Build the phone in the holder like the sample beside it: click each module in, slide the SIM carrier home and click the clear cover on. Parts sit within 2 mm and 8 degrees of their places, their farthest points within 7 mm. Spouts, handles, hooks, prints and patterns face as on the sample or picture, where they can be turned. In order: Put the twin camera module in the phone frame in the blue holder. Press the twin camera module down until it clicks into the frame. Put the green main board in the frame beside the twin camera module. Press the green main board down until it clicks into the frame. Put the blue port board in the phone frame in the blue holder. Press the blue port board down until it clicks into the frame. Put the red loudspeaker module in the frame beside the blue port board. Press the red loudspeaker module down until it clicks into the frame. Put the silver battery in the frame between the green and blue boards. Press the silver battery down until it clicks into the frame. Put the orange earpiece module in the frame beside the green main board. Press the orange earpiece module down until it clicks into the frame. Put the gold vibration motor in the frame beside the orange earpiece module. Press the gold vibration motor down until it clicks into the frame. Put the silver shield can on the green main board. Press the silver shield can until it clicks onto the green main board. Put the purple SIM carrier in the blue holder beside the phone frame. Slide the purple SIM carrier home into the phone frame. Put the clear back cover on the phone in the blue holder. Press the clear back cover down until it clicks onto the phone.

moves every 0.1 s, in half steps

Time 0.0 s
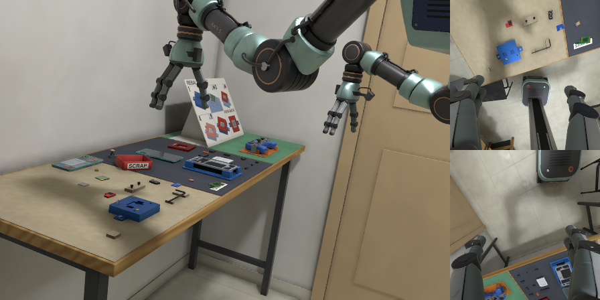C514 R600557588500600500428500431126t500425646i512574647m488574647e654521534 L479542511500600500572500569126t500575645i512426647m488426647e529511455

R500498498 L500498496
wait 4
L502498498
hold
hold
hold
R502498494 L500500494t500499500i500501500m500501500
R505504478 L495508482500498500500t500491500i500509500m500509500
R509512458 L489516464500496500500t500488500i500512500m500512500
R514520430 L482528437502494500500t500489500i500511500m500511500
R519526408 L478534417502494500500t500492500i500511500m500511500
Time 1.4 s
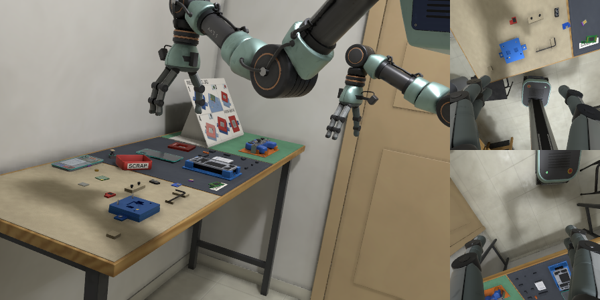C514 R601560580500600500428500431126t500425646i512574647m488574647e658523528 L477546505500600500570500571109t500564646i512438647m488438647e528514449

R523534391 L477542399500492500500t500493500i500511500m500511500
R525538385 L477546391500490500500t500494500i500511500m500511500
R525540383 L477550389500488500500t500494500i500511500m500511500
R525540383 L479550389500490500500t500494499i500511496m500511496
R525542383 L483552389500490500500t500493499i500511492m500511492
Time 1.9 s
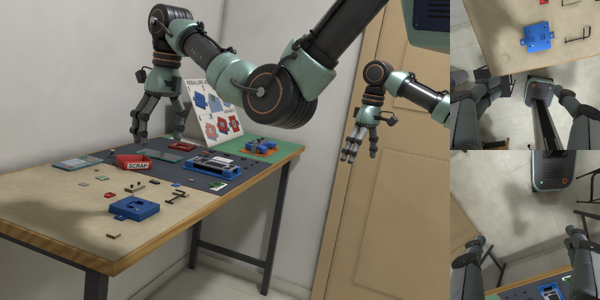C514 R608570550500600500428500431126t500425646i512574647m488574647e668529502 L470559477500600500564500577083t500554646i512454646m488454646e524523423

R523540387 L487550390500490500500t500492500i500513486m500513486
R523536393500500500500 L491552388500488500500t500491497i500512487m500512487
R521530407 L495550390500490500500t500491494i500511492m500511492
R516524430 L497550390500490500500t500491490i500510497m500510497
R511516456 L499550390500490500500t500487487i500511499m500511499
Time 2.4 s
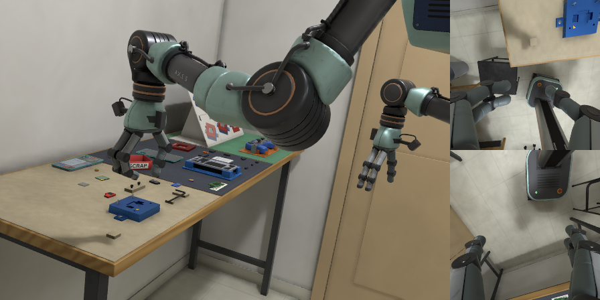C514 R613579525500600500428500431126t500425646i512574647m488574647e668527468 L468572448500600500556500583050t500540640i512473631m488473631e522522391

R507508480 L503550390500490500500t500489490i500506500m500506500
L507550394500490500500t500492494i500505500m500505500
R504500500 L511550392500488500500t500495498
L513546396500490500500t500495500
L515542402500492500500t500494500
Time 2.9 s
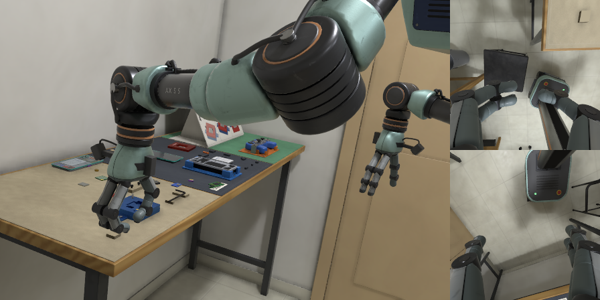C514 R613580522500600500428500431126t500425646i512574647m488574647e667526464 L469586419500600500548500588029t500527629i512481631m488481631e523508364

L514536416500492500500t500495499i500502499m500502499
L512528436500494502500t500490496i500507497m500507497
L507516460500496502500t500498499i500502499m500502499
L505506480t500493498i500505498m500505498
Lt500501502i500496501m500496501
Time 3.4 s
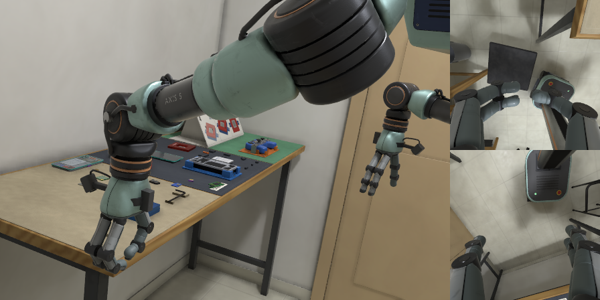C514 R613580522500600500428500431126t500425646i512574647m488574647e667526464 L471593405500600501544500590016t500518627i512485629m488485629e523500355

hold
L502498502
Li500498501m500498501
hold
L504496500
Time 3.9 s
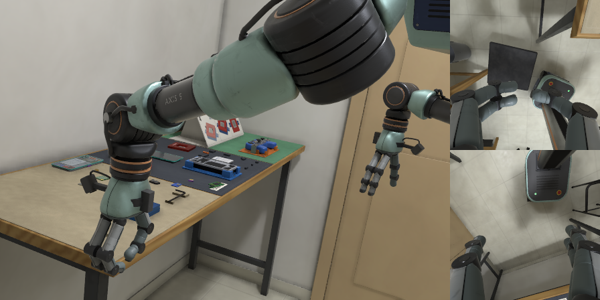C514 R613580522500600500428500431126t500425646i512574647m488574647e667526464 L471593405500600501544500590021t500519629i512481630m488481630e523500355

L506496502
R504498500
hold
hold
hold
B501499500
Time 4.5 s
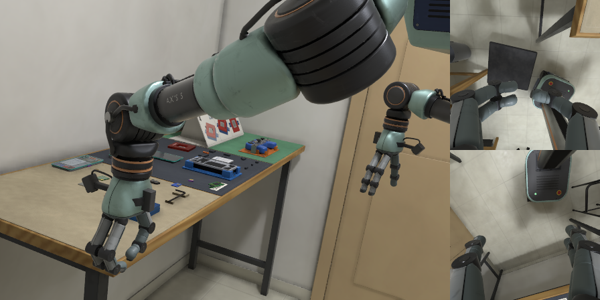C514 R613580522500600500428500431126t500425646i512574647m488574647e667526464 L471593405500600500544500590021t500519629i512481630m488481630e523500355

B506496499
B512491498
R502502506 B519485496
B525480495
B532475494
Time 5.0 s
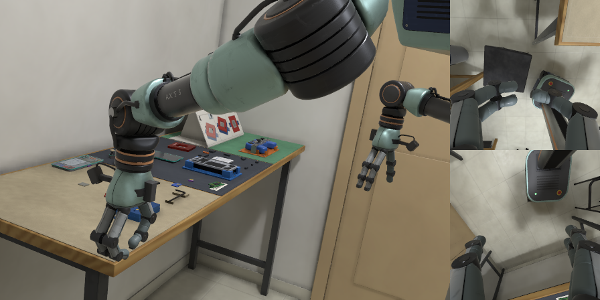C514 R614580533500600500427500432126t500425646i512574647m488574647e667526473 L470593417500600501545499589021t500519629i512481630m488481630e521500365

B537471493
B541468491
B545465491
B549462490
B553459490
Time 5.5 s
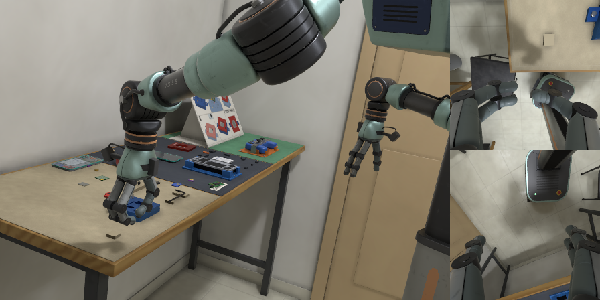C514 R614580563500600500425500434126t500425646i512574647m488574647e665526500 L466593452500600501548499588021t500519629i512481630m488481630e516500396

B554457489
B556456489
B556456489
B558455488
B556456488
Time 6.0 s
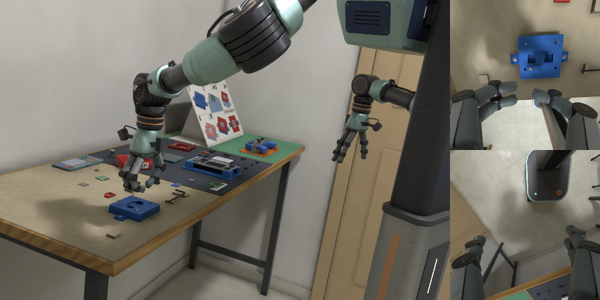C514 R615580602500600500422500437126t500425646i512574647m488574647e664526535 L463593497500600500551500586021t500519629i512481630m488481630e511500438

B555457489
B552459490
B550461490
L504496498500500500500 B546464491
B543466492
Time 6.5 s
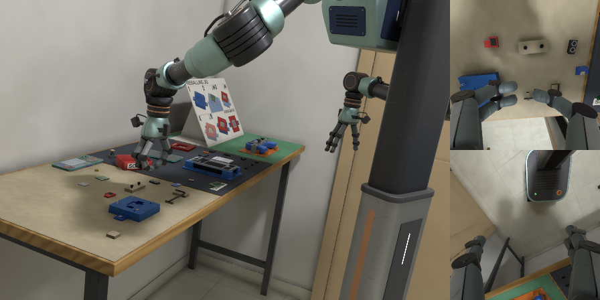C514 R618580635500600500420500440126t500425646i512574647m488574647e664526568 L463593536500600500554500584021t500519629i512481630m488481630e508500477

B538470492
B533475493
B528479494
L500500496 B521484496
B514489497
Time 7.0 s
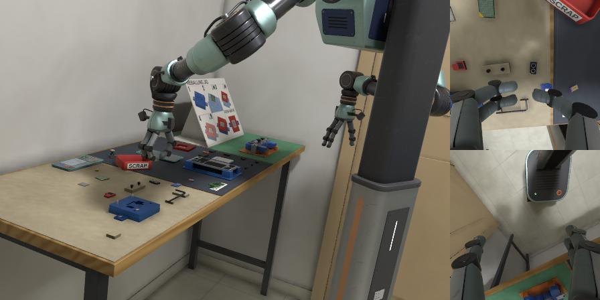C514 R620580655500600500419500442126t500425646i512574647m488574647e665526588 L463593559500600500556500583021t500519629i512481630m488481630e507500500

B508494499
hold
hold
hold
hold
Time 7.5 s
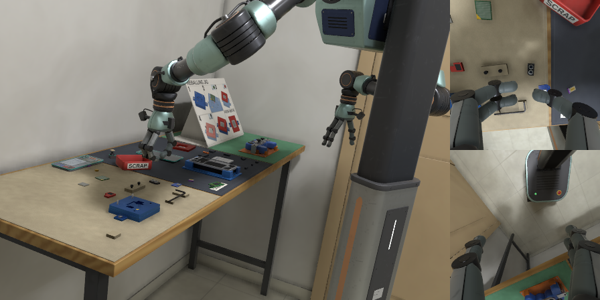C514 R621580655500600500419500442126t500425646i512574647m488574647e665526590 L463593559500600500556500583021t500519629i512481630m488481630e507500503

hold
hold
hold
hold
hold
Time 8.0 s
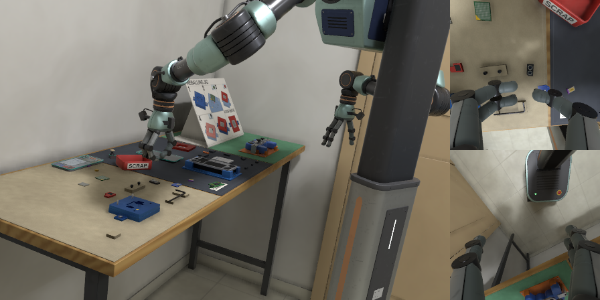C514 R621580656500600500419500442126t500425646i512574647m488574647e665526590 L463593560500600500556500583021t500519629i512481630m488481630e507500503

hold
hold
hold
hold
hold
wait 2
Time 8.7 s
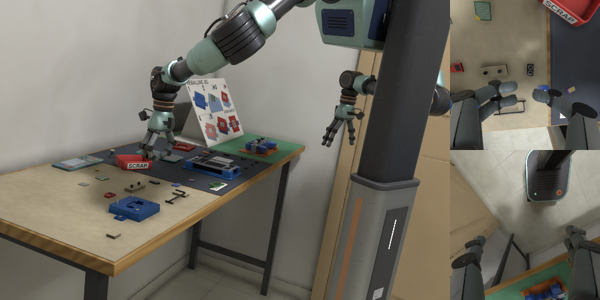C514 R621580655500600500419500442126t500425646i512574647m488574647e665526590 L463593560500600500556500583021t500519629i512481630m488481630e507500503

L500516504
L498536510
L496556516500498500500
L493566520
L496558516
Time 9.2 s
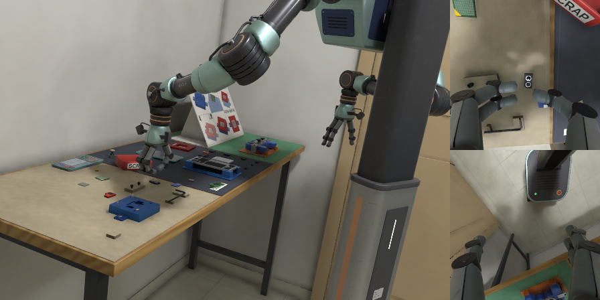C514 R621580655500600500419500442126t500425646i512574647m488574647e665526590 L461606563501600501556499583021t500519629i512481630m488481630e512512512

L498542512498498502500
L500528506
L502518502
L502514498
L502512498
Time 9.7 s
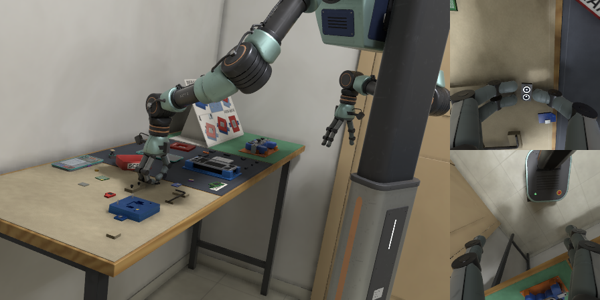C514 R621580655500600500419500442126t500425646i512574647m488574647e665526590 L461613564500600500555500584021t500519629i512481630m488481630e515517519

L502508500
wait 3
L502500500t500501501
hold
hold
L502496500
L502494500t500496501i500504501m500504501
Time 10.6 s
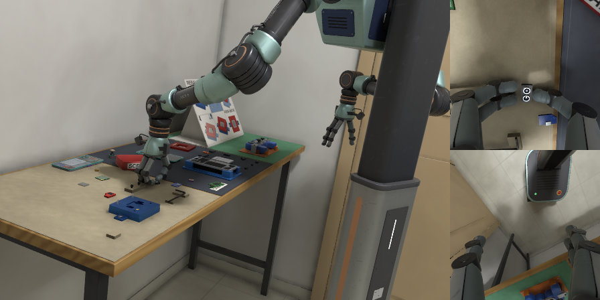C514 R621580655500600500419500442126t500425646i512574647m488574647e665526590 L461613564500600500555501584021t500520629i512481630m488481630e515518520

Lt500495500i500505500m500505500
Li500505500m500505500
Lt500496500i500505500m500505500
Li500505500m500505500
Lt500501499i500501499m500501499
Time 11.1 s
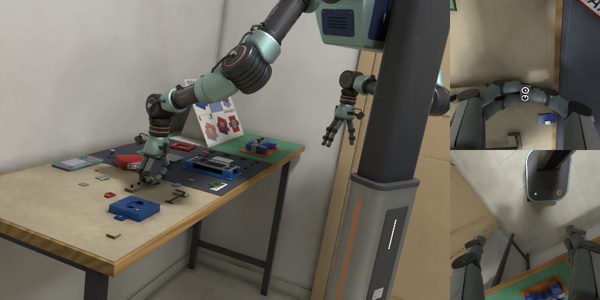C514 R621580655500600500419500442126t500425646i512574647m488574647e665526590 L461612564500600500555501584011t500515630i512487632m488487631e515517519

Lt500498498i500503498m500502498
Lt500498497i500502498
L502498500t500497498i500503499m500503499
L502488500
L502476500
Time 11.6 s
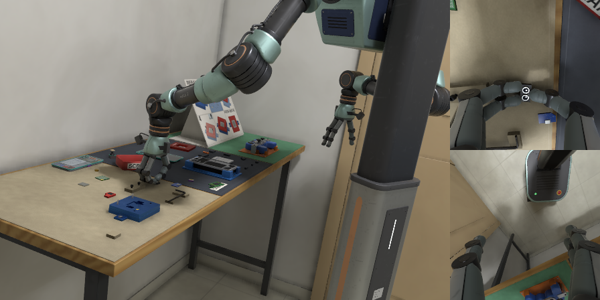C514 R621580655500600500419500442126t500425646i512574647m488574647e665526590 L461612564500600500555501584011t500515629i512488630m488488630e515517519

L502458500t500496498
L504444502500504500500
L510432514500526500500t500495497i500504498m500504498
L519430533500554498500
L529454547500578498500
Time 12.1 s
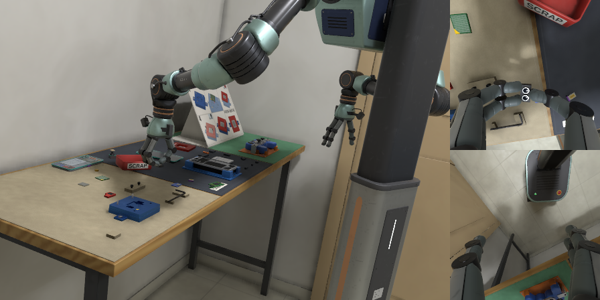C514 R621580655500600500419500442126t500425646i512574647m488574647e665526590 L463597567500600500570500571010t500515629i512488631m488488631e511511512

L534482555500590500500t500493497i500505498m500505498
L534496559500596500500
L534498559500600500500t500492496i500506497m500506497
L534498557500600500500i500508496m500508496
L536498557500600500500
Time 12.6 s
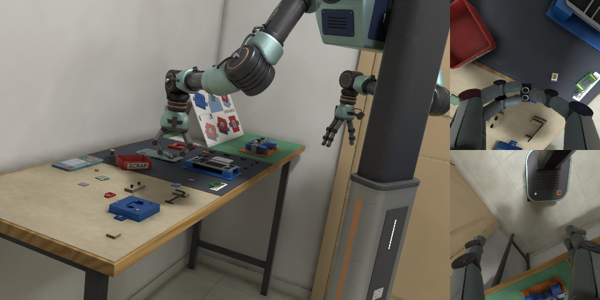C514 R621580656500600500419500442126t500425646i512574647m488574647e665526590 L471595582500600500600500493010t500515630i512488631m488488631e518519520

L534498559500600500500t500491495
L534498559500600500500
L534498559500600500500t500490494i500508496m500508496
L536498559498600500500
L534498557498600500500
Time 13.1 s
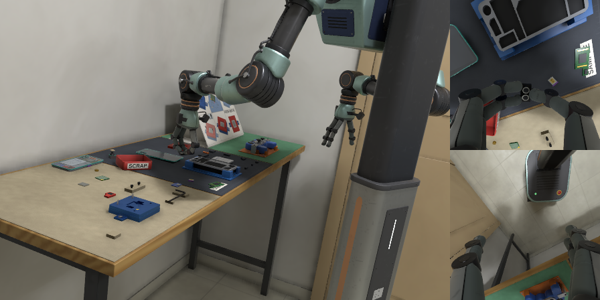C514 R621580656500600500419500442126t500425646i512574647m488574647e665526590 L480595598500600500555500417010t500515630i512488631m488488631e527528534

L534498555500598500500
L534500555500596500500
L533502553500594500500
L527512545500580500500
L521524535500562500500
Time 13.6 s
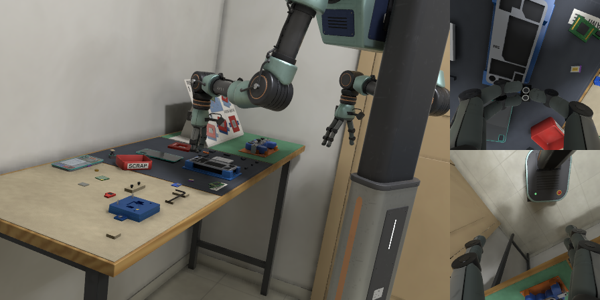C514 R621580656500600500419500442126t500425646i512574647m488574647e665526590 L488597612500600500475500403010t500515630i512488631m488488631e535532548

L513532520500538500500
L508532508500520500500
L502520500
hold
hold
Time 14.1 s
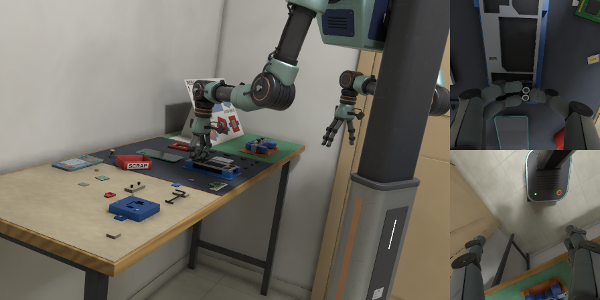C514 R621580656500600500419500442126t500425646i512574647m488574647e665526590 L490603615500600499457500410010t500515630i512488631m488488631e537532553

hold
hold
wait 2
L500498496
hold
hold
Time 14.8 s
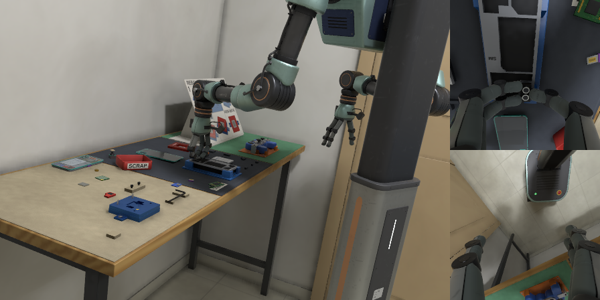C514 R621580656500600500419500442126t500425646i512574647m488574647e665526590 L490603615500600500458500409010t500515630i512488631m488488631e537532552

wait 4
L498500500
L494502502502498500500
L496502502
L500504498
L502506498
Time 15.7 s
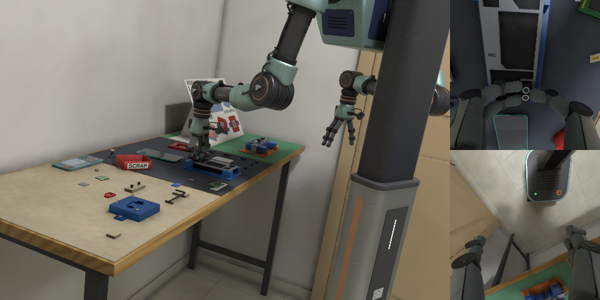C514 R621580656500600500419500442126t500425646i512574647m488574647e665526590 L489604615500600501459500409010t500515630i512488631m488488631e536532552

L502508498t500492495i500506497m500506497
Lt500497498i500502499m500502499
Lt500501500i500499500m500499500
Lt500502500i500498500m500498500
Lt500504500i500496500m500496500
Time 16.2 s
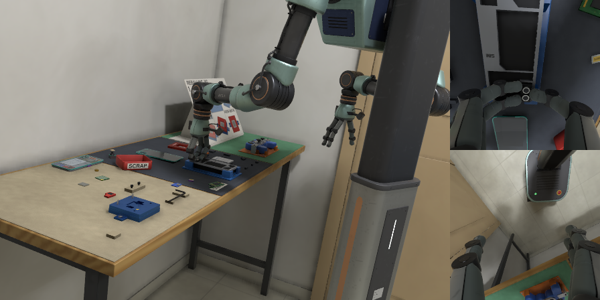C514 R621580656500600500419500442126t500425646i512574647m488574647e665526590 L489605615500600500458500409011t500516630i512487631m488487631e536532553

Lt500505500i500495500m500495500
Lt500503500
L502498498t500501500
Lt500502500i500496500m500496500
L502492498t500510500i500489500m500489500
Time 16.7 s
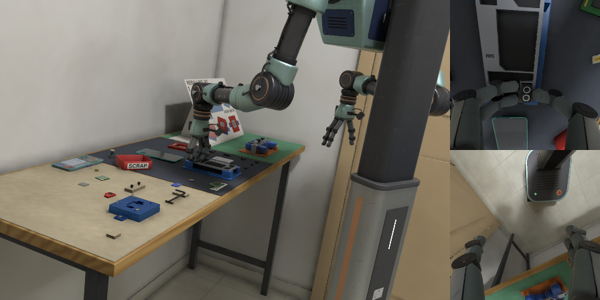C514 R621580656500600500419500442126t500425646i512574647m488574647e665526590 L489605615500600500458500409021t500520630i512482631m488482631e536532553

L502484498t500515503i500481506m500481506
L502484502502500500500t500516509i500483510m500483510
L504488508504500498500t500514511
L506490510504500498500i500492506m500493506
L506490512506500498500i500496503m500496503
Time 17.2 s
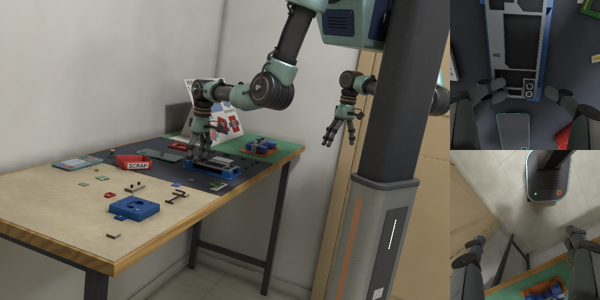C514 R621580656500600500419500442126t500425646i512574647m488574647e665526590 L489602616501600502458503409062t500541640i512461641m488462641e536532552

L506490510506500498500
L506490508506500498500
L506492510504500498500
L506492510504500496500
L506490510506500496500
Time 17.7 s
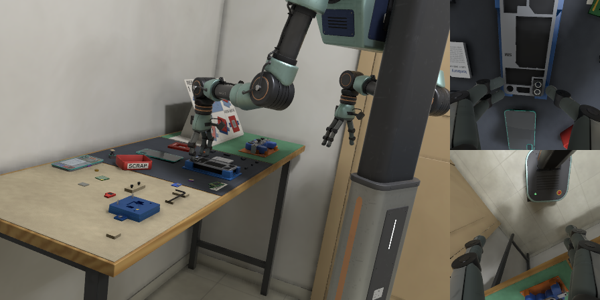C514 R621580656500600500419500442126t500425646i512574647m488574647e665526590 L491600620503600507459508409066t500542642i512459643m488459642e536532553

L504490510506500498500
L506492510506500498500
L506492510506500498500
L506492510506500498500
L506492510504500498500
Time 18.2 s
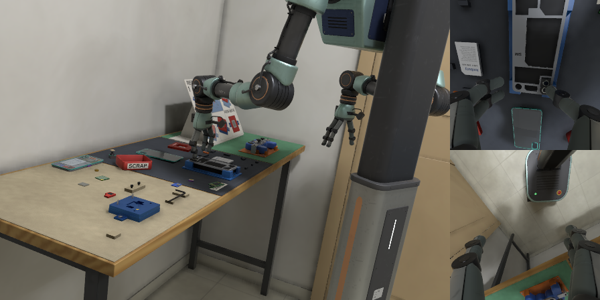C514 R621580656500600500419500442126t500425646i512574647m488574647e665526590 L492598623505599512459513410066t500542642i512459643m488459642e536532552

L506496510
L506502508
L504510504
L502516500
L502522498
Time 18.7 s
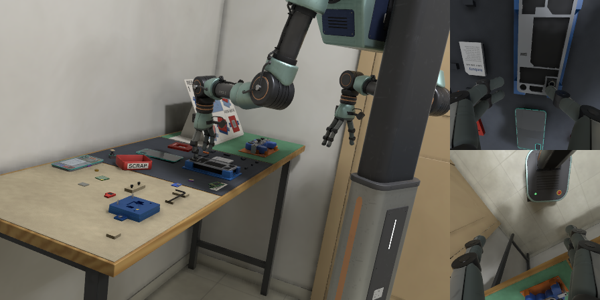C514 R621580656500600500419500442126t500425646i512574647m488574647e665526590 L493599625505599513459514410066t500541641i512459643m488459642e536532554

L502526498
L502526500
Lt500502502
Lt500503503
L502524500
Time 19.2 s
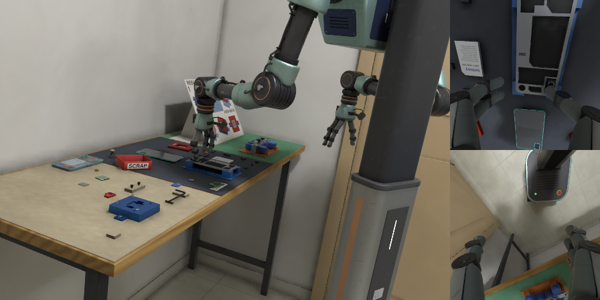C514 R621580655500600500419500442126t500425646i512574647m488574647e665526590 L492600624503599511459511409065t500541640i512459643m488459642e537532555

L502526500506502494500
L502534500t500503504
L502540498t500503504
L502542500t500504504
L502542500
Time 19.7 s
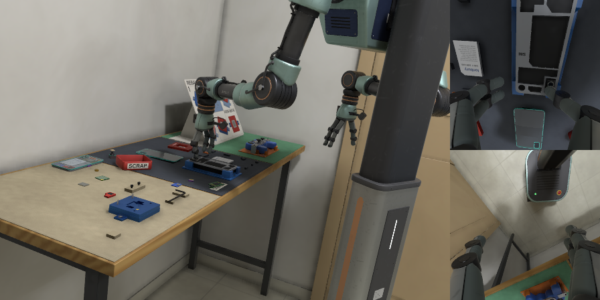C514 R622580655500600500419500442126t500425646i512574647m488574647e665526590 L492600624502599510459510409064t500540640i512459643m488459642e537532556

hold
Lt500505505
Lt500506505
hold
hold
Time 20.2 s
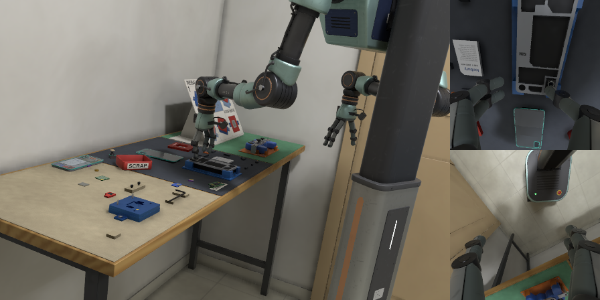C514 R622580655500600500419500442126t500425646i512574647m488574647e665526590 L493599625501600510459509409065t500541641i512459643m488459642e537532557

L502546498t500506504
L504550496
Lt500507504
hold
hold
L504536496
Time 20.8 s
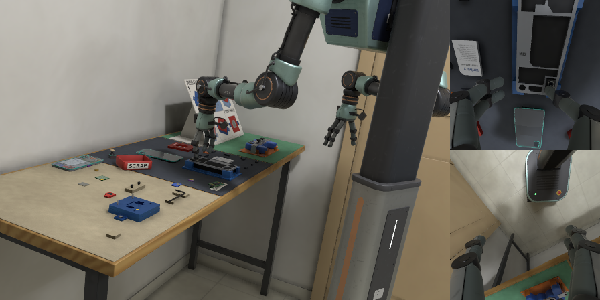C514 R622580655500600500419500442126t500425646i512574647m488574647e665526590 L493599625501600509459509409065t500541641i512459643m488459642e538532557

L504524496
L502512496t500507503
L502502494t500507503
L502490494
L502478494t500506500
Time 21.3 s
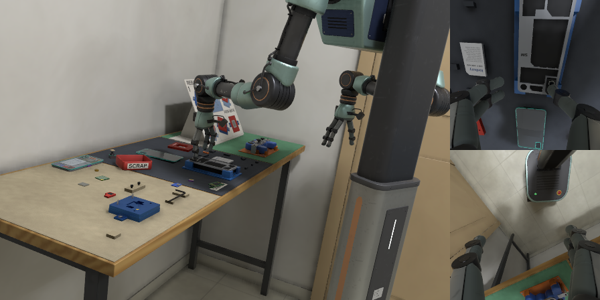C514 R621580656500600500419500442126t500425646i512574647m488574647e665526590 L493597625505599512459513410072t500547645i512459643m488459642e537532554

L502468496t500501499
L502468496t500495497
L502480498t500494497
hold
hold
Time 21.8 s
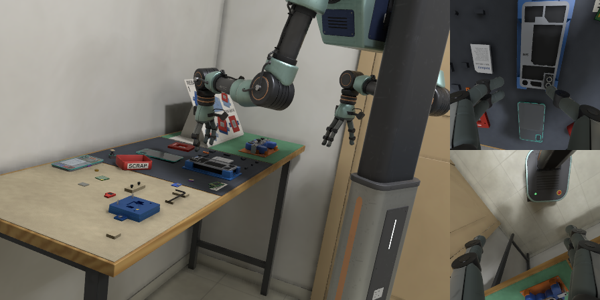C514 R621580656500600500419500442126t500425646i512574647m488574647e665526590 L493592624506599513459515410067t500542642i512459643m488459642e536532552

hold
hold
L502498498
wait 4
L502502498
L500504498
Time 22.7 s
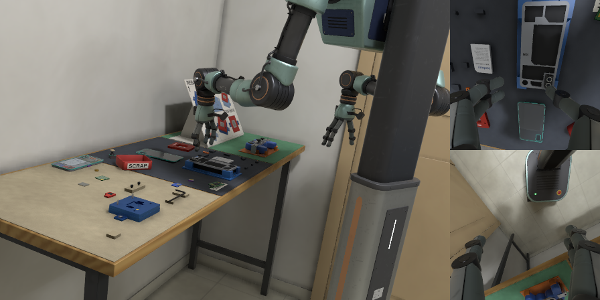C514 R621580656500600500419500442126t500425646i512574647m488574647e665526590 L493592624506599513459515410066t500542642i512459643m488459642e536532552

L500504500
L500506500
L502520500
L502532498
L502528498
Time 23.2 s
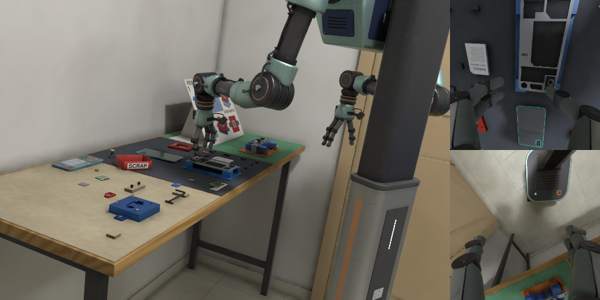C514 R621580656500600500419500442126t500425646i512574647m488574647e665526590 L493597624506599513459515410066t500542642i512459643m488459642e536532553

L502518500500500500500
L502508500
L502506498
L504506498
hold
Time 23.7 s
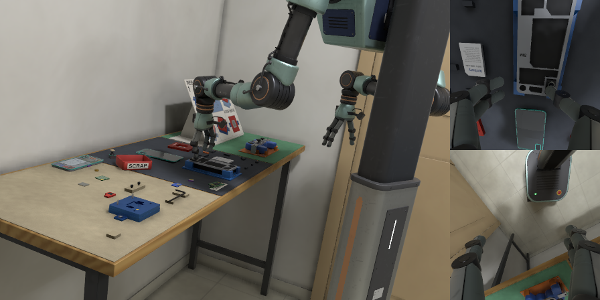C514 R621580656500600500419500442126t500425646i512574647m488574647e665526590 L493599624505599513459514410066t500542641i512459643m488459642e537532554

L504512498
L502518498
L502524498t500501501
L502528500
L504528500t500502502
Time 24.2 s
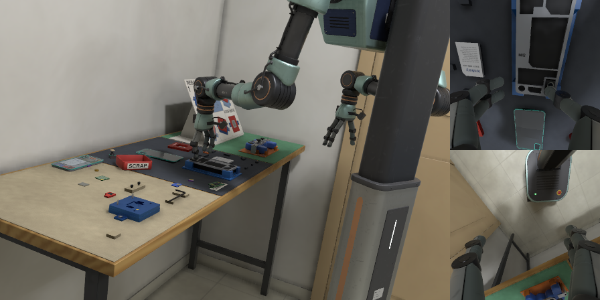C514 R621580655500600500419500442126t500425646i512574647m488574647e665526590 L493600624504599512459512410065t500540640i512459643m488459642e537532555

Lt500503503
Lt500503504
hold
Lt500504504
L502534500t500504504
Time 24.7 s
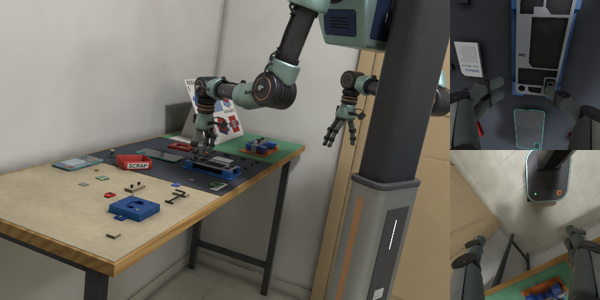C514 R621580655500600500419500442126t500425646i512574647m488574647e665526590 L493599624503599511459511410065t500541641i512459643m488459642e537532555

L502540500
Lt500504504
L502542498t500505504
hold
hold
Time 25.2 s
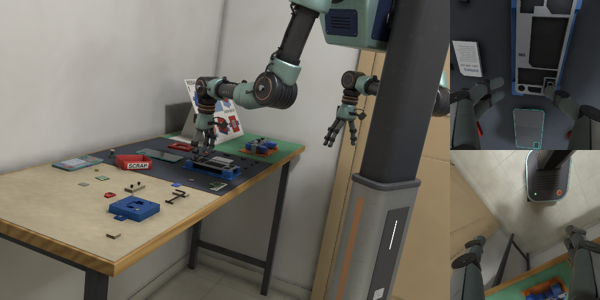C514 R622580655500600500419500442126t500425646i512574647m488574647e665526590 L493600624502600510459509409064t500540641i512459643m488459642e537532556

Lt500506504
hold
L504538498t500507504
L502520498
L502502498t500507504
L498496498
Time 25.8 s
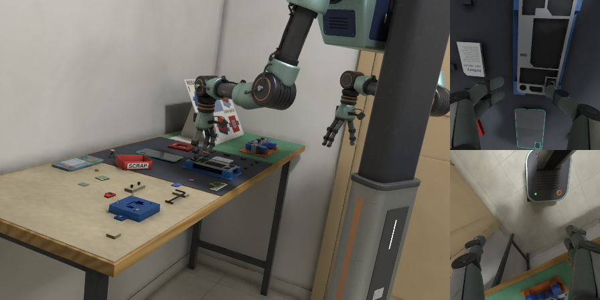C514 R621580656500600500419500442126t500425646i512574647m488574647e665526590 L493599625504599511459511410067t500543644i512459643m488459642e537532555

L492494500t500506501
L476496503
L466500509t500503499
L472506509t500497498
L486510506t500495497
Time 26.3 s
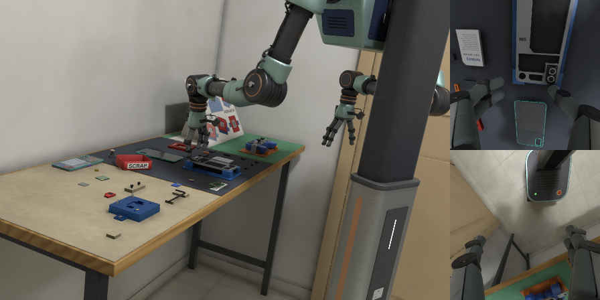C514 R620580656500600500419500442126t500425646i512574647m488574647e665526590 L487599626506599513459514410070t500546643i512459643m488459642e532531557

L498510502
L504506498
L508502496t500499500
L508500496
L508500496
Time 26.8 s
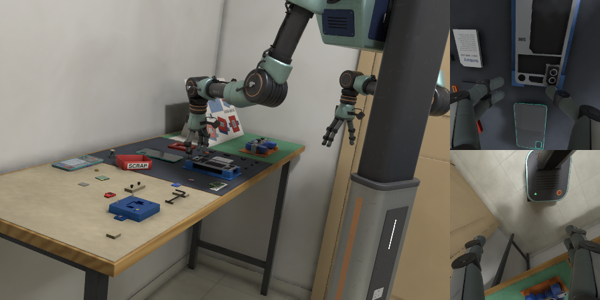C514 R621580655500600500419500442126t500425646i512574647m488574647e665526590 L488600626506599513459515410066t500542642i512459643m488459642e532531557

L506500496
hold
L504498498
L502488498
L500480498
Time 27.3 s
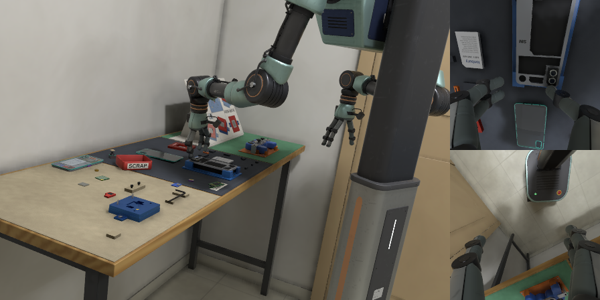C514 R621580656500600500419500442126t500425646i512574647m488574647e665526590 L488599626506599513459515410066t500542642i512459643m488459642e533531556

L500484498
hold
hold
hold
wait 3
L510498496
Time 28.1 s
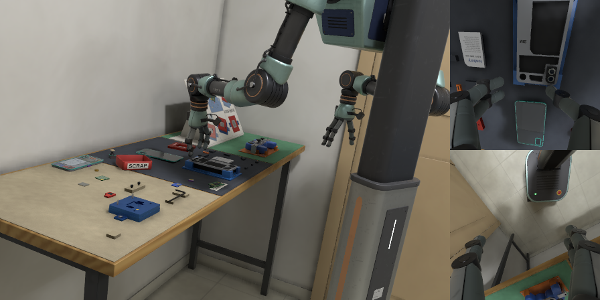C514 R621580656500600500419500442126t500425646i512574647m488574647e665526590 L488598626506599513459515410066t500542642i512459643m488459642e532531556

L520498495
L524498493
L522498491
L516502492
L510506496
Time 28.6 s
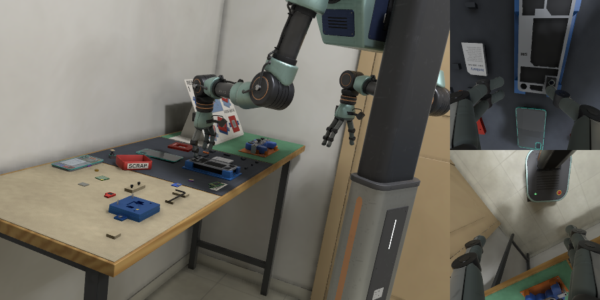C514 R621580656500600500419500442126t500425646i512574647m488574647e665526590 L493598625506599513459515410066t500542642i512459643m488459642e536532553

L504512498
L502516498
L502520498
L502526500
L502524500
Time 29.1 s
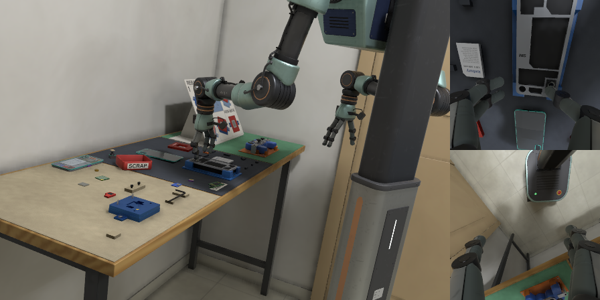C514 R621580655500600500419500442126t500425646i512574647m488574647e665526590 L493600624504599512459513410065t500541640i512459643m488459642e537532555

L502522500
L502522500t500502502
hold
L502520500504500496500t500503502
L502512500t500503503
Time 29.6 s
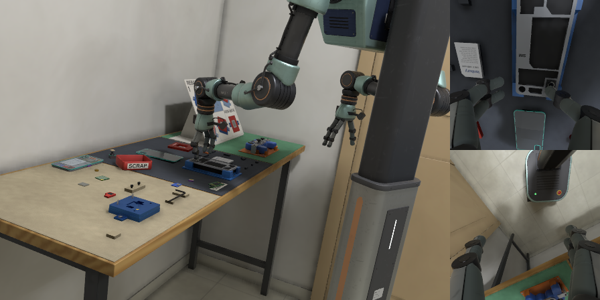C514 R621580655500600500419500442126t500425646i512574647m488574647e665526590 L493600624504599511459511410065t500541640i512459643m488459642e537532555

L502504500
L502494498t500503503
L502486492504498498500t500499498i500504494m500504494
L509482472502480500500t500492492i500512488m500512488
L517482446498456500500t500487487i500512489m500512489
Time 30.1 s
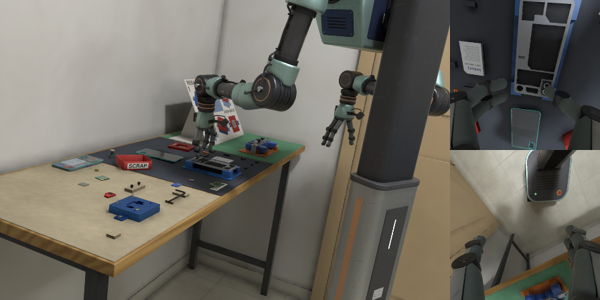C514 R620580656500600500419500442126t500425646i512574647m488574647e665526590 L494597621504599512468512406053t500537638i512468634m488468634e538532552

L528486417494432500500i500510494m500511494
L535492395492412502500t500494494i500509498m500509498
L537496385490404500500i500506499m500505499
L535496387490402498500t500497500i500506500m500505500
L535500391492404496500t500495500i500505500m500505500
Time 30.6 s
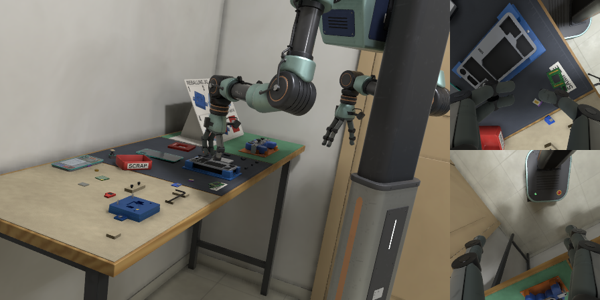C514 R621580655500600500419500442126t500425646i512574647m488574647e665526590 L502595593498600504546505411033t500528629i512478631m488478631e545530527

L531508403494414496500t500494500
L524522423494434496500t500495500
L515534448496456496500t500496500
L509540474498476498500t500496500
L504536490498490500500t500499499i500502499m500502499
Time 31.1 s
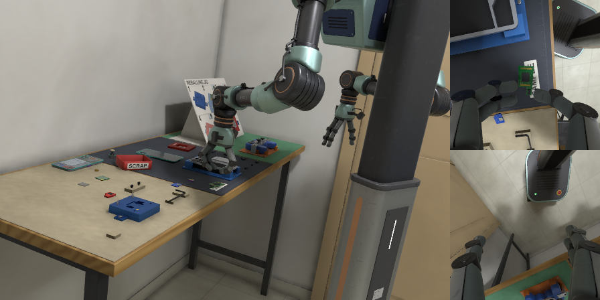C514 R621580655500600500419500442126t500425646i512574647m488574647e665526590 L507603578500600500580500440022t500521630i512481631m488481630e547524513

L502522498t500498500i500501500m500501500
Lt500499500i500499500m500500501
L500500500500500500500i500499500m500499500
hold
hold
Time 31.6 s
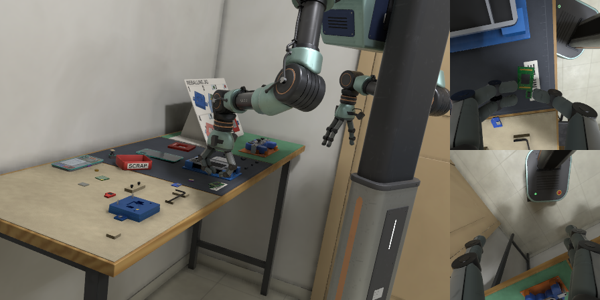C514 R621580655500600500419500442126t500425646i512574647m488574647e665526590 L507605578500600500580500440021t500520629i512481630m488482630e547524514

hold
hold
hold
L502498500
hold
hold
hold
hold
hold
hold
L500500500
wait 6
L504510506
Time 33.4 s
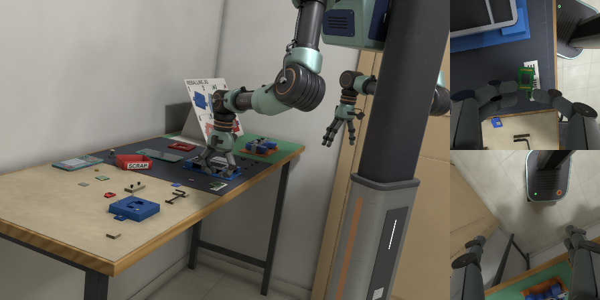C514 R621580655500600500419500442126t500425646i512574647m488574647e665526590 L507605578500600500580500440021t500520629i512481630m488481630e547524514

L506522510
L506528510502502498500
L506524506
L504520502
L502518500t500496500i500504500m500504500
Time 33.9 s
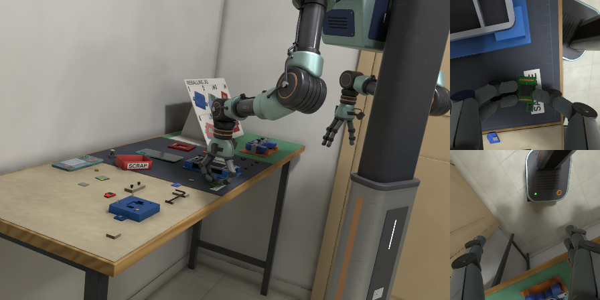C514 R621580656500600500419500442126t500425646i512574647m488574647e665526590 L508612580501600500580500439021t500519629i512481630m488481630e549526518

L500510500t500495500i500505500
Lm500504500
Lt500497500i500505500m500504500
Lt500502500i500505500m500504500
Li500505500m500504500
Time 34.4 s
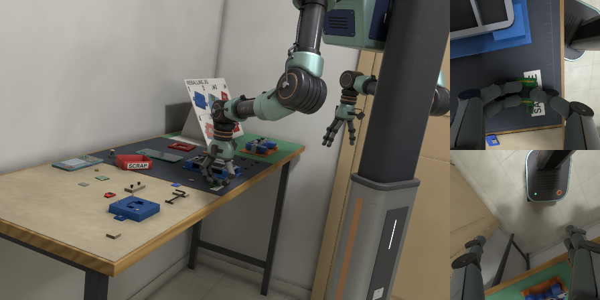C514 R621580655500600500419500442126t500425646i512574647m488574647e665526590 L508612580501600501580500439011t500516629i512488630m488488630e550527518

Li500500501m500504500
Li500499500m500504500
Lm500504501
Lt500498500i500501500m500501500
Lt500494498i500505498m500503498
Lt500490495i500507496m500506496
L502500498t500490495i500507496m500507496
L502492498t500489495i500508496m500508496
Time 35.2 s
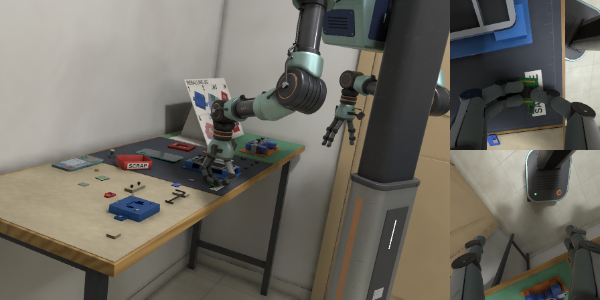C514 R621580655500600500419500442126t500425646i512574647m488574647e665526590 L508612580500600501579500439010t500517629i512489630m488490630e550527518

L502480498
L502458498
L500440504t500490494
L489430532500494500500
L478432565500488500500
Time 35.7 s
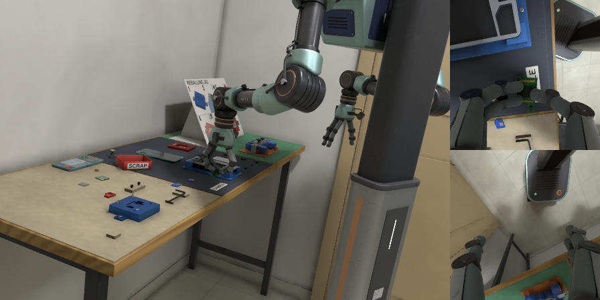C514 R621580655500600500419500442126t500425646i512574647m488574647e665526590 L507601582501600501580500441010t500516630i512489630m488489631e547526516

L469456597498484500500
L465482617498482500500
L463498623500482500500
L465502617500484500500
L471512595500486500500
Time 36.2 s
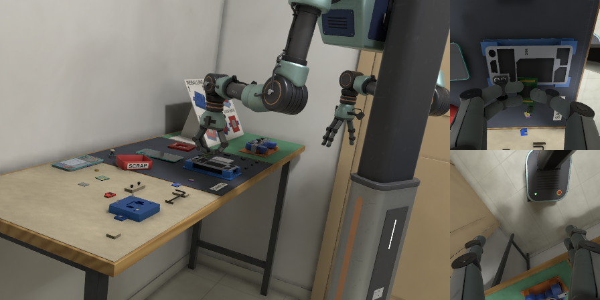C514 R621580656500600500419500442126t500425646i512574647m488574647e665526590 L498596612501600500589499454010t500516630i512489630m488489631e544533547

L482522564500490502500
L491530536502494502500
L498530516502496500500
L498520502
hold
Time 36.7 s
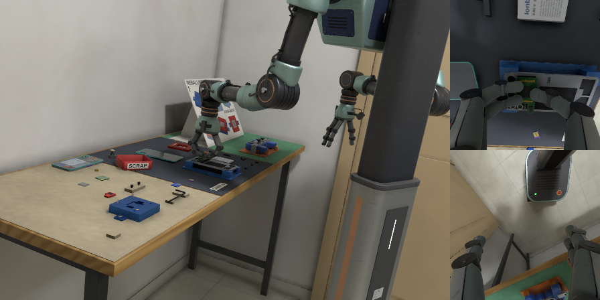C514 R621580656500600500419500442126t500425646i512574647m488574647e665526590 L495603621501600500591499459010t500516630i512489630m488489631e541532558

L500500498
hold
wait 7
L502496498
hold
hold
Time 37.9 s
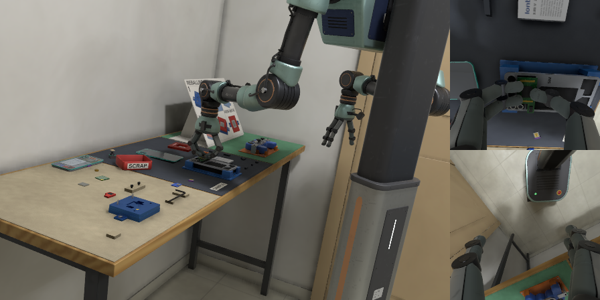C514 R621580656500600500419500442126t500425646i512574647m488574647e665526590 L495603621501600500591500459010t500516630i512489630m488489631e541532558

hold
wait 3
L500504498500502502500
L500510498t500489493i500508496
L500512498
L500508498t500492495i500506497m500506497
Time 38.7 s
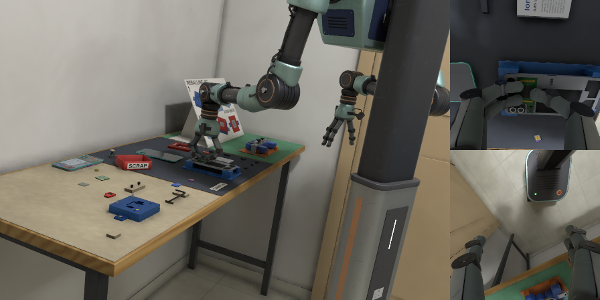C514 R621580656500600500419500442126t500425646i512574647m488574647e665526590 L495605621500600500591500458010t500516630i512489631m488489631e541532558

L500504498t500497498i500502499m500502499
Lt500501500i500499500m500499500
Lt500503500i500498500m500498500
Lt500504500i500496500m500496500
Lt500505500i500495500m500495500
Lt500504501m500495500
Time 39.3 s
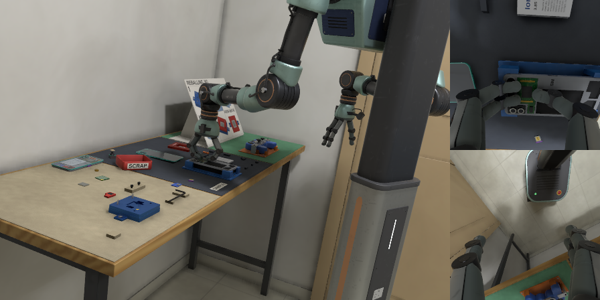C514 R621580656500600500419500442126t500425646i512574647m488574647e665526590 L495605621500600500591500458017t500520629i512485630m488486630e541532558

Lt500504501
Lt500505501i500495500m500494500
L502492498t500514500i500487500m500487500
L502486498t500521504i500480506m500481506
L496486502500500502500t500518510i500483510m500483510
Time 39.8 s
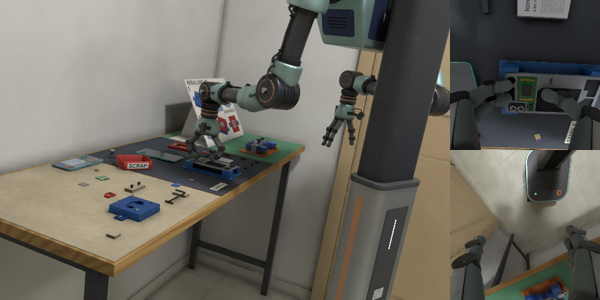C514 R621580656500600500419500442126t500425646i512574647m488574647e665526590 L495604621500600500591500458050t500537632i512470634m488470634e541532558

L492488502502500504500t500510511
L490490504502500506500t500502507i500492506m500492506
L492492504502500506500
L492492504502500506500i500497502
L490492504504500506500t500499500
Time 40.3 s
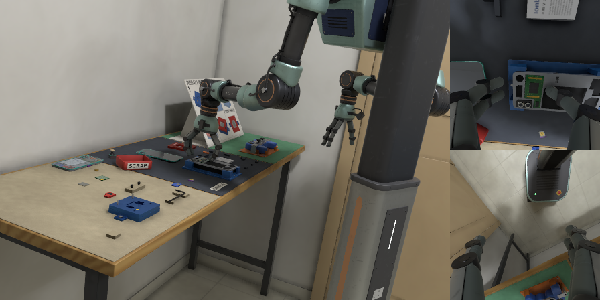C514 R621580656500600500419500442126t500425646i512574647m488574647e665526590 L492602623495600502591506458066t500542642i512459642m488459642e541532558

L490492504504500506500
L490490504
L490490504502500504500t500501500
L490490504502500506500t500499500
L492492502502500506500t500500501
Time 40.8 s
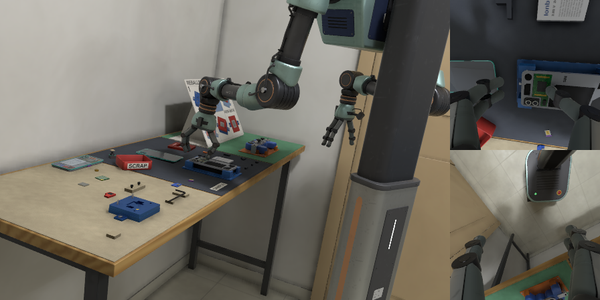C514 R621580656500600500419500442126t500425646i512574647m488574647e665526590 L489600624490599504590511458066t500542642i512459642m488459642e541532558

L492492504504500506500t500499500
L490492502504500506500t500501500
L490494502t500500499
L492498502500500502500
L494504504500500502500
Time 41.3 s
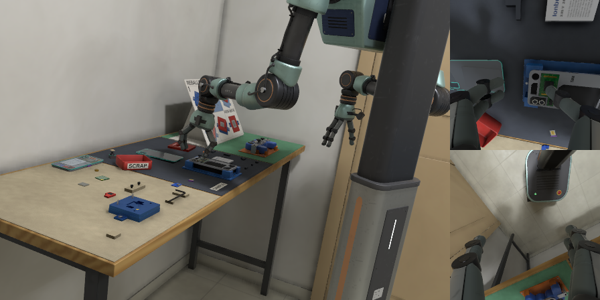C514 R621580656500600500419500442126t500425646i512574647m488574647e665526590 L486599625487599506590514459066t500542641i512459642m488459642e541532558

L496510502
L500516500
L502518498
L502524496t500500501
Lt500501502
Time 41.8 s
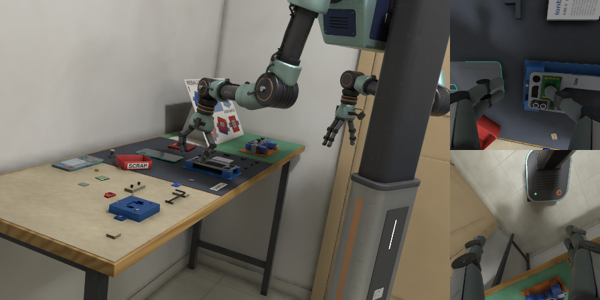C514 R621580655500600500419500442126t500425646i512574647m488574647e665526590 L486601625487599505590514458064t500540639i512459642m488459642e540532559

L498520498t500502503
L498520498t500503503
Lt500504503
L500520498t500504503
L500512498t500504503
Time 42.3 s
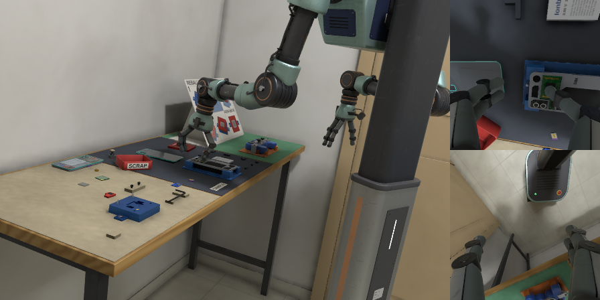C514 R621580655500600500419500442126t500425646i512574647m488574647e665526590 L486601625488599505590513458065t500540641i512459642m488459642e539532560

L500504498t500504503
L500494498
L502484494502500502500t500500498i500505494m500505494
L499474480496500490500t500492491i500512488m500513488
L495470458491498478500t500487487i500512489m500512490
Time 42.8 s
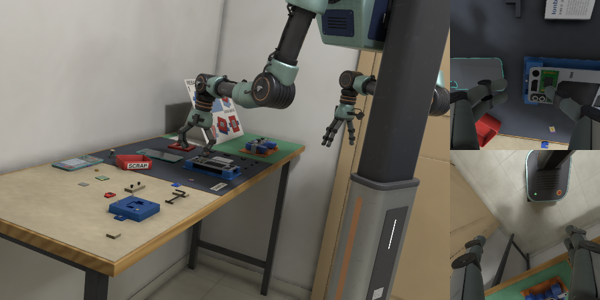C514 R621580656500600500419500442126t500425646i512574647m488574647e665526590 L485597623493600503591508458052t500537637i512468634m488468634e538532558

L488478422493498482500i500510494m500510494
L483490387496498490500t500494494i500509498m500509498
L482498369498496496500i500506499m500506499
L482498367t500497500i500504500m500504500
L484498365500498500500t500495501
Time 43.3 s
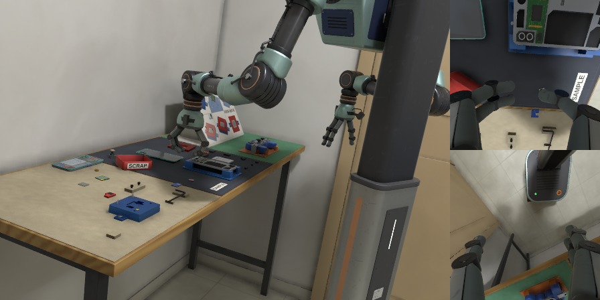C514 R621580655500600500419500442126t500425646i512574647m488574647e665526590 L481595592500600500592500460033t500528629i512478631m488478631e527527532

L484498373500498500500t500494500i500501500
L483504377500496500500t500493498i500503499m500503499
L485512392t500500499i500501499m500501499
L490524416500498500500t500498499i500504499m500504499
L494536446t500501501i500499500m500499500
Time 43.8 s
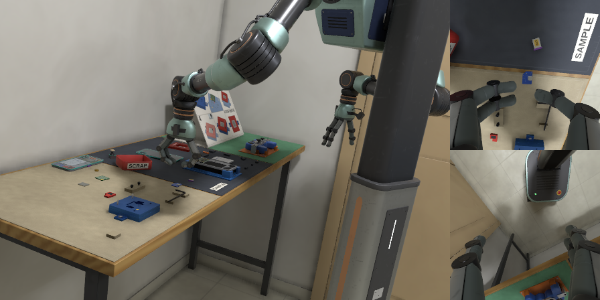C514 R621580655500600500419500442126t500425646i512574647m488574647e665526590 L477599565500600500593500462025t500522628i512481630m488481630e517510505

L499540474
L502536490i500498501m500498501
L502520498
hold
hold
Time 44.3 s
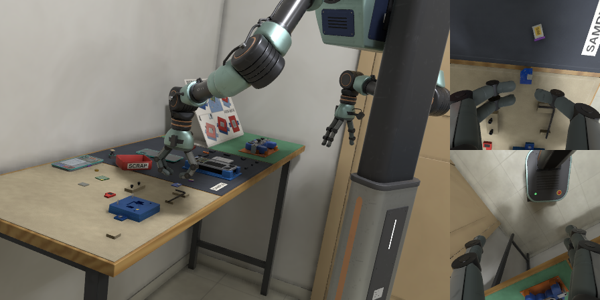C514 R621580656500600500419500442126t500425646i512574647m488574647e665526590 L476605563500600500593500462027t500523629i512479631m488479631e520512506

hold
hold
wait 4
L502500502
hold
hold
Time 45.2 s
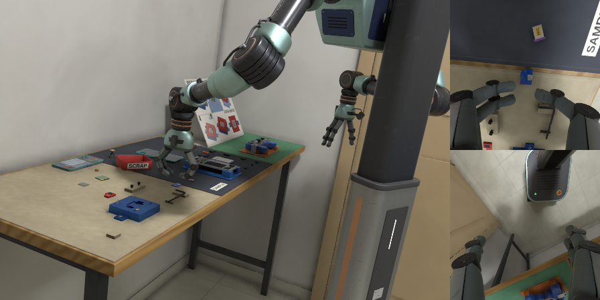C514 R621580655500600500419500442126t500425646i512574647m488574647e665526590 L476606563500600500593500462027t500523629i512479631m488479631e520512506

hold
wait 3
L504510506500498500500
L506520512
L508524512500498500500
L506524508
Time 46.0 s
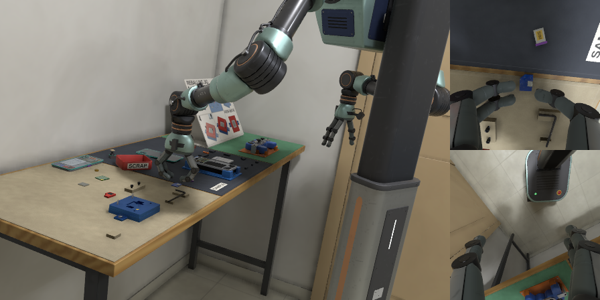C514 R621580655500600500419500442126t500425646i512574647m488574647e665526590 L477609565500600500593500464027t500523629i512479631m488479631e522516510

L504522504
L502516500t500495500i500504500m500504500
L502508500t500494500i500505500m500505500
L502502500i500505500m500505500
Lt500497500i500505500m500505500
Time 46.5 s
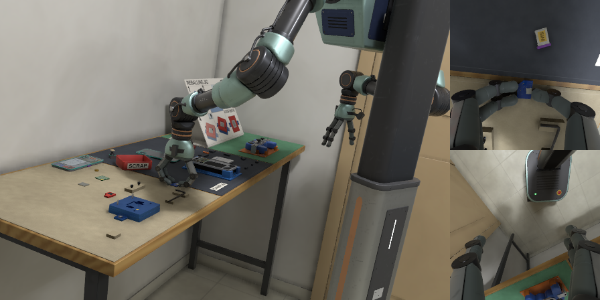C514 R621580655500600500419500442126t500425646i512574647m488574647e665526590 L477613565500600500593500464018t500518629i512483631m488483631e524518512

Lt500501500i500505500m500501500
Lt500501499i500501499m500501499
Lt500499498i500502498m500502498
L502490498t500497499i500502499m500503499
L502478500t500497499
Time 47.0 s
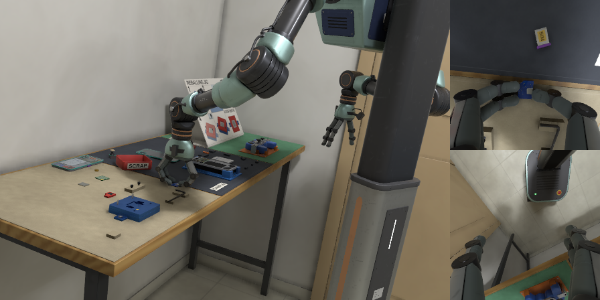C514 R621580655500600500419500442126t500425646i512574647m488574647e665526590 L477612565500600500593500464017t500518629i512484630m488484630e524518512

L502458500t500496499i500503499m500503499
L504442504m500504499
L521428521t500496498i500504498m500505498
L543428543500502500500t500495498i500505498
L568452568t500494497m500506497
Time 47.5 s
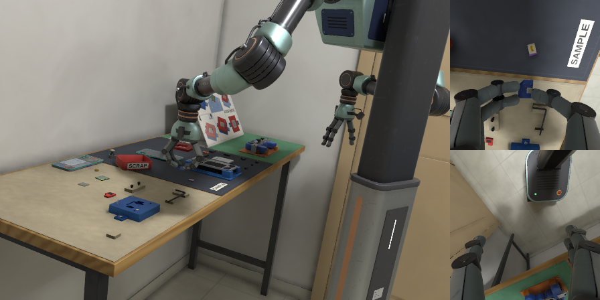C514 R620580655500600500419500442126t500425646i512574647m488574647e665526590 L481598569500600500593500463016t500518629i512484631m488485631e521512506

L586478586500504500500i500506498
L591494595500504500500
L593498595500504500500t500492496m500507497
L589502593i500507497
L582506582500504500500
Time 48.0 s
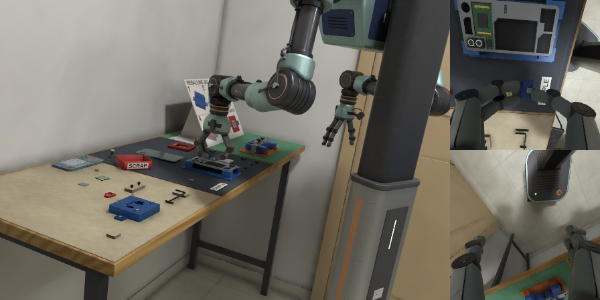C514 R621580656500600500419500442126t500425646i512574647m488574647e665526590 L504595593499600500592501461016t500518630i512485631m488485631e547529526

L566516564t500491495i500508496m500508496
L549528547
L525534525t500490495i500509496m500509495
L512534510
L502520500
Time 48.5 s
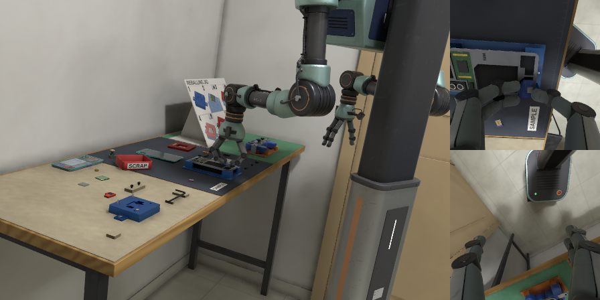C514 R621580656500600500419500442126t500425646i512574647m488574647e665526590 L515602604499600500591500459016t500518630i512485631m488485631e562532540

L500506500
hold
hold
hold
hold
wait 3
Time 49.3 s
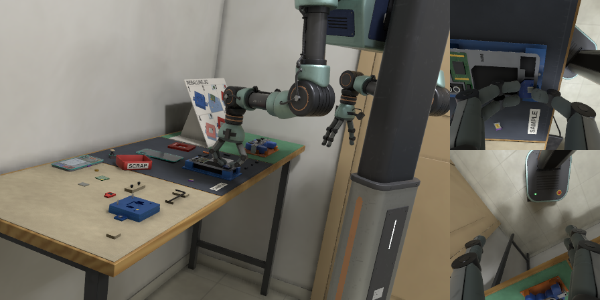C514 R621580656500600500419500442126t500425646i512574647m488574647e665526590 L515603604499600500591501459016t500518630i512485631m488485631e561532540

L500500496
hold
hold
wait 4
L500500498500506500500
L500504498500508498500
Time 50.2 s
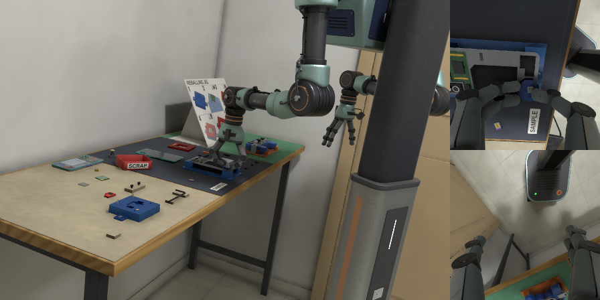C514 R621580656500600500419500442126t500425646i512574647m488574647e665526590 L515604603500600500591500458016t500518630i512485631m488485631e561532540

L500508498500506498500t500489493i500508496
L500508500t500491495i500506497m500507496
Lt500497499i500502499m500502499
L500504498t500501501i500499500m500499500
L498500500500500502500t500505501i500495501m500494502
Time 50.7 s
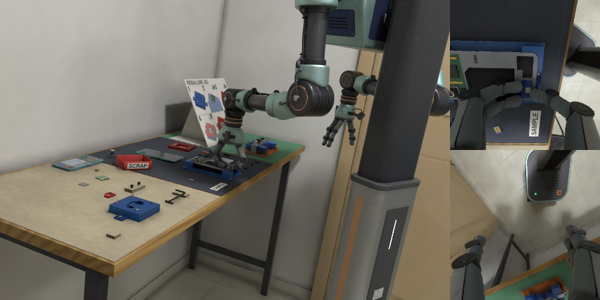C514 R621580656500600500419500442126t500425646i512574647m488574647e665526590 L516605603501600500590500456012t500516629i512487630m488488629e561532540

L498500500t500506501i500494501m500494501
Lt500506501i500494501m500494501
Lm500496500
Lt500504501i500496500
Lt500504501i500497500
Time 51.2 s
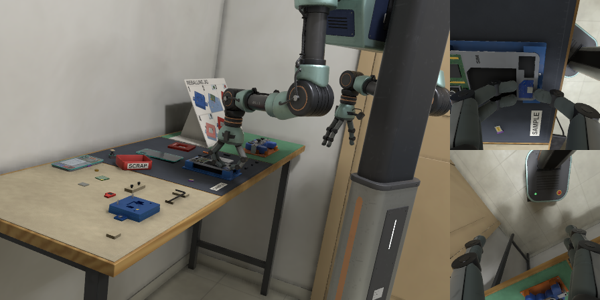C514 R621580656500600500419500442126t500425646i512574647m488574647e665526590 L515605603500600500590500456025t500522630i512480631m488480631e561532540

Li500499500
Lt500507501i500496500m500496500
L500492500t500515500i500488500m500488500
L500484500t500517506i500481511m500478512
L496484502502500502500t500513511m500483512
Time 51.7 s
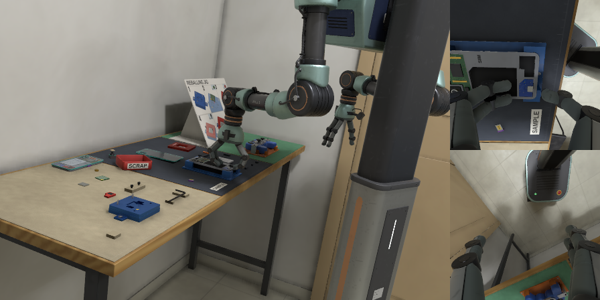C514 R621580656500600500419500442126t500425646i512574647m488574647e665526590 L515604604500600500590500456050t500536631i512469634m488469634e561532540

L492488504502500504500t500506510i500490509
L490494506502500506500t500501505m500494504
L490494508504500506500m500496502
L490492508504500506500m500499501
L490490506502500506500t500499500m500501500
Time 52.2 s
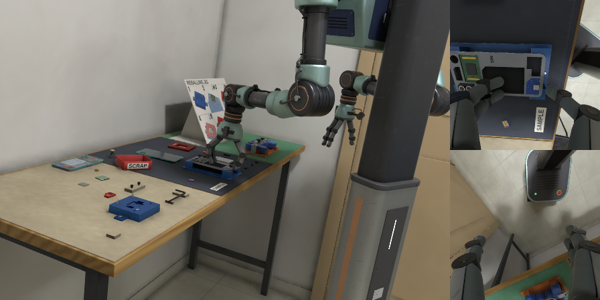C514 R621580656500600500419500442126t500425646i512574647m488574647e665526590 L513602605495600502589505456067t500542642i512459643m488458643e561532540

L490490506502500506500t500501500
L490490506504500506500
L490492506504500506500
L490492506504500506500
L490492506504500506500
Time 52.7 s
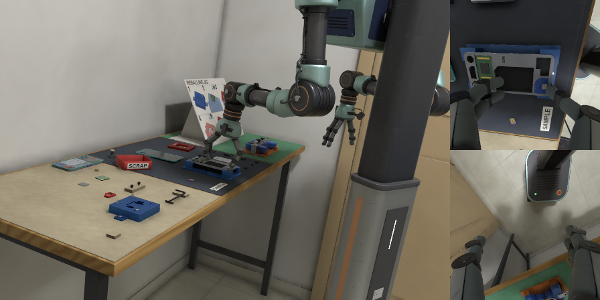C514 R621580656500600500419500442126t500425646i512574647m488574647e665526590 L510599607490599505589511456067t500543642i512459643m488459643e562532540

L490492506502500506500
L492496506
L492502506
L496512502
L498518500
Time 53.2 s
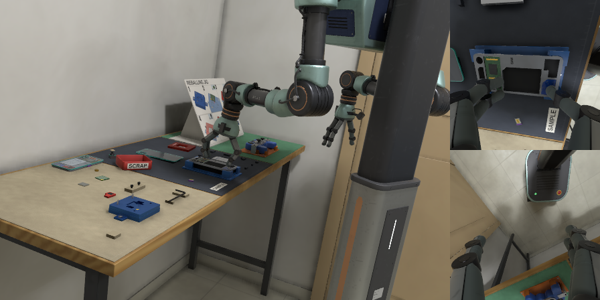C514 R621580656500600500419500442126t500425646i512574647m488574647e665526590 L507600609487599506589514456067t500542641i512459643m488459643e561532541

L500520498t500499500
L500526498
hold
hold
L496522500t500502503
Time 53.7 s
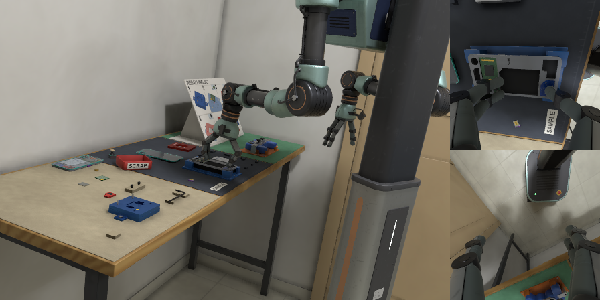C514 R621580655500600500419500442126t500425646i512574647m488574647e665526590 L508601608489599505589512456065t500540639i512459643m488459643e559532542

hold
L496520500t500502504
L498512498
L498506498t500503504
L498498500
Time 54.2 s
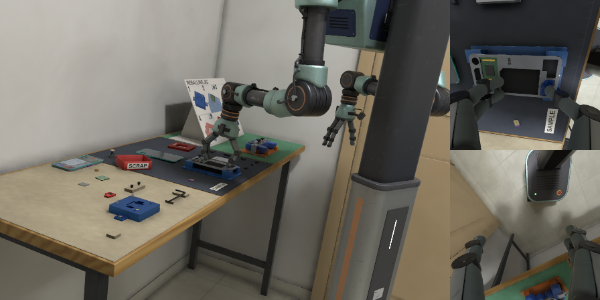C514 R621580655500600500419500442126t500425646i512574647m488574647e665526590 L508600609489599505589512456066t500541642i512459643m488459643e559533542

L496490498502500502500t500500498i500504494m500504494
L492480492496504492500t500492491i500512488m500512488
L483470482491510482500t500488487i500512489m500512489
L459476455490526484500t500490489i500510493m500510493
L434490426494540490500i500502498m500502498
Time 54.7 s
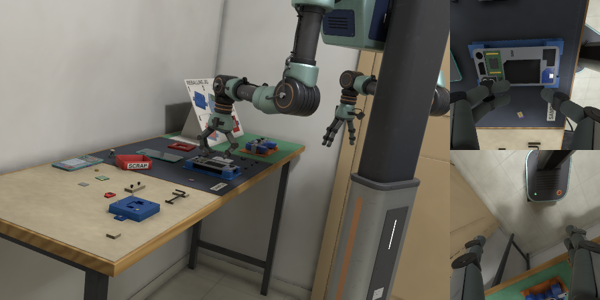C514 R621580656500600500419500442126t500425646i512574647m488574647e665526590 L503596604498600500585502447043t500531632i512472631m488472631e549533539

L420496410498550496500t500498498i500503499m500503499
L419498408500552498500t500497500i500502500
L419498404500554500500t500506505i500503499m500503499
L419498406500554500500t500498500i500501500m500501500
L421498408500554500500
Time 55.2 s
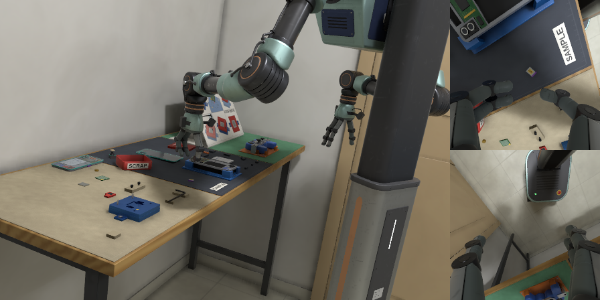C514 R621580655500600500419500442126t500425646i512574647m488574647e665526590 L482595580500600499551499414039t500531632i512475630m488475630e523520516

L421498408500554500500
L421498408500552500500
L419498406500554500500
L422498410500552500500
L421498408500554500500
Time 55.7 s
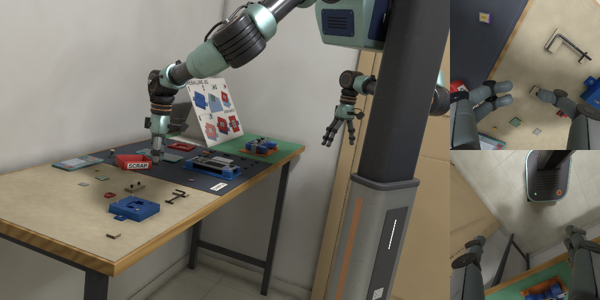C514 R620580655500600500419500442126t500425646i512574647m488574647e665526590 L459595556501600499505499400036t500527629i512475630m488475630e506500504

L422496410500554502500
L424498412500552502500
L428504418500548500500
L434510424500546500500
L454522445500534502500
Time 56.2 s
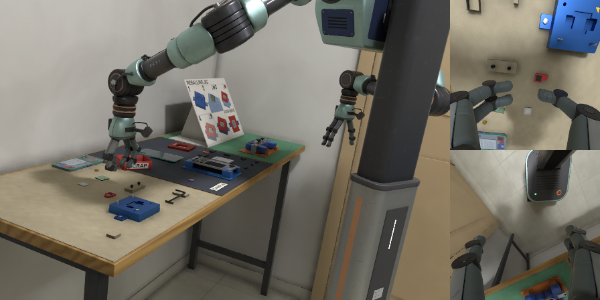C514 R621580655500600500419500442126t500425646i512574647m488574647e665526590 L439597533501600500461501408036t500527629i512475630m488475630e500496506

L473534465498522502500
L488538484498512500500
L498532494
L502518498
hold
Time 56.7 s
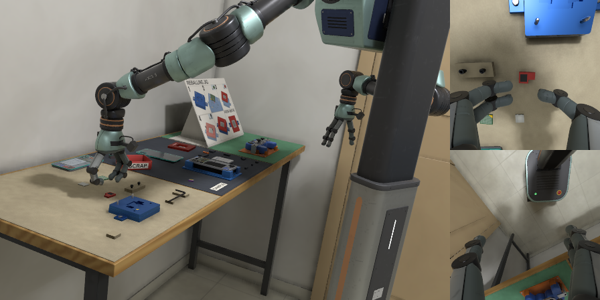C514 R620580656500600500419500442126t500425646i512574647m488574647e666526590 L435605528501600500451500413036t500527629i512475630m488475630e500503515

L502498500
hold
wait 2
L502496502
hold
hold
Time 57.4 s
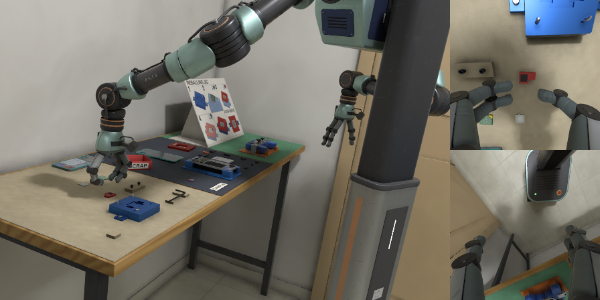C514 R620580655500600500419500442126t500425646i512574647m488574647e665526590 L435605529501600500451500413036t500527629i512475630m488475630e500503515

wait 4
L510508496
L516520490502500502500
L516526490
L512524492
L508520496
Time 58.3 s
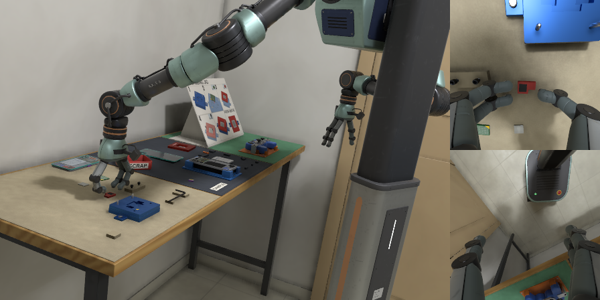C514 R621580655500600500419500442126t500425646i512574647m488574647e665526590 L437610527500600501451500413036t500527629i512475630m488475630e502506516

L504516498t500497500i500504500m500504500
L502510500t500496500i500505500m500505500
L502502502t500496500i500505500m500505500
Lt500497500i500505500m500505500
Lt500497500i500505500m500505500
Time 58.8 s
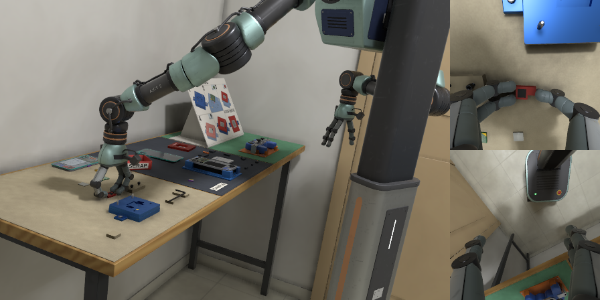C514 R620580655500600500419500442126t500425646i512574647m488574647e665526590 L437613527500600500451500413026t500523629i512480630m488480630e502507518

Lt500497500i500505500m500505500
Lt500500499i500501499m500501499
Lt500498498i500502498m500502498
L502498500
L502490500t500496498i500503499m500503499
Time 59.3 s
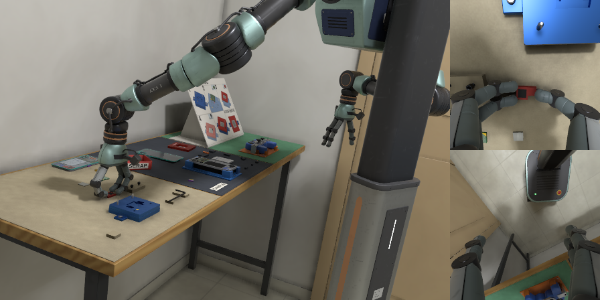C514 R620580655500600500419500442126t500425646i512574647m488574647e665526590 L438612527500600500451500413024t500523629i512482630m488482630e501507518

L502478500t500495499
L502462500t500495498i500504499m500504499
L504448502500498500500t500494498i500505499
L518434510i500506498m500505498
L537428525t500493497m500506498
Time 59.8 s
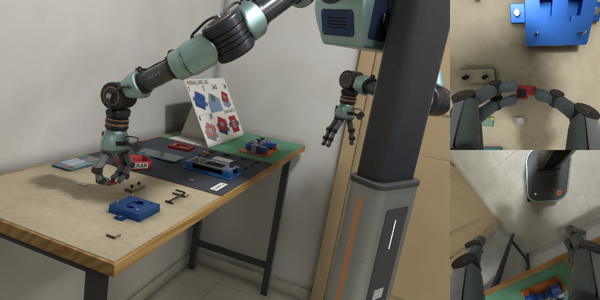C514 R620580655500600500419500442126t500425646i512574647m488574647e666526590 L439602528499600500452500412024t500522630i512482631m488482630e501498507

L567448548500498500500
L588476566t500492496i500507497m500507498
L600492575502496500500
L598496575502496500500t500490496i500508497m500508497
L596498573502496498500
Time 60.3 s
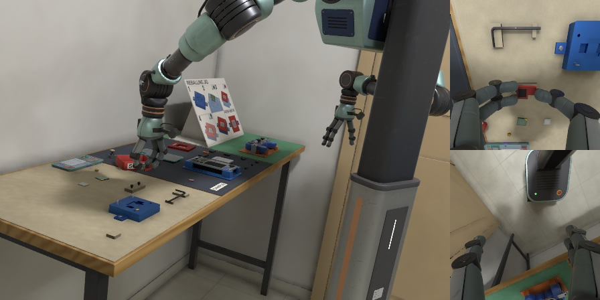C514 R621580655500600500419500442126t500425646i512574647m488574647e666526590 L460595543499600500454499411024t500523630i512482631m488482631e503488497

L596498573500496498500t500489495i500509496
L600500573500496498500t500489494m500509496
L596498571500496500500
L596498571
L598498573502496500500
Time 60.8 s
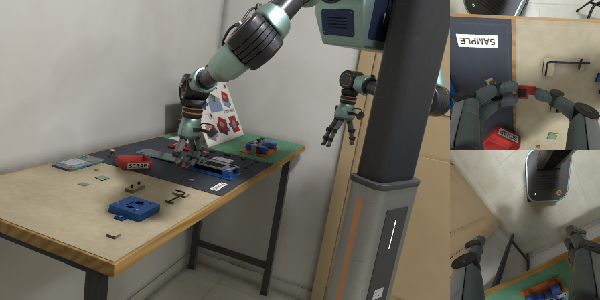C514 R620580655500600500419500442126t500425646i512574647m488574647e665526590 L486595562499600500457500410023t500522630i512482631m488482631e518504498

L588498566
L574498556500498498500
L555500542
L535500527500498500500
L518500510
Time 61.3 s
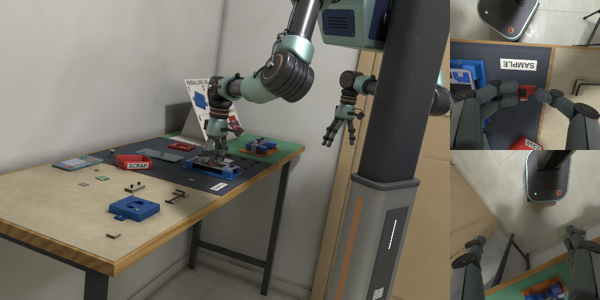C514 R621580656500600500419500442126t500425646i512574647m488574647e665526590 L503595575500600500459500409023t500522630i512482631m488482631e539519506

hold
hold
hold
L502498500
hold
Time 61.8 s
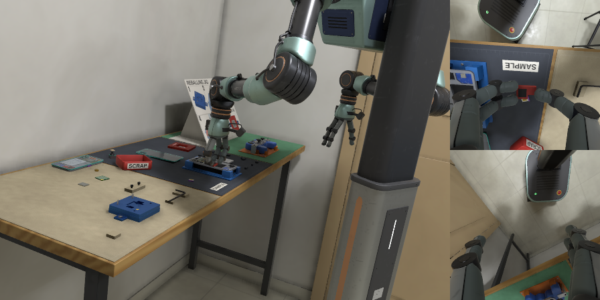C514 R621580655500600500419500442126t500425646i512574647m488574647e665526590 L504595575500600500459500409023t500522630i512482631m488482631e540519506

B502497500
B507487499
B515474499
B522462498
B527453498
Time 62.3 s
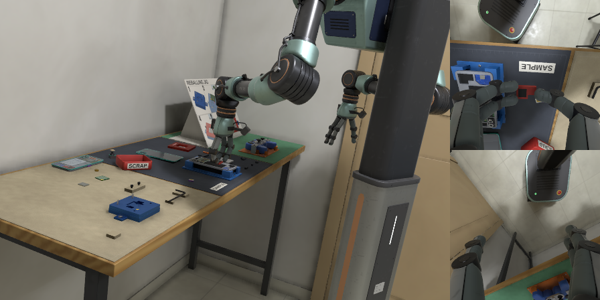C514 R626579667500600501418501442126t500425646i512574647m488574647e670526600 L509595587500600501459501409023t500522630i512482631m488482631e544519516

B529449498
B527452498
B524458498
B518468498
B510482499
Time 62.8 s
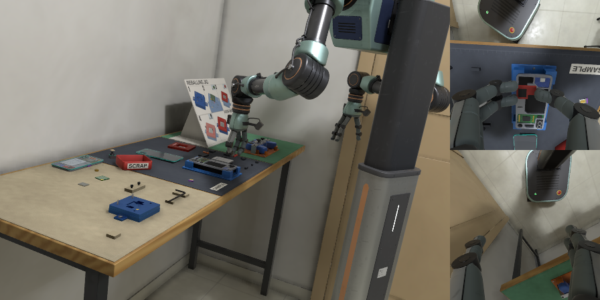C514 R639580692500600499418500443126t500425646i512574647m488574647e682526624 L521595613499600500458500409023t500522630i512482631m488482631e555519542

hold
hold
hold
hold
hold
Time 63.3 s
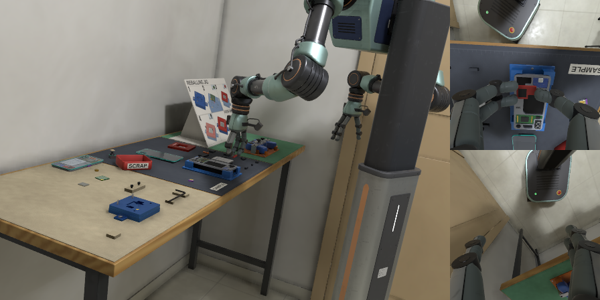C514 R638579690500600500418500443126t500425646i512574647m488574647e682526625 L520595611500600501458501409023t500522630i512482631m488482631e555519542

hold
hold
hold
hold
hold
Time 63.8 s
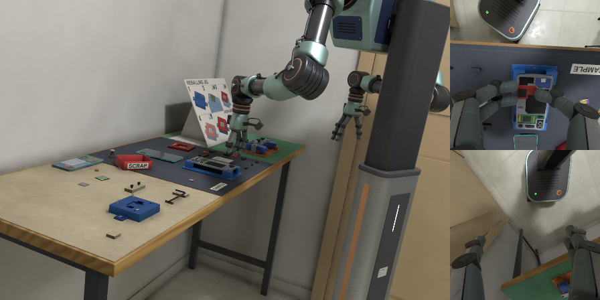C514 R638580691500600500418500443126t500425646i512574647m488574647e682526625 L521595612500600500458500409023t500522630i512482631m488482631e556519543

hold
hold
hold
hold
hold
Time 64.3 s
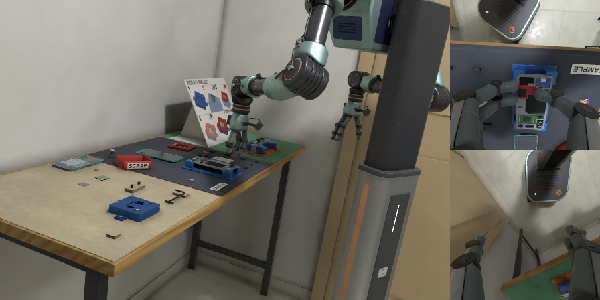C514 R638580691500600500418500443126t500425646i512574647m488574647e682526625 L521595612500600500458500409023t500522630i512482631m488482631e556519543

hold
hold
hold
L500514500
L500530500
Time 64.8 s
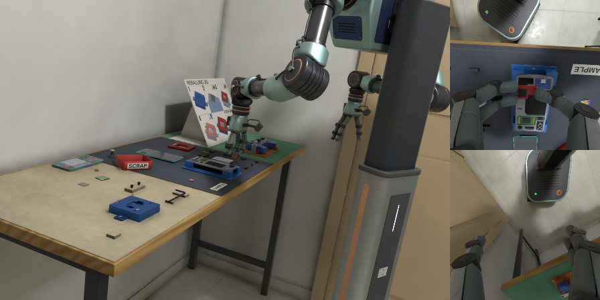C514 R638580691500600500418500443126t500425646i512574647m488574647e682526625 L520597612500600500459500409023t500522630i512482631m488482631e556519543

L500536500
L500532500500502500500
L500518500
hold
hold
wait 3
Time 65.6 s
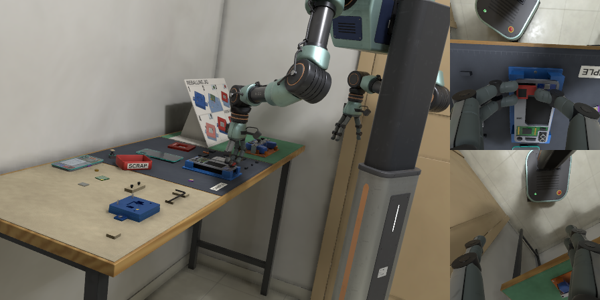C514 R638580691500600500418500443126t500425646i512574647m488574647e682526625 L520603612500600500458500409023t500522630i512482631m488482631e558522546

hold
hold
L500500500
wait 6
L502504500498500500500
L502510500
L502510500
L500508500t500491495i500507497m500506498
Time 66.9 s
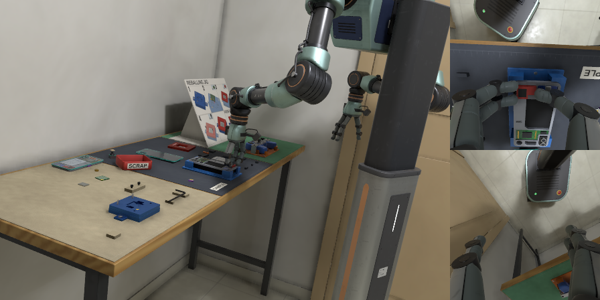C514 R638580691500600500418500443126t500425646i512574647m488574647e682526625 L520605612500600499458499409023t500522630i512482631m488482631e559522547

L500506500t500497498i500502499m500502499
Lt500501500i500499500m500499500
Lt500502500i500498500m500498500
Lt500504500i500496500m500496500
Lt500505500i500495500m500495500
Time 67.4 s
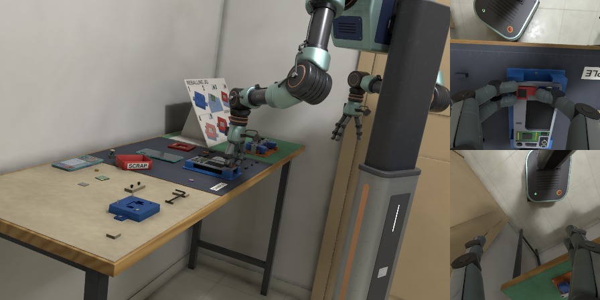C514 R638580691500600500418500443126t500425646i512574647m488574647e682526625 L520605612500600499458499409026t500524630i512481631m488481631e559523548

Li500495501
Lt500504501i500495501m500496501
Lt500505501i500493501m500494501
L502492498t500512503i500483503m500484503
L502486500t500518511i500479512m500482512
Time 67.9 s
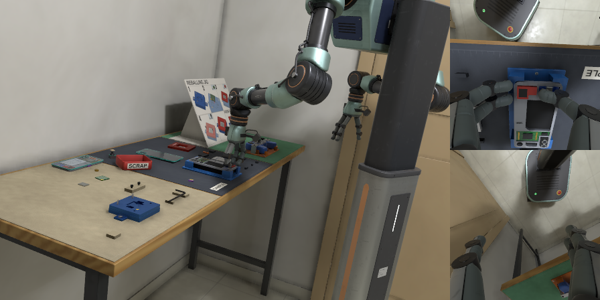C514 R638580691500600500418500443126t500425646i512574647m488574647e682526625 L520605612500600499458499409042t500531630i512472632m488472632e559523548

L504484508504500498500t500521513i500486511m500487511
L508486514508500496500t500511509i500495507
L508492516508500494500t500507504
L506494516510500494500t500502500
L507492518510500494500t500497497
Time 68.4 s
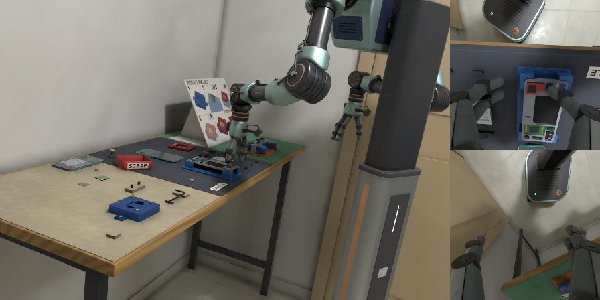C514 R638580691500600500418500443126t500425646i512574647m488574647e682526625 L522601616503600505458506409070t500545642i512459643m488459643e558522547

L509488518510500496500t500496498
L511486522510500496500t500498500
L509488520510500496500
L508494516
L506504510t500500501
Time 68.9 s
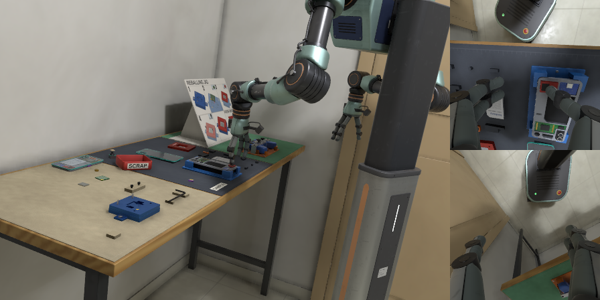C514 R638580691500600500418500443126t500425646i512574647m488574647e682526625 L524599621506599513458514410066t500542641i512459643m488459643e558522546

L504512506
L502516502
L502520500
L502526500
hold
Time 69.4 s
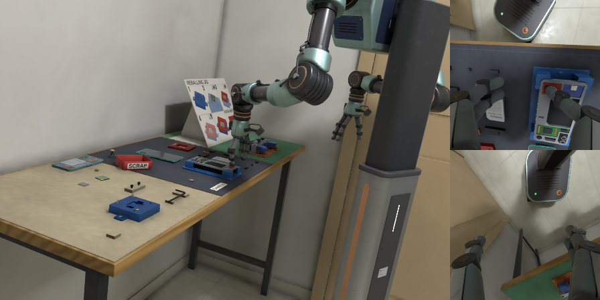C514 R639580691500600500418500443126t500425646i512574647m488574647e682526625 L525601622505599511458512410065t500541640i512459643m488459643e560523549

Lt500501502
L502522500t500502503
hold
L502520500
L502514500t500503504
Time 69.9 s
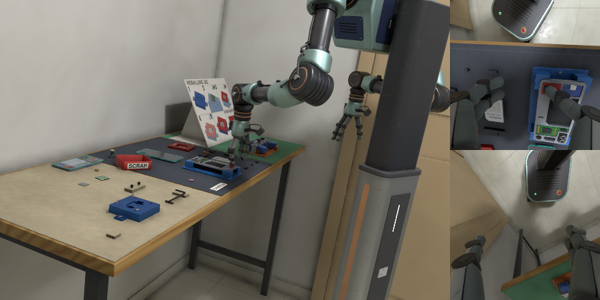C514 R639580691500600500418500443126t500425646i512574647m488574647e682526625 L525601622504599510458511410065t500541640i512459643m488459643e561524550

L502506500
L500500500t500503503
L500492500504500496500t500500498i500505494m500504494
L500480506494500502500t500496493i500505493m500505493
L496472518484500508500i500505493m500505493
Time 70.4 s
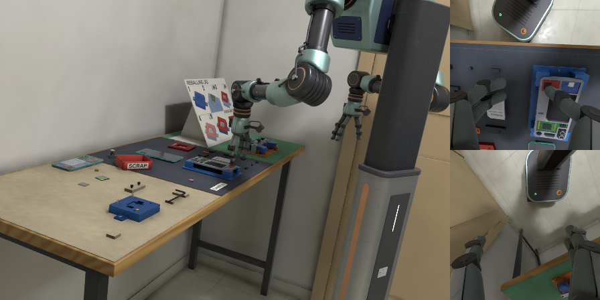C514 R638580691500600500418500443126t500425646i512574647m488574647e682526625 L524598623504600507458508410058t500539638i512464637m488464637e560524550

L483476552482500509500t500496494i500504494m500504494
L468488585488500506500
L461498601494500502500t500499498
L459504597t500499497
L468516575t500498500i500501500m500501500
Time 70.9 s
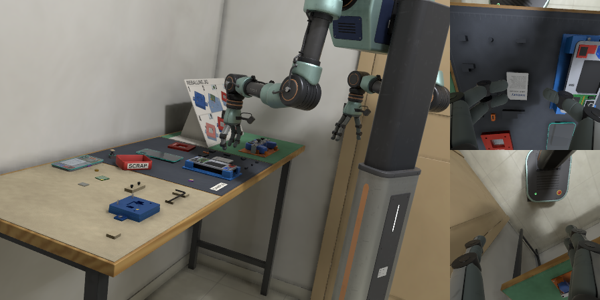C514 R638580691500600500418500443126t500425646i512574647m488574647e682526625 L515597645500600499458499409051t500535632i512467632m488467632e560532577

L479526549t500497502i500503499m500504499
L489530528t500499499i500499500m500500499
L496528510i500499500m500499500
L502518502
hold
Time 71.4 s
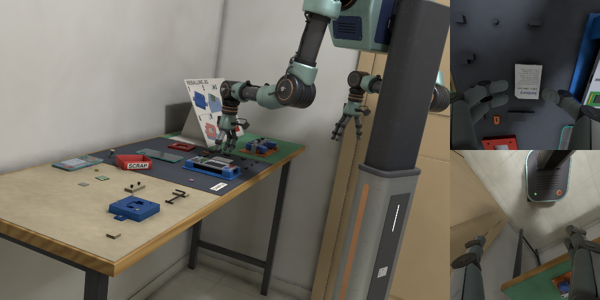C514 R638580691500600500418500443126t500425646i512574647m488574647e682526625 L513603650500600499458499409050t500534632i512468632m488467632e558533587

Lt500500499
hold
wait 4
L500510494
L500522492
L500526492
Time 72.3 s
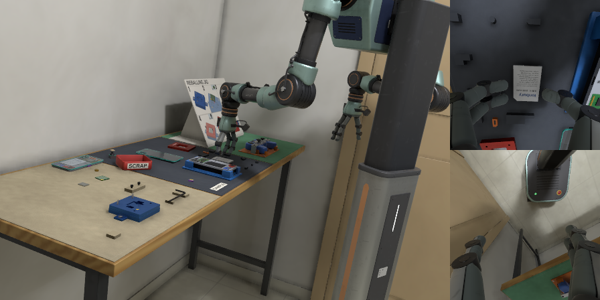C514 R638580691500600500418500443126t500425646i512574647m488574647e682526625 L513606649500600499458500409050t500534631i512468632m488467632e559533586

L500522496502500502500
L500518498
L502516498t500496499i500504499m500504499
L500508500t500495499m500505499
Li500504499
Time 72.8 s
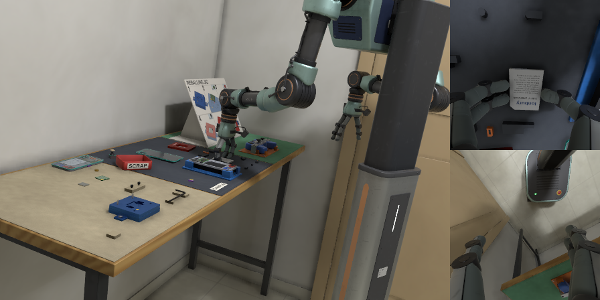C514 R638580691500600500418500443126t500425646i512574647m488574647e682526625 L513610649500600500458500409044t500531630i512470631m488470631e559533587

Li500506499m500504499
L502500498t500498499m500501499
L502500498t500496499i500501499m500502499
L502498498t500494498i500502499m500503499
L502492498
L502480498
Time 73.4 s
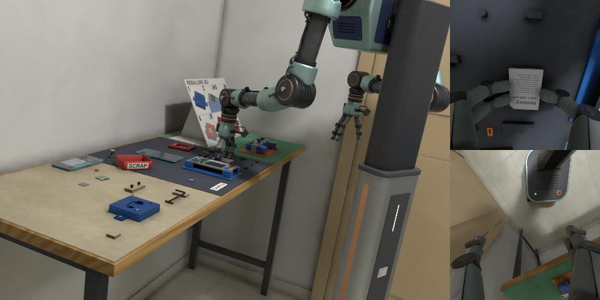C514 R638580691500600500418500443126t500425646i512574647m488574647e682526625 L513610649500600500458500409041t500530630i512472631m488472631e559533586

L500464498i500503499
L500450494
L497440472t500493498i500504499m500505499
L490440442
L482460411t500492497i500505498m500506498
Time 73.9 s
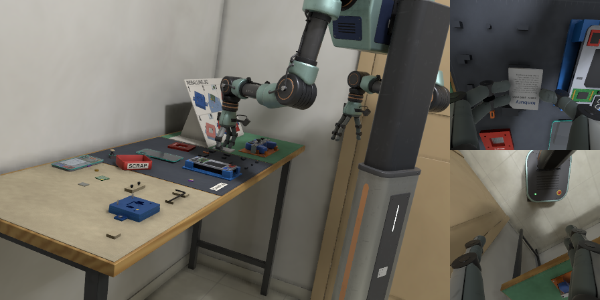C514 R638580691500600500418500443126t500425646i512574647m488574647e682526625 L512597643499600500458500409041t500529630i512471631m488471631e557532578

L479482389
L479498383i500507497m500507497
L481504393
L484514416t500491496i500508497m500508497
L490522442
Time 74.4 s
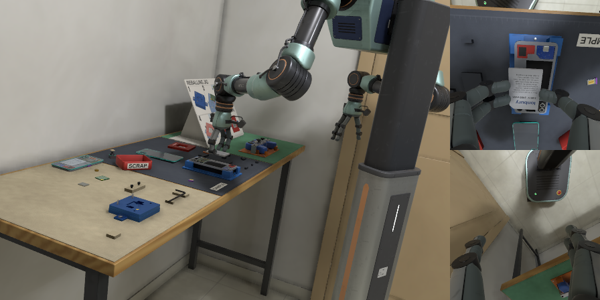C514 R638580691500600500418500443126t500425646i512574647m488574647e682526625 L506597616499600500458500409041t500529630i512471631m488471631e545520549

L497528466t500489496
L500528484
L500518496t500489495i500509497m500509497
hold
L502500500
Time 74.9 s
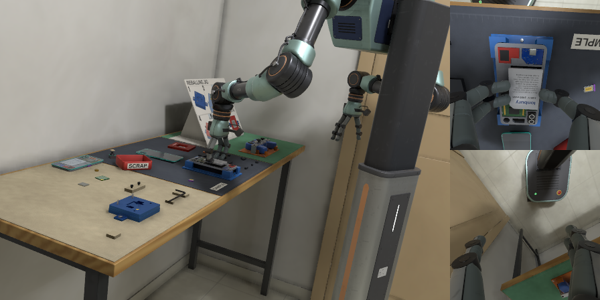C514 R638580691500600500418500443126t500425646i512574647m488574647e682526625 L505603611500600500458500409041t500529630i512471631m488471631e545519547

hold
hold
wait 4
L500502500
L500508500500498498500
L500510500
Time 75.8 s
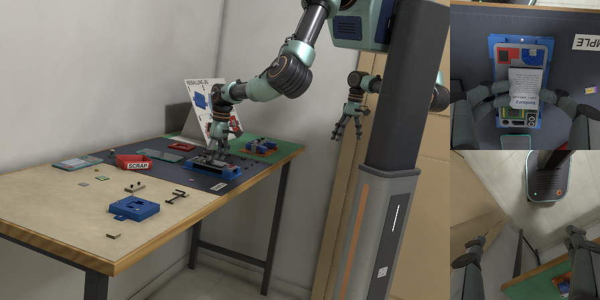C514 R638580691500600500418500443126t500425646i512574647m488574647e682526625 L505604611500600500459500409041t500529630i512471631m488471631e546520548

L500510500t500491496i500507498m500507498
Lt500497499i500502499m500502499
L500502500t500501500i500499500m500499500
Lt500502500i500498500m500498500
Lt500504500i500496501m500496501
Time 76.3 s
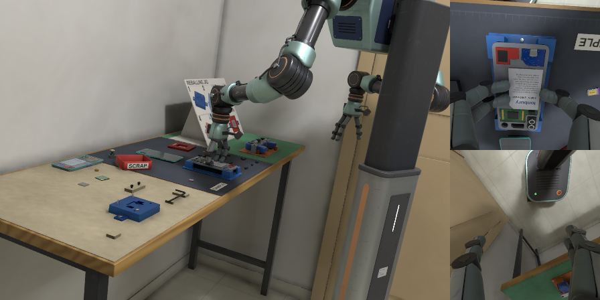C514 R638580691500600500418500443126t500425646i512574647m488574647e682526625 L505605611500600500459500409043t500530630i512470631m488470631e546520549

Lt500505501i500495502m500495502
Li500496502m500496502
Lt500503502i500495503m500496503
L502498502t500502501i500495503m500496502
L502484502t500501500i500494503m500496502
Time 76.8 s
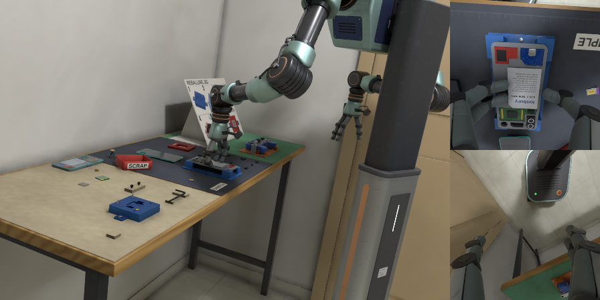C514 R638580691500600500418500443126t500425646i512574647m488574647e682526625 L505604611500600500459500409051t500535632i512468633m488467633e546520548

L504470504t500501503i500490508m500492507
L508470512504500498500t500505508i500491509m500491510
L511482520508500496500t500506509i500495507m500495508
L513490524510500494500i500500503
L515492526512500494500
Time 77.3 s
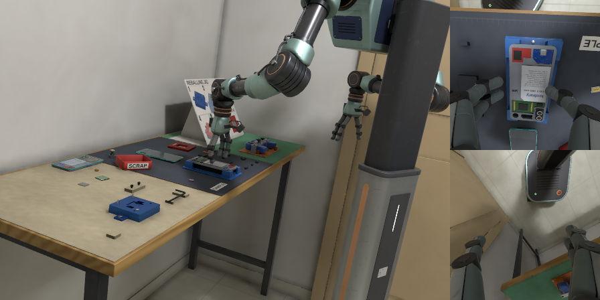C514 R638580691500600500418500443126t500425646i512574647m488574647e682526625 L507599616504600506459507409066t500541641i512458643m488458643e544519547

L515492526512500494500m500501500
L513494526512500496500
L511498520t500501500
L508504512
L504510506
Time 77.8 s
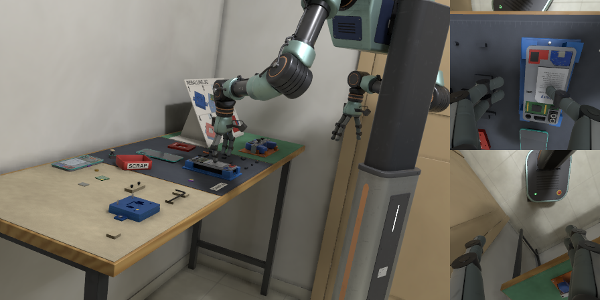C514 R638580691500600500418500443126t500425646i512574647m488574647e682526625 L510599621506599513459514410067t500542642i512459643m488459643e546520548

L504516502500500498500
L502518498
L502524498
L502524500t500500501
L502522500t500500502
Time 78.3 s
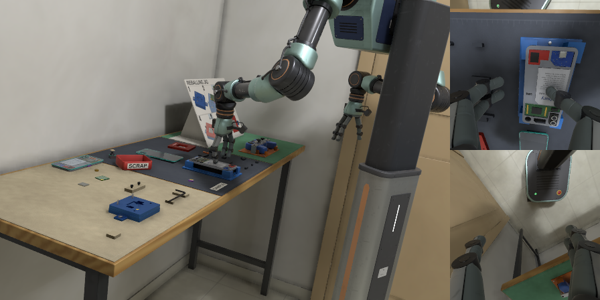C514 R639580691500600500418500443126t500425646i512574647m488574647e682526625 L510601621505599510459511410066t500542640i512459643m488459643e547521550

hold
L502520500506500496500t500500503
hold
Lt500501504
L502514500
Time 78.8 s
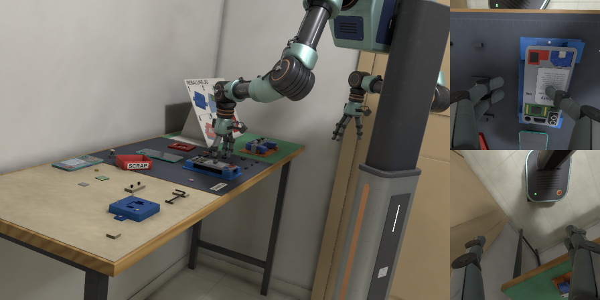C514 R639580691500600500418500443126t500425646i512574647m488574647e682526625 L510601621504599510459511410066t500541641i512459643m488459643e547522551

L502506500
L502498500
L502490500504500496500t500498498i500504495m500505495
L500480506494500502500t500492491i500512488m500512488
L498470518482496507500t500489487i500512489m500512489
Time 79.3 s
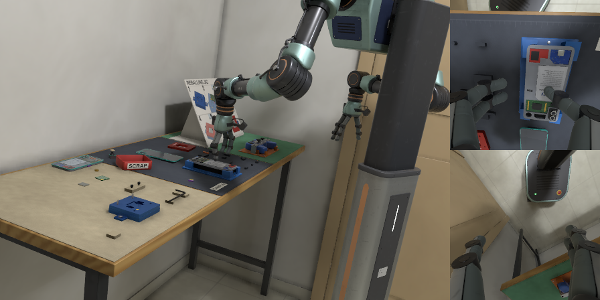C514 R638580691500600500418500443126t500425646i512574647m488574647e682526625 L509598622504600507459508409052t500536638i512467635m488468635e547521550

L487476554482488507500t500491489i500510493m500510493
L476486589488482506500t500495494i500507498m500507498
L467496609494478502500
L465498615498478502500t500497500
L463498615500476502500t500501503
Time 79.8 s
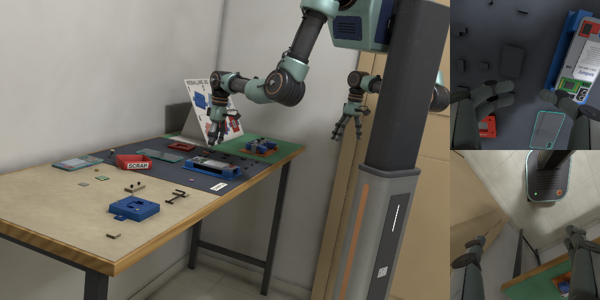C514 R638580691500600500418500443126t500425646i512574647m488574647e682526625 L502595647500600499475500403035t500528630i512476631m488476631e549531579

L465498613500476500500t500495500i500501500
L467500605500478500500
L469502601502480502500
L476512581502482502500
L484522556500488500500
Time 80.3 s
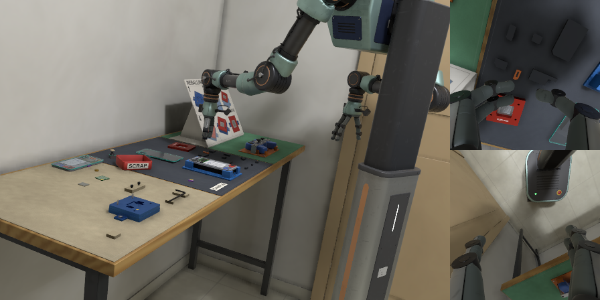C514 R638580691500600500418500443126t500425646i512574647m488574647e682526625 L494598672501600499494499400031t500524629i512477631m488477631e542526609

L491528530500494500500
L498528512502498502500
L500518502502498502500
hold
hold
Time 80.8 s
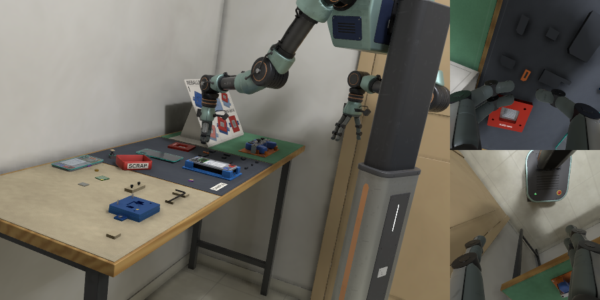C514 R638580691500600500418500443126t500425646i512574647m488574647e682526625 L493602675500600500496500400031t500524629i512477631m488477631e540523615

hold
hold
hold
hold
hold
hold
L502498496
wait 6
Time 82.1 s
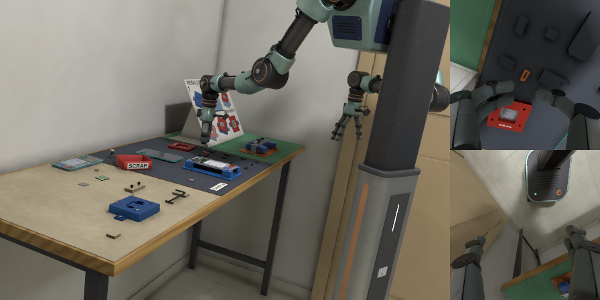C514 R638580691500600500418500443126t500425646i512574647m488574647e682526625 L493603675500600500496500400030t500524629i512477631m488477631e540523615

L518508512508500490500
L535520525517500480500
L543524529519498477500
L541526527519498479500
L526526517512500486500
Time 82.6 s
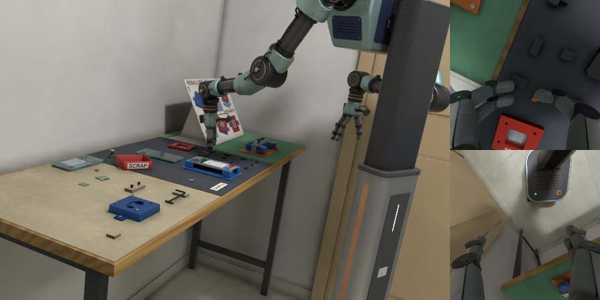C514 R638580691500600500418500443126t500425646i512574647m488574647e682526625 L501608681515598512498512401030t500524629i512477631m488477631e539522616

L510524504
L502516500
L500510498
L492504500
L486500498
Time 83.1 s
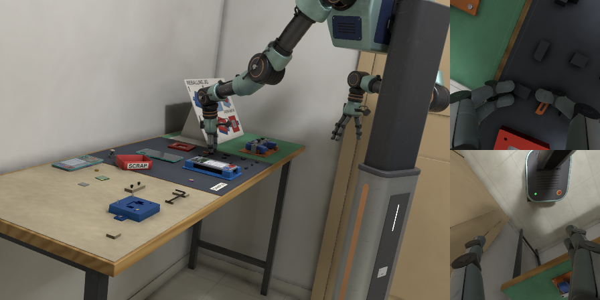C514 R638580691500600500418500443126t500425646i512574647m488574647e682526625 L502612682518597514498514401030t500524629i512477631m488477631e537520619

L482498498
L480498499
L480498499
L482496499
L492486498
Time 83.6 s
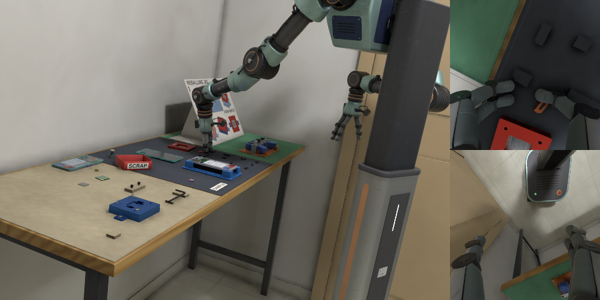C514 R638580691500600500418500443126t500425646i512574647m488574647e682526625 L497612682518597514498514401030t500524629i512477631m488477631e532516622

L500472496500500502500
L494470484492500510500
L483472474486502518500
L477474469481502523500
L479476471481502523500
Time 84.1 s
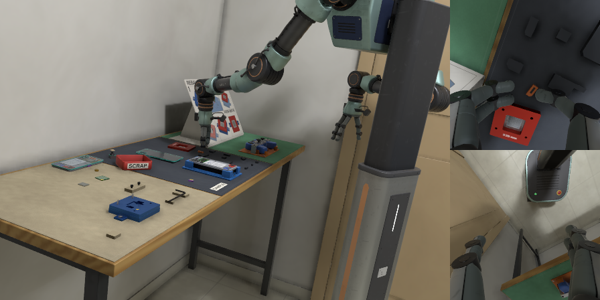C514 R638580691500600500418500443126t500425646i512574647m488574647e682526625 L493605678506600505496505400030t500524629i512477631m488477631e537521617

L486484484490500514500
L496494494
hold
hold
hold
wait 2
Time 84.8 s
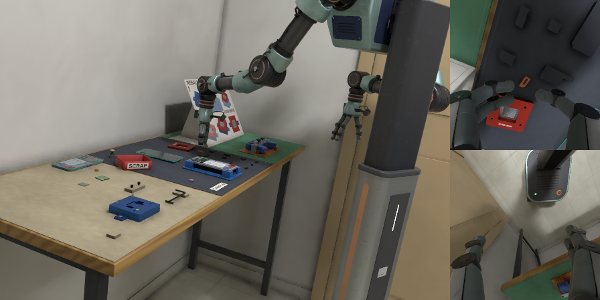C514 R638580691500600500418500443126t500425646i512574647m488574647e682526625 L491604675501600500496500400030t500524629i512477631m488477631e538522616

L502498498500486500500t500497501i500505500m500505500
L502498498500468502500
L504498498500444502500t500497500i500505500m500505500
L504498498500428500500t500497500i500504500m500504500
L504498496500416500500t500497500
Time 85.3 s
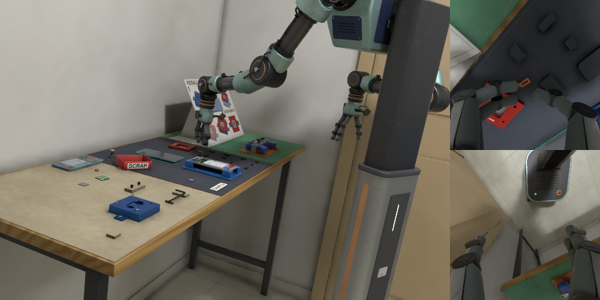C514 R638580691500600500418500443126t500425646i512574647m488574647e682526625 L491604675500600500539500408020t500520630i512483631m488483631e539522616

L504500496500406500500t500497500
L504500496500404500500t500499499i500502499m500503499
L504500496500402502500t500499500i500501500m500501500
L504500496500402502500t500499500
L506500496502402500500i500499500
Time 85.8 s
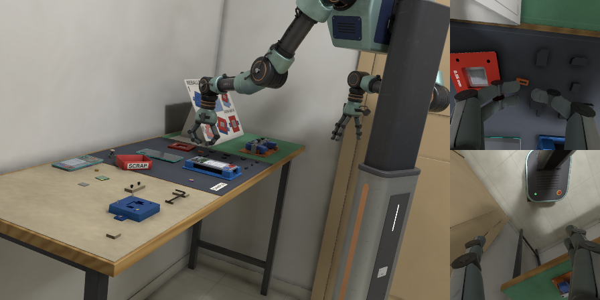C514 R638580691500600500418500443126t500425646i512574647m488574647e682526625 L492604675499600500596501472016t500518630i512485631m488484631e540523615

L504498496502402500500
L504498496500404500500
L504500496500402500500
L504500496500404500500
L504500496500412500500
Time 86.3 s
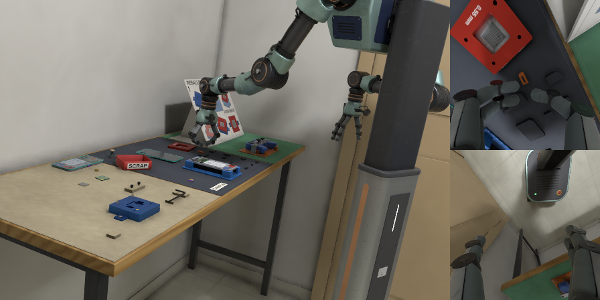C514 R638580691500600500418500443126t500425646i512574647m488574647e682526625 L493605674500600500583500555016t500517630i512484630m488484631e540523614

L504498496500422502500
L504498498500442502500
L502498498500460500500
L500498498500480500500
L500498498
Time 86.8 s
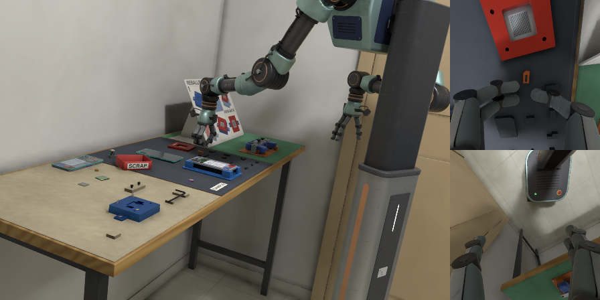C514 R638580691500600500418500443126t500425646i512574647m488574647e682526625 L493605673500600499555501583016t500517630i512484630m488484631e540524614

hold
hold
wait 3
L496510504502502500500
L490522506
L490526506
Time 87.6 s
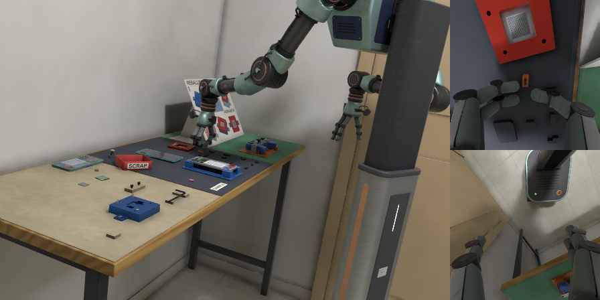C514 R638580691500600500418500443126t500425646i512574647m488574647e682526625 L492607674500600500556500583016t500517630i512484630m488484631e539522616

L494524504
L498520502502500500500
L500516498t500496500i500504500m500504500
L502508496t500495500i500505500m500505500
L502500498500500500500t500495500m500505500
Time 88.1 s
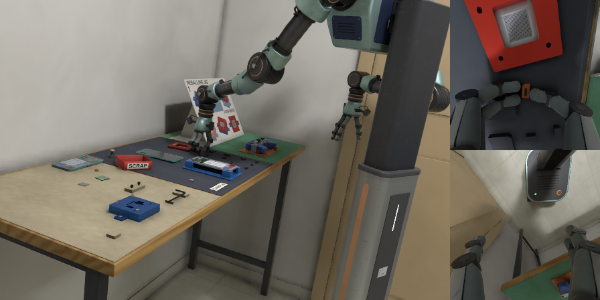C514 R638580691500600500418500443126t500425646i512574647m488574647e682526625 L491613675500600501556500583011t500514630i512486630m488487631e537520619

Lt500496500i500505500m500505500
Lt500496500i500505500m500505500
Lt500501499i500501500m500501499
Lt500498497i500502498m500503498
hold
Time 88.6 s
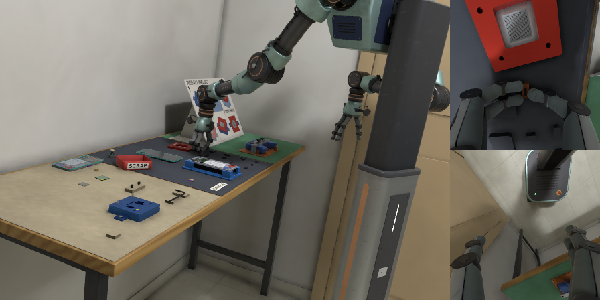C514 R638580691500600500418500443126t500425646i512574647m488574647e682526625 L491612675500600500556500583006t500513630i512489631m488490631e537520619

Lt500496498i500503499m500503499
L502490498t500495498i500503499
L502478498m500504499
L500460498t500495497i500503498m500505497
L500446494500504500500
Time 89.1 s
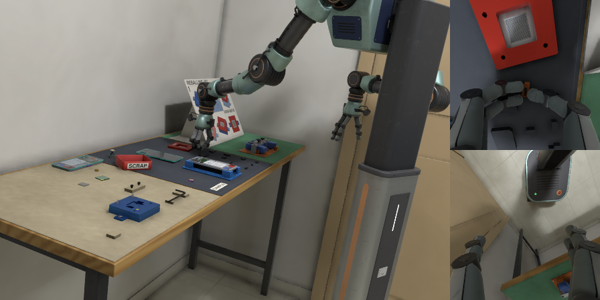C514 R638580691500600500418500443126t500425646i512574647m488574647e682526625 L491608675500600500556500583005t500512630i512490631m488490631e538521617

L499432470500522500500t500494497i500505498m500506497
L500430438500544500500
L499452404500568500500t500493496i500505497m500507496
L495482382500586500500t500492495i500506497m500508496
L494496370498594500500
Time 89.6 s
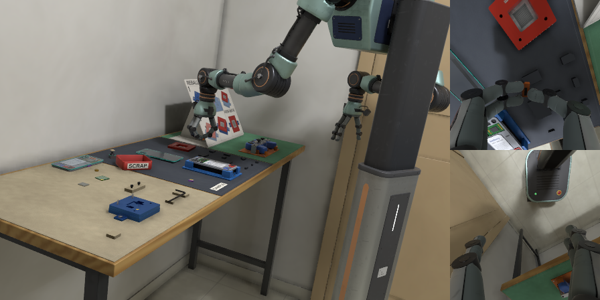C514 R638580691500600500418500443126t500425646i512574647m488574647e682526625 L490595657499600501587500549005t500512630i512490631m488490631e540528595

L494500370498596500500t500491494m500508495
L495502380500592498500t500490494i500507496m500509495
L497504388500588500500
L499514404500572500500
L500524430498552500500
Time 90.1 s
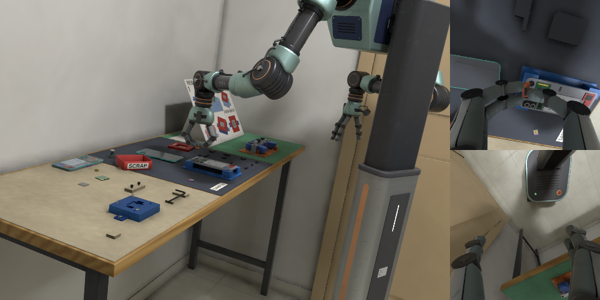C514 R638580691500600500418500443126t500425646i512574647m488574647e682526625 L488597627500600501596500471005t500512630i512490631m488490631e536523564

L499530462498530500500
L501530482500514500500
L502520496500504500500
hold
hold
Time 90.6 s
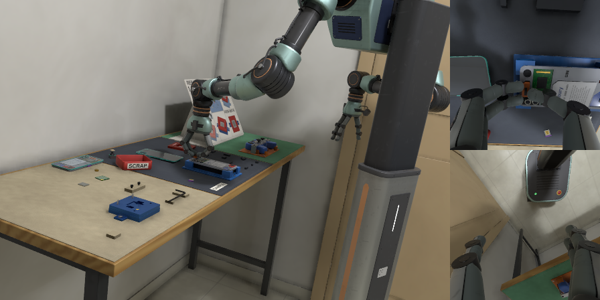C514 R638580691500600500418500443126t500425646i512574647m488574647e682526625 L488603621500600500591500458005t500512630i512490631m488490631e537523562

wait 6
L502498500
hold
L502498500
hold
hold
hold
hold
hold
L502502498
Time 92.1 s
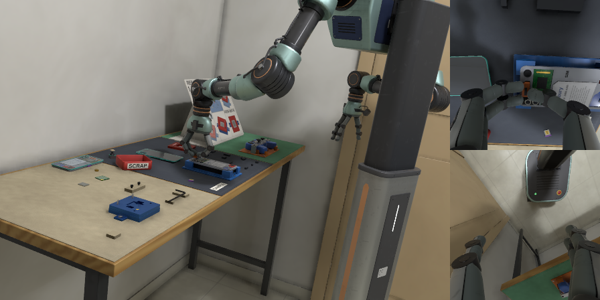C514 R638580691500600500418500443126t500425646i512574647m488574647e682526625 L488603621500600500591500458005t500512630i512490631m488490631e537523562

L504506496500498500500
L504510498
L502510498t500492495i500506497m500507496
Lt500497498i500502499m500503498
Lt500501500i500499500m500499500
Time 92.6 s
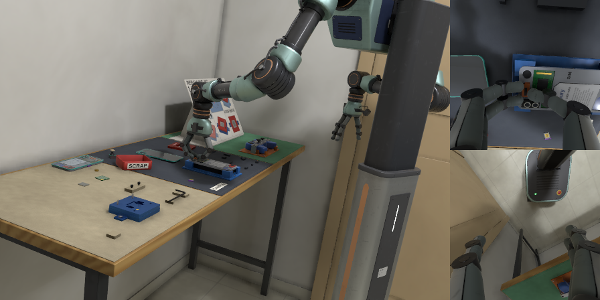C514 R638580691500600500418500443126t500425646i512574647m488574647e682526625 L488605621500600500591500459005t500512630i512490631m488490631e537523563

Lt500502500i500498500m500498500
L502500500t500504500i500496500m500496500
Lt500505500i500495500m500495500
Lt500505500m500493500
Lt500504500i500497500m500494500
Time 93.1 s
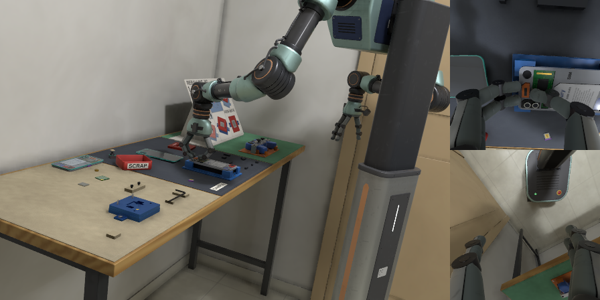C514 R638580691500600500418500443126t500425646i512574647m488574647e682526625 L488605621500600500591500459014t500517630i512485631m488486631e537523563

Lm500497500
Lm500501500
Lt500504500i500496500m500497500
L502490500t500513500i500488500m500489500
L500484500t500519504i500480506m500480506
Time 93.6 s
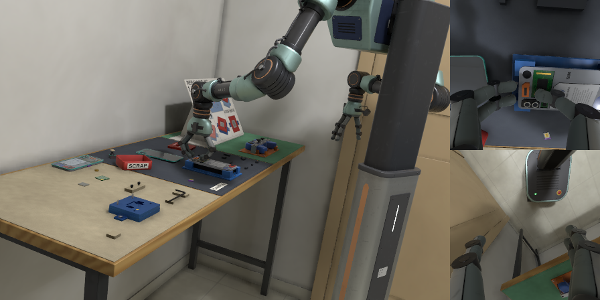C514 R638580691500600500418500443126t500425646i512574647m488574647e682526625 L488604621500600500591500459032t500526630i512477631m488477631e537523563

L496484502500500502500t500517510i500482510m500482510
L494488502502500504500t500512511
L492490504502500506500i500492506m500493506
L490492504502500506500t500502503
L490494504502500506500t500500501
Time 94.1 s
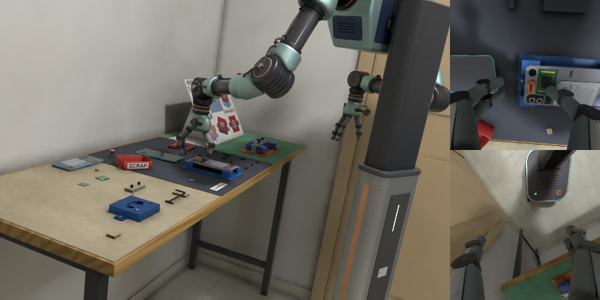C514 R638580691500600500418500443126t500425646i512574647m488574647e682526625 L486602622496600502591504459066t500542641i512459642m488459642e536523562

L490496506502500506500t500498499
L490494506502500506500
L490492506504500506500t500501500
L490490504504500506500
L492492504502500504500
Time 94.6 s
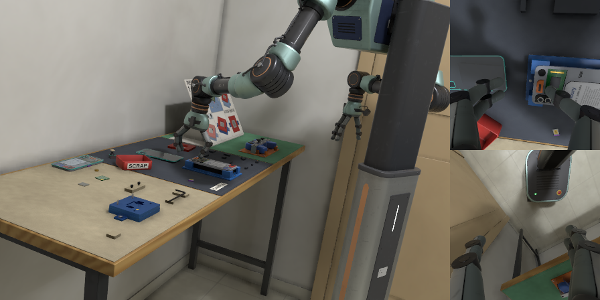C514 R638580691500600500418500443126t500425646i512574647m488574647e682526625 L483600624492600504591509459066t500542641i512459642m488459643e536522561

L492492506502500504500t500501501
L492492506502500506500
L492490506502500506500
L492492506502500506500
L492496506
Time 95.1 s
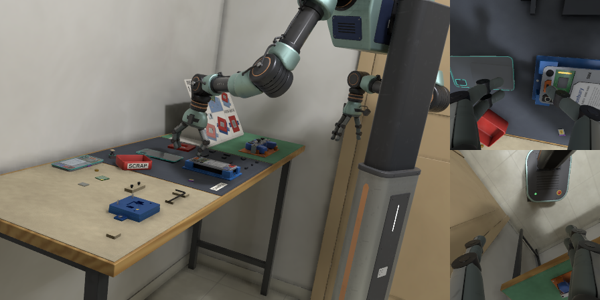C514 R638580691500600500418500443126t500425646i512574647m488574647e682526625 L480599626487599506590514459067t500543642i512459642m488459643e535522562

L494504504
L496510502
L500516500
L502520498
L502526498
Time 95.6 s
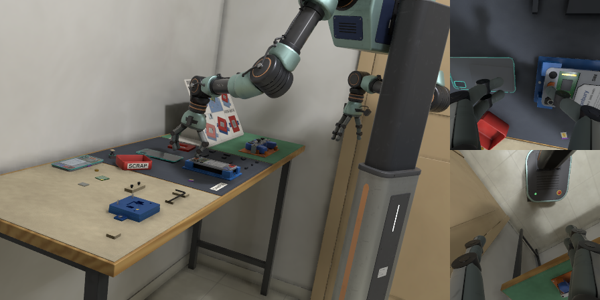C514 R639580691500600500418500443126t500425646i512574647m488574647e682526625 L479600626488599505590514459066t500542641i512459642m488459643e535523564

Lt500500501
hold
Lt500502502
hold
Lt500503503
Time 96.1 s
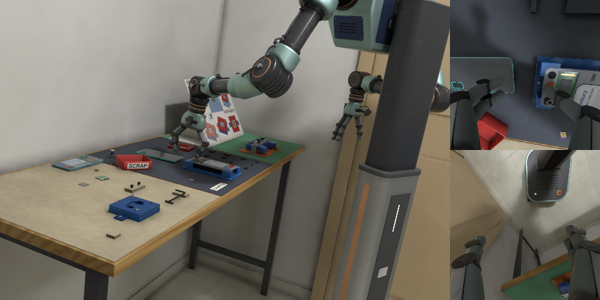C514 R639580691500600500418500443126t500425646i512574647m488574647e682526625 L480601626489599505590512459065t500541640i512459642m488459643e535523565

L498514500
L498506500
L498498498t500503503
L498490498502498502500t500499499i500505495m500504495
L496478496498496492500t500492492i500513488m500512488
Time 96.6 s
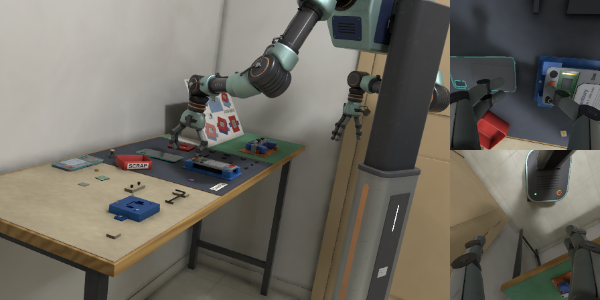C514 R638580691500600500418500443126t500425646i512574647m488574647e682526625 L479599626489599505591512460062t500541642i512462640m488462640e535523564

L492470490494488484500t500488487m500511489
L469476463494462484500t500490489i500510493m500510493
L446486432496432486500i500508498m500508498
L430492416498414492500t500498498i500511499m500511499
L428496412500410498500t500497500i500505500m500505500
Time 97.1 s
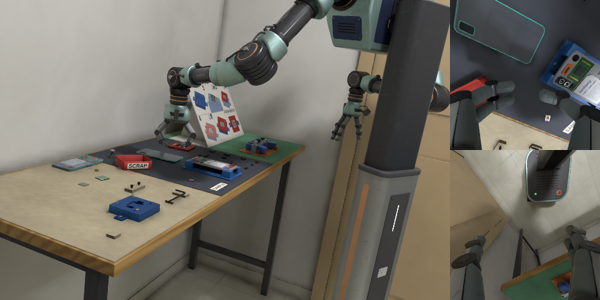C514 R638580691500600500418500443126t500425646i512574647m488574647e682526625 L467595612501600500600499509033t500529629i512479630m488479631e523515561

L436498420500420502500t500494501i500505500m500505500
L446498430500428502500t500493500m500503500
L463496453500448500500
L475496467500466500500t500496500
L488498484500484502500t500496500
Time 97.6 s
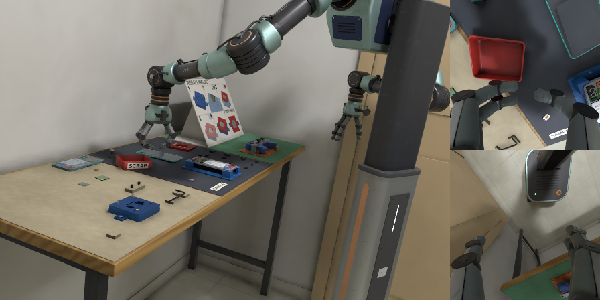C514 R638580691500600500418500443126t500425646i512574647m488574647e682526625 L455595598501600500583499556022t500521630i512482631m488482630e517508558

L498498496500494502500t500500499i500501500m500501500
L502498500t500497498i500504499m500503499
Lt500499500i500501500m500501500
Li500499500m500499500
B500508500
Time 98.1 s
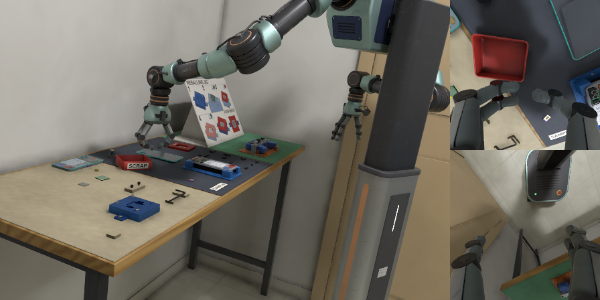C514 R638580691500600500418500443126t500425646i512574647m488574647e682526625 L455595598500600500582500557019t500519629i512483630m488483630e517508557

B501522500
L500500498 B502538501
B502550501
B502558501
B503559501
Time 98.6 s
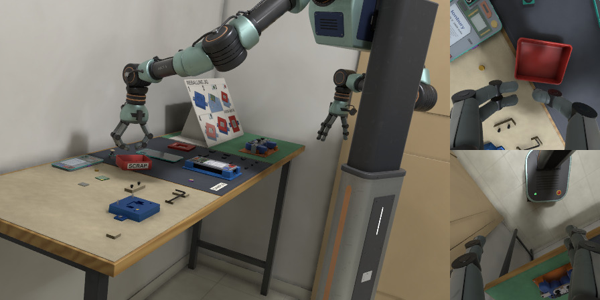C514 R618580678500600500418500443126t500425646i512574647m488574647e665526614 L435596585500600500582500557020t500519629i512482630m488483630e500508546

B503557501
B502549501
B501537500
B501523500
hold
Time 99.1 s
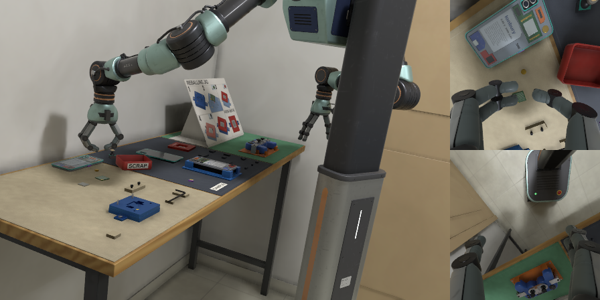C514 R600580667501600500418501443126t500425646i512574647m488574647e646526602 L417596573500600500582499557020t500519629i512482630m488482630e480508533

hold
hold
hold
hold
hold
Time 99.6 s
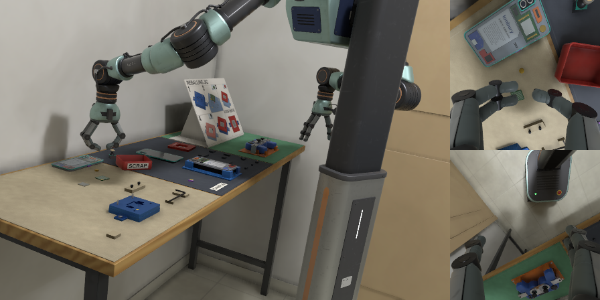C514 R601580668500600500418500443126t500425646i512574647m488574647e646526602 L418595574500600500582500557020t500519629i512482630m488482630e480508533

hold
hold
hold
hold
hold
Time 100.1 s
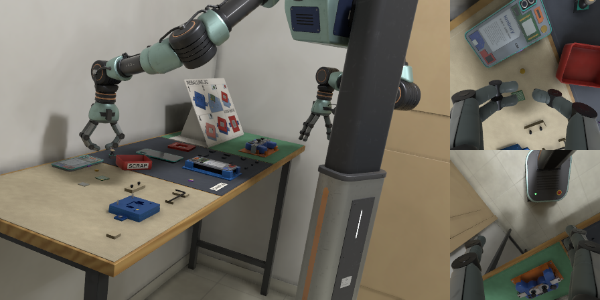C514 R601580668500600500418500443126t500425646i512574647m488574647e645526602 L418595574500600500582500557020t500519629i512482630m488482630e480508533

hold
hold
hold
hold
hold
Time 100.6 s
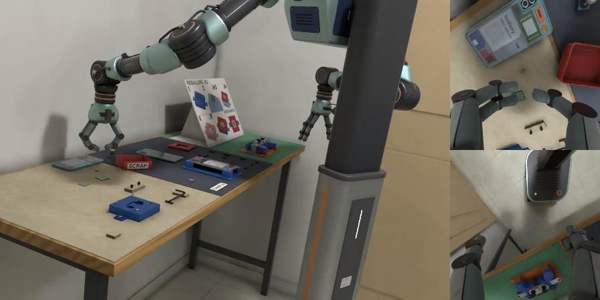C514 R601580667500600500418500443126t500425646i512574647m488574647e645526602 L418595574500600500582500557020t500519629i512482630m488482630e480508533

hold
L500518496500490500500
L500540494500482500500
L502546494500480500500
L502540496500482502500
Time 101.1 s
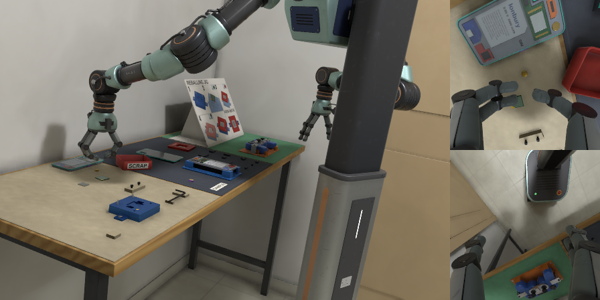C514 R601580667500600500418500443126t500425646i512574647m488574647e645526602 L418603573500600500575500566020t500519629i512482630m488482630e481511538

L502522496500488502500
L502506500
hold
hold
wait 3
L502496498
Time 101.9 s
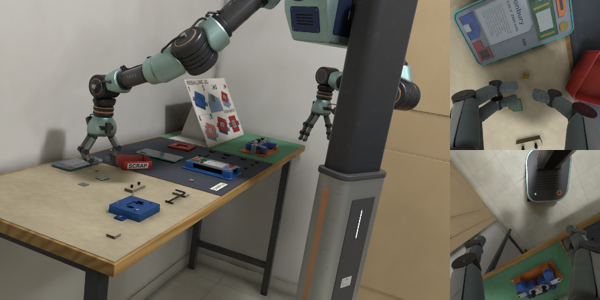C514 R601580667500600500418500443126t500425646i512574647m488574647e645526602 L417605573500600500572500569020t500519629i512482630m488482630e481512540

hold
hold
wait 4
L498510504
L494520508498498500500
L494524510
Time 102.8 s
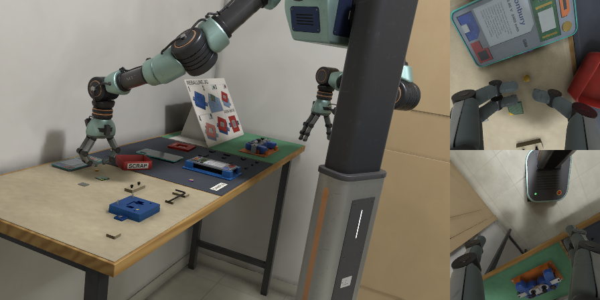C514 R601580667500600500418500443126t500425646i512574647m488574647e645526602 L417608573500600500572500570020t500519629i512482630m488482630e481513544

L496524510500500500500
L500520504
L502516500t500496500i500504500m500504500
L502508498t500495500i500505500m500505500
hold
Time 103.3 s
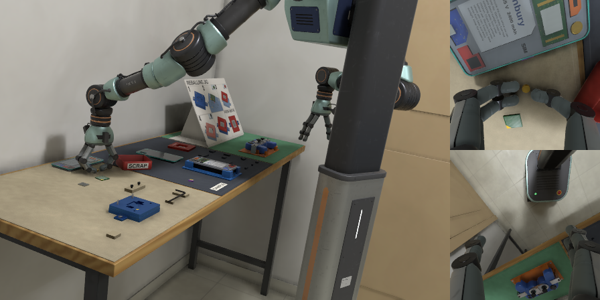C514 R601580667500600500418500443126t500425646i512574647m488574647e645526602 L416613574500600500572500570014t500516629i512485630m488485630e480514551

Lt500497500i500505500m500505500
Lt500497500i500505500m500505500
Lt500497500i500505500m500505500
Lt500496500i500505500m500505500
Lt500501500i500500499m500505500
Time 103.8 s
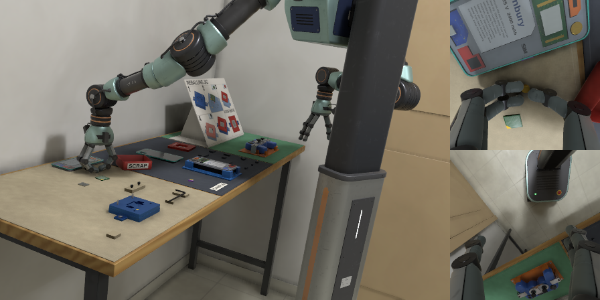C514 R601580667500600500418500443126t500425646i512574647m488574647e645526602 L416613574500600500572500570005t500513630i512490631m488492630e480514551

Lt500499499i500502499m500500499
Li500503498m500499499
L502496500t500497499m500500499
L502488500
L502478500
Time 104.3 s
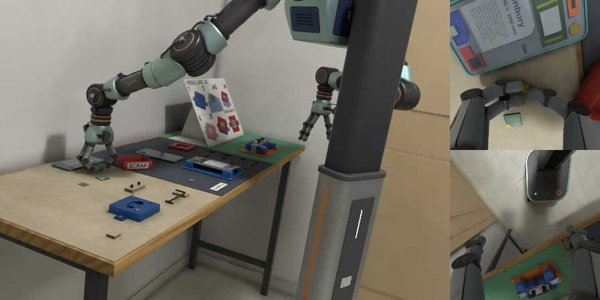C514 R601580667500600500418500443126t500425646i512574647m488574647e645526602 L416612574500600500572500570004t500513630i512490631m488494629e480514550

L502462500
L506446500500502500500
L522430513500510500500
L545426529500520500500
L575448550500532500500
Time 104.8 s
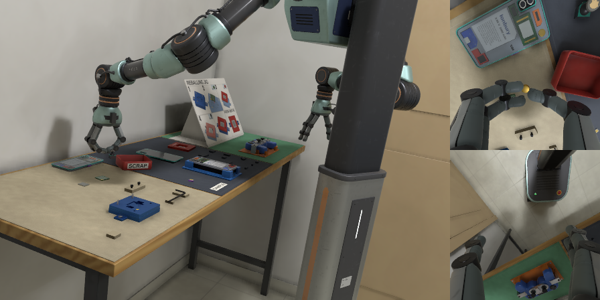C514 R601580667500600500418500443126t500425646i512574647m488574647e645526602 L422597578500600499579501562004t500512630i512489631m488494629e482511536

L596476565500542498500
L604494573500546498500
L602498575500546498500
L602498573500546500500
L604498571502548500500
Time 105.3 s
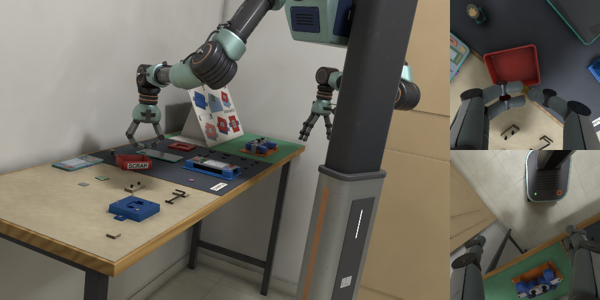C514 R601580668500600500418500443126t500425646i512574647m488574647e645526602 L449595597500600499597501524004t500512630i512489631m488494629e495519535

L602498569502548498500
L604498571500548498500
L604498573500546500500
L602500573500546500500
L600502569500544498500
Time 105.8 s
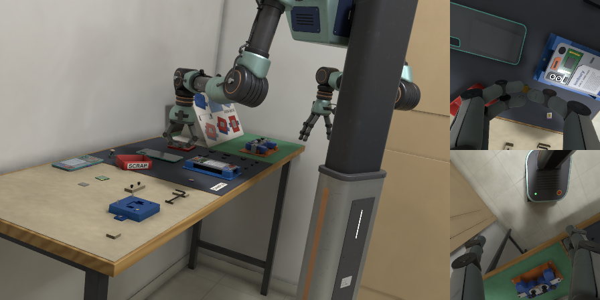C514 R601580667500600500418500443126t500425646i512574647m488574647e645526602 L476595616500600500598500481004t500512630i512489631m488494629e518531549

L590504563500540500500
L573516548500534500500
L551526533500524500500
L527534519500514500500
L512532508
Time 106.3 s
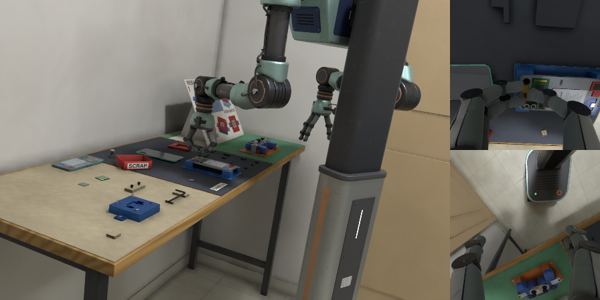C514 R601580668500600500418500443126t500425646i512574647m488574647e645526602 L490601626500600499591500459004t500512630i512489631m488494629e535533561

L504520500
hold
hold
hold
hold
hold
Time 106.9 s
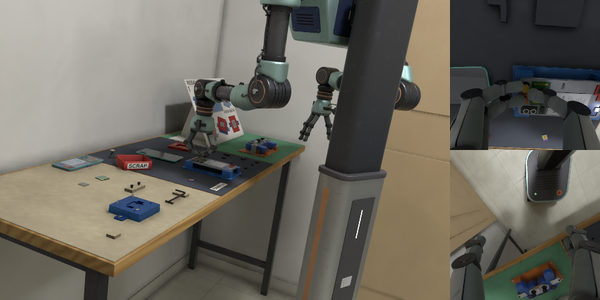C514 R601580668500600500418500443126t500425646i512574647m488574647e645526602 L490603626500600500591500459004t500512630i512489631m488494629e536533562

hold
hold
hold
L500500500
hold
hold
L500498498
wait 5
L504502498500476500500
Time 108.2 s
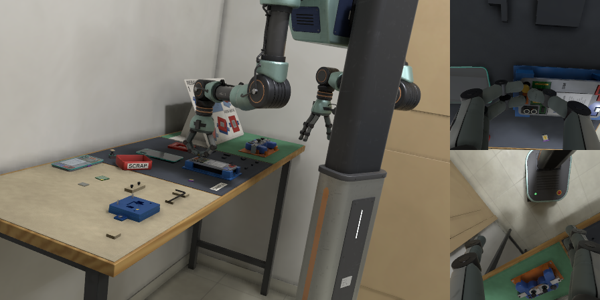C514 R601580668500600500418500443126t500425646i512574647m488574647e645526602 L490603626500600500591500459004t500512630i512489631m488494629e535533562

L506502498502456500500
L506504498502466500500
L502504498
L502506498
L500508500t500499499i500503499
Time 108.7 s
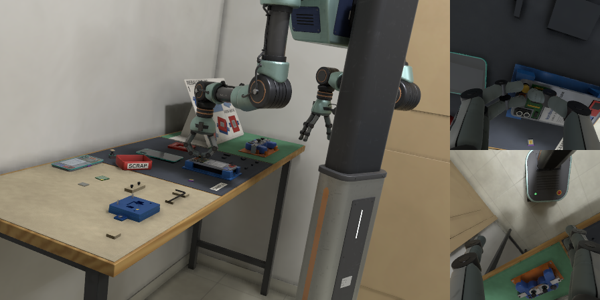C514 R601580668500600500418500443126t500425646i512574647m488574647e645526602 L491605626500600500598500479004t500512630i512489631m488494629e536533561

Li500501500
Lt500501500i500499500m500499500
Lt500502500i500497500m500497500
Lt500504500i500496500m500496500
Lt500505500i500494500m500495500
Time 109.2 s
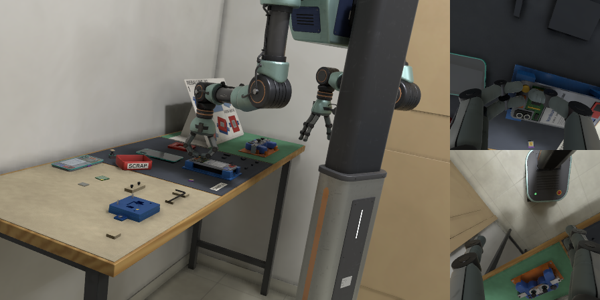C514 R601580667500600500418500443126t500425646i512574647m488574647e645526602 L491605626500600501598500479007t500514629i512488631m488492629e536533562

Lt500505500i500494500m500491501
Lt500504501m500490502
R500498498 Lm500491503
Li500499500
Lt500505500i500497500m500490502
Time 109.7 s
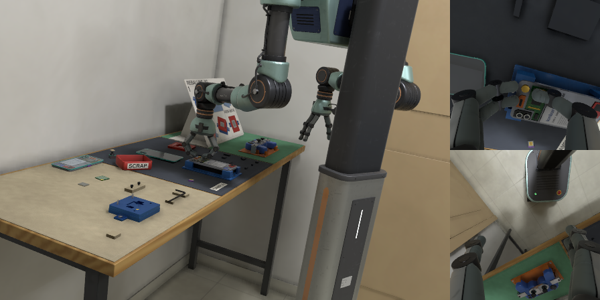C514 R601580667500600500418500443126t500425646i512574647m488574647e645526602 L491605626500600500598500479019t500519629i512482630m488483630e536533562

L500494498t500514500i500489500m500484501
L500486498t500523505i500481507m500475507
L496484500500500502500t500519511i500483511m500481511
L492488502500500504500t500512511i500489509m500491509
L490492504502500506500t500504507i500493506m500498506
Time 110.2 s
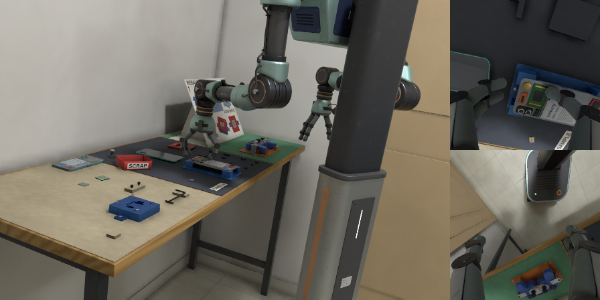C514 R601580667500600500418500443126t500425646i512574647m488574647e645526602 L490603626499600500598501479064t500542639i512463640m488458640e536533562

L488494504502500506500t500500503m500501502
L488496506502500506500t500498500
L486496506502498508500t500496498
L488494506502498508500t500495497
L488492504502500506500t500497498
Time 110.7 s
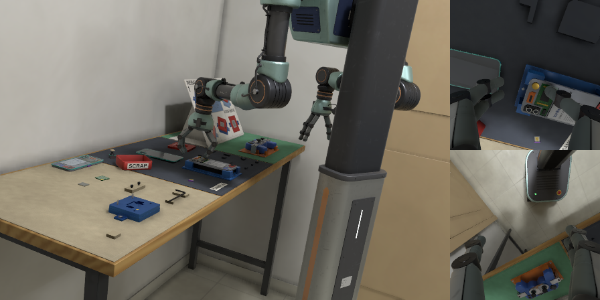C514 R601580668500600500418500443126t500425646i512574647m488574647e645526602 L487601627493600502598507480064t500540640i512459643m488459642e536533562

L490490502502500506500t500501501
L490490502500500506500t500503502
L490492502500500506500t500503502
L488492504502500506500
L488492504502500506500
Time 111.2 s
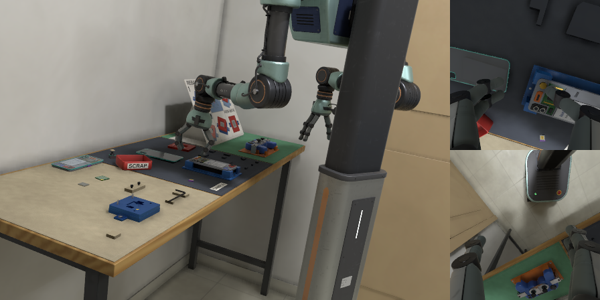C514 R601580667500600500418500443126t500425646i512574647m488574647e645526602 L484599628488599502597512480066t500542641i512459643m488459642e536533562

L488494504
L490498502502500504500
L492504502
L496510500500500500500
L498516500
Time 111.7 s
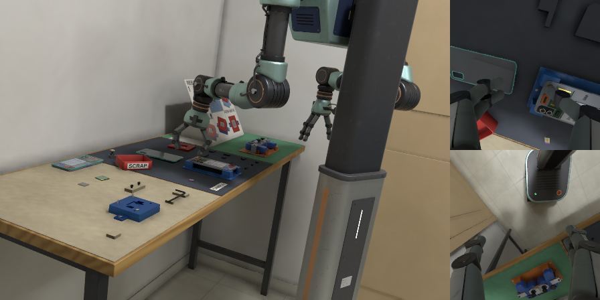C514 R601580667500600500418500443126t500425646i512574647m488574647e645526602 L481600629486599503597514480066t500542641i512459643m488459642e535533563

L500520498
L502524498t500500501
L500524498
L498524498
Lt500503503
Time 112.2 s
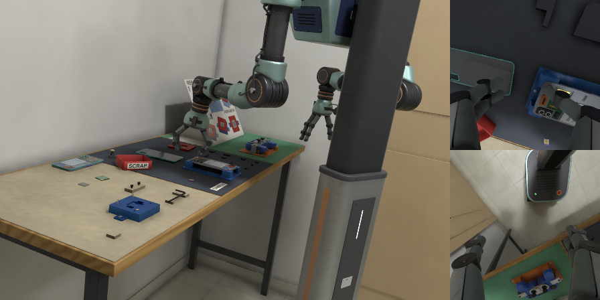C514 R602580667500600500418500443126t500425646i512574647m488574647e645526602 L482601629488599503597512480064t500540640i512459643m488459642e533533563

Lt500504503
L496520498t500504504
L496514498t500504504
L498506498t500505504
L498498498
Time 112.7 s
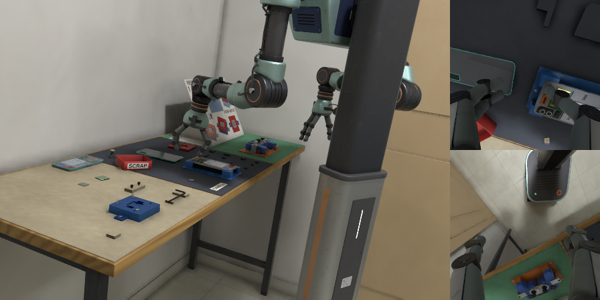C514 R601580667500600500418500443126t500425646i512574647m488574647e645526602 L481600629488599503597512479066t500541642i512459643m488459642e533533563

L498490496500500504500t500500498i500504494m500505494
L492480488498500490500t500492491i500512488m500512488
L483470474497502478500t500487487i500511489m500512490
L458476443497504480500i500510493m500510493
L438490414496506490500t500494494i500508498m500508498
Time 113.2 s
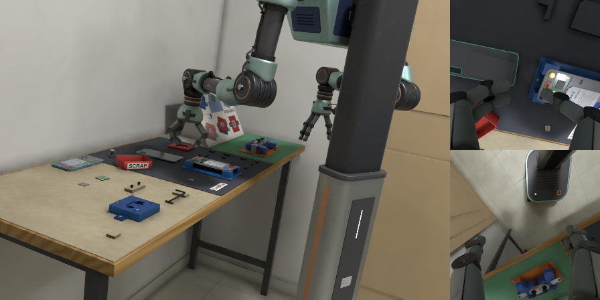C514 R601580668500600500418500443126t500425646i512574647m488574647e645526602 L477596624498600501597502478043t500531632i512472631m488472631e523533558

L427498398498506496500
L427498398500506500500t500497499
L427498398500508500500t500495500
L429498398500508500500
L429498398502508500500
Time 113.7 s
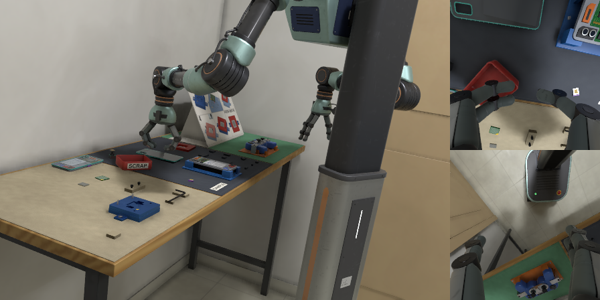C514 R601580667500600500418500443126t500425646i512574647m488574647e645526602 L457596597500600500596500471031t500525629i512477631m488477631e501521533

L427498398500508500500
L425498398500506500500
L427498398500506500500
L427498398500508502500
L429498398500508502500
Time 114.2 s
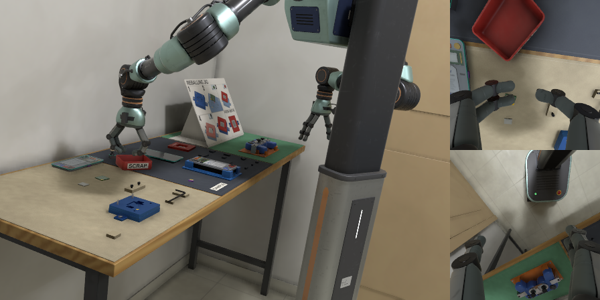C514 R601580667500600500418500443126t500425646i512574647m488574647e645526602 L436596570500600500594500465030t500524629i512477631m488478631e485502518

L429498398500508500500
L429498400500508500500
L433504406500506502500
L440512416500506502500
L460526439
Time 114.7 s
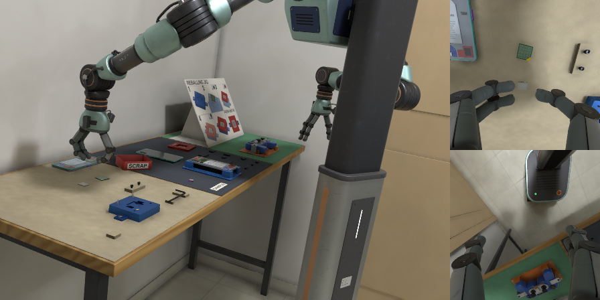C514 R601580667500600500418500443126t500425646i512574647m488574647e645526602 L417597545500600501591500459030t500524629i512477631m488478631e479495519

L475536461
L490538484498502500500
L498534494
L504520500
L504506500
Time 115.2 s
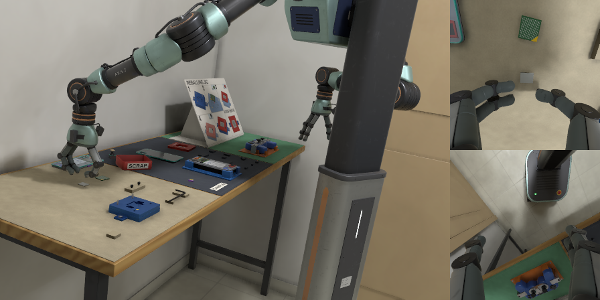C514 R601580667500600500418500443126t500425646i512574647m488574647e645526602 L414606539501600500591500458030t500524629i512477631m488478631e479503528

hold
hold
hold
hold
L502496502
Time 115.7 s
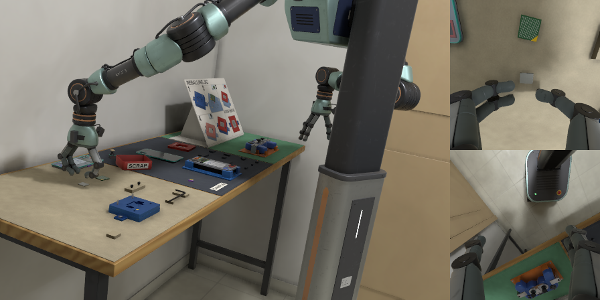C514 R601580667500600500418500443126t500425646i512574647m488574647e645526602 L414606539500600500591500458030t500524629i512477631m488478631e479504528

L504496502
hold
hold
hold
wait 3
L506508506
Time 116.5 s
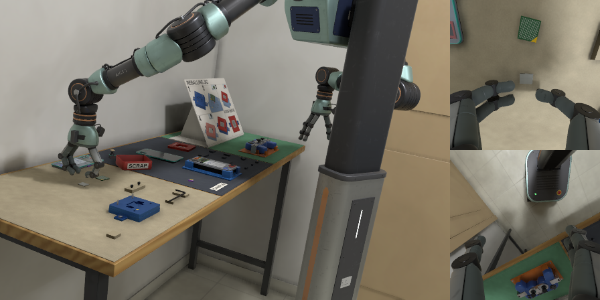C514 R601580667500600500418500443126t500425646i512574647m488574647e645526602 L414606539500600500591500458030t500524629i512477631m488478631e479503528

L508520512
L508524512500500502500
L506522508
L504520504
L504516502t500498500i500505500m500504500
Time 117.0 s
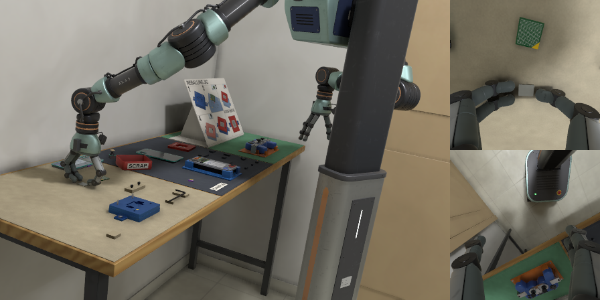C514 R601580667500600500418500443126t500425646i512574647m488574647e645526602 L415612542500600500591500458029t500524629i512478631m488478631e480507534

L502508500t500497500m500505500
Lt500497500i500505500m500505500
Lt500496500i500505500m500505500
Li500505500m500505500
Lt500496500i500505500m500505500
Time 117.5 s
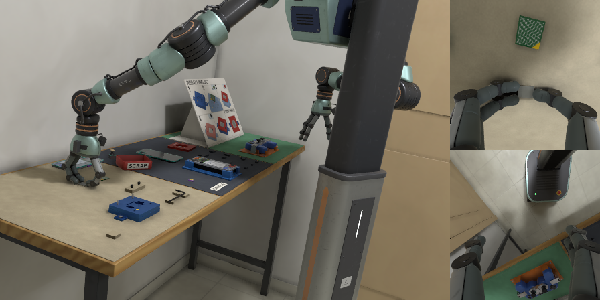C514 R601580667500600500418500443126t500425646i512574647m488574647e645526602 L415613542499600500591501458018t500520630i512485631m488485631e479508535

Lt500501500i500501500m500501500
Lt500498498i500502498m500502498
L504498500
L504490500t500496499i500503499m500503499
L502476498t500496499
L500454498t500495498i500504499m500504499
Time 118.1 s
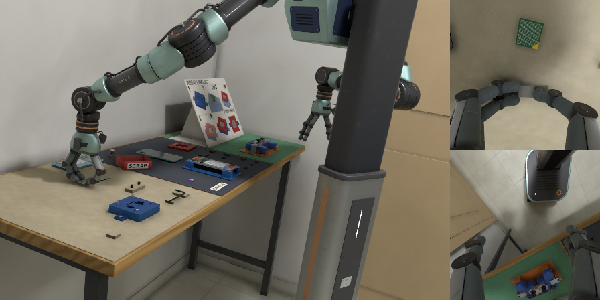C514 R601580667500600500418500443126t500425646i512574647m488574647e645526602 L415610542500600500591500458018t500520630i512485631m488485631e480507532

L504438502500502500500i500505498m500505498
L521432521500512500500t500494497
L541434539500520500500
L562450560500532500500
L582474580502544498500t500492496i500506497m500506497
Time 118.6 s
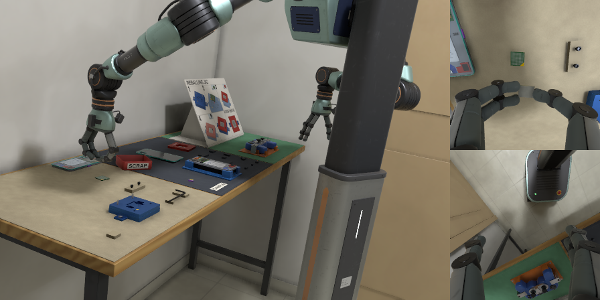C514 R601580667500600500418500443126t500425646i512574647m488574647e645526602 L425596551499600499582500442018t500520630i512485631m488485631e480493516

L593492593502550498500
L597498599500554498500t500491496i500507497m500507497
L595500597500554500500
L591498595500552500500t500490494i500508496m500508496
L595498595500552500500
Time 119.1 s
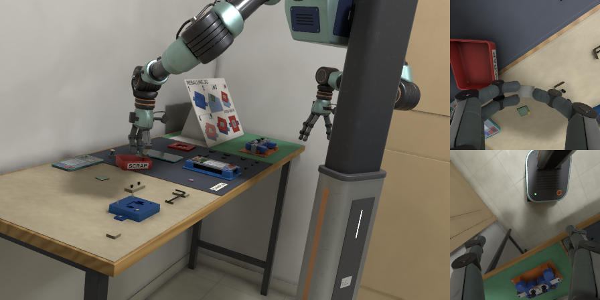C514 R601580667500600500418500443126t500425646i512574647m488574647e645526602 L450595576499600500545500411018t500520630i512485631m488485631e489502515

L593498595500552500500
L595498593500552498500
L595498595500552498500
L595500595500552500500
L593500593500552500500
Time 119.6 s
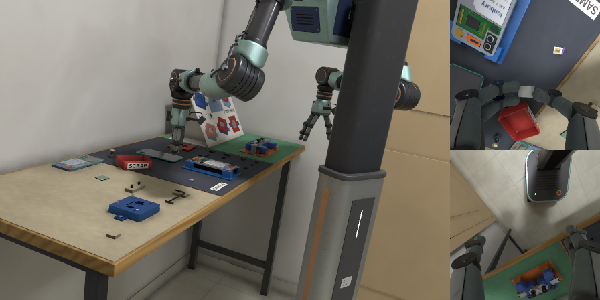C514 R601580667500600500418500443126t500425646i512574647m488574647e645526602 L474595600500600500499500400018t500520630i512485631m488485631e512524531

L592500591500552500500
L592502591500550500500
L580510580500544500500
L562520560500534500500
L539530535500522500500
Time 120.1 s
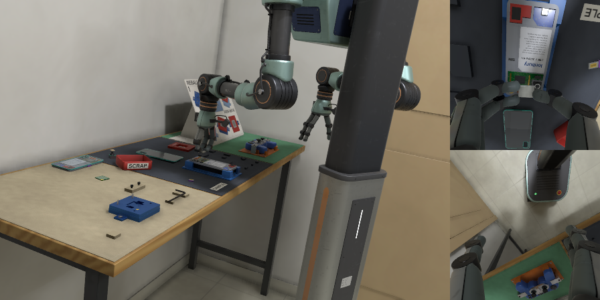C514 R601580668500600500418500443126t500425646i512574647m488574647e645526602 L494598620500600500462500408018t500520630i512485631m488485631e539533554

L520536517500512500500
L506528504
L500512500
L500502498
hold
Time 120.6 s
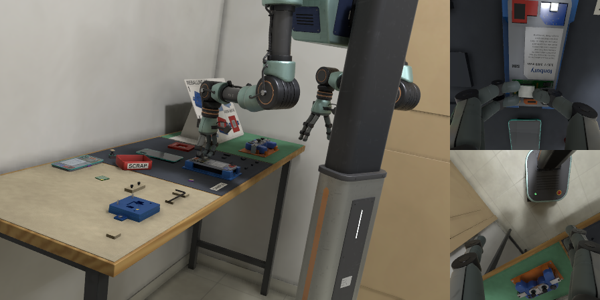C514 R601580667500600500418500443126t500425646i512574647m488574647e645526602 L496603621500600500458500409018t500520630i512485631m488485631e541533558

hold
hold
hold
L498500498
hold
hold
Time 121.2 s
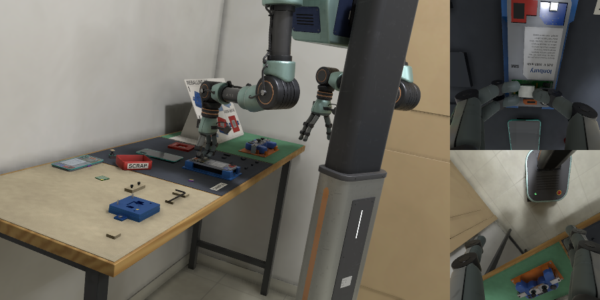C514 R601580667500600500418500443126t500425646i512574647m488574647e645526602 L495603621500600500459500409018t500520630i512485631m488485631e541533557

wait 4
L502500500
L502502500
L502506500
L502508498t500492495i500507497m500507497
L502506498t500497498i500502499m500502499
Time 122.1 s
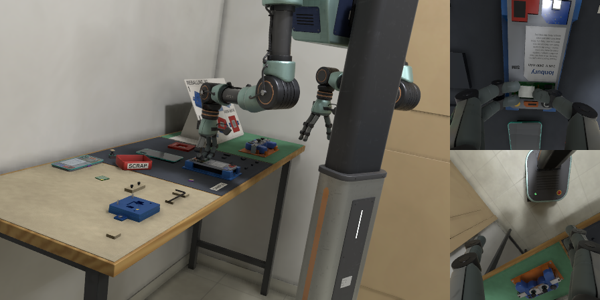C514 R601580667500600500418500443126t500425646i512574647m488574647e645526602 L496605621500600500459500409018t500520630i512485631m488485631e541533558

Lt500501500i500499500m500499500
Lt500502500i500498500m500498500
Lt500504500i500496500m500496500
Li500494500m500494500
Lt500502500
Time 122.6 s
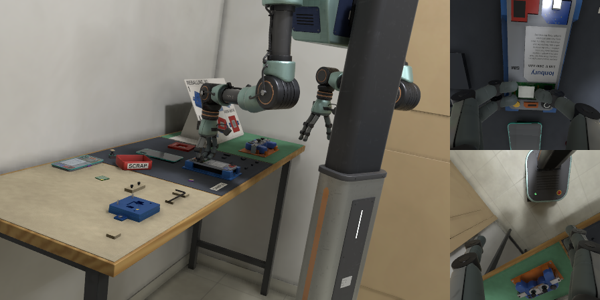C514 R601580667500600500418500443126t500425646i512574647m488574647e645526602 L496605621500600500459500409026t500523630i512481631m488480631e541533558

Li500497500
L500498500t500502500i500497500m500497500
L500490500t500510500i500489500m500489500
L500484500t500513506i500481511m500481511
L504486504504500498500t500515511i500486510m500486510
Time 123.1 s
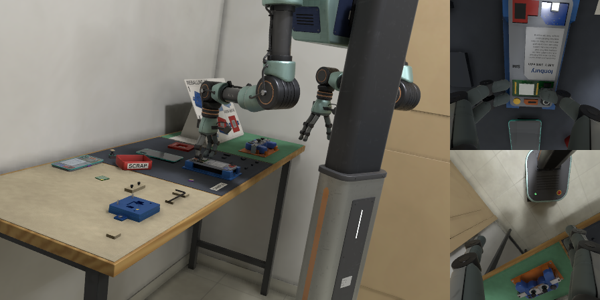C514 R601580667500600500418500443126t500425646i512574647m488574647e645526602 L496603622500600500459500409051t500533633i512466637m488465637e541533558

L506488510506500496500t500511510i500490508m500490508
L508490512506500496500i500496503m500496503
L508494514508500496500t500505503
L506494514508500496500t500502500
L506492514508500496500t500499499
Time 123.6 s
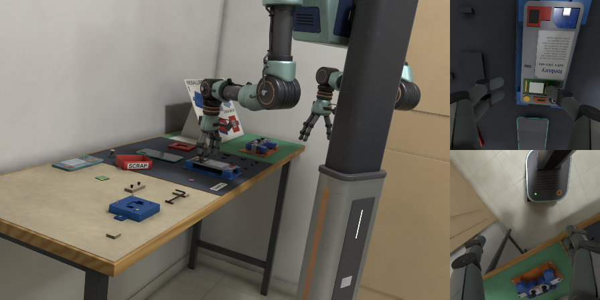C514 R601580667500600500418500443126t500425646i512574647m488574647e645526602 L498601626503600507459507409066t500542641i512459642m488459642e542533558

L506490514508500498500t500499500
L508490514508500498500t500500501
L510490514508500496500
L508490514506500496500
L506496510
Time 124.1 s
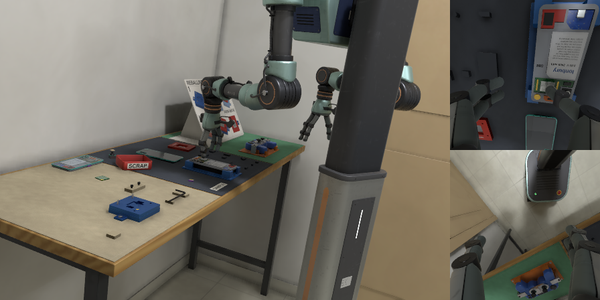C514 R601580667500600500418500443126t500425646i512574647m488574647e645526602 L499598630506599513459514410066t500542642i512459642m488459642e542532558

L504504508
L504512504
L502516502
L502520498
L502524498
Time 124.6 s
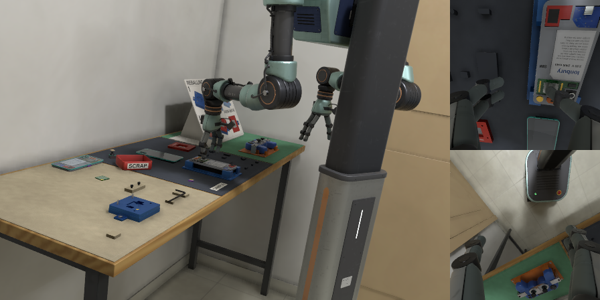C514 R601580667500600500418500443126t500425646i512574647m488574647e645526602 L500601630505599512459513410066t500541640i512459642m488459642e542532560

L502524500
hold
Lt500502502
Lt500502503
Lt500503503
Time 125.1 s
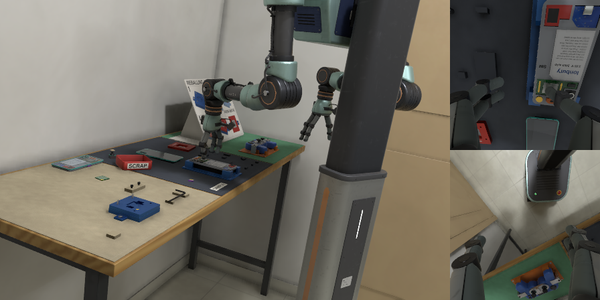C514 R601580667500600500418500443126t500425646i512574647m488574647e645526602 L500601630504599510459511409065t500541640i512459642m488459642e542532561

L502512500
L502506500t500503503
L502496498t500502503
L500488498504502498500t500499499i500505494m500505494
L496478492494506504500t500491492i500512488m500513488
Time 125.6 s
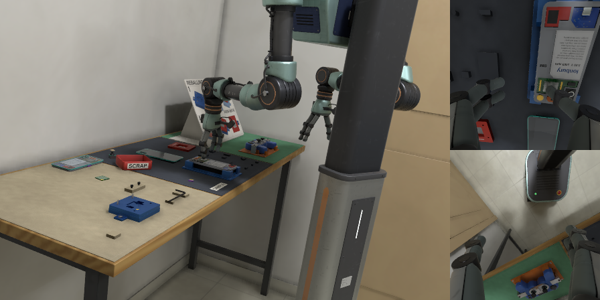C514 R601580668500600500418500443126t500425646i512574647m488574647e645526602 L499599631505599511458512410062t500542642i512462639m488462639e543533560

L489470482482514509500t500488487i500512489
L465476453482538509500t500490490i500510494m500510494
L444488422490562506500t500495494i500509498m500509498
L435496398496576502500t500498498i500505500m500505500
L443500386500582500500t500497499i500505500m500505500
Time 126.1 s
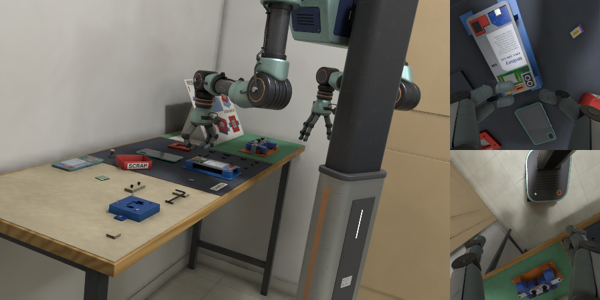C514 R601580668500600500418500443126t500425646i512574647m488574647e645526602 L488595613500600500421500438035t500529629i512477631m488477631e534532551

L467500379500584500500t500494500i500505500m500505500
L493500378500584500500t500494500m500505500
L513504386500578500500i500503500
L521512403500566500500t500496500
L520524429500546500500
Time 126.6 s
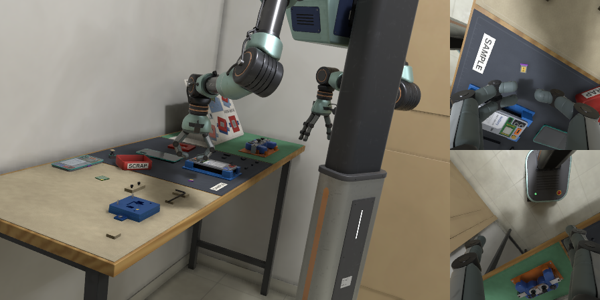C514 R601580667500600500418500443126t500425646i512574647m488574647e645526602 L487597584500600500400500502023t500522629i512482631m488482631e522519518

L511536454500530500500t500501500i500501500
L507540476500516500500t500498499i500504499m500503499
L502534492t500499499i500501499m500501499
L502520498t500494498i500503498m500504498
L502506500500500502500t500498501i500498501m500499501
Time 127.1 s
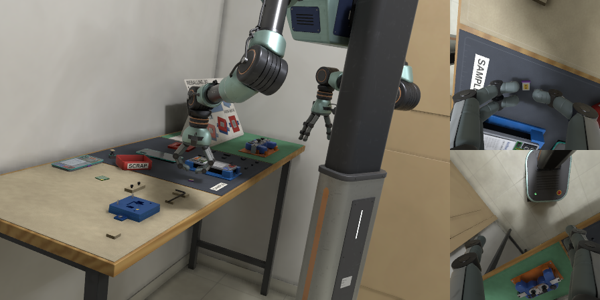C514 R601580667500600500418500443126t500425646i512574647m488574647e645526602 L488605580500600500401500512017t500518628i512484629m488485629e524517515

Li500498501m500498501
Lt500501501
hold
hold
hold
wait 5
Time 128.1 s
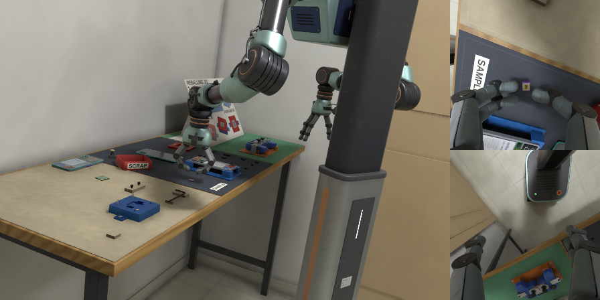C514 R601580667500600500418500443126t500425646i512574647m488574647e645526602 L489605580500600500401500512020t500519629i512482630m488482631e524517515

L500512496
L498524490
L498526490500502498500
L500524492
L500520496
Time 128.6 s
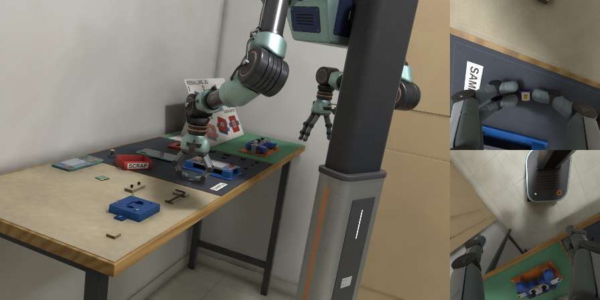C514 R601580667500600500418500443126t500425646i512574647m488574647e645526602 L488611578501600500401501513020t500519629i512482630m488482631e525518516

L502516500t500495500i500504500m500504500
L502510500i500505500m500505500
Lt500495500m500505500
Lt500497500i500505500m500505500
Lt500502500i500505500m500501500
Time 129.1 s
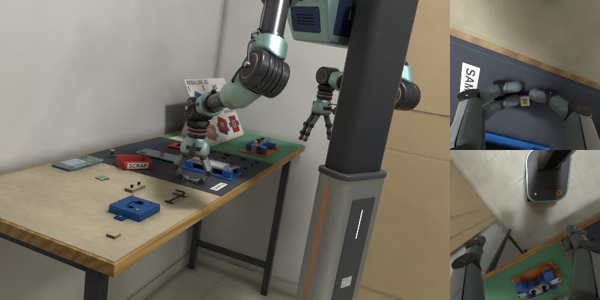C514 R601580667500600500418500443126t500425646i512574647m488574647e645526602 L488613578501600500401501513010t500514630i512488630m488486631e526519517

Li500505500
Li500505500m500500499
Li500505500
Lt500498500i500501500m500501500
Lt500495498i500502498m500504498
Lt500492496i500503497m500507497
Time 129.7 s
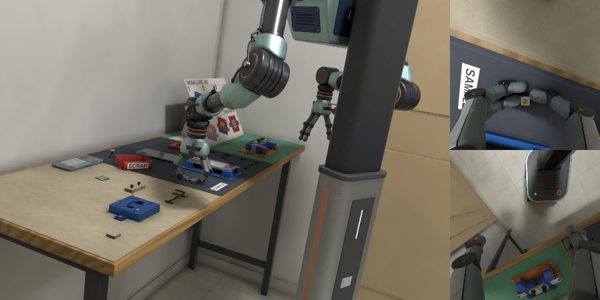C514 R601580667500600500418500443126t500425646i512574647m488574647e645526602 L488613578501600500401501513008t500515629i512494630m488487630e526519517

Lt500492496i500504497m500507497
L500498500t500492496m500508497
L500490500i500502499
L502478500t500492496i500502500m500509496
L502460500m500510495
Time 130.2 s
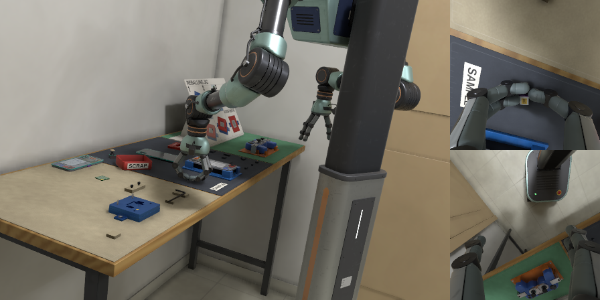C514 R601580667500600500418500443126t500425646i512574647m488574647e645526602 L488611578500600500401500513005t500513630i512498627m488486632e525518516

L502446502498496500500
L504432510500474500500
L507428520500448500500
L511452530500426500500
L515480538500410500500
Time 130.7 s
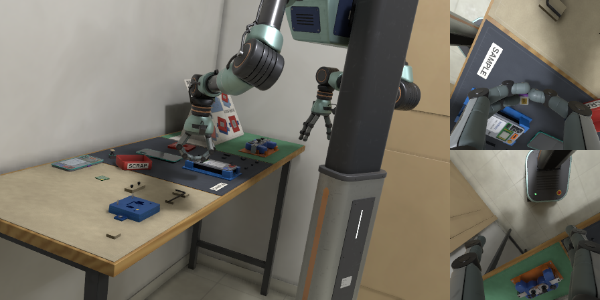C514 R601580667500600500418500443126t500425646i512574647m488574647e645526602 L489596581500600500402500479004t500513630i512499628m488486632e521515512

L517496538500404500500
L517498540498402500500
L517500540500402500500
L515500540500402500500
L515500536500402500500
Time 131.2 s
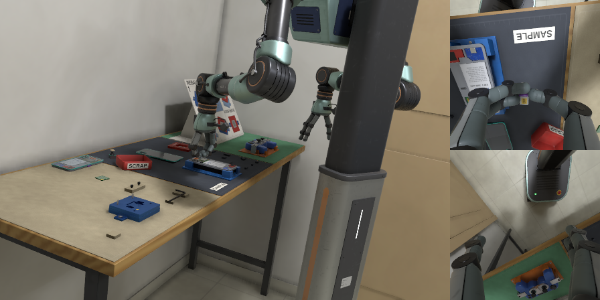C514 R601580667500600500418500443126t500425646i512574647m488574647e645526602 L494595592500600500454500411004t500513630i512499628m488486632e532523524

L515498538500402500500
L517498540500400500500
L517498538500402500500m500511494
L515498538500404500500
L515500536500402500500
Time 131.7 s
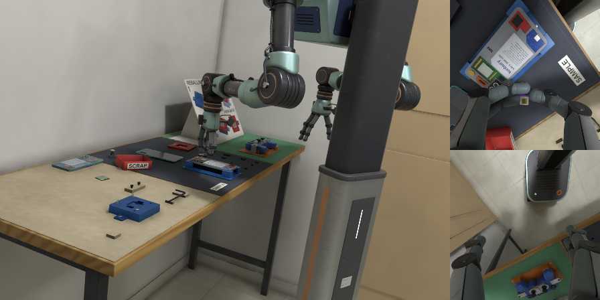C514 R601580667500600500418500443126t500425646i512574647m488574647e645526602 L498595602501600500540500409004t500513630i512499628m488486632e540528536

L515500534500410500500
L513498530500422500500
L509498524500440502500
L506500514500460502500
L504500506500480500500
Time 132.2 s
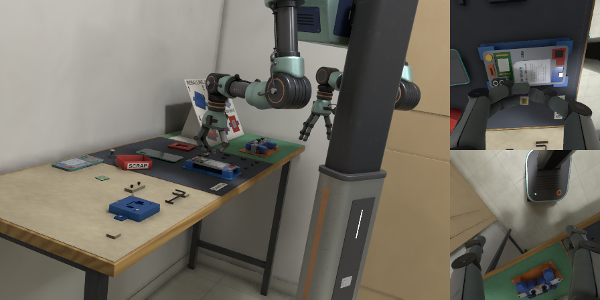C514 R601580667500600500418500443126t500425646i512574647m488574647e645526602 L500595609500600500587500450004t500513630i512499628m488486632e546530545

hold
hold
L500498498
B501499500
B505492500
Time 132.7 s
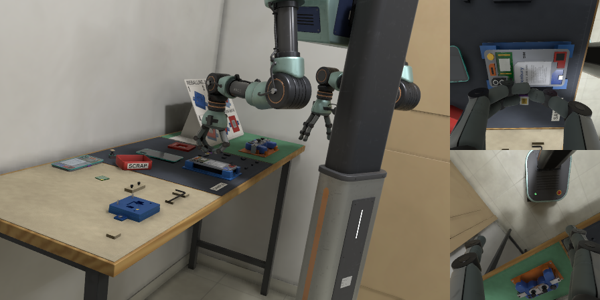C514 R601580667500600500418500443126t500425646i512574647m488574647e645526602 L500595609500600500588500453004t500513630i512499628m488486632e546530545

B513479500
B520465500
B524458499
B524460499
B519469500
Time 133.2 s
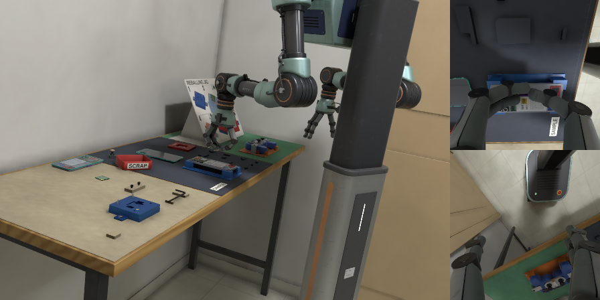C514 R610580686500600500418500443126t500425646i512574647m488574647e654526620 L509595628500600500588500453004t500513630i512499628m488486632e555530563

B510483500
hold
hold
hold
hold
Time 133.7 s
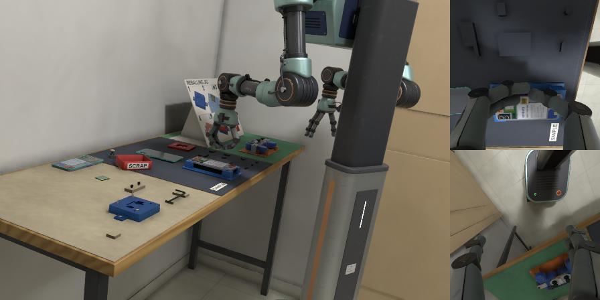C514 R610579688500600500418500443126t500425646i512574647m488574647e655525623 L510595630501600500588500452004t500513630i512499628m488486632e556530567

hold
hold
hold
hold
hold
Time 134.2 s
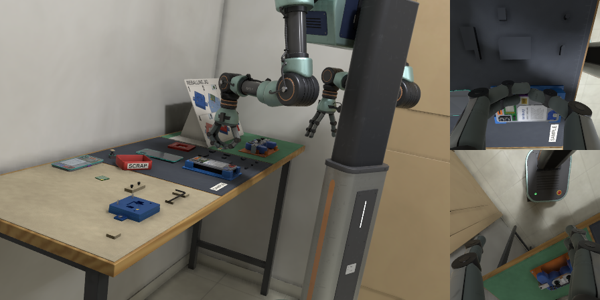C514 R611580690500600500418500443126t500425646i512574647m488574647e655526624 L511595632500600500588500452004t500513630i512499628m488486632e556530568

hold
hold
hold
hold
Lt500493496m500512493
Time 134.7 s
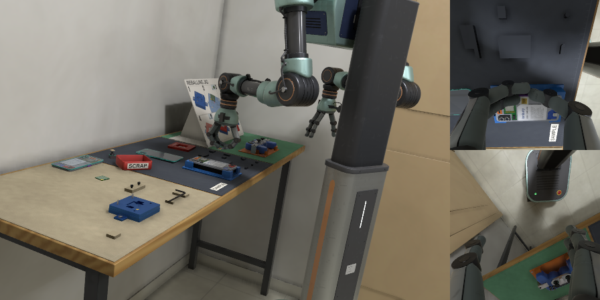C514 R611580690500600500418500443126t500425646i512574647m488574647e655526624 L511595632500600500588500452004t500513630i512499628m488486632e556530567

hold
hold
hold
hold
hold
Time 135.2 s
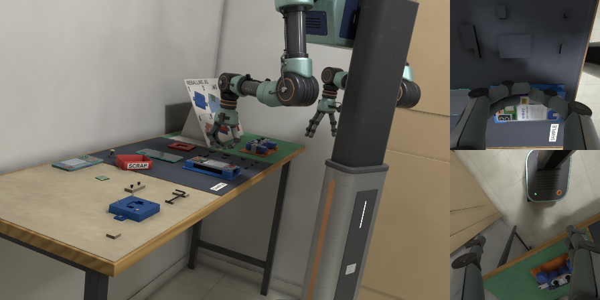C514 R611580689500600500418500443126t500425646i512574647m488574647e655526624 L510595632500600500588500452004t500514630i512499628m488486631e556530567

hold
hold
L500510498
L500524498500498500500
L500536498500496500500
L500542498
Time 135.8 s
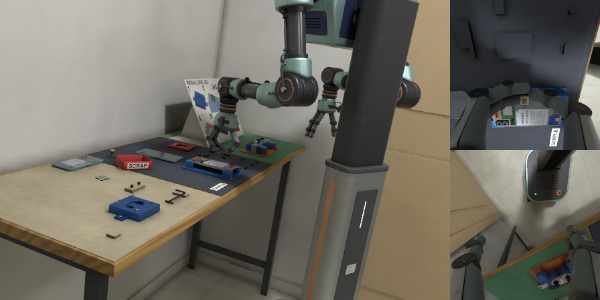C514 R611580689500600500418500443126t500425646i512574647m488574647e655526624 L510600631500600500589499454004t500514630i512499628m488486631e556530568

L500536498500498500500
L500524498502498502500
L500512500
L502504498500500500500
hold
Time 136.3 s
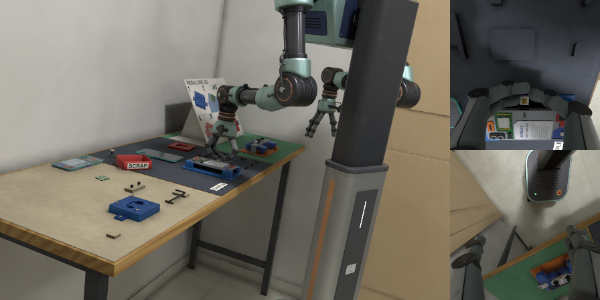C514 R611580689500600500418500443126t500425646i512574647m488574647e655526624 L510606631500600500589500455004t500514630i512499628m488486631e555530568

hold
hold
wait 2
L498500494496500502500
L496500490492500504500
L496498492494500504500
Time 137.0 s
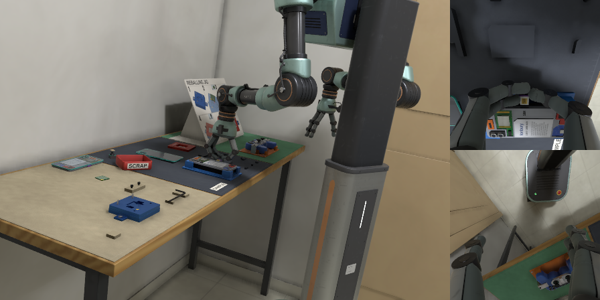C514 R611580689500600500418500443126t500425646i512574647m488574647e655526624 L510606630499600497589500455004t500514630i512499628m488486631e555530569

L498498492
L498500494
L498500494
hold
L500498496
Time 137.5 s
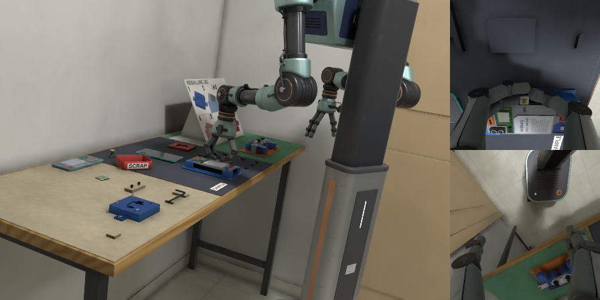C514 R611580689500600500418500443126t500425646i512574647m488574647e655526624 L509606629498600496589500455004t500514630i512499628m488486631e555530568

hold
hold
hold
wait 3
L498500494
L496500490
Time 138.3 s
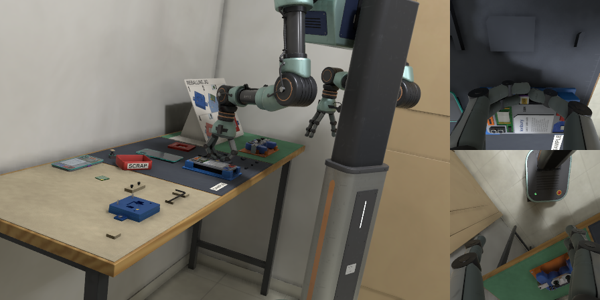C514 R611580690500600500418500443126t500425646i512574647m488574647e655526624 L509606628498600496589500455004t500514630i512499628m488486631e555530567

L494498488
L494498486
L496498490
Lt500494497m500510495
L500500500t500493497i500501500
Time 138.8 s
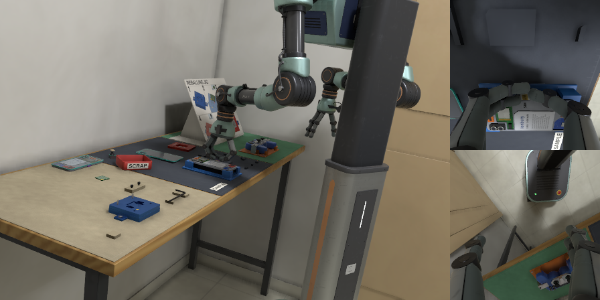C514 R611580690500600500418500443126t500425646i512574647m488574647e655526624 L508606627498600496589500455003t500513630i512499628m488487631e554530565

L502500502t500495497m500508496
Lt500498499m500503499
Lt500501500i500499500m500499500
Lt500503500i500497500m500498500
Lt500504500i500495500m500496500
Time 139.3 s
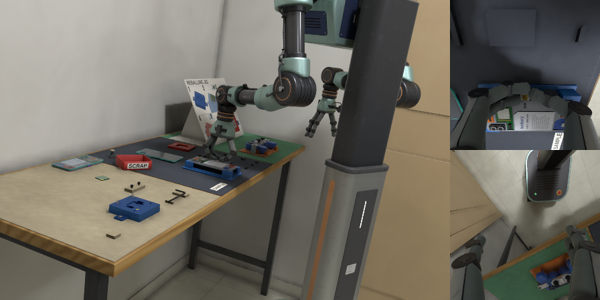C514 R611580689500600500418500443126t500425646i512574647m488574647e655526624 L508606627498600496589500455005t500514630i512498627m488486631e554530566

Lt500505499i500494500m500495500
Lt500505499i500487502m500494500
Li500488503m500498500
Lt500501500i500490502
Li500495501
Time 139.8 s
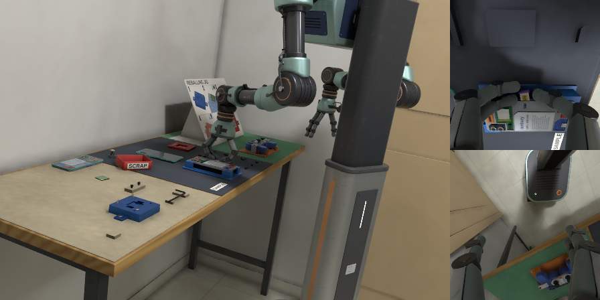C514 R611580689500600500418500443126t500425646i512574647m488574647e655526624 L508606627498600496589500455020t500519629i512484630m488482631e554530566

L502498500i500497501
L504498508502500498500
L508498516504500498500
L509500520506500498500
L511500518504500498500
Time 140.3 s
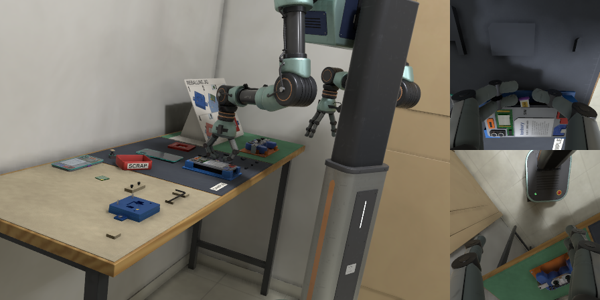C514 R611580690500600500418500443126t500425646i512574647m488574647e655526624 L510606630499600499589500455020t500519629i512482631m488482631e555530567

L516504510502500498500
L520508501
L522512493
L520510491500502500500
L508506486
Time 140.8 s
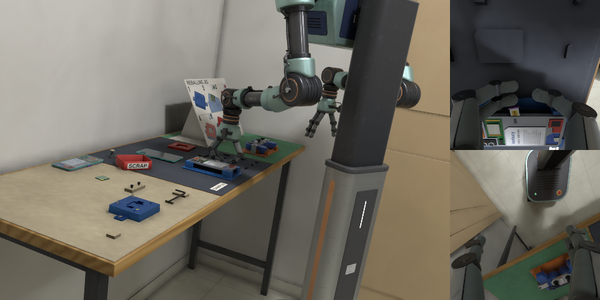C514 R611580689500600500418500443126t500425646i512574647m488574647e655526624 L515608630500600499589500454020t500519629i512482631m488482631e559530568

L499502482
L491500480
L491498478
L489498476
L491498476
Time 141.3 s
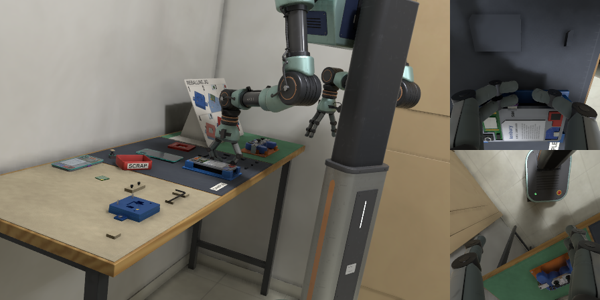C514 R611580690500600500418500443126t500425646i512574647m488574647e655526624 L513608626500600500589500454020t500519629i512482631m488483631e557529564

L493498482
Lm500499500
hold
hold
Lm500499500
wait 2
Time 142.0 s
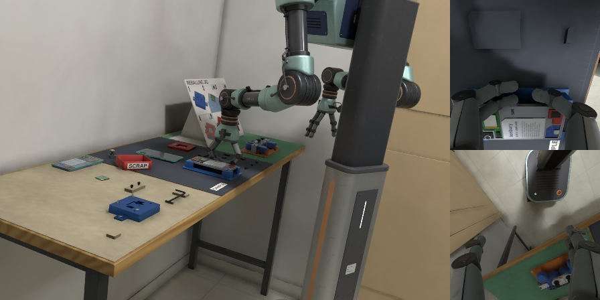C514 R611580690500600500418500443126t500425646i512574647m488574647e655526624 L513608625500600500589500454020t500519629i512482631m488482631e556529563

L500500498
L504498508m500498500
L506484512
L506466512m500499500
L504442508m500501500
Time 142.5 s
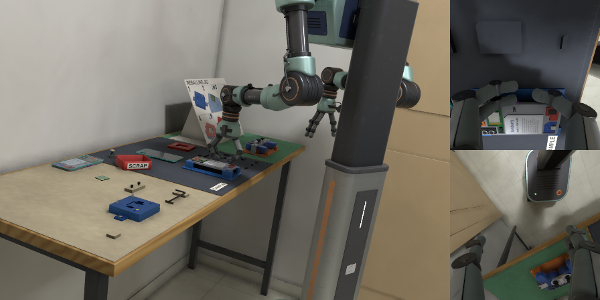C514 R611580689500600500418500443126t500425646i512574647m488574647e655526624 L514604627500600500589500454021t500519629i512482631m488481631e558529565

L502428504
L502434500
L500452498
L500476498
hold
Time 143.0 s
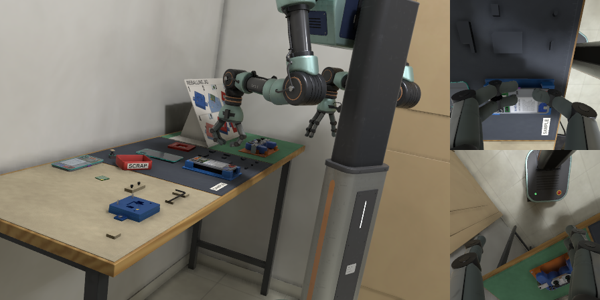C514 R611580689500600500418500443126t500425646i512574647m488574647e655526624 L514591628500600500589500454020t500519629i512482631m488482631e560528564

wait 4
L500500502
hold
hold
hold
Lt500502502i500498502m500498502
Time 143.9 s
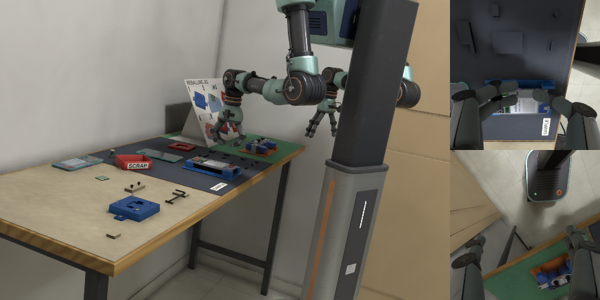C514 R611580690500600500418500443126t500425646i512574647m488574647e655526624 L514592628500600499589500454020t500519630i512482631m488482631e560528565

Lt500514511i500486511m500486511
Lt500531517i500466517m500466517
Lt500544514i500457514m500457514
Lt500540505i500462505m500463505
Lt500527499m500478500
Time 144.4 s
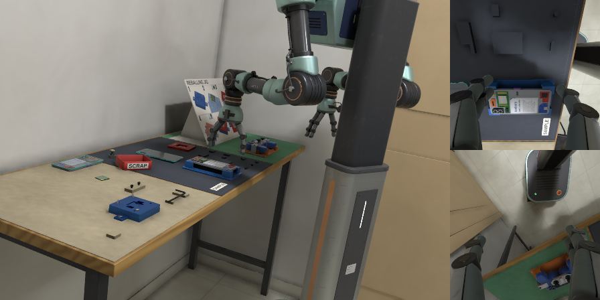C514 R611580690500600500418500443126t500425646i512574647m488574647e655526624 L514592628500600500589500454114t500567647i512435648m488436648e560528564

Li500487498m500487498
hold
hold
L482498501500514500500t500491500i500509500m500508500
L460498505500530500500t500488500i500512500m500511500
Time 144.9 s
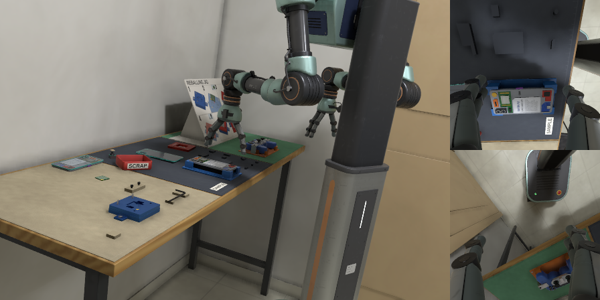C514 R611580689500600500418500443126t500425646i512574647m488574647e655526624 L511591628500600500586500448121t500570646i512432647m488432647e559529564

L430498508502552500500t500489499i500511499m500511499
L410500511500570500500t500492499i500510499m500510499
L392500513500582500500t500494500i500510500m500510500
L382498515500588500500t500494500i500505500m500505500
L382498515500590500500t500494500i500504500m500504500
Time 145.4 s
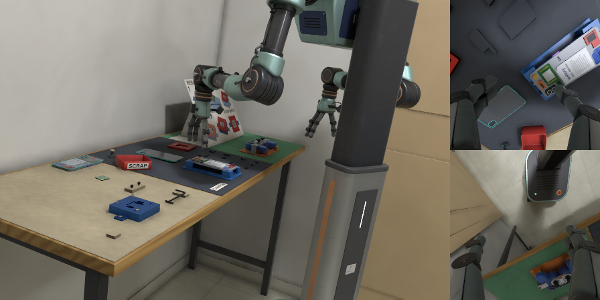C514 R611580689500600500418500443126t500425646i512574647m488574647e655526624 L485592632500600500532500405094t500557646i512446647m488446647e530530565

L386498515500590500500t500502500i500503500m500503500
L396504513500584500500t500502500i500502500m500502500
L406512511500574500500t500497500
L436526508500552500500t500494500i500504500m500504500
L460534505502536502500t500496500i500500501m500501500
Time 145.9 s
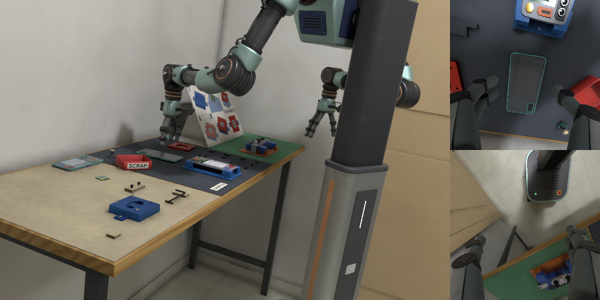C514 R611580690500600500418500443126t500425646i512574647m488574647e655526624 L461596636501600500470500405087t500553646i512450647m488449647e510526574

L484538502502518502500i500499500
L496532500500506502500m500498500
L502518498
Lm500499500
L502498500
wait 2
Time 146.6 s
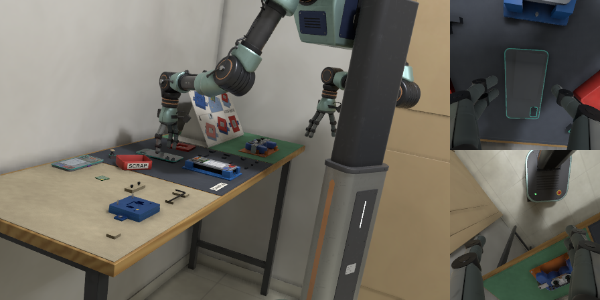C514 R611580690500600500418500443126t500425646i512574647m488574647e655526624 L459602636500600500465500406088t500553646i512448647m488448647e510527577

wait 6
L504496498
hold
L502498498
hold
hold
hold
hold
hold
L508510496500502500500
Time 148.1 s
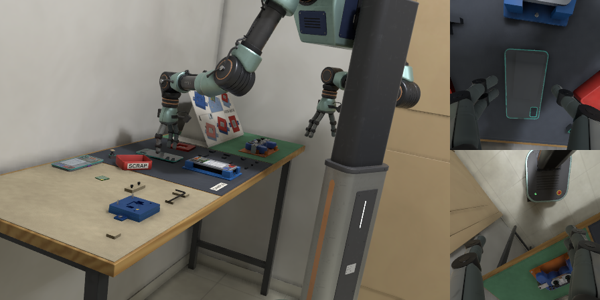C514 R611580690500600500418500443126t500425646i512574647m488574647e655526624 L460602636500600500465500406088t500553646i512448647m488448647e510527577

L514520494
L514524496
L510522496
L504520498
L502516498t500496500i500504500m500504500
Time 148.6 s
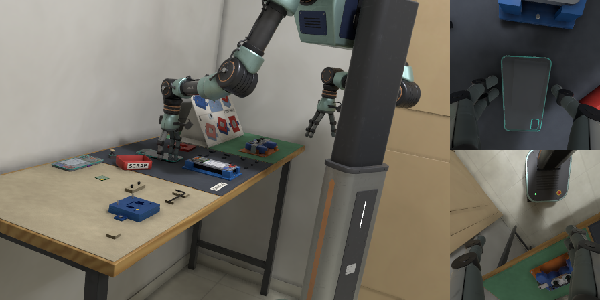C514 R611580690500600500418500443126t500425646i512574647m488574647e655526624 L462608635500600500465500407088t500553646i512448647m488448647e513528578

L502508500t500495500i500505500m500505500
L502502500i500505500
Li500505500m500505500
L502500496500500500500t500498500i500505500m500505500
Li500505500m500505500
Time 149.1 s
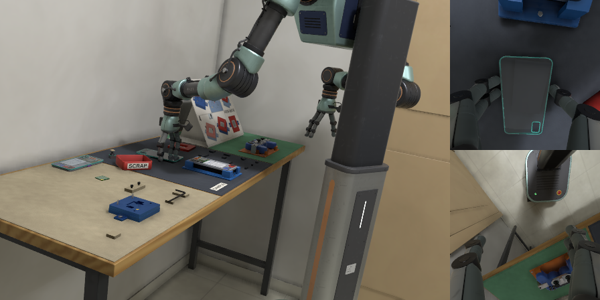C514 R611580690500600500418500443126t500425646i512574647m488574647e655526624 L462609635500600500464500407079t500548646i512453646m488452646e513528578

Lt500498500i500505500m500505500
L500500498t500497500i500505500m500505500
Lt500502500i500501500m500505500
Lt500501500m500501500
Lt500497500i500503500m500503500
Lt500492500i500506500m500506500
L502498498t500490500i500508500m500508500
L502490498
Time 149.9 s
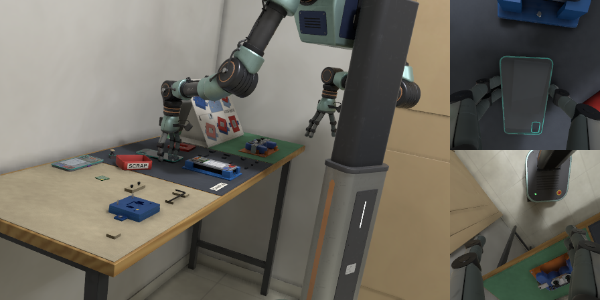C514 R611580690500600500418500443126t500425646i512574647m488574647e655526624 L462609635500600500464500407075t500547646i512455646m488455646e513528578

L500478498t500491499i500509500m500509500
L500458500m500508500
L506440498
L530428487500502500500
L561430472
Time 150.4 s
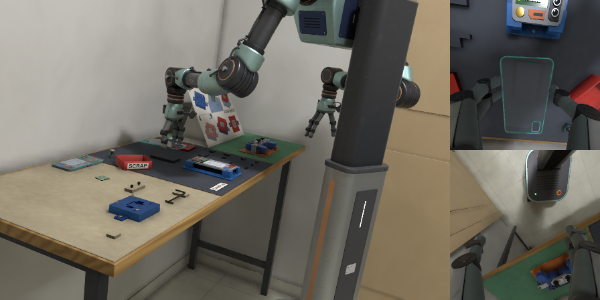C514 R611580690500600500418500443126t500425646i512574647m488574647e655526624 L466595633500600500464500407074t500547645i512456646m488456647e512527572

L591454455500504500500
L612482447500504500500
L622496441500504500500
L618498445500504500500
L613502449500506498500
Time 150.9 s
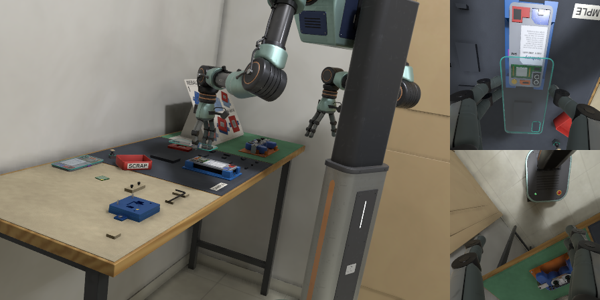C514 R611580689500600500418500443126t500425646i512574647m488574647e655526624 L494591619499600500460500408074t500547645i512456646m488456647e530525551

L605510453
L581522462500504500500
L551534475
L526538489
L512536494
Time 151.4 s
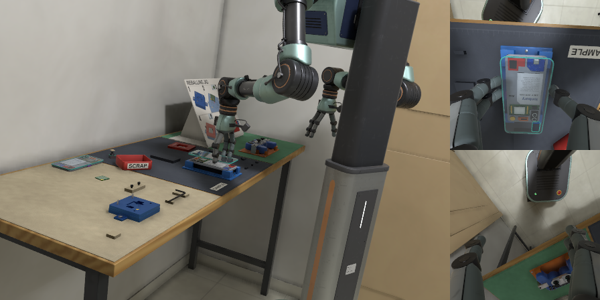C514 R611580689500600500418500443126t500425646i512574647m488574647e655526624 L510599611500600500458500409074t500547645i512456646m488456647e549522545

L504522498
L500508500
hold
hold
hold
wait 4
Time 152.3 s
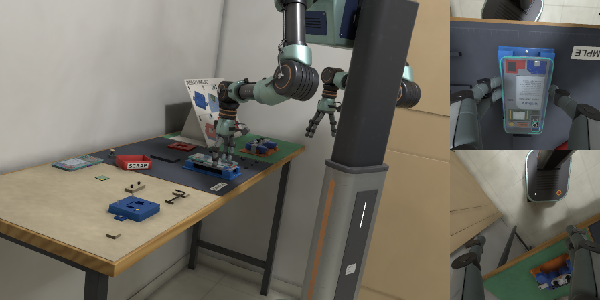C514 R611580689500600500418500443126t500425646i512574647m488574647e655526624 L510601611500600500458500409074t500547645i512456646m488456647e550522546

L500500500
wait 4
L500498500
hold
hold
L502500500502500502500
L504502500502502504500
L504504500
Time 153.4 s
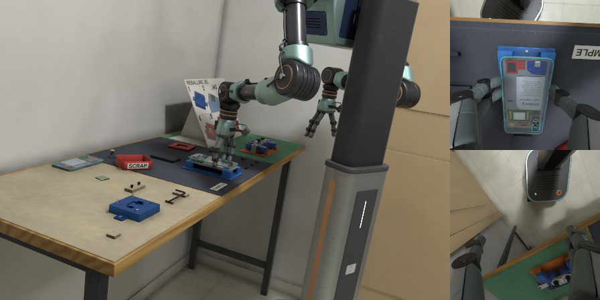C514 R611580689500600500418500443126t500425646i512574647m488574647e655526624 L510601611498600501457500410074t500547645i512456646m488456647e551522545

L502506500
L500508500
L500508500t500493500i500506500m500505500
Lt500498500i500502500m500502500
Lt500501500i500499500m500499500
Lt500502500i500498500m500498500
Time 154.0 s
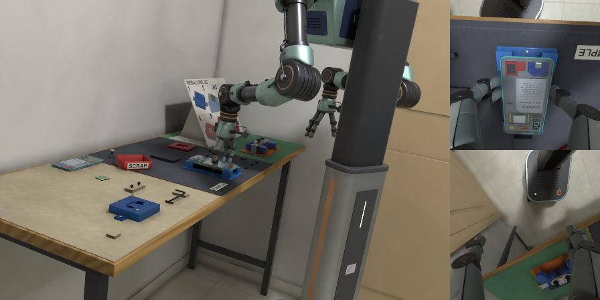C514 R611580689500600500418500443126t500425646i512574647m488574647e655526624 L510603611498600501457500410076t500548645i512455646m488455647e552522546

Lt500503500i500496500m500496500
L500500500t500504500i500496500m500496500
Lt500502500i500496500m500496500
hold
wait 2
L502498500
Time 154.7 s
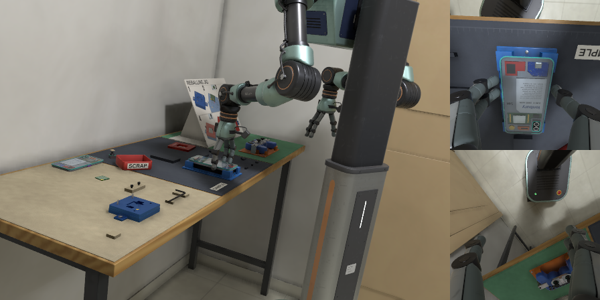C514 R611580689500600500418500443126t500425646i512574647m488574647e655526624 L510603612498600501457500410084t500552645i512450647m488450647e552522546

L502486500
L500474504502500500500
L497474522506500496500
L495482544512500490500
L492486556516500488500
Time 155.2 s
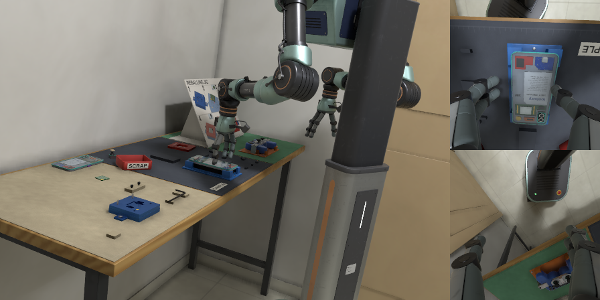C514 R611580689500600500418500443126t500425646i512574647m488574647e655526624 L510598616501600506457506410084t500552645i512450647m488450647e549523547

L493490554514500488500
L495496540508500494500
L497502522504500498500
L502510508
L502516502
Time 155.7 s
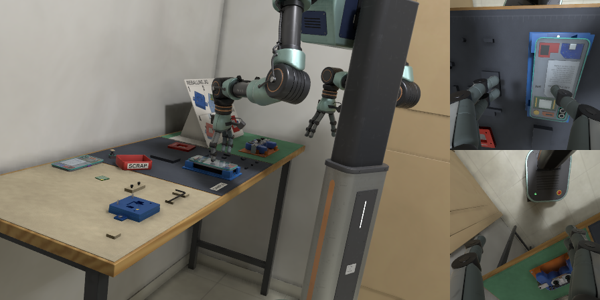C514 R611580690500600500418500443126t500425646i512574647m488574647e655526624 L509598625506599513458514410085t500552645i512450647m488450647e546526551

L502520500
L500526498
L500526498t500499501
hold
L500522498t500499502
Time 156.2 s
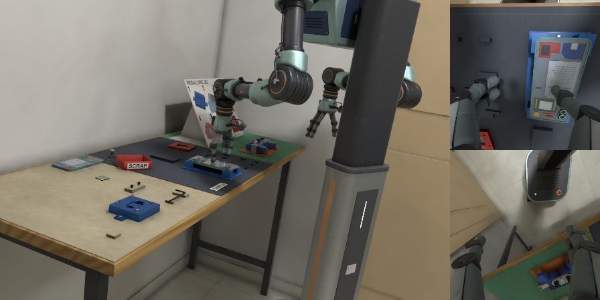C514 R612580689500600500418500443126t500425646i512574647m488574647e655526624 L509599625504599510458511410085t500552644i512450647m488450647e548527554

hold
L500520498t500499502
L500514498t500499502
L500506498
L500498498
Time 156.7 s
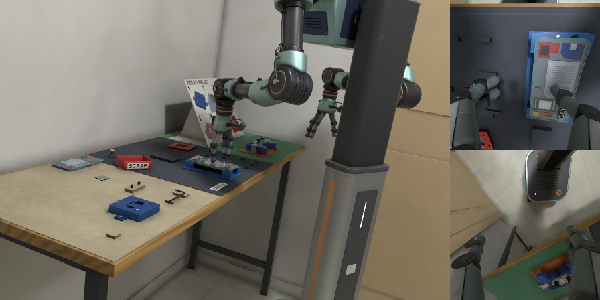C514 R612580689500600500418500443126t500425646i512574647m488574647e655526624 L509599625504599510458511410084t500551646i512450647m488450647e547527554

L502486498t500503501i500496500m500496500
L508466498502500500500t500509500i500492500m500492500
L516444494496500502500t500508499
L526428493488500506500
L528422491484500508500
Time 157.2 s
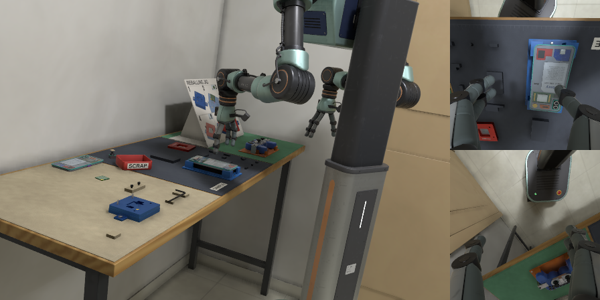C514 R611580689500600500418500443126t500425646i512574647m488574647e655526624 L512589624504600508458508410099t500559646i512443647m488443647e551526553

L524434493486500506500
L516458494490500504500
L508480496
hold
hold
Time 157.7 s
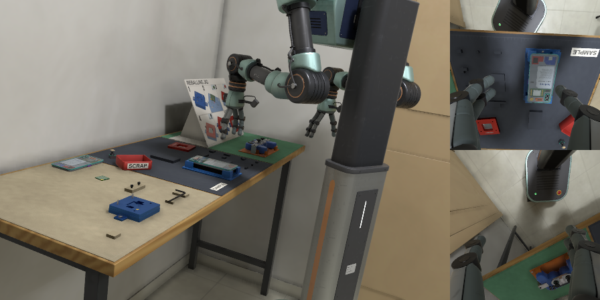C514 R611580690500600500418500443126t500425646i512574647m488574647e655526624 L515578623500600500458500409100t500559646i512442647m488443647e561526558

hold
hold
hold
hold
hold
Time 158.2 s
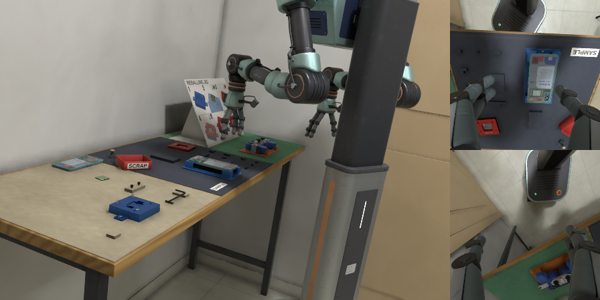C514 R611580689500600500418500443126t500425646i512574647m488574647e655526624 L515579623500600500458500409100t500559646i512442647m488443647e561526558

hold
hold
hold
hold
hold
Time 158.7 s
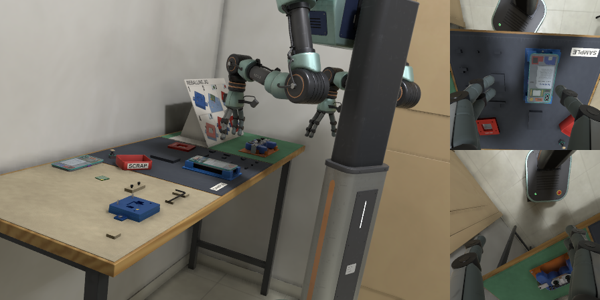C514 R611580689500600500418500443126t500425646i512574647m488574647e655526624 L515579623500600500458500409100t500559646i512442647m488443647e561526558

done
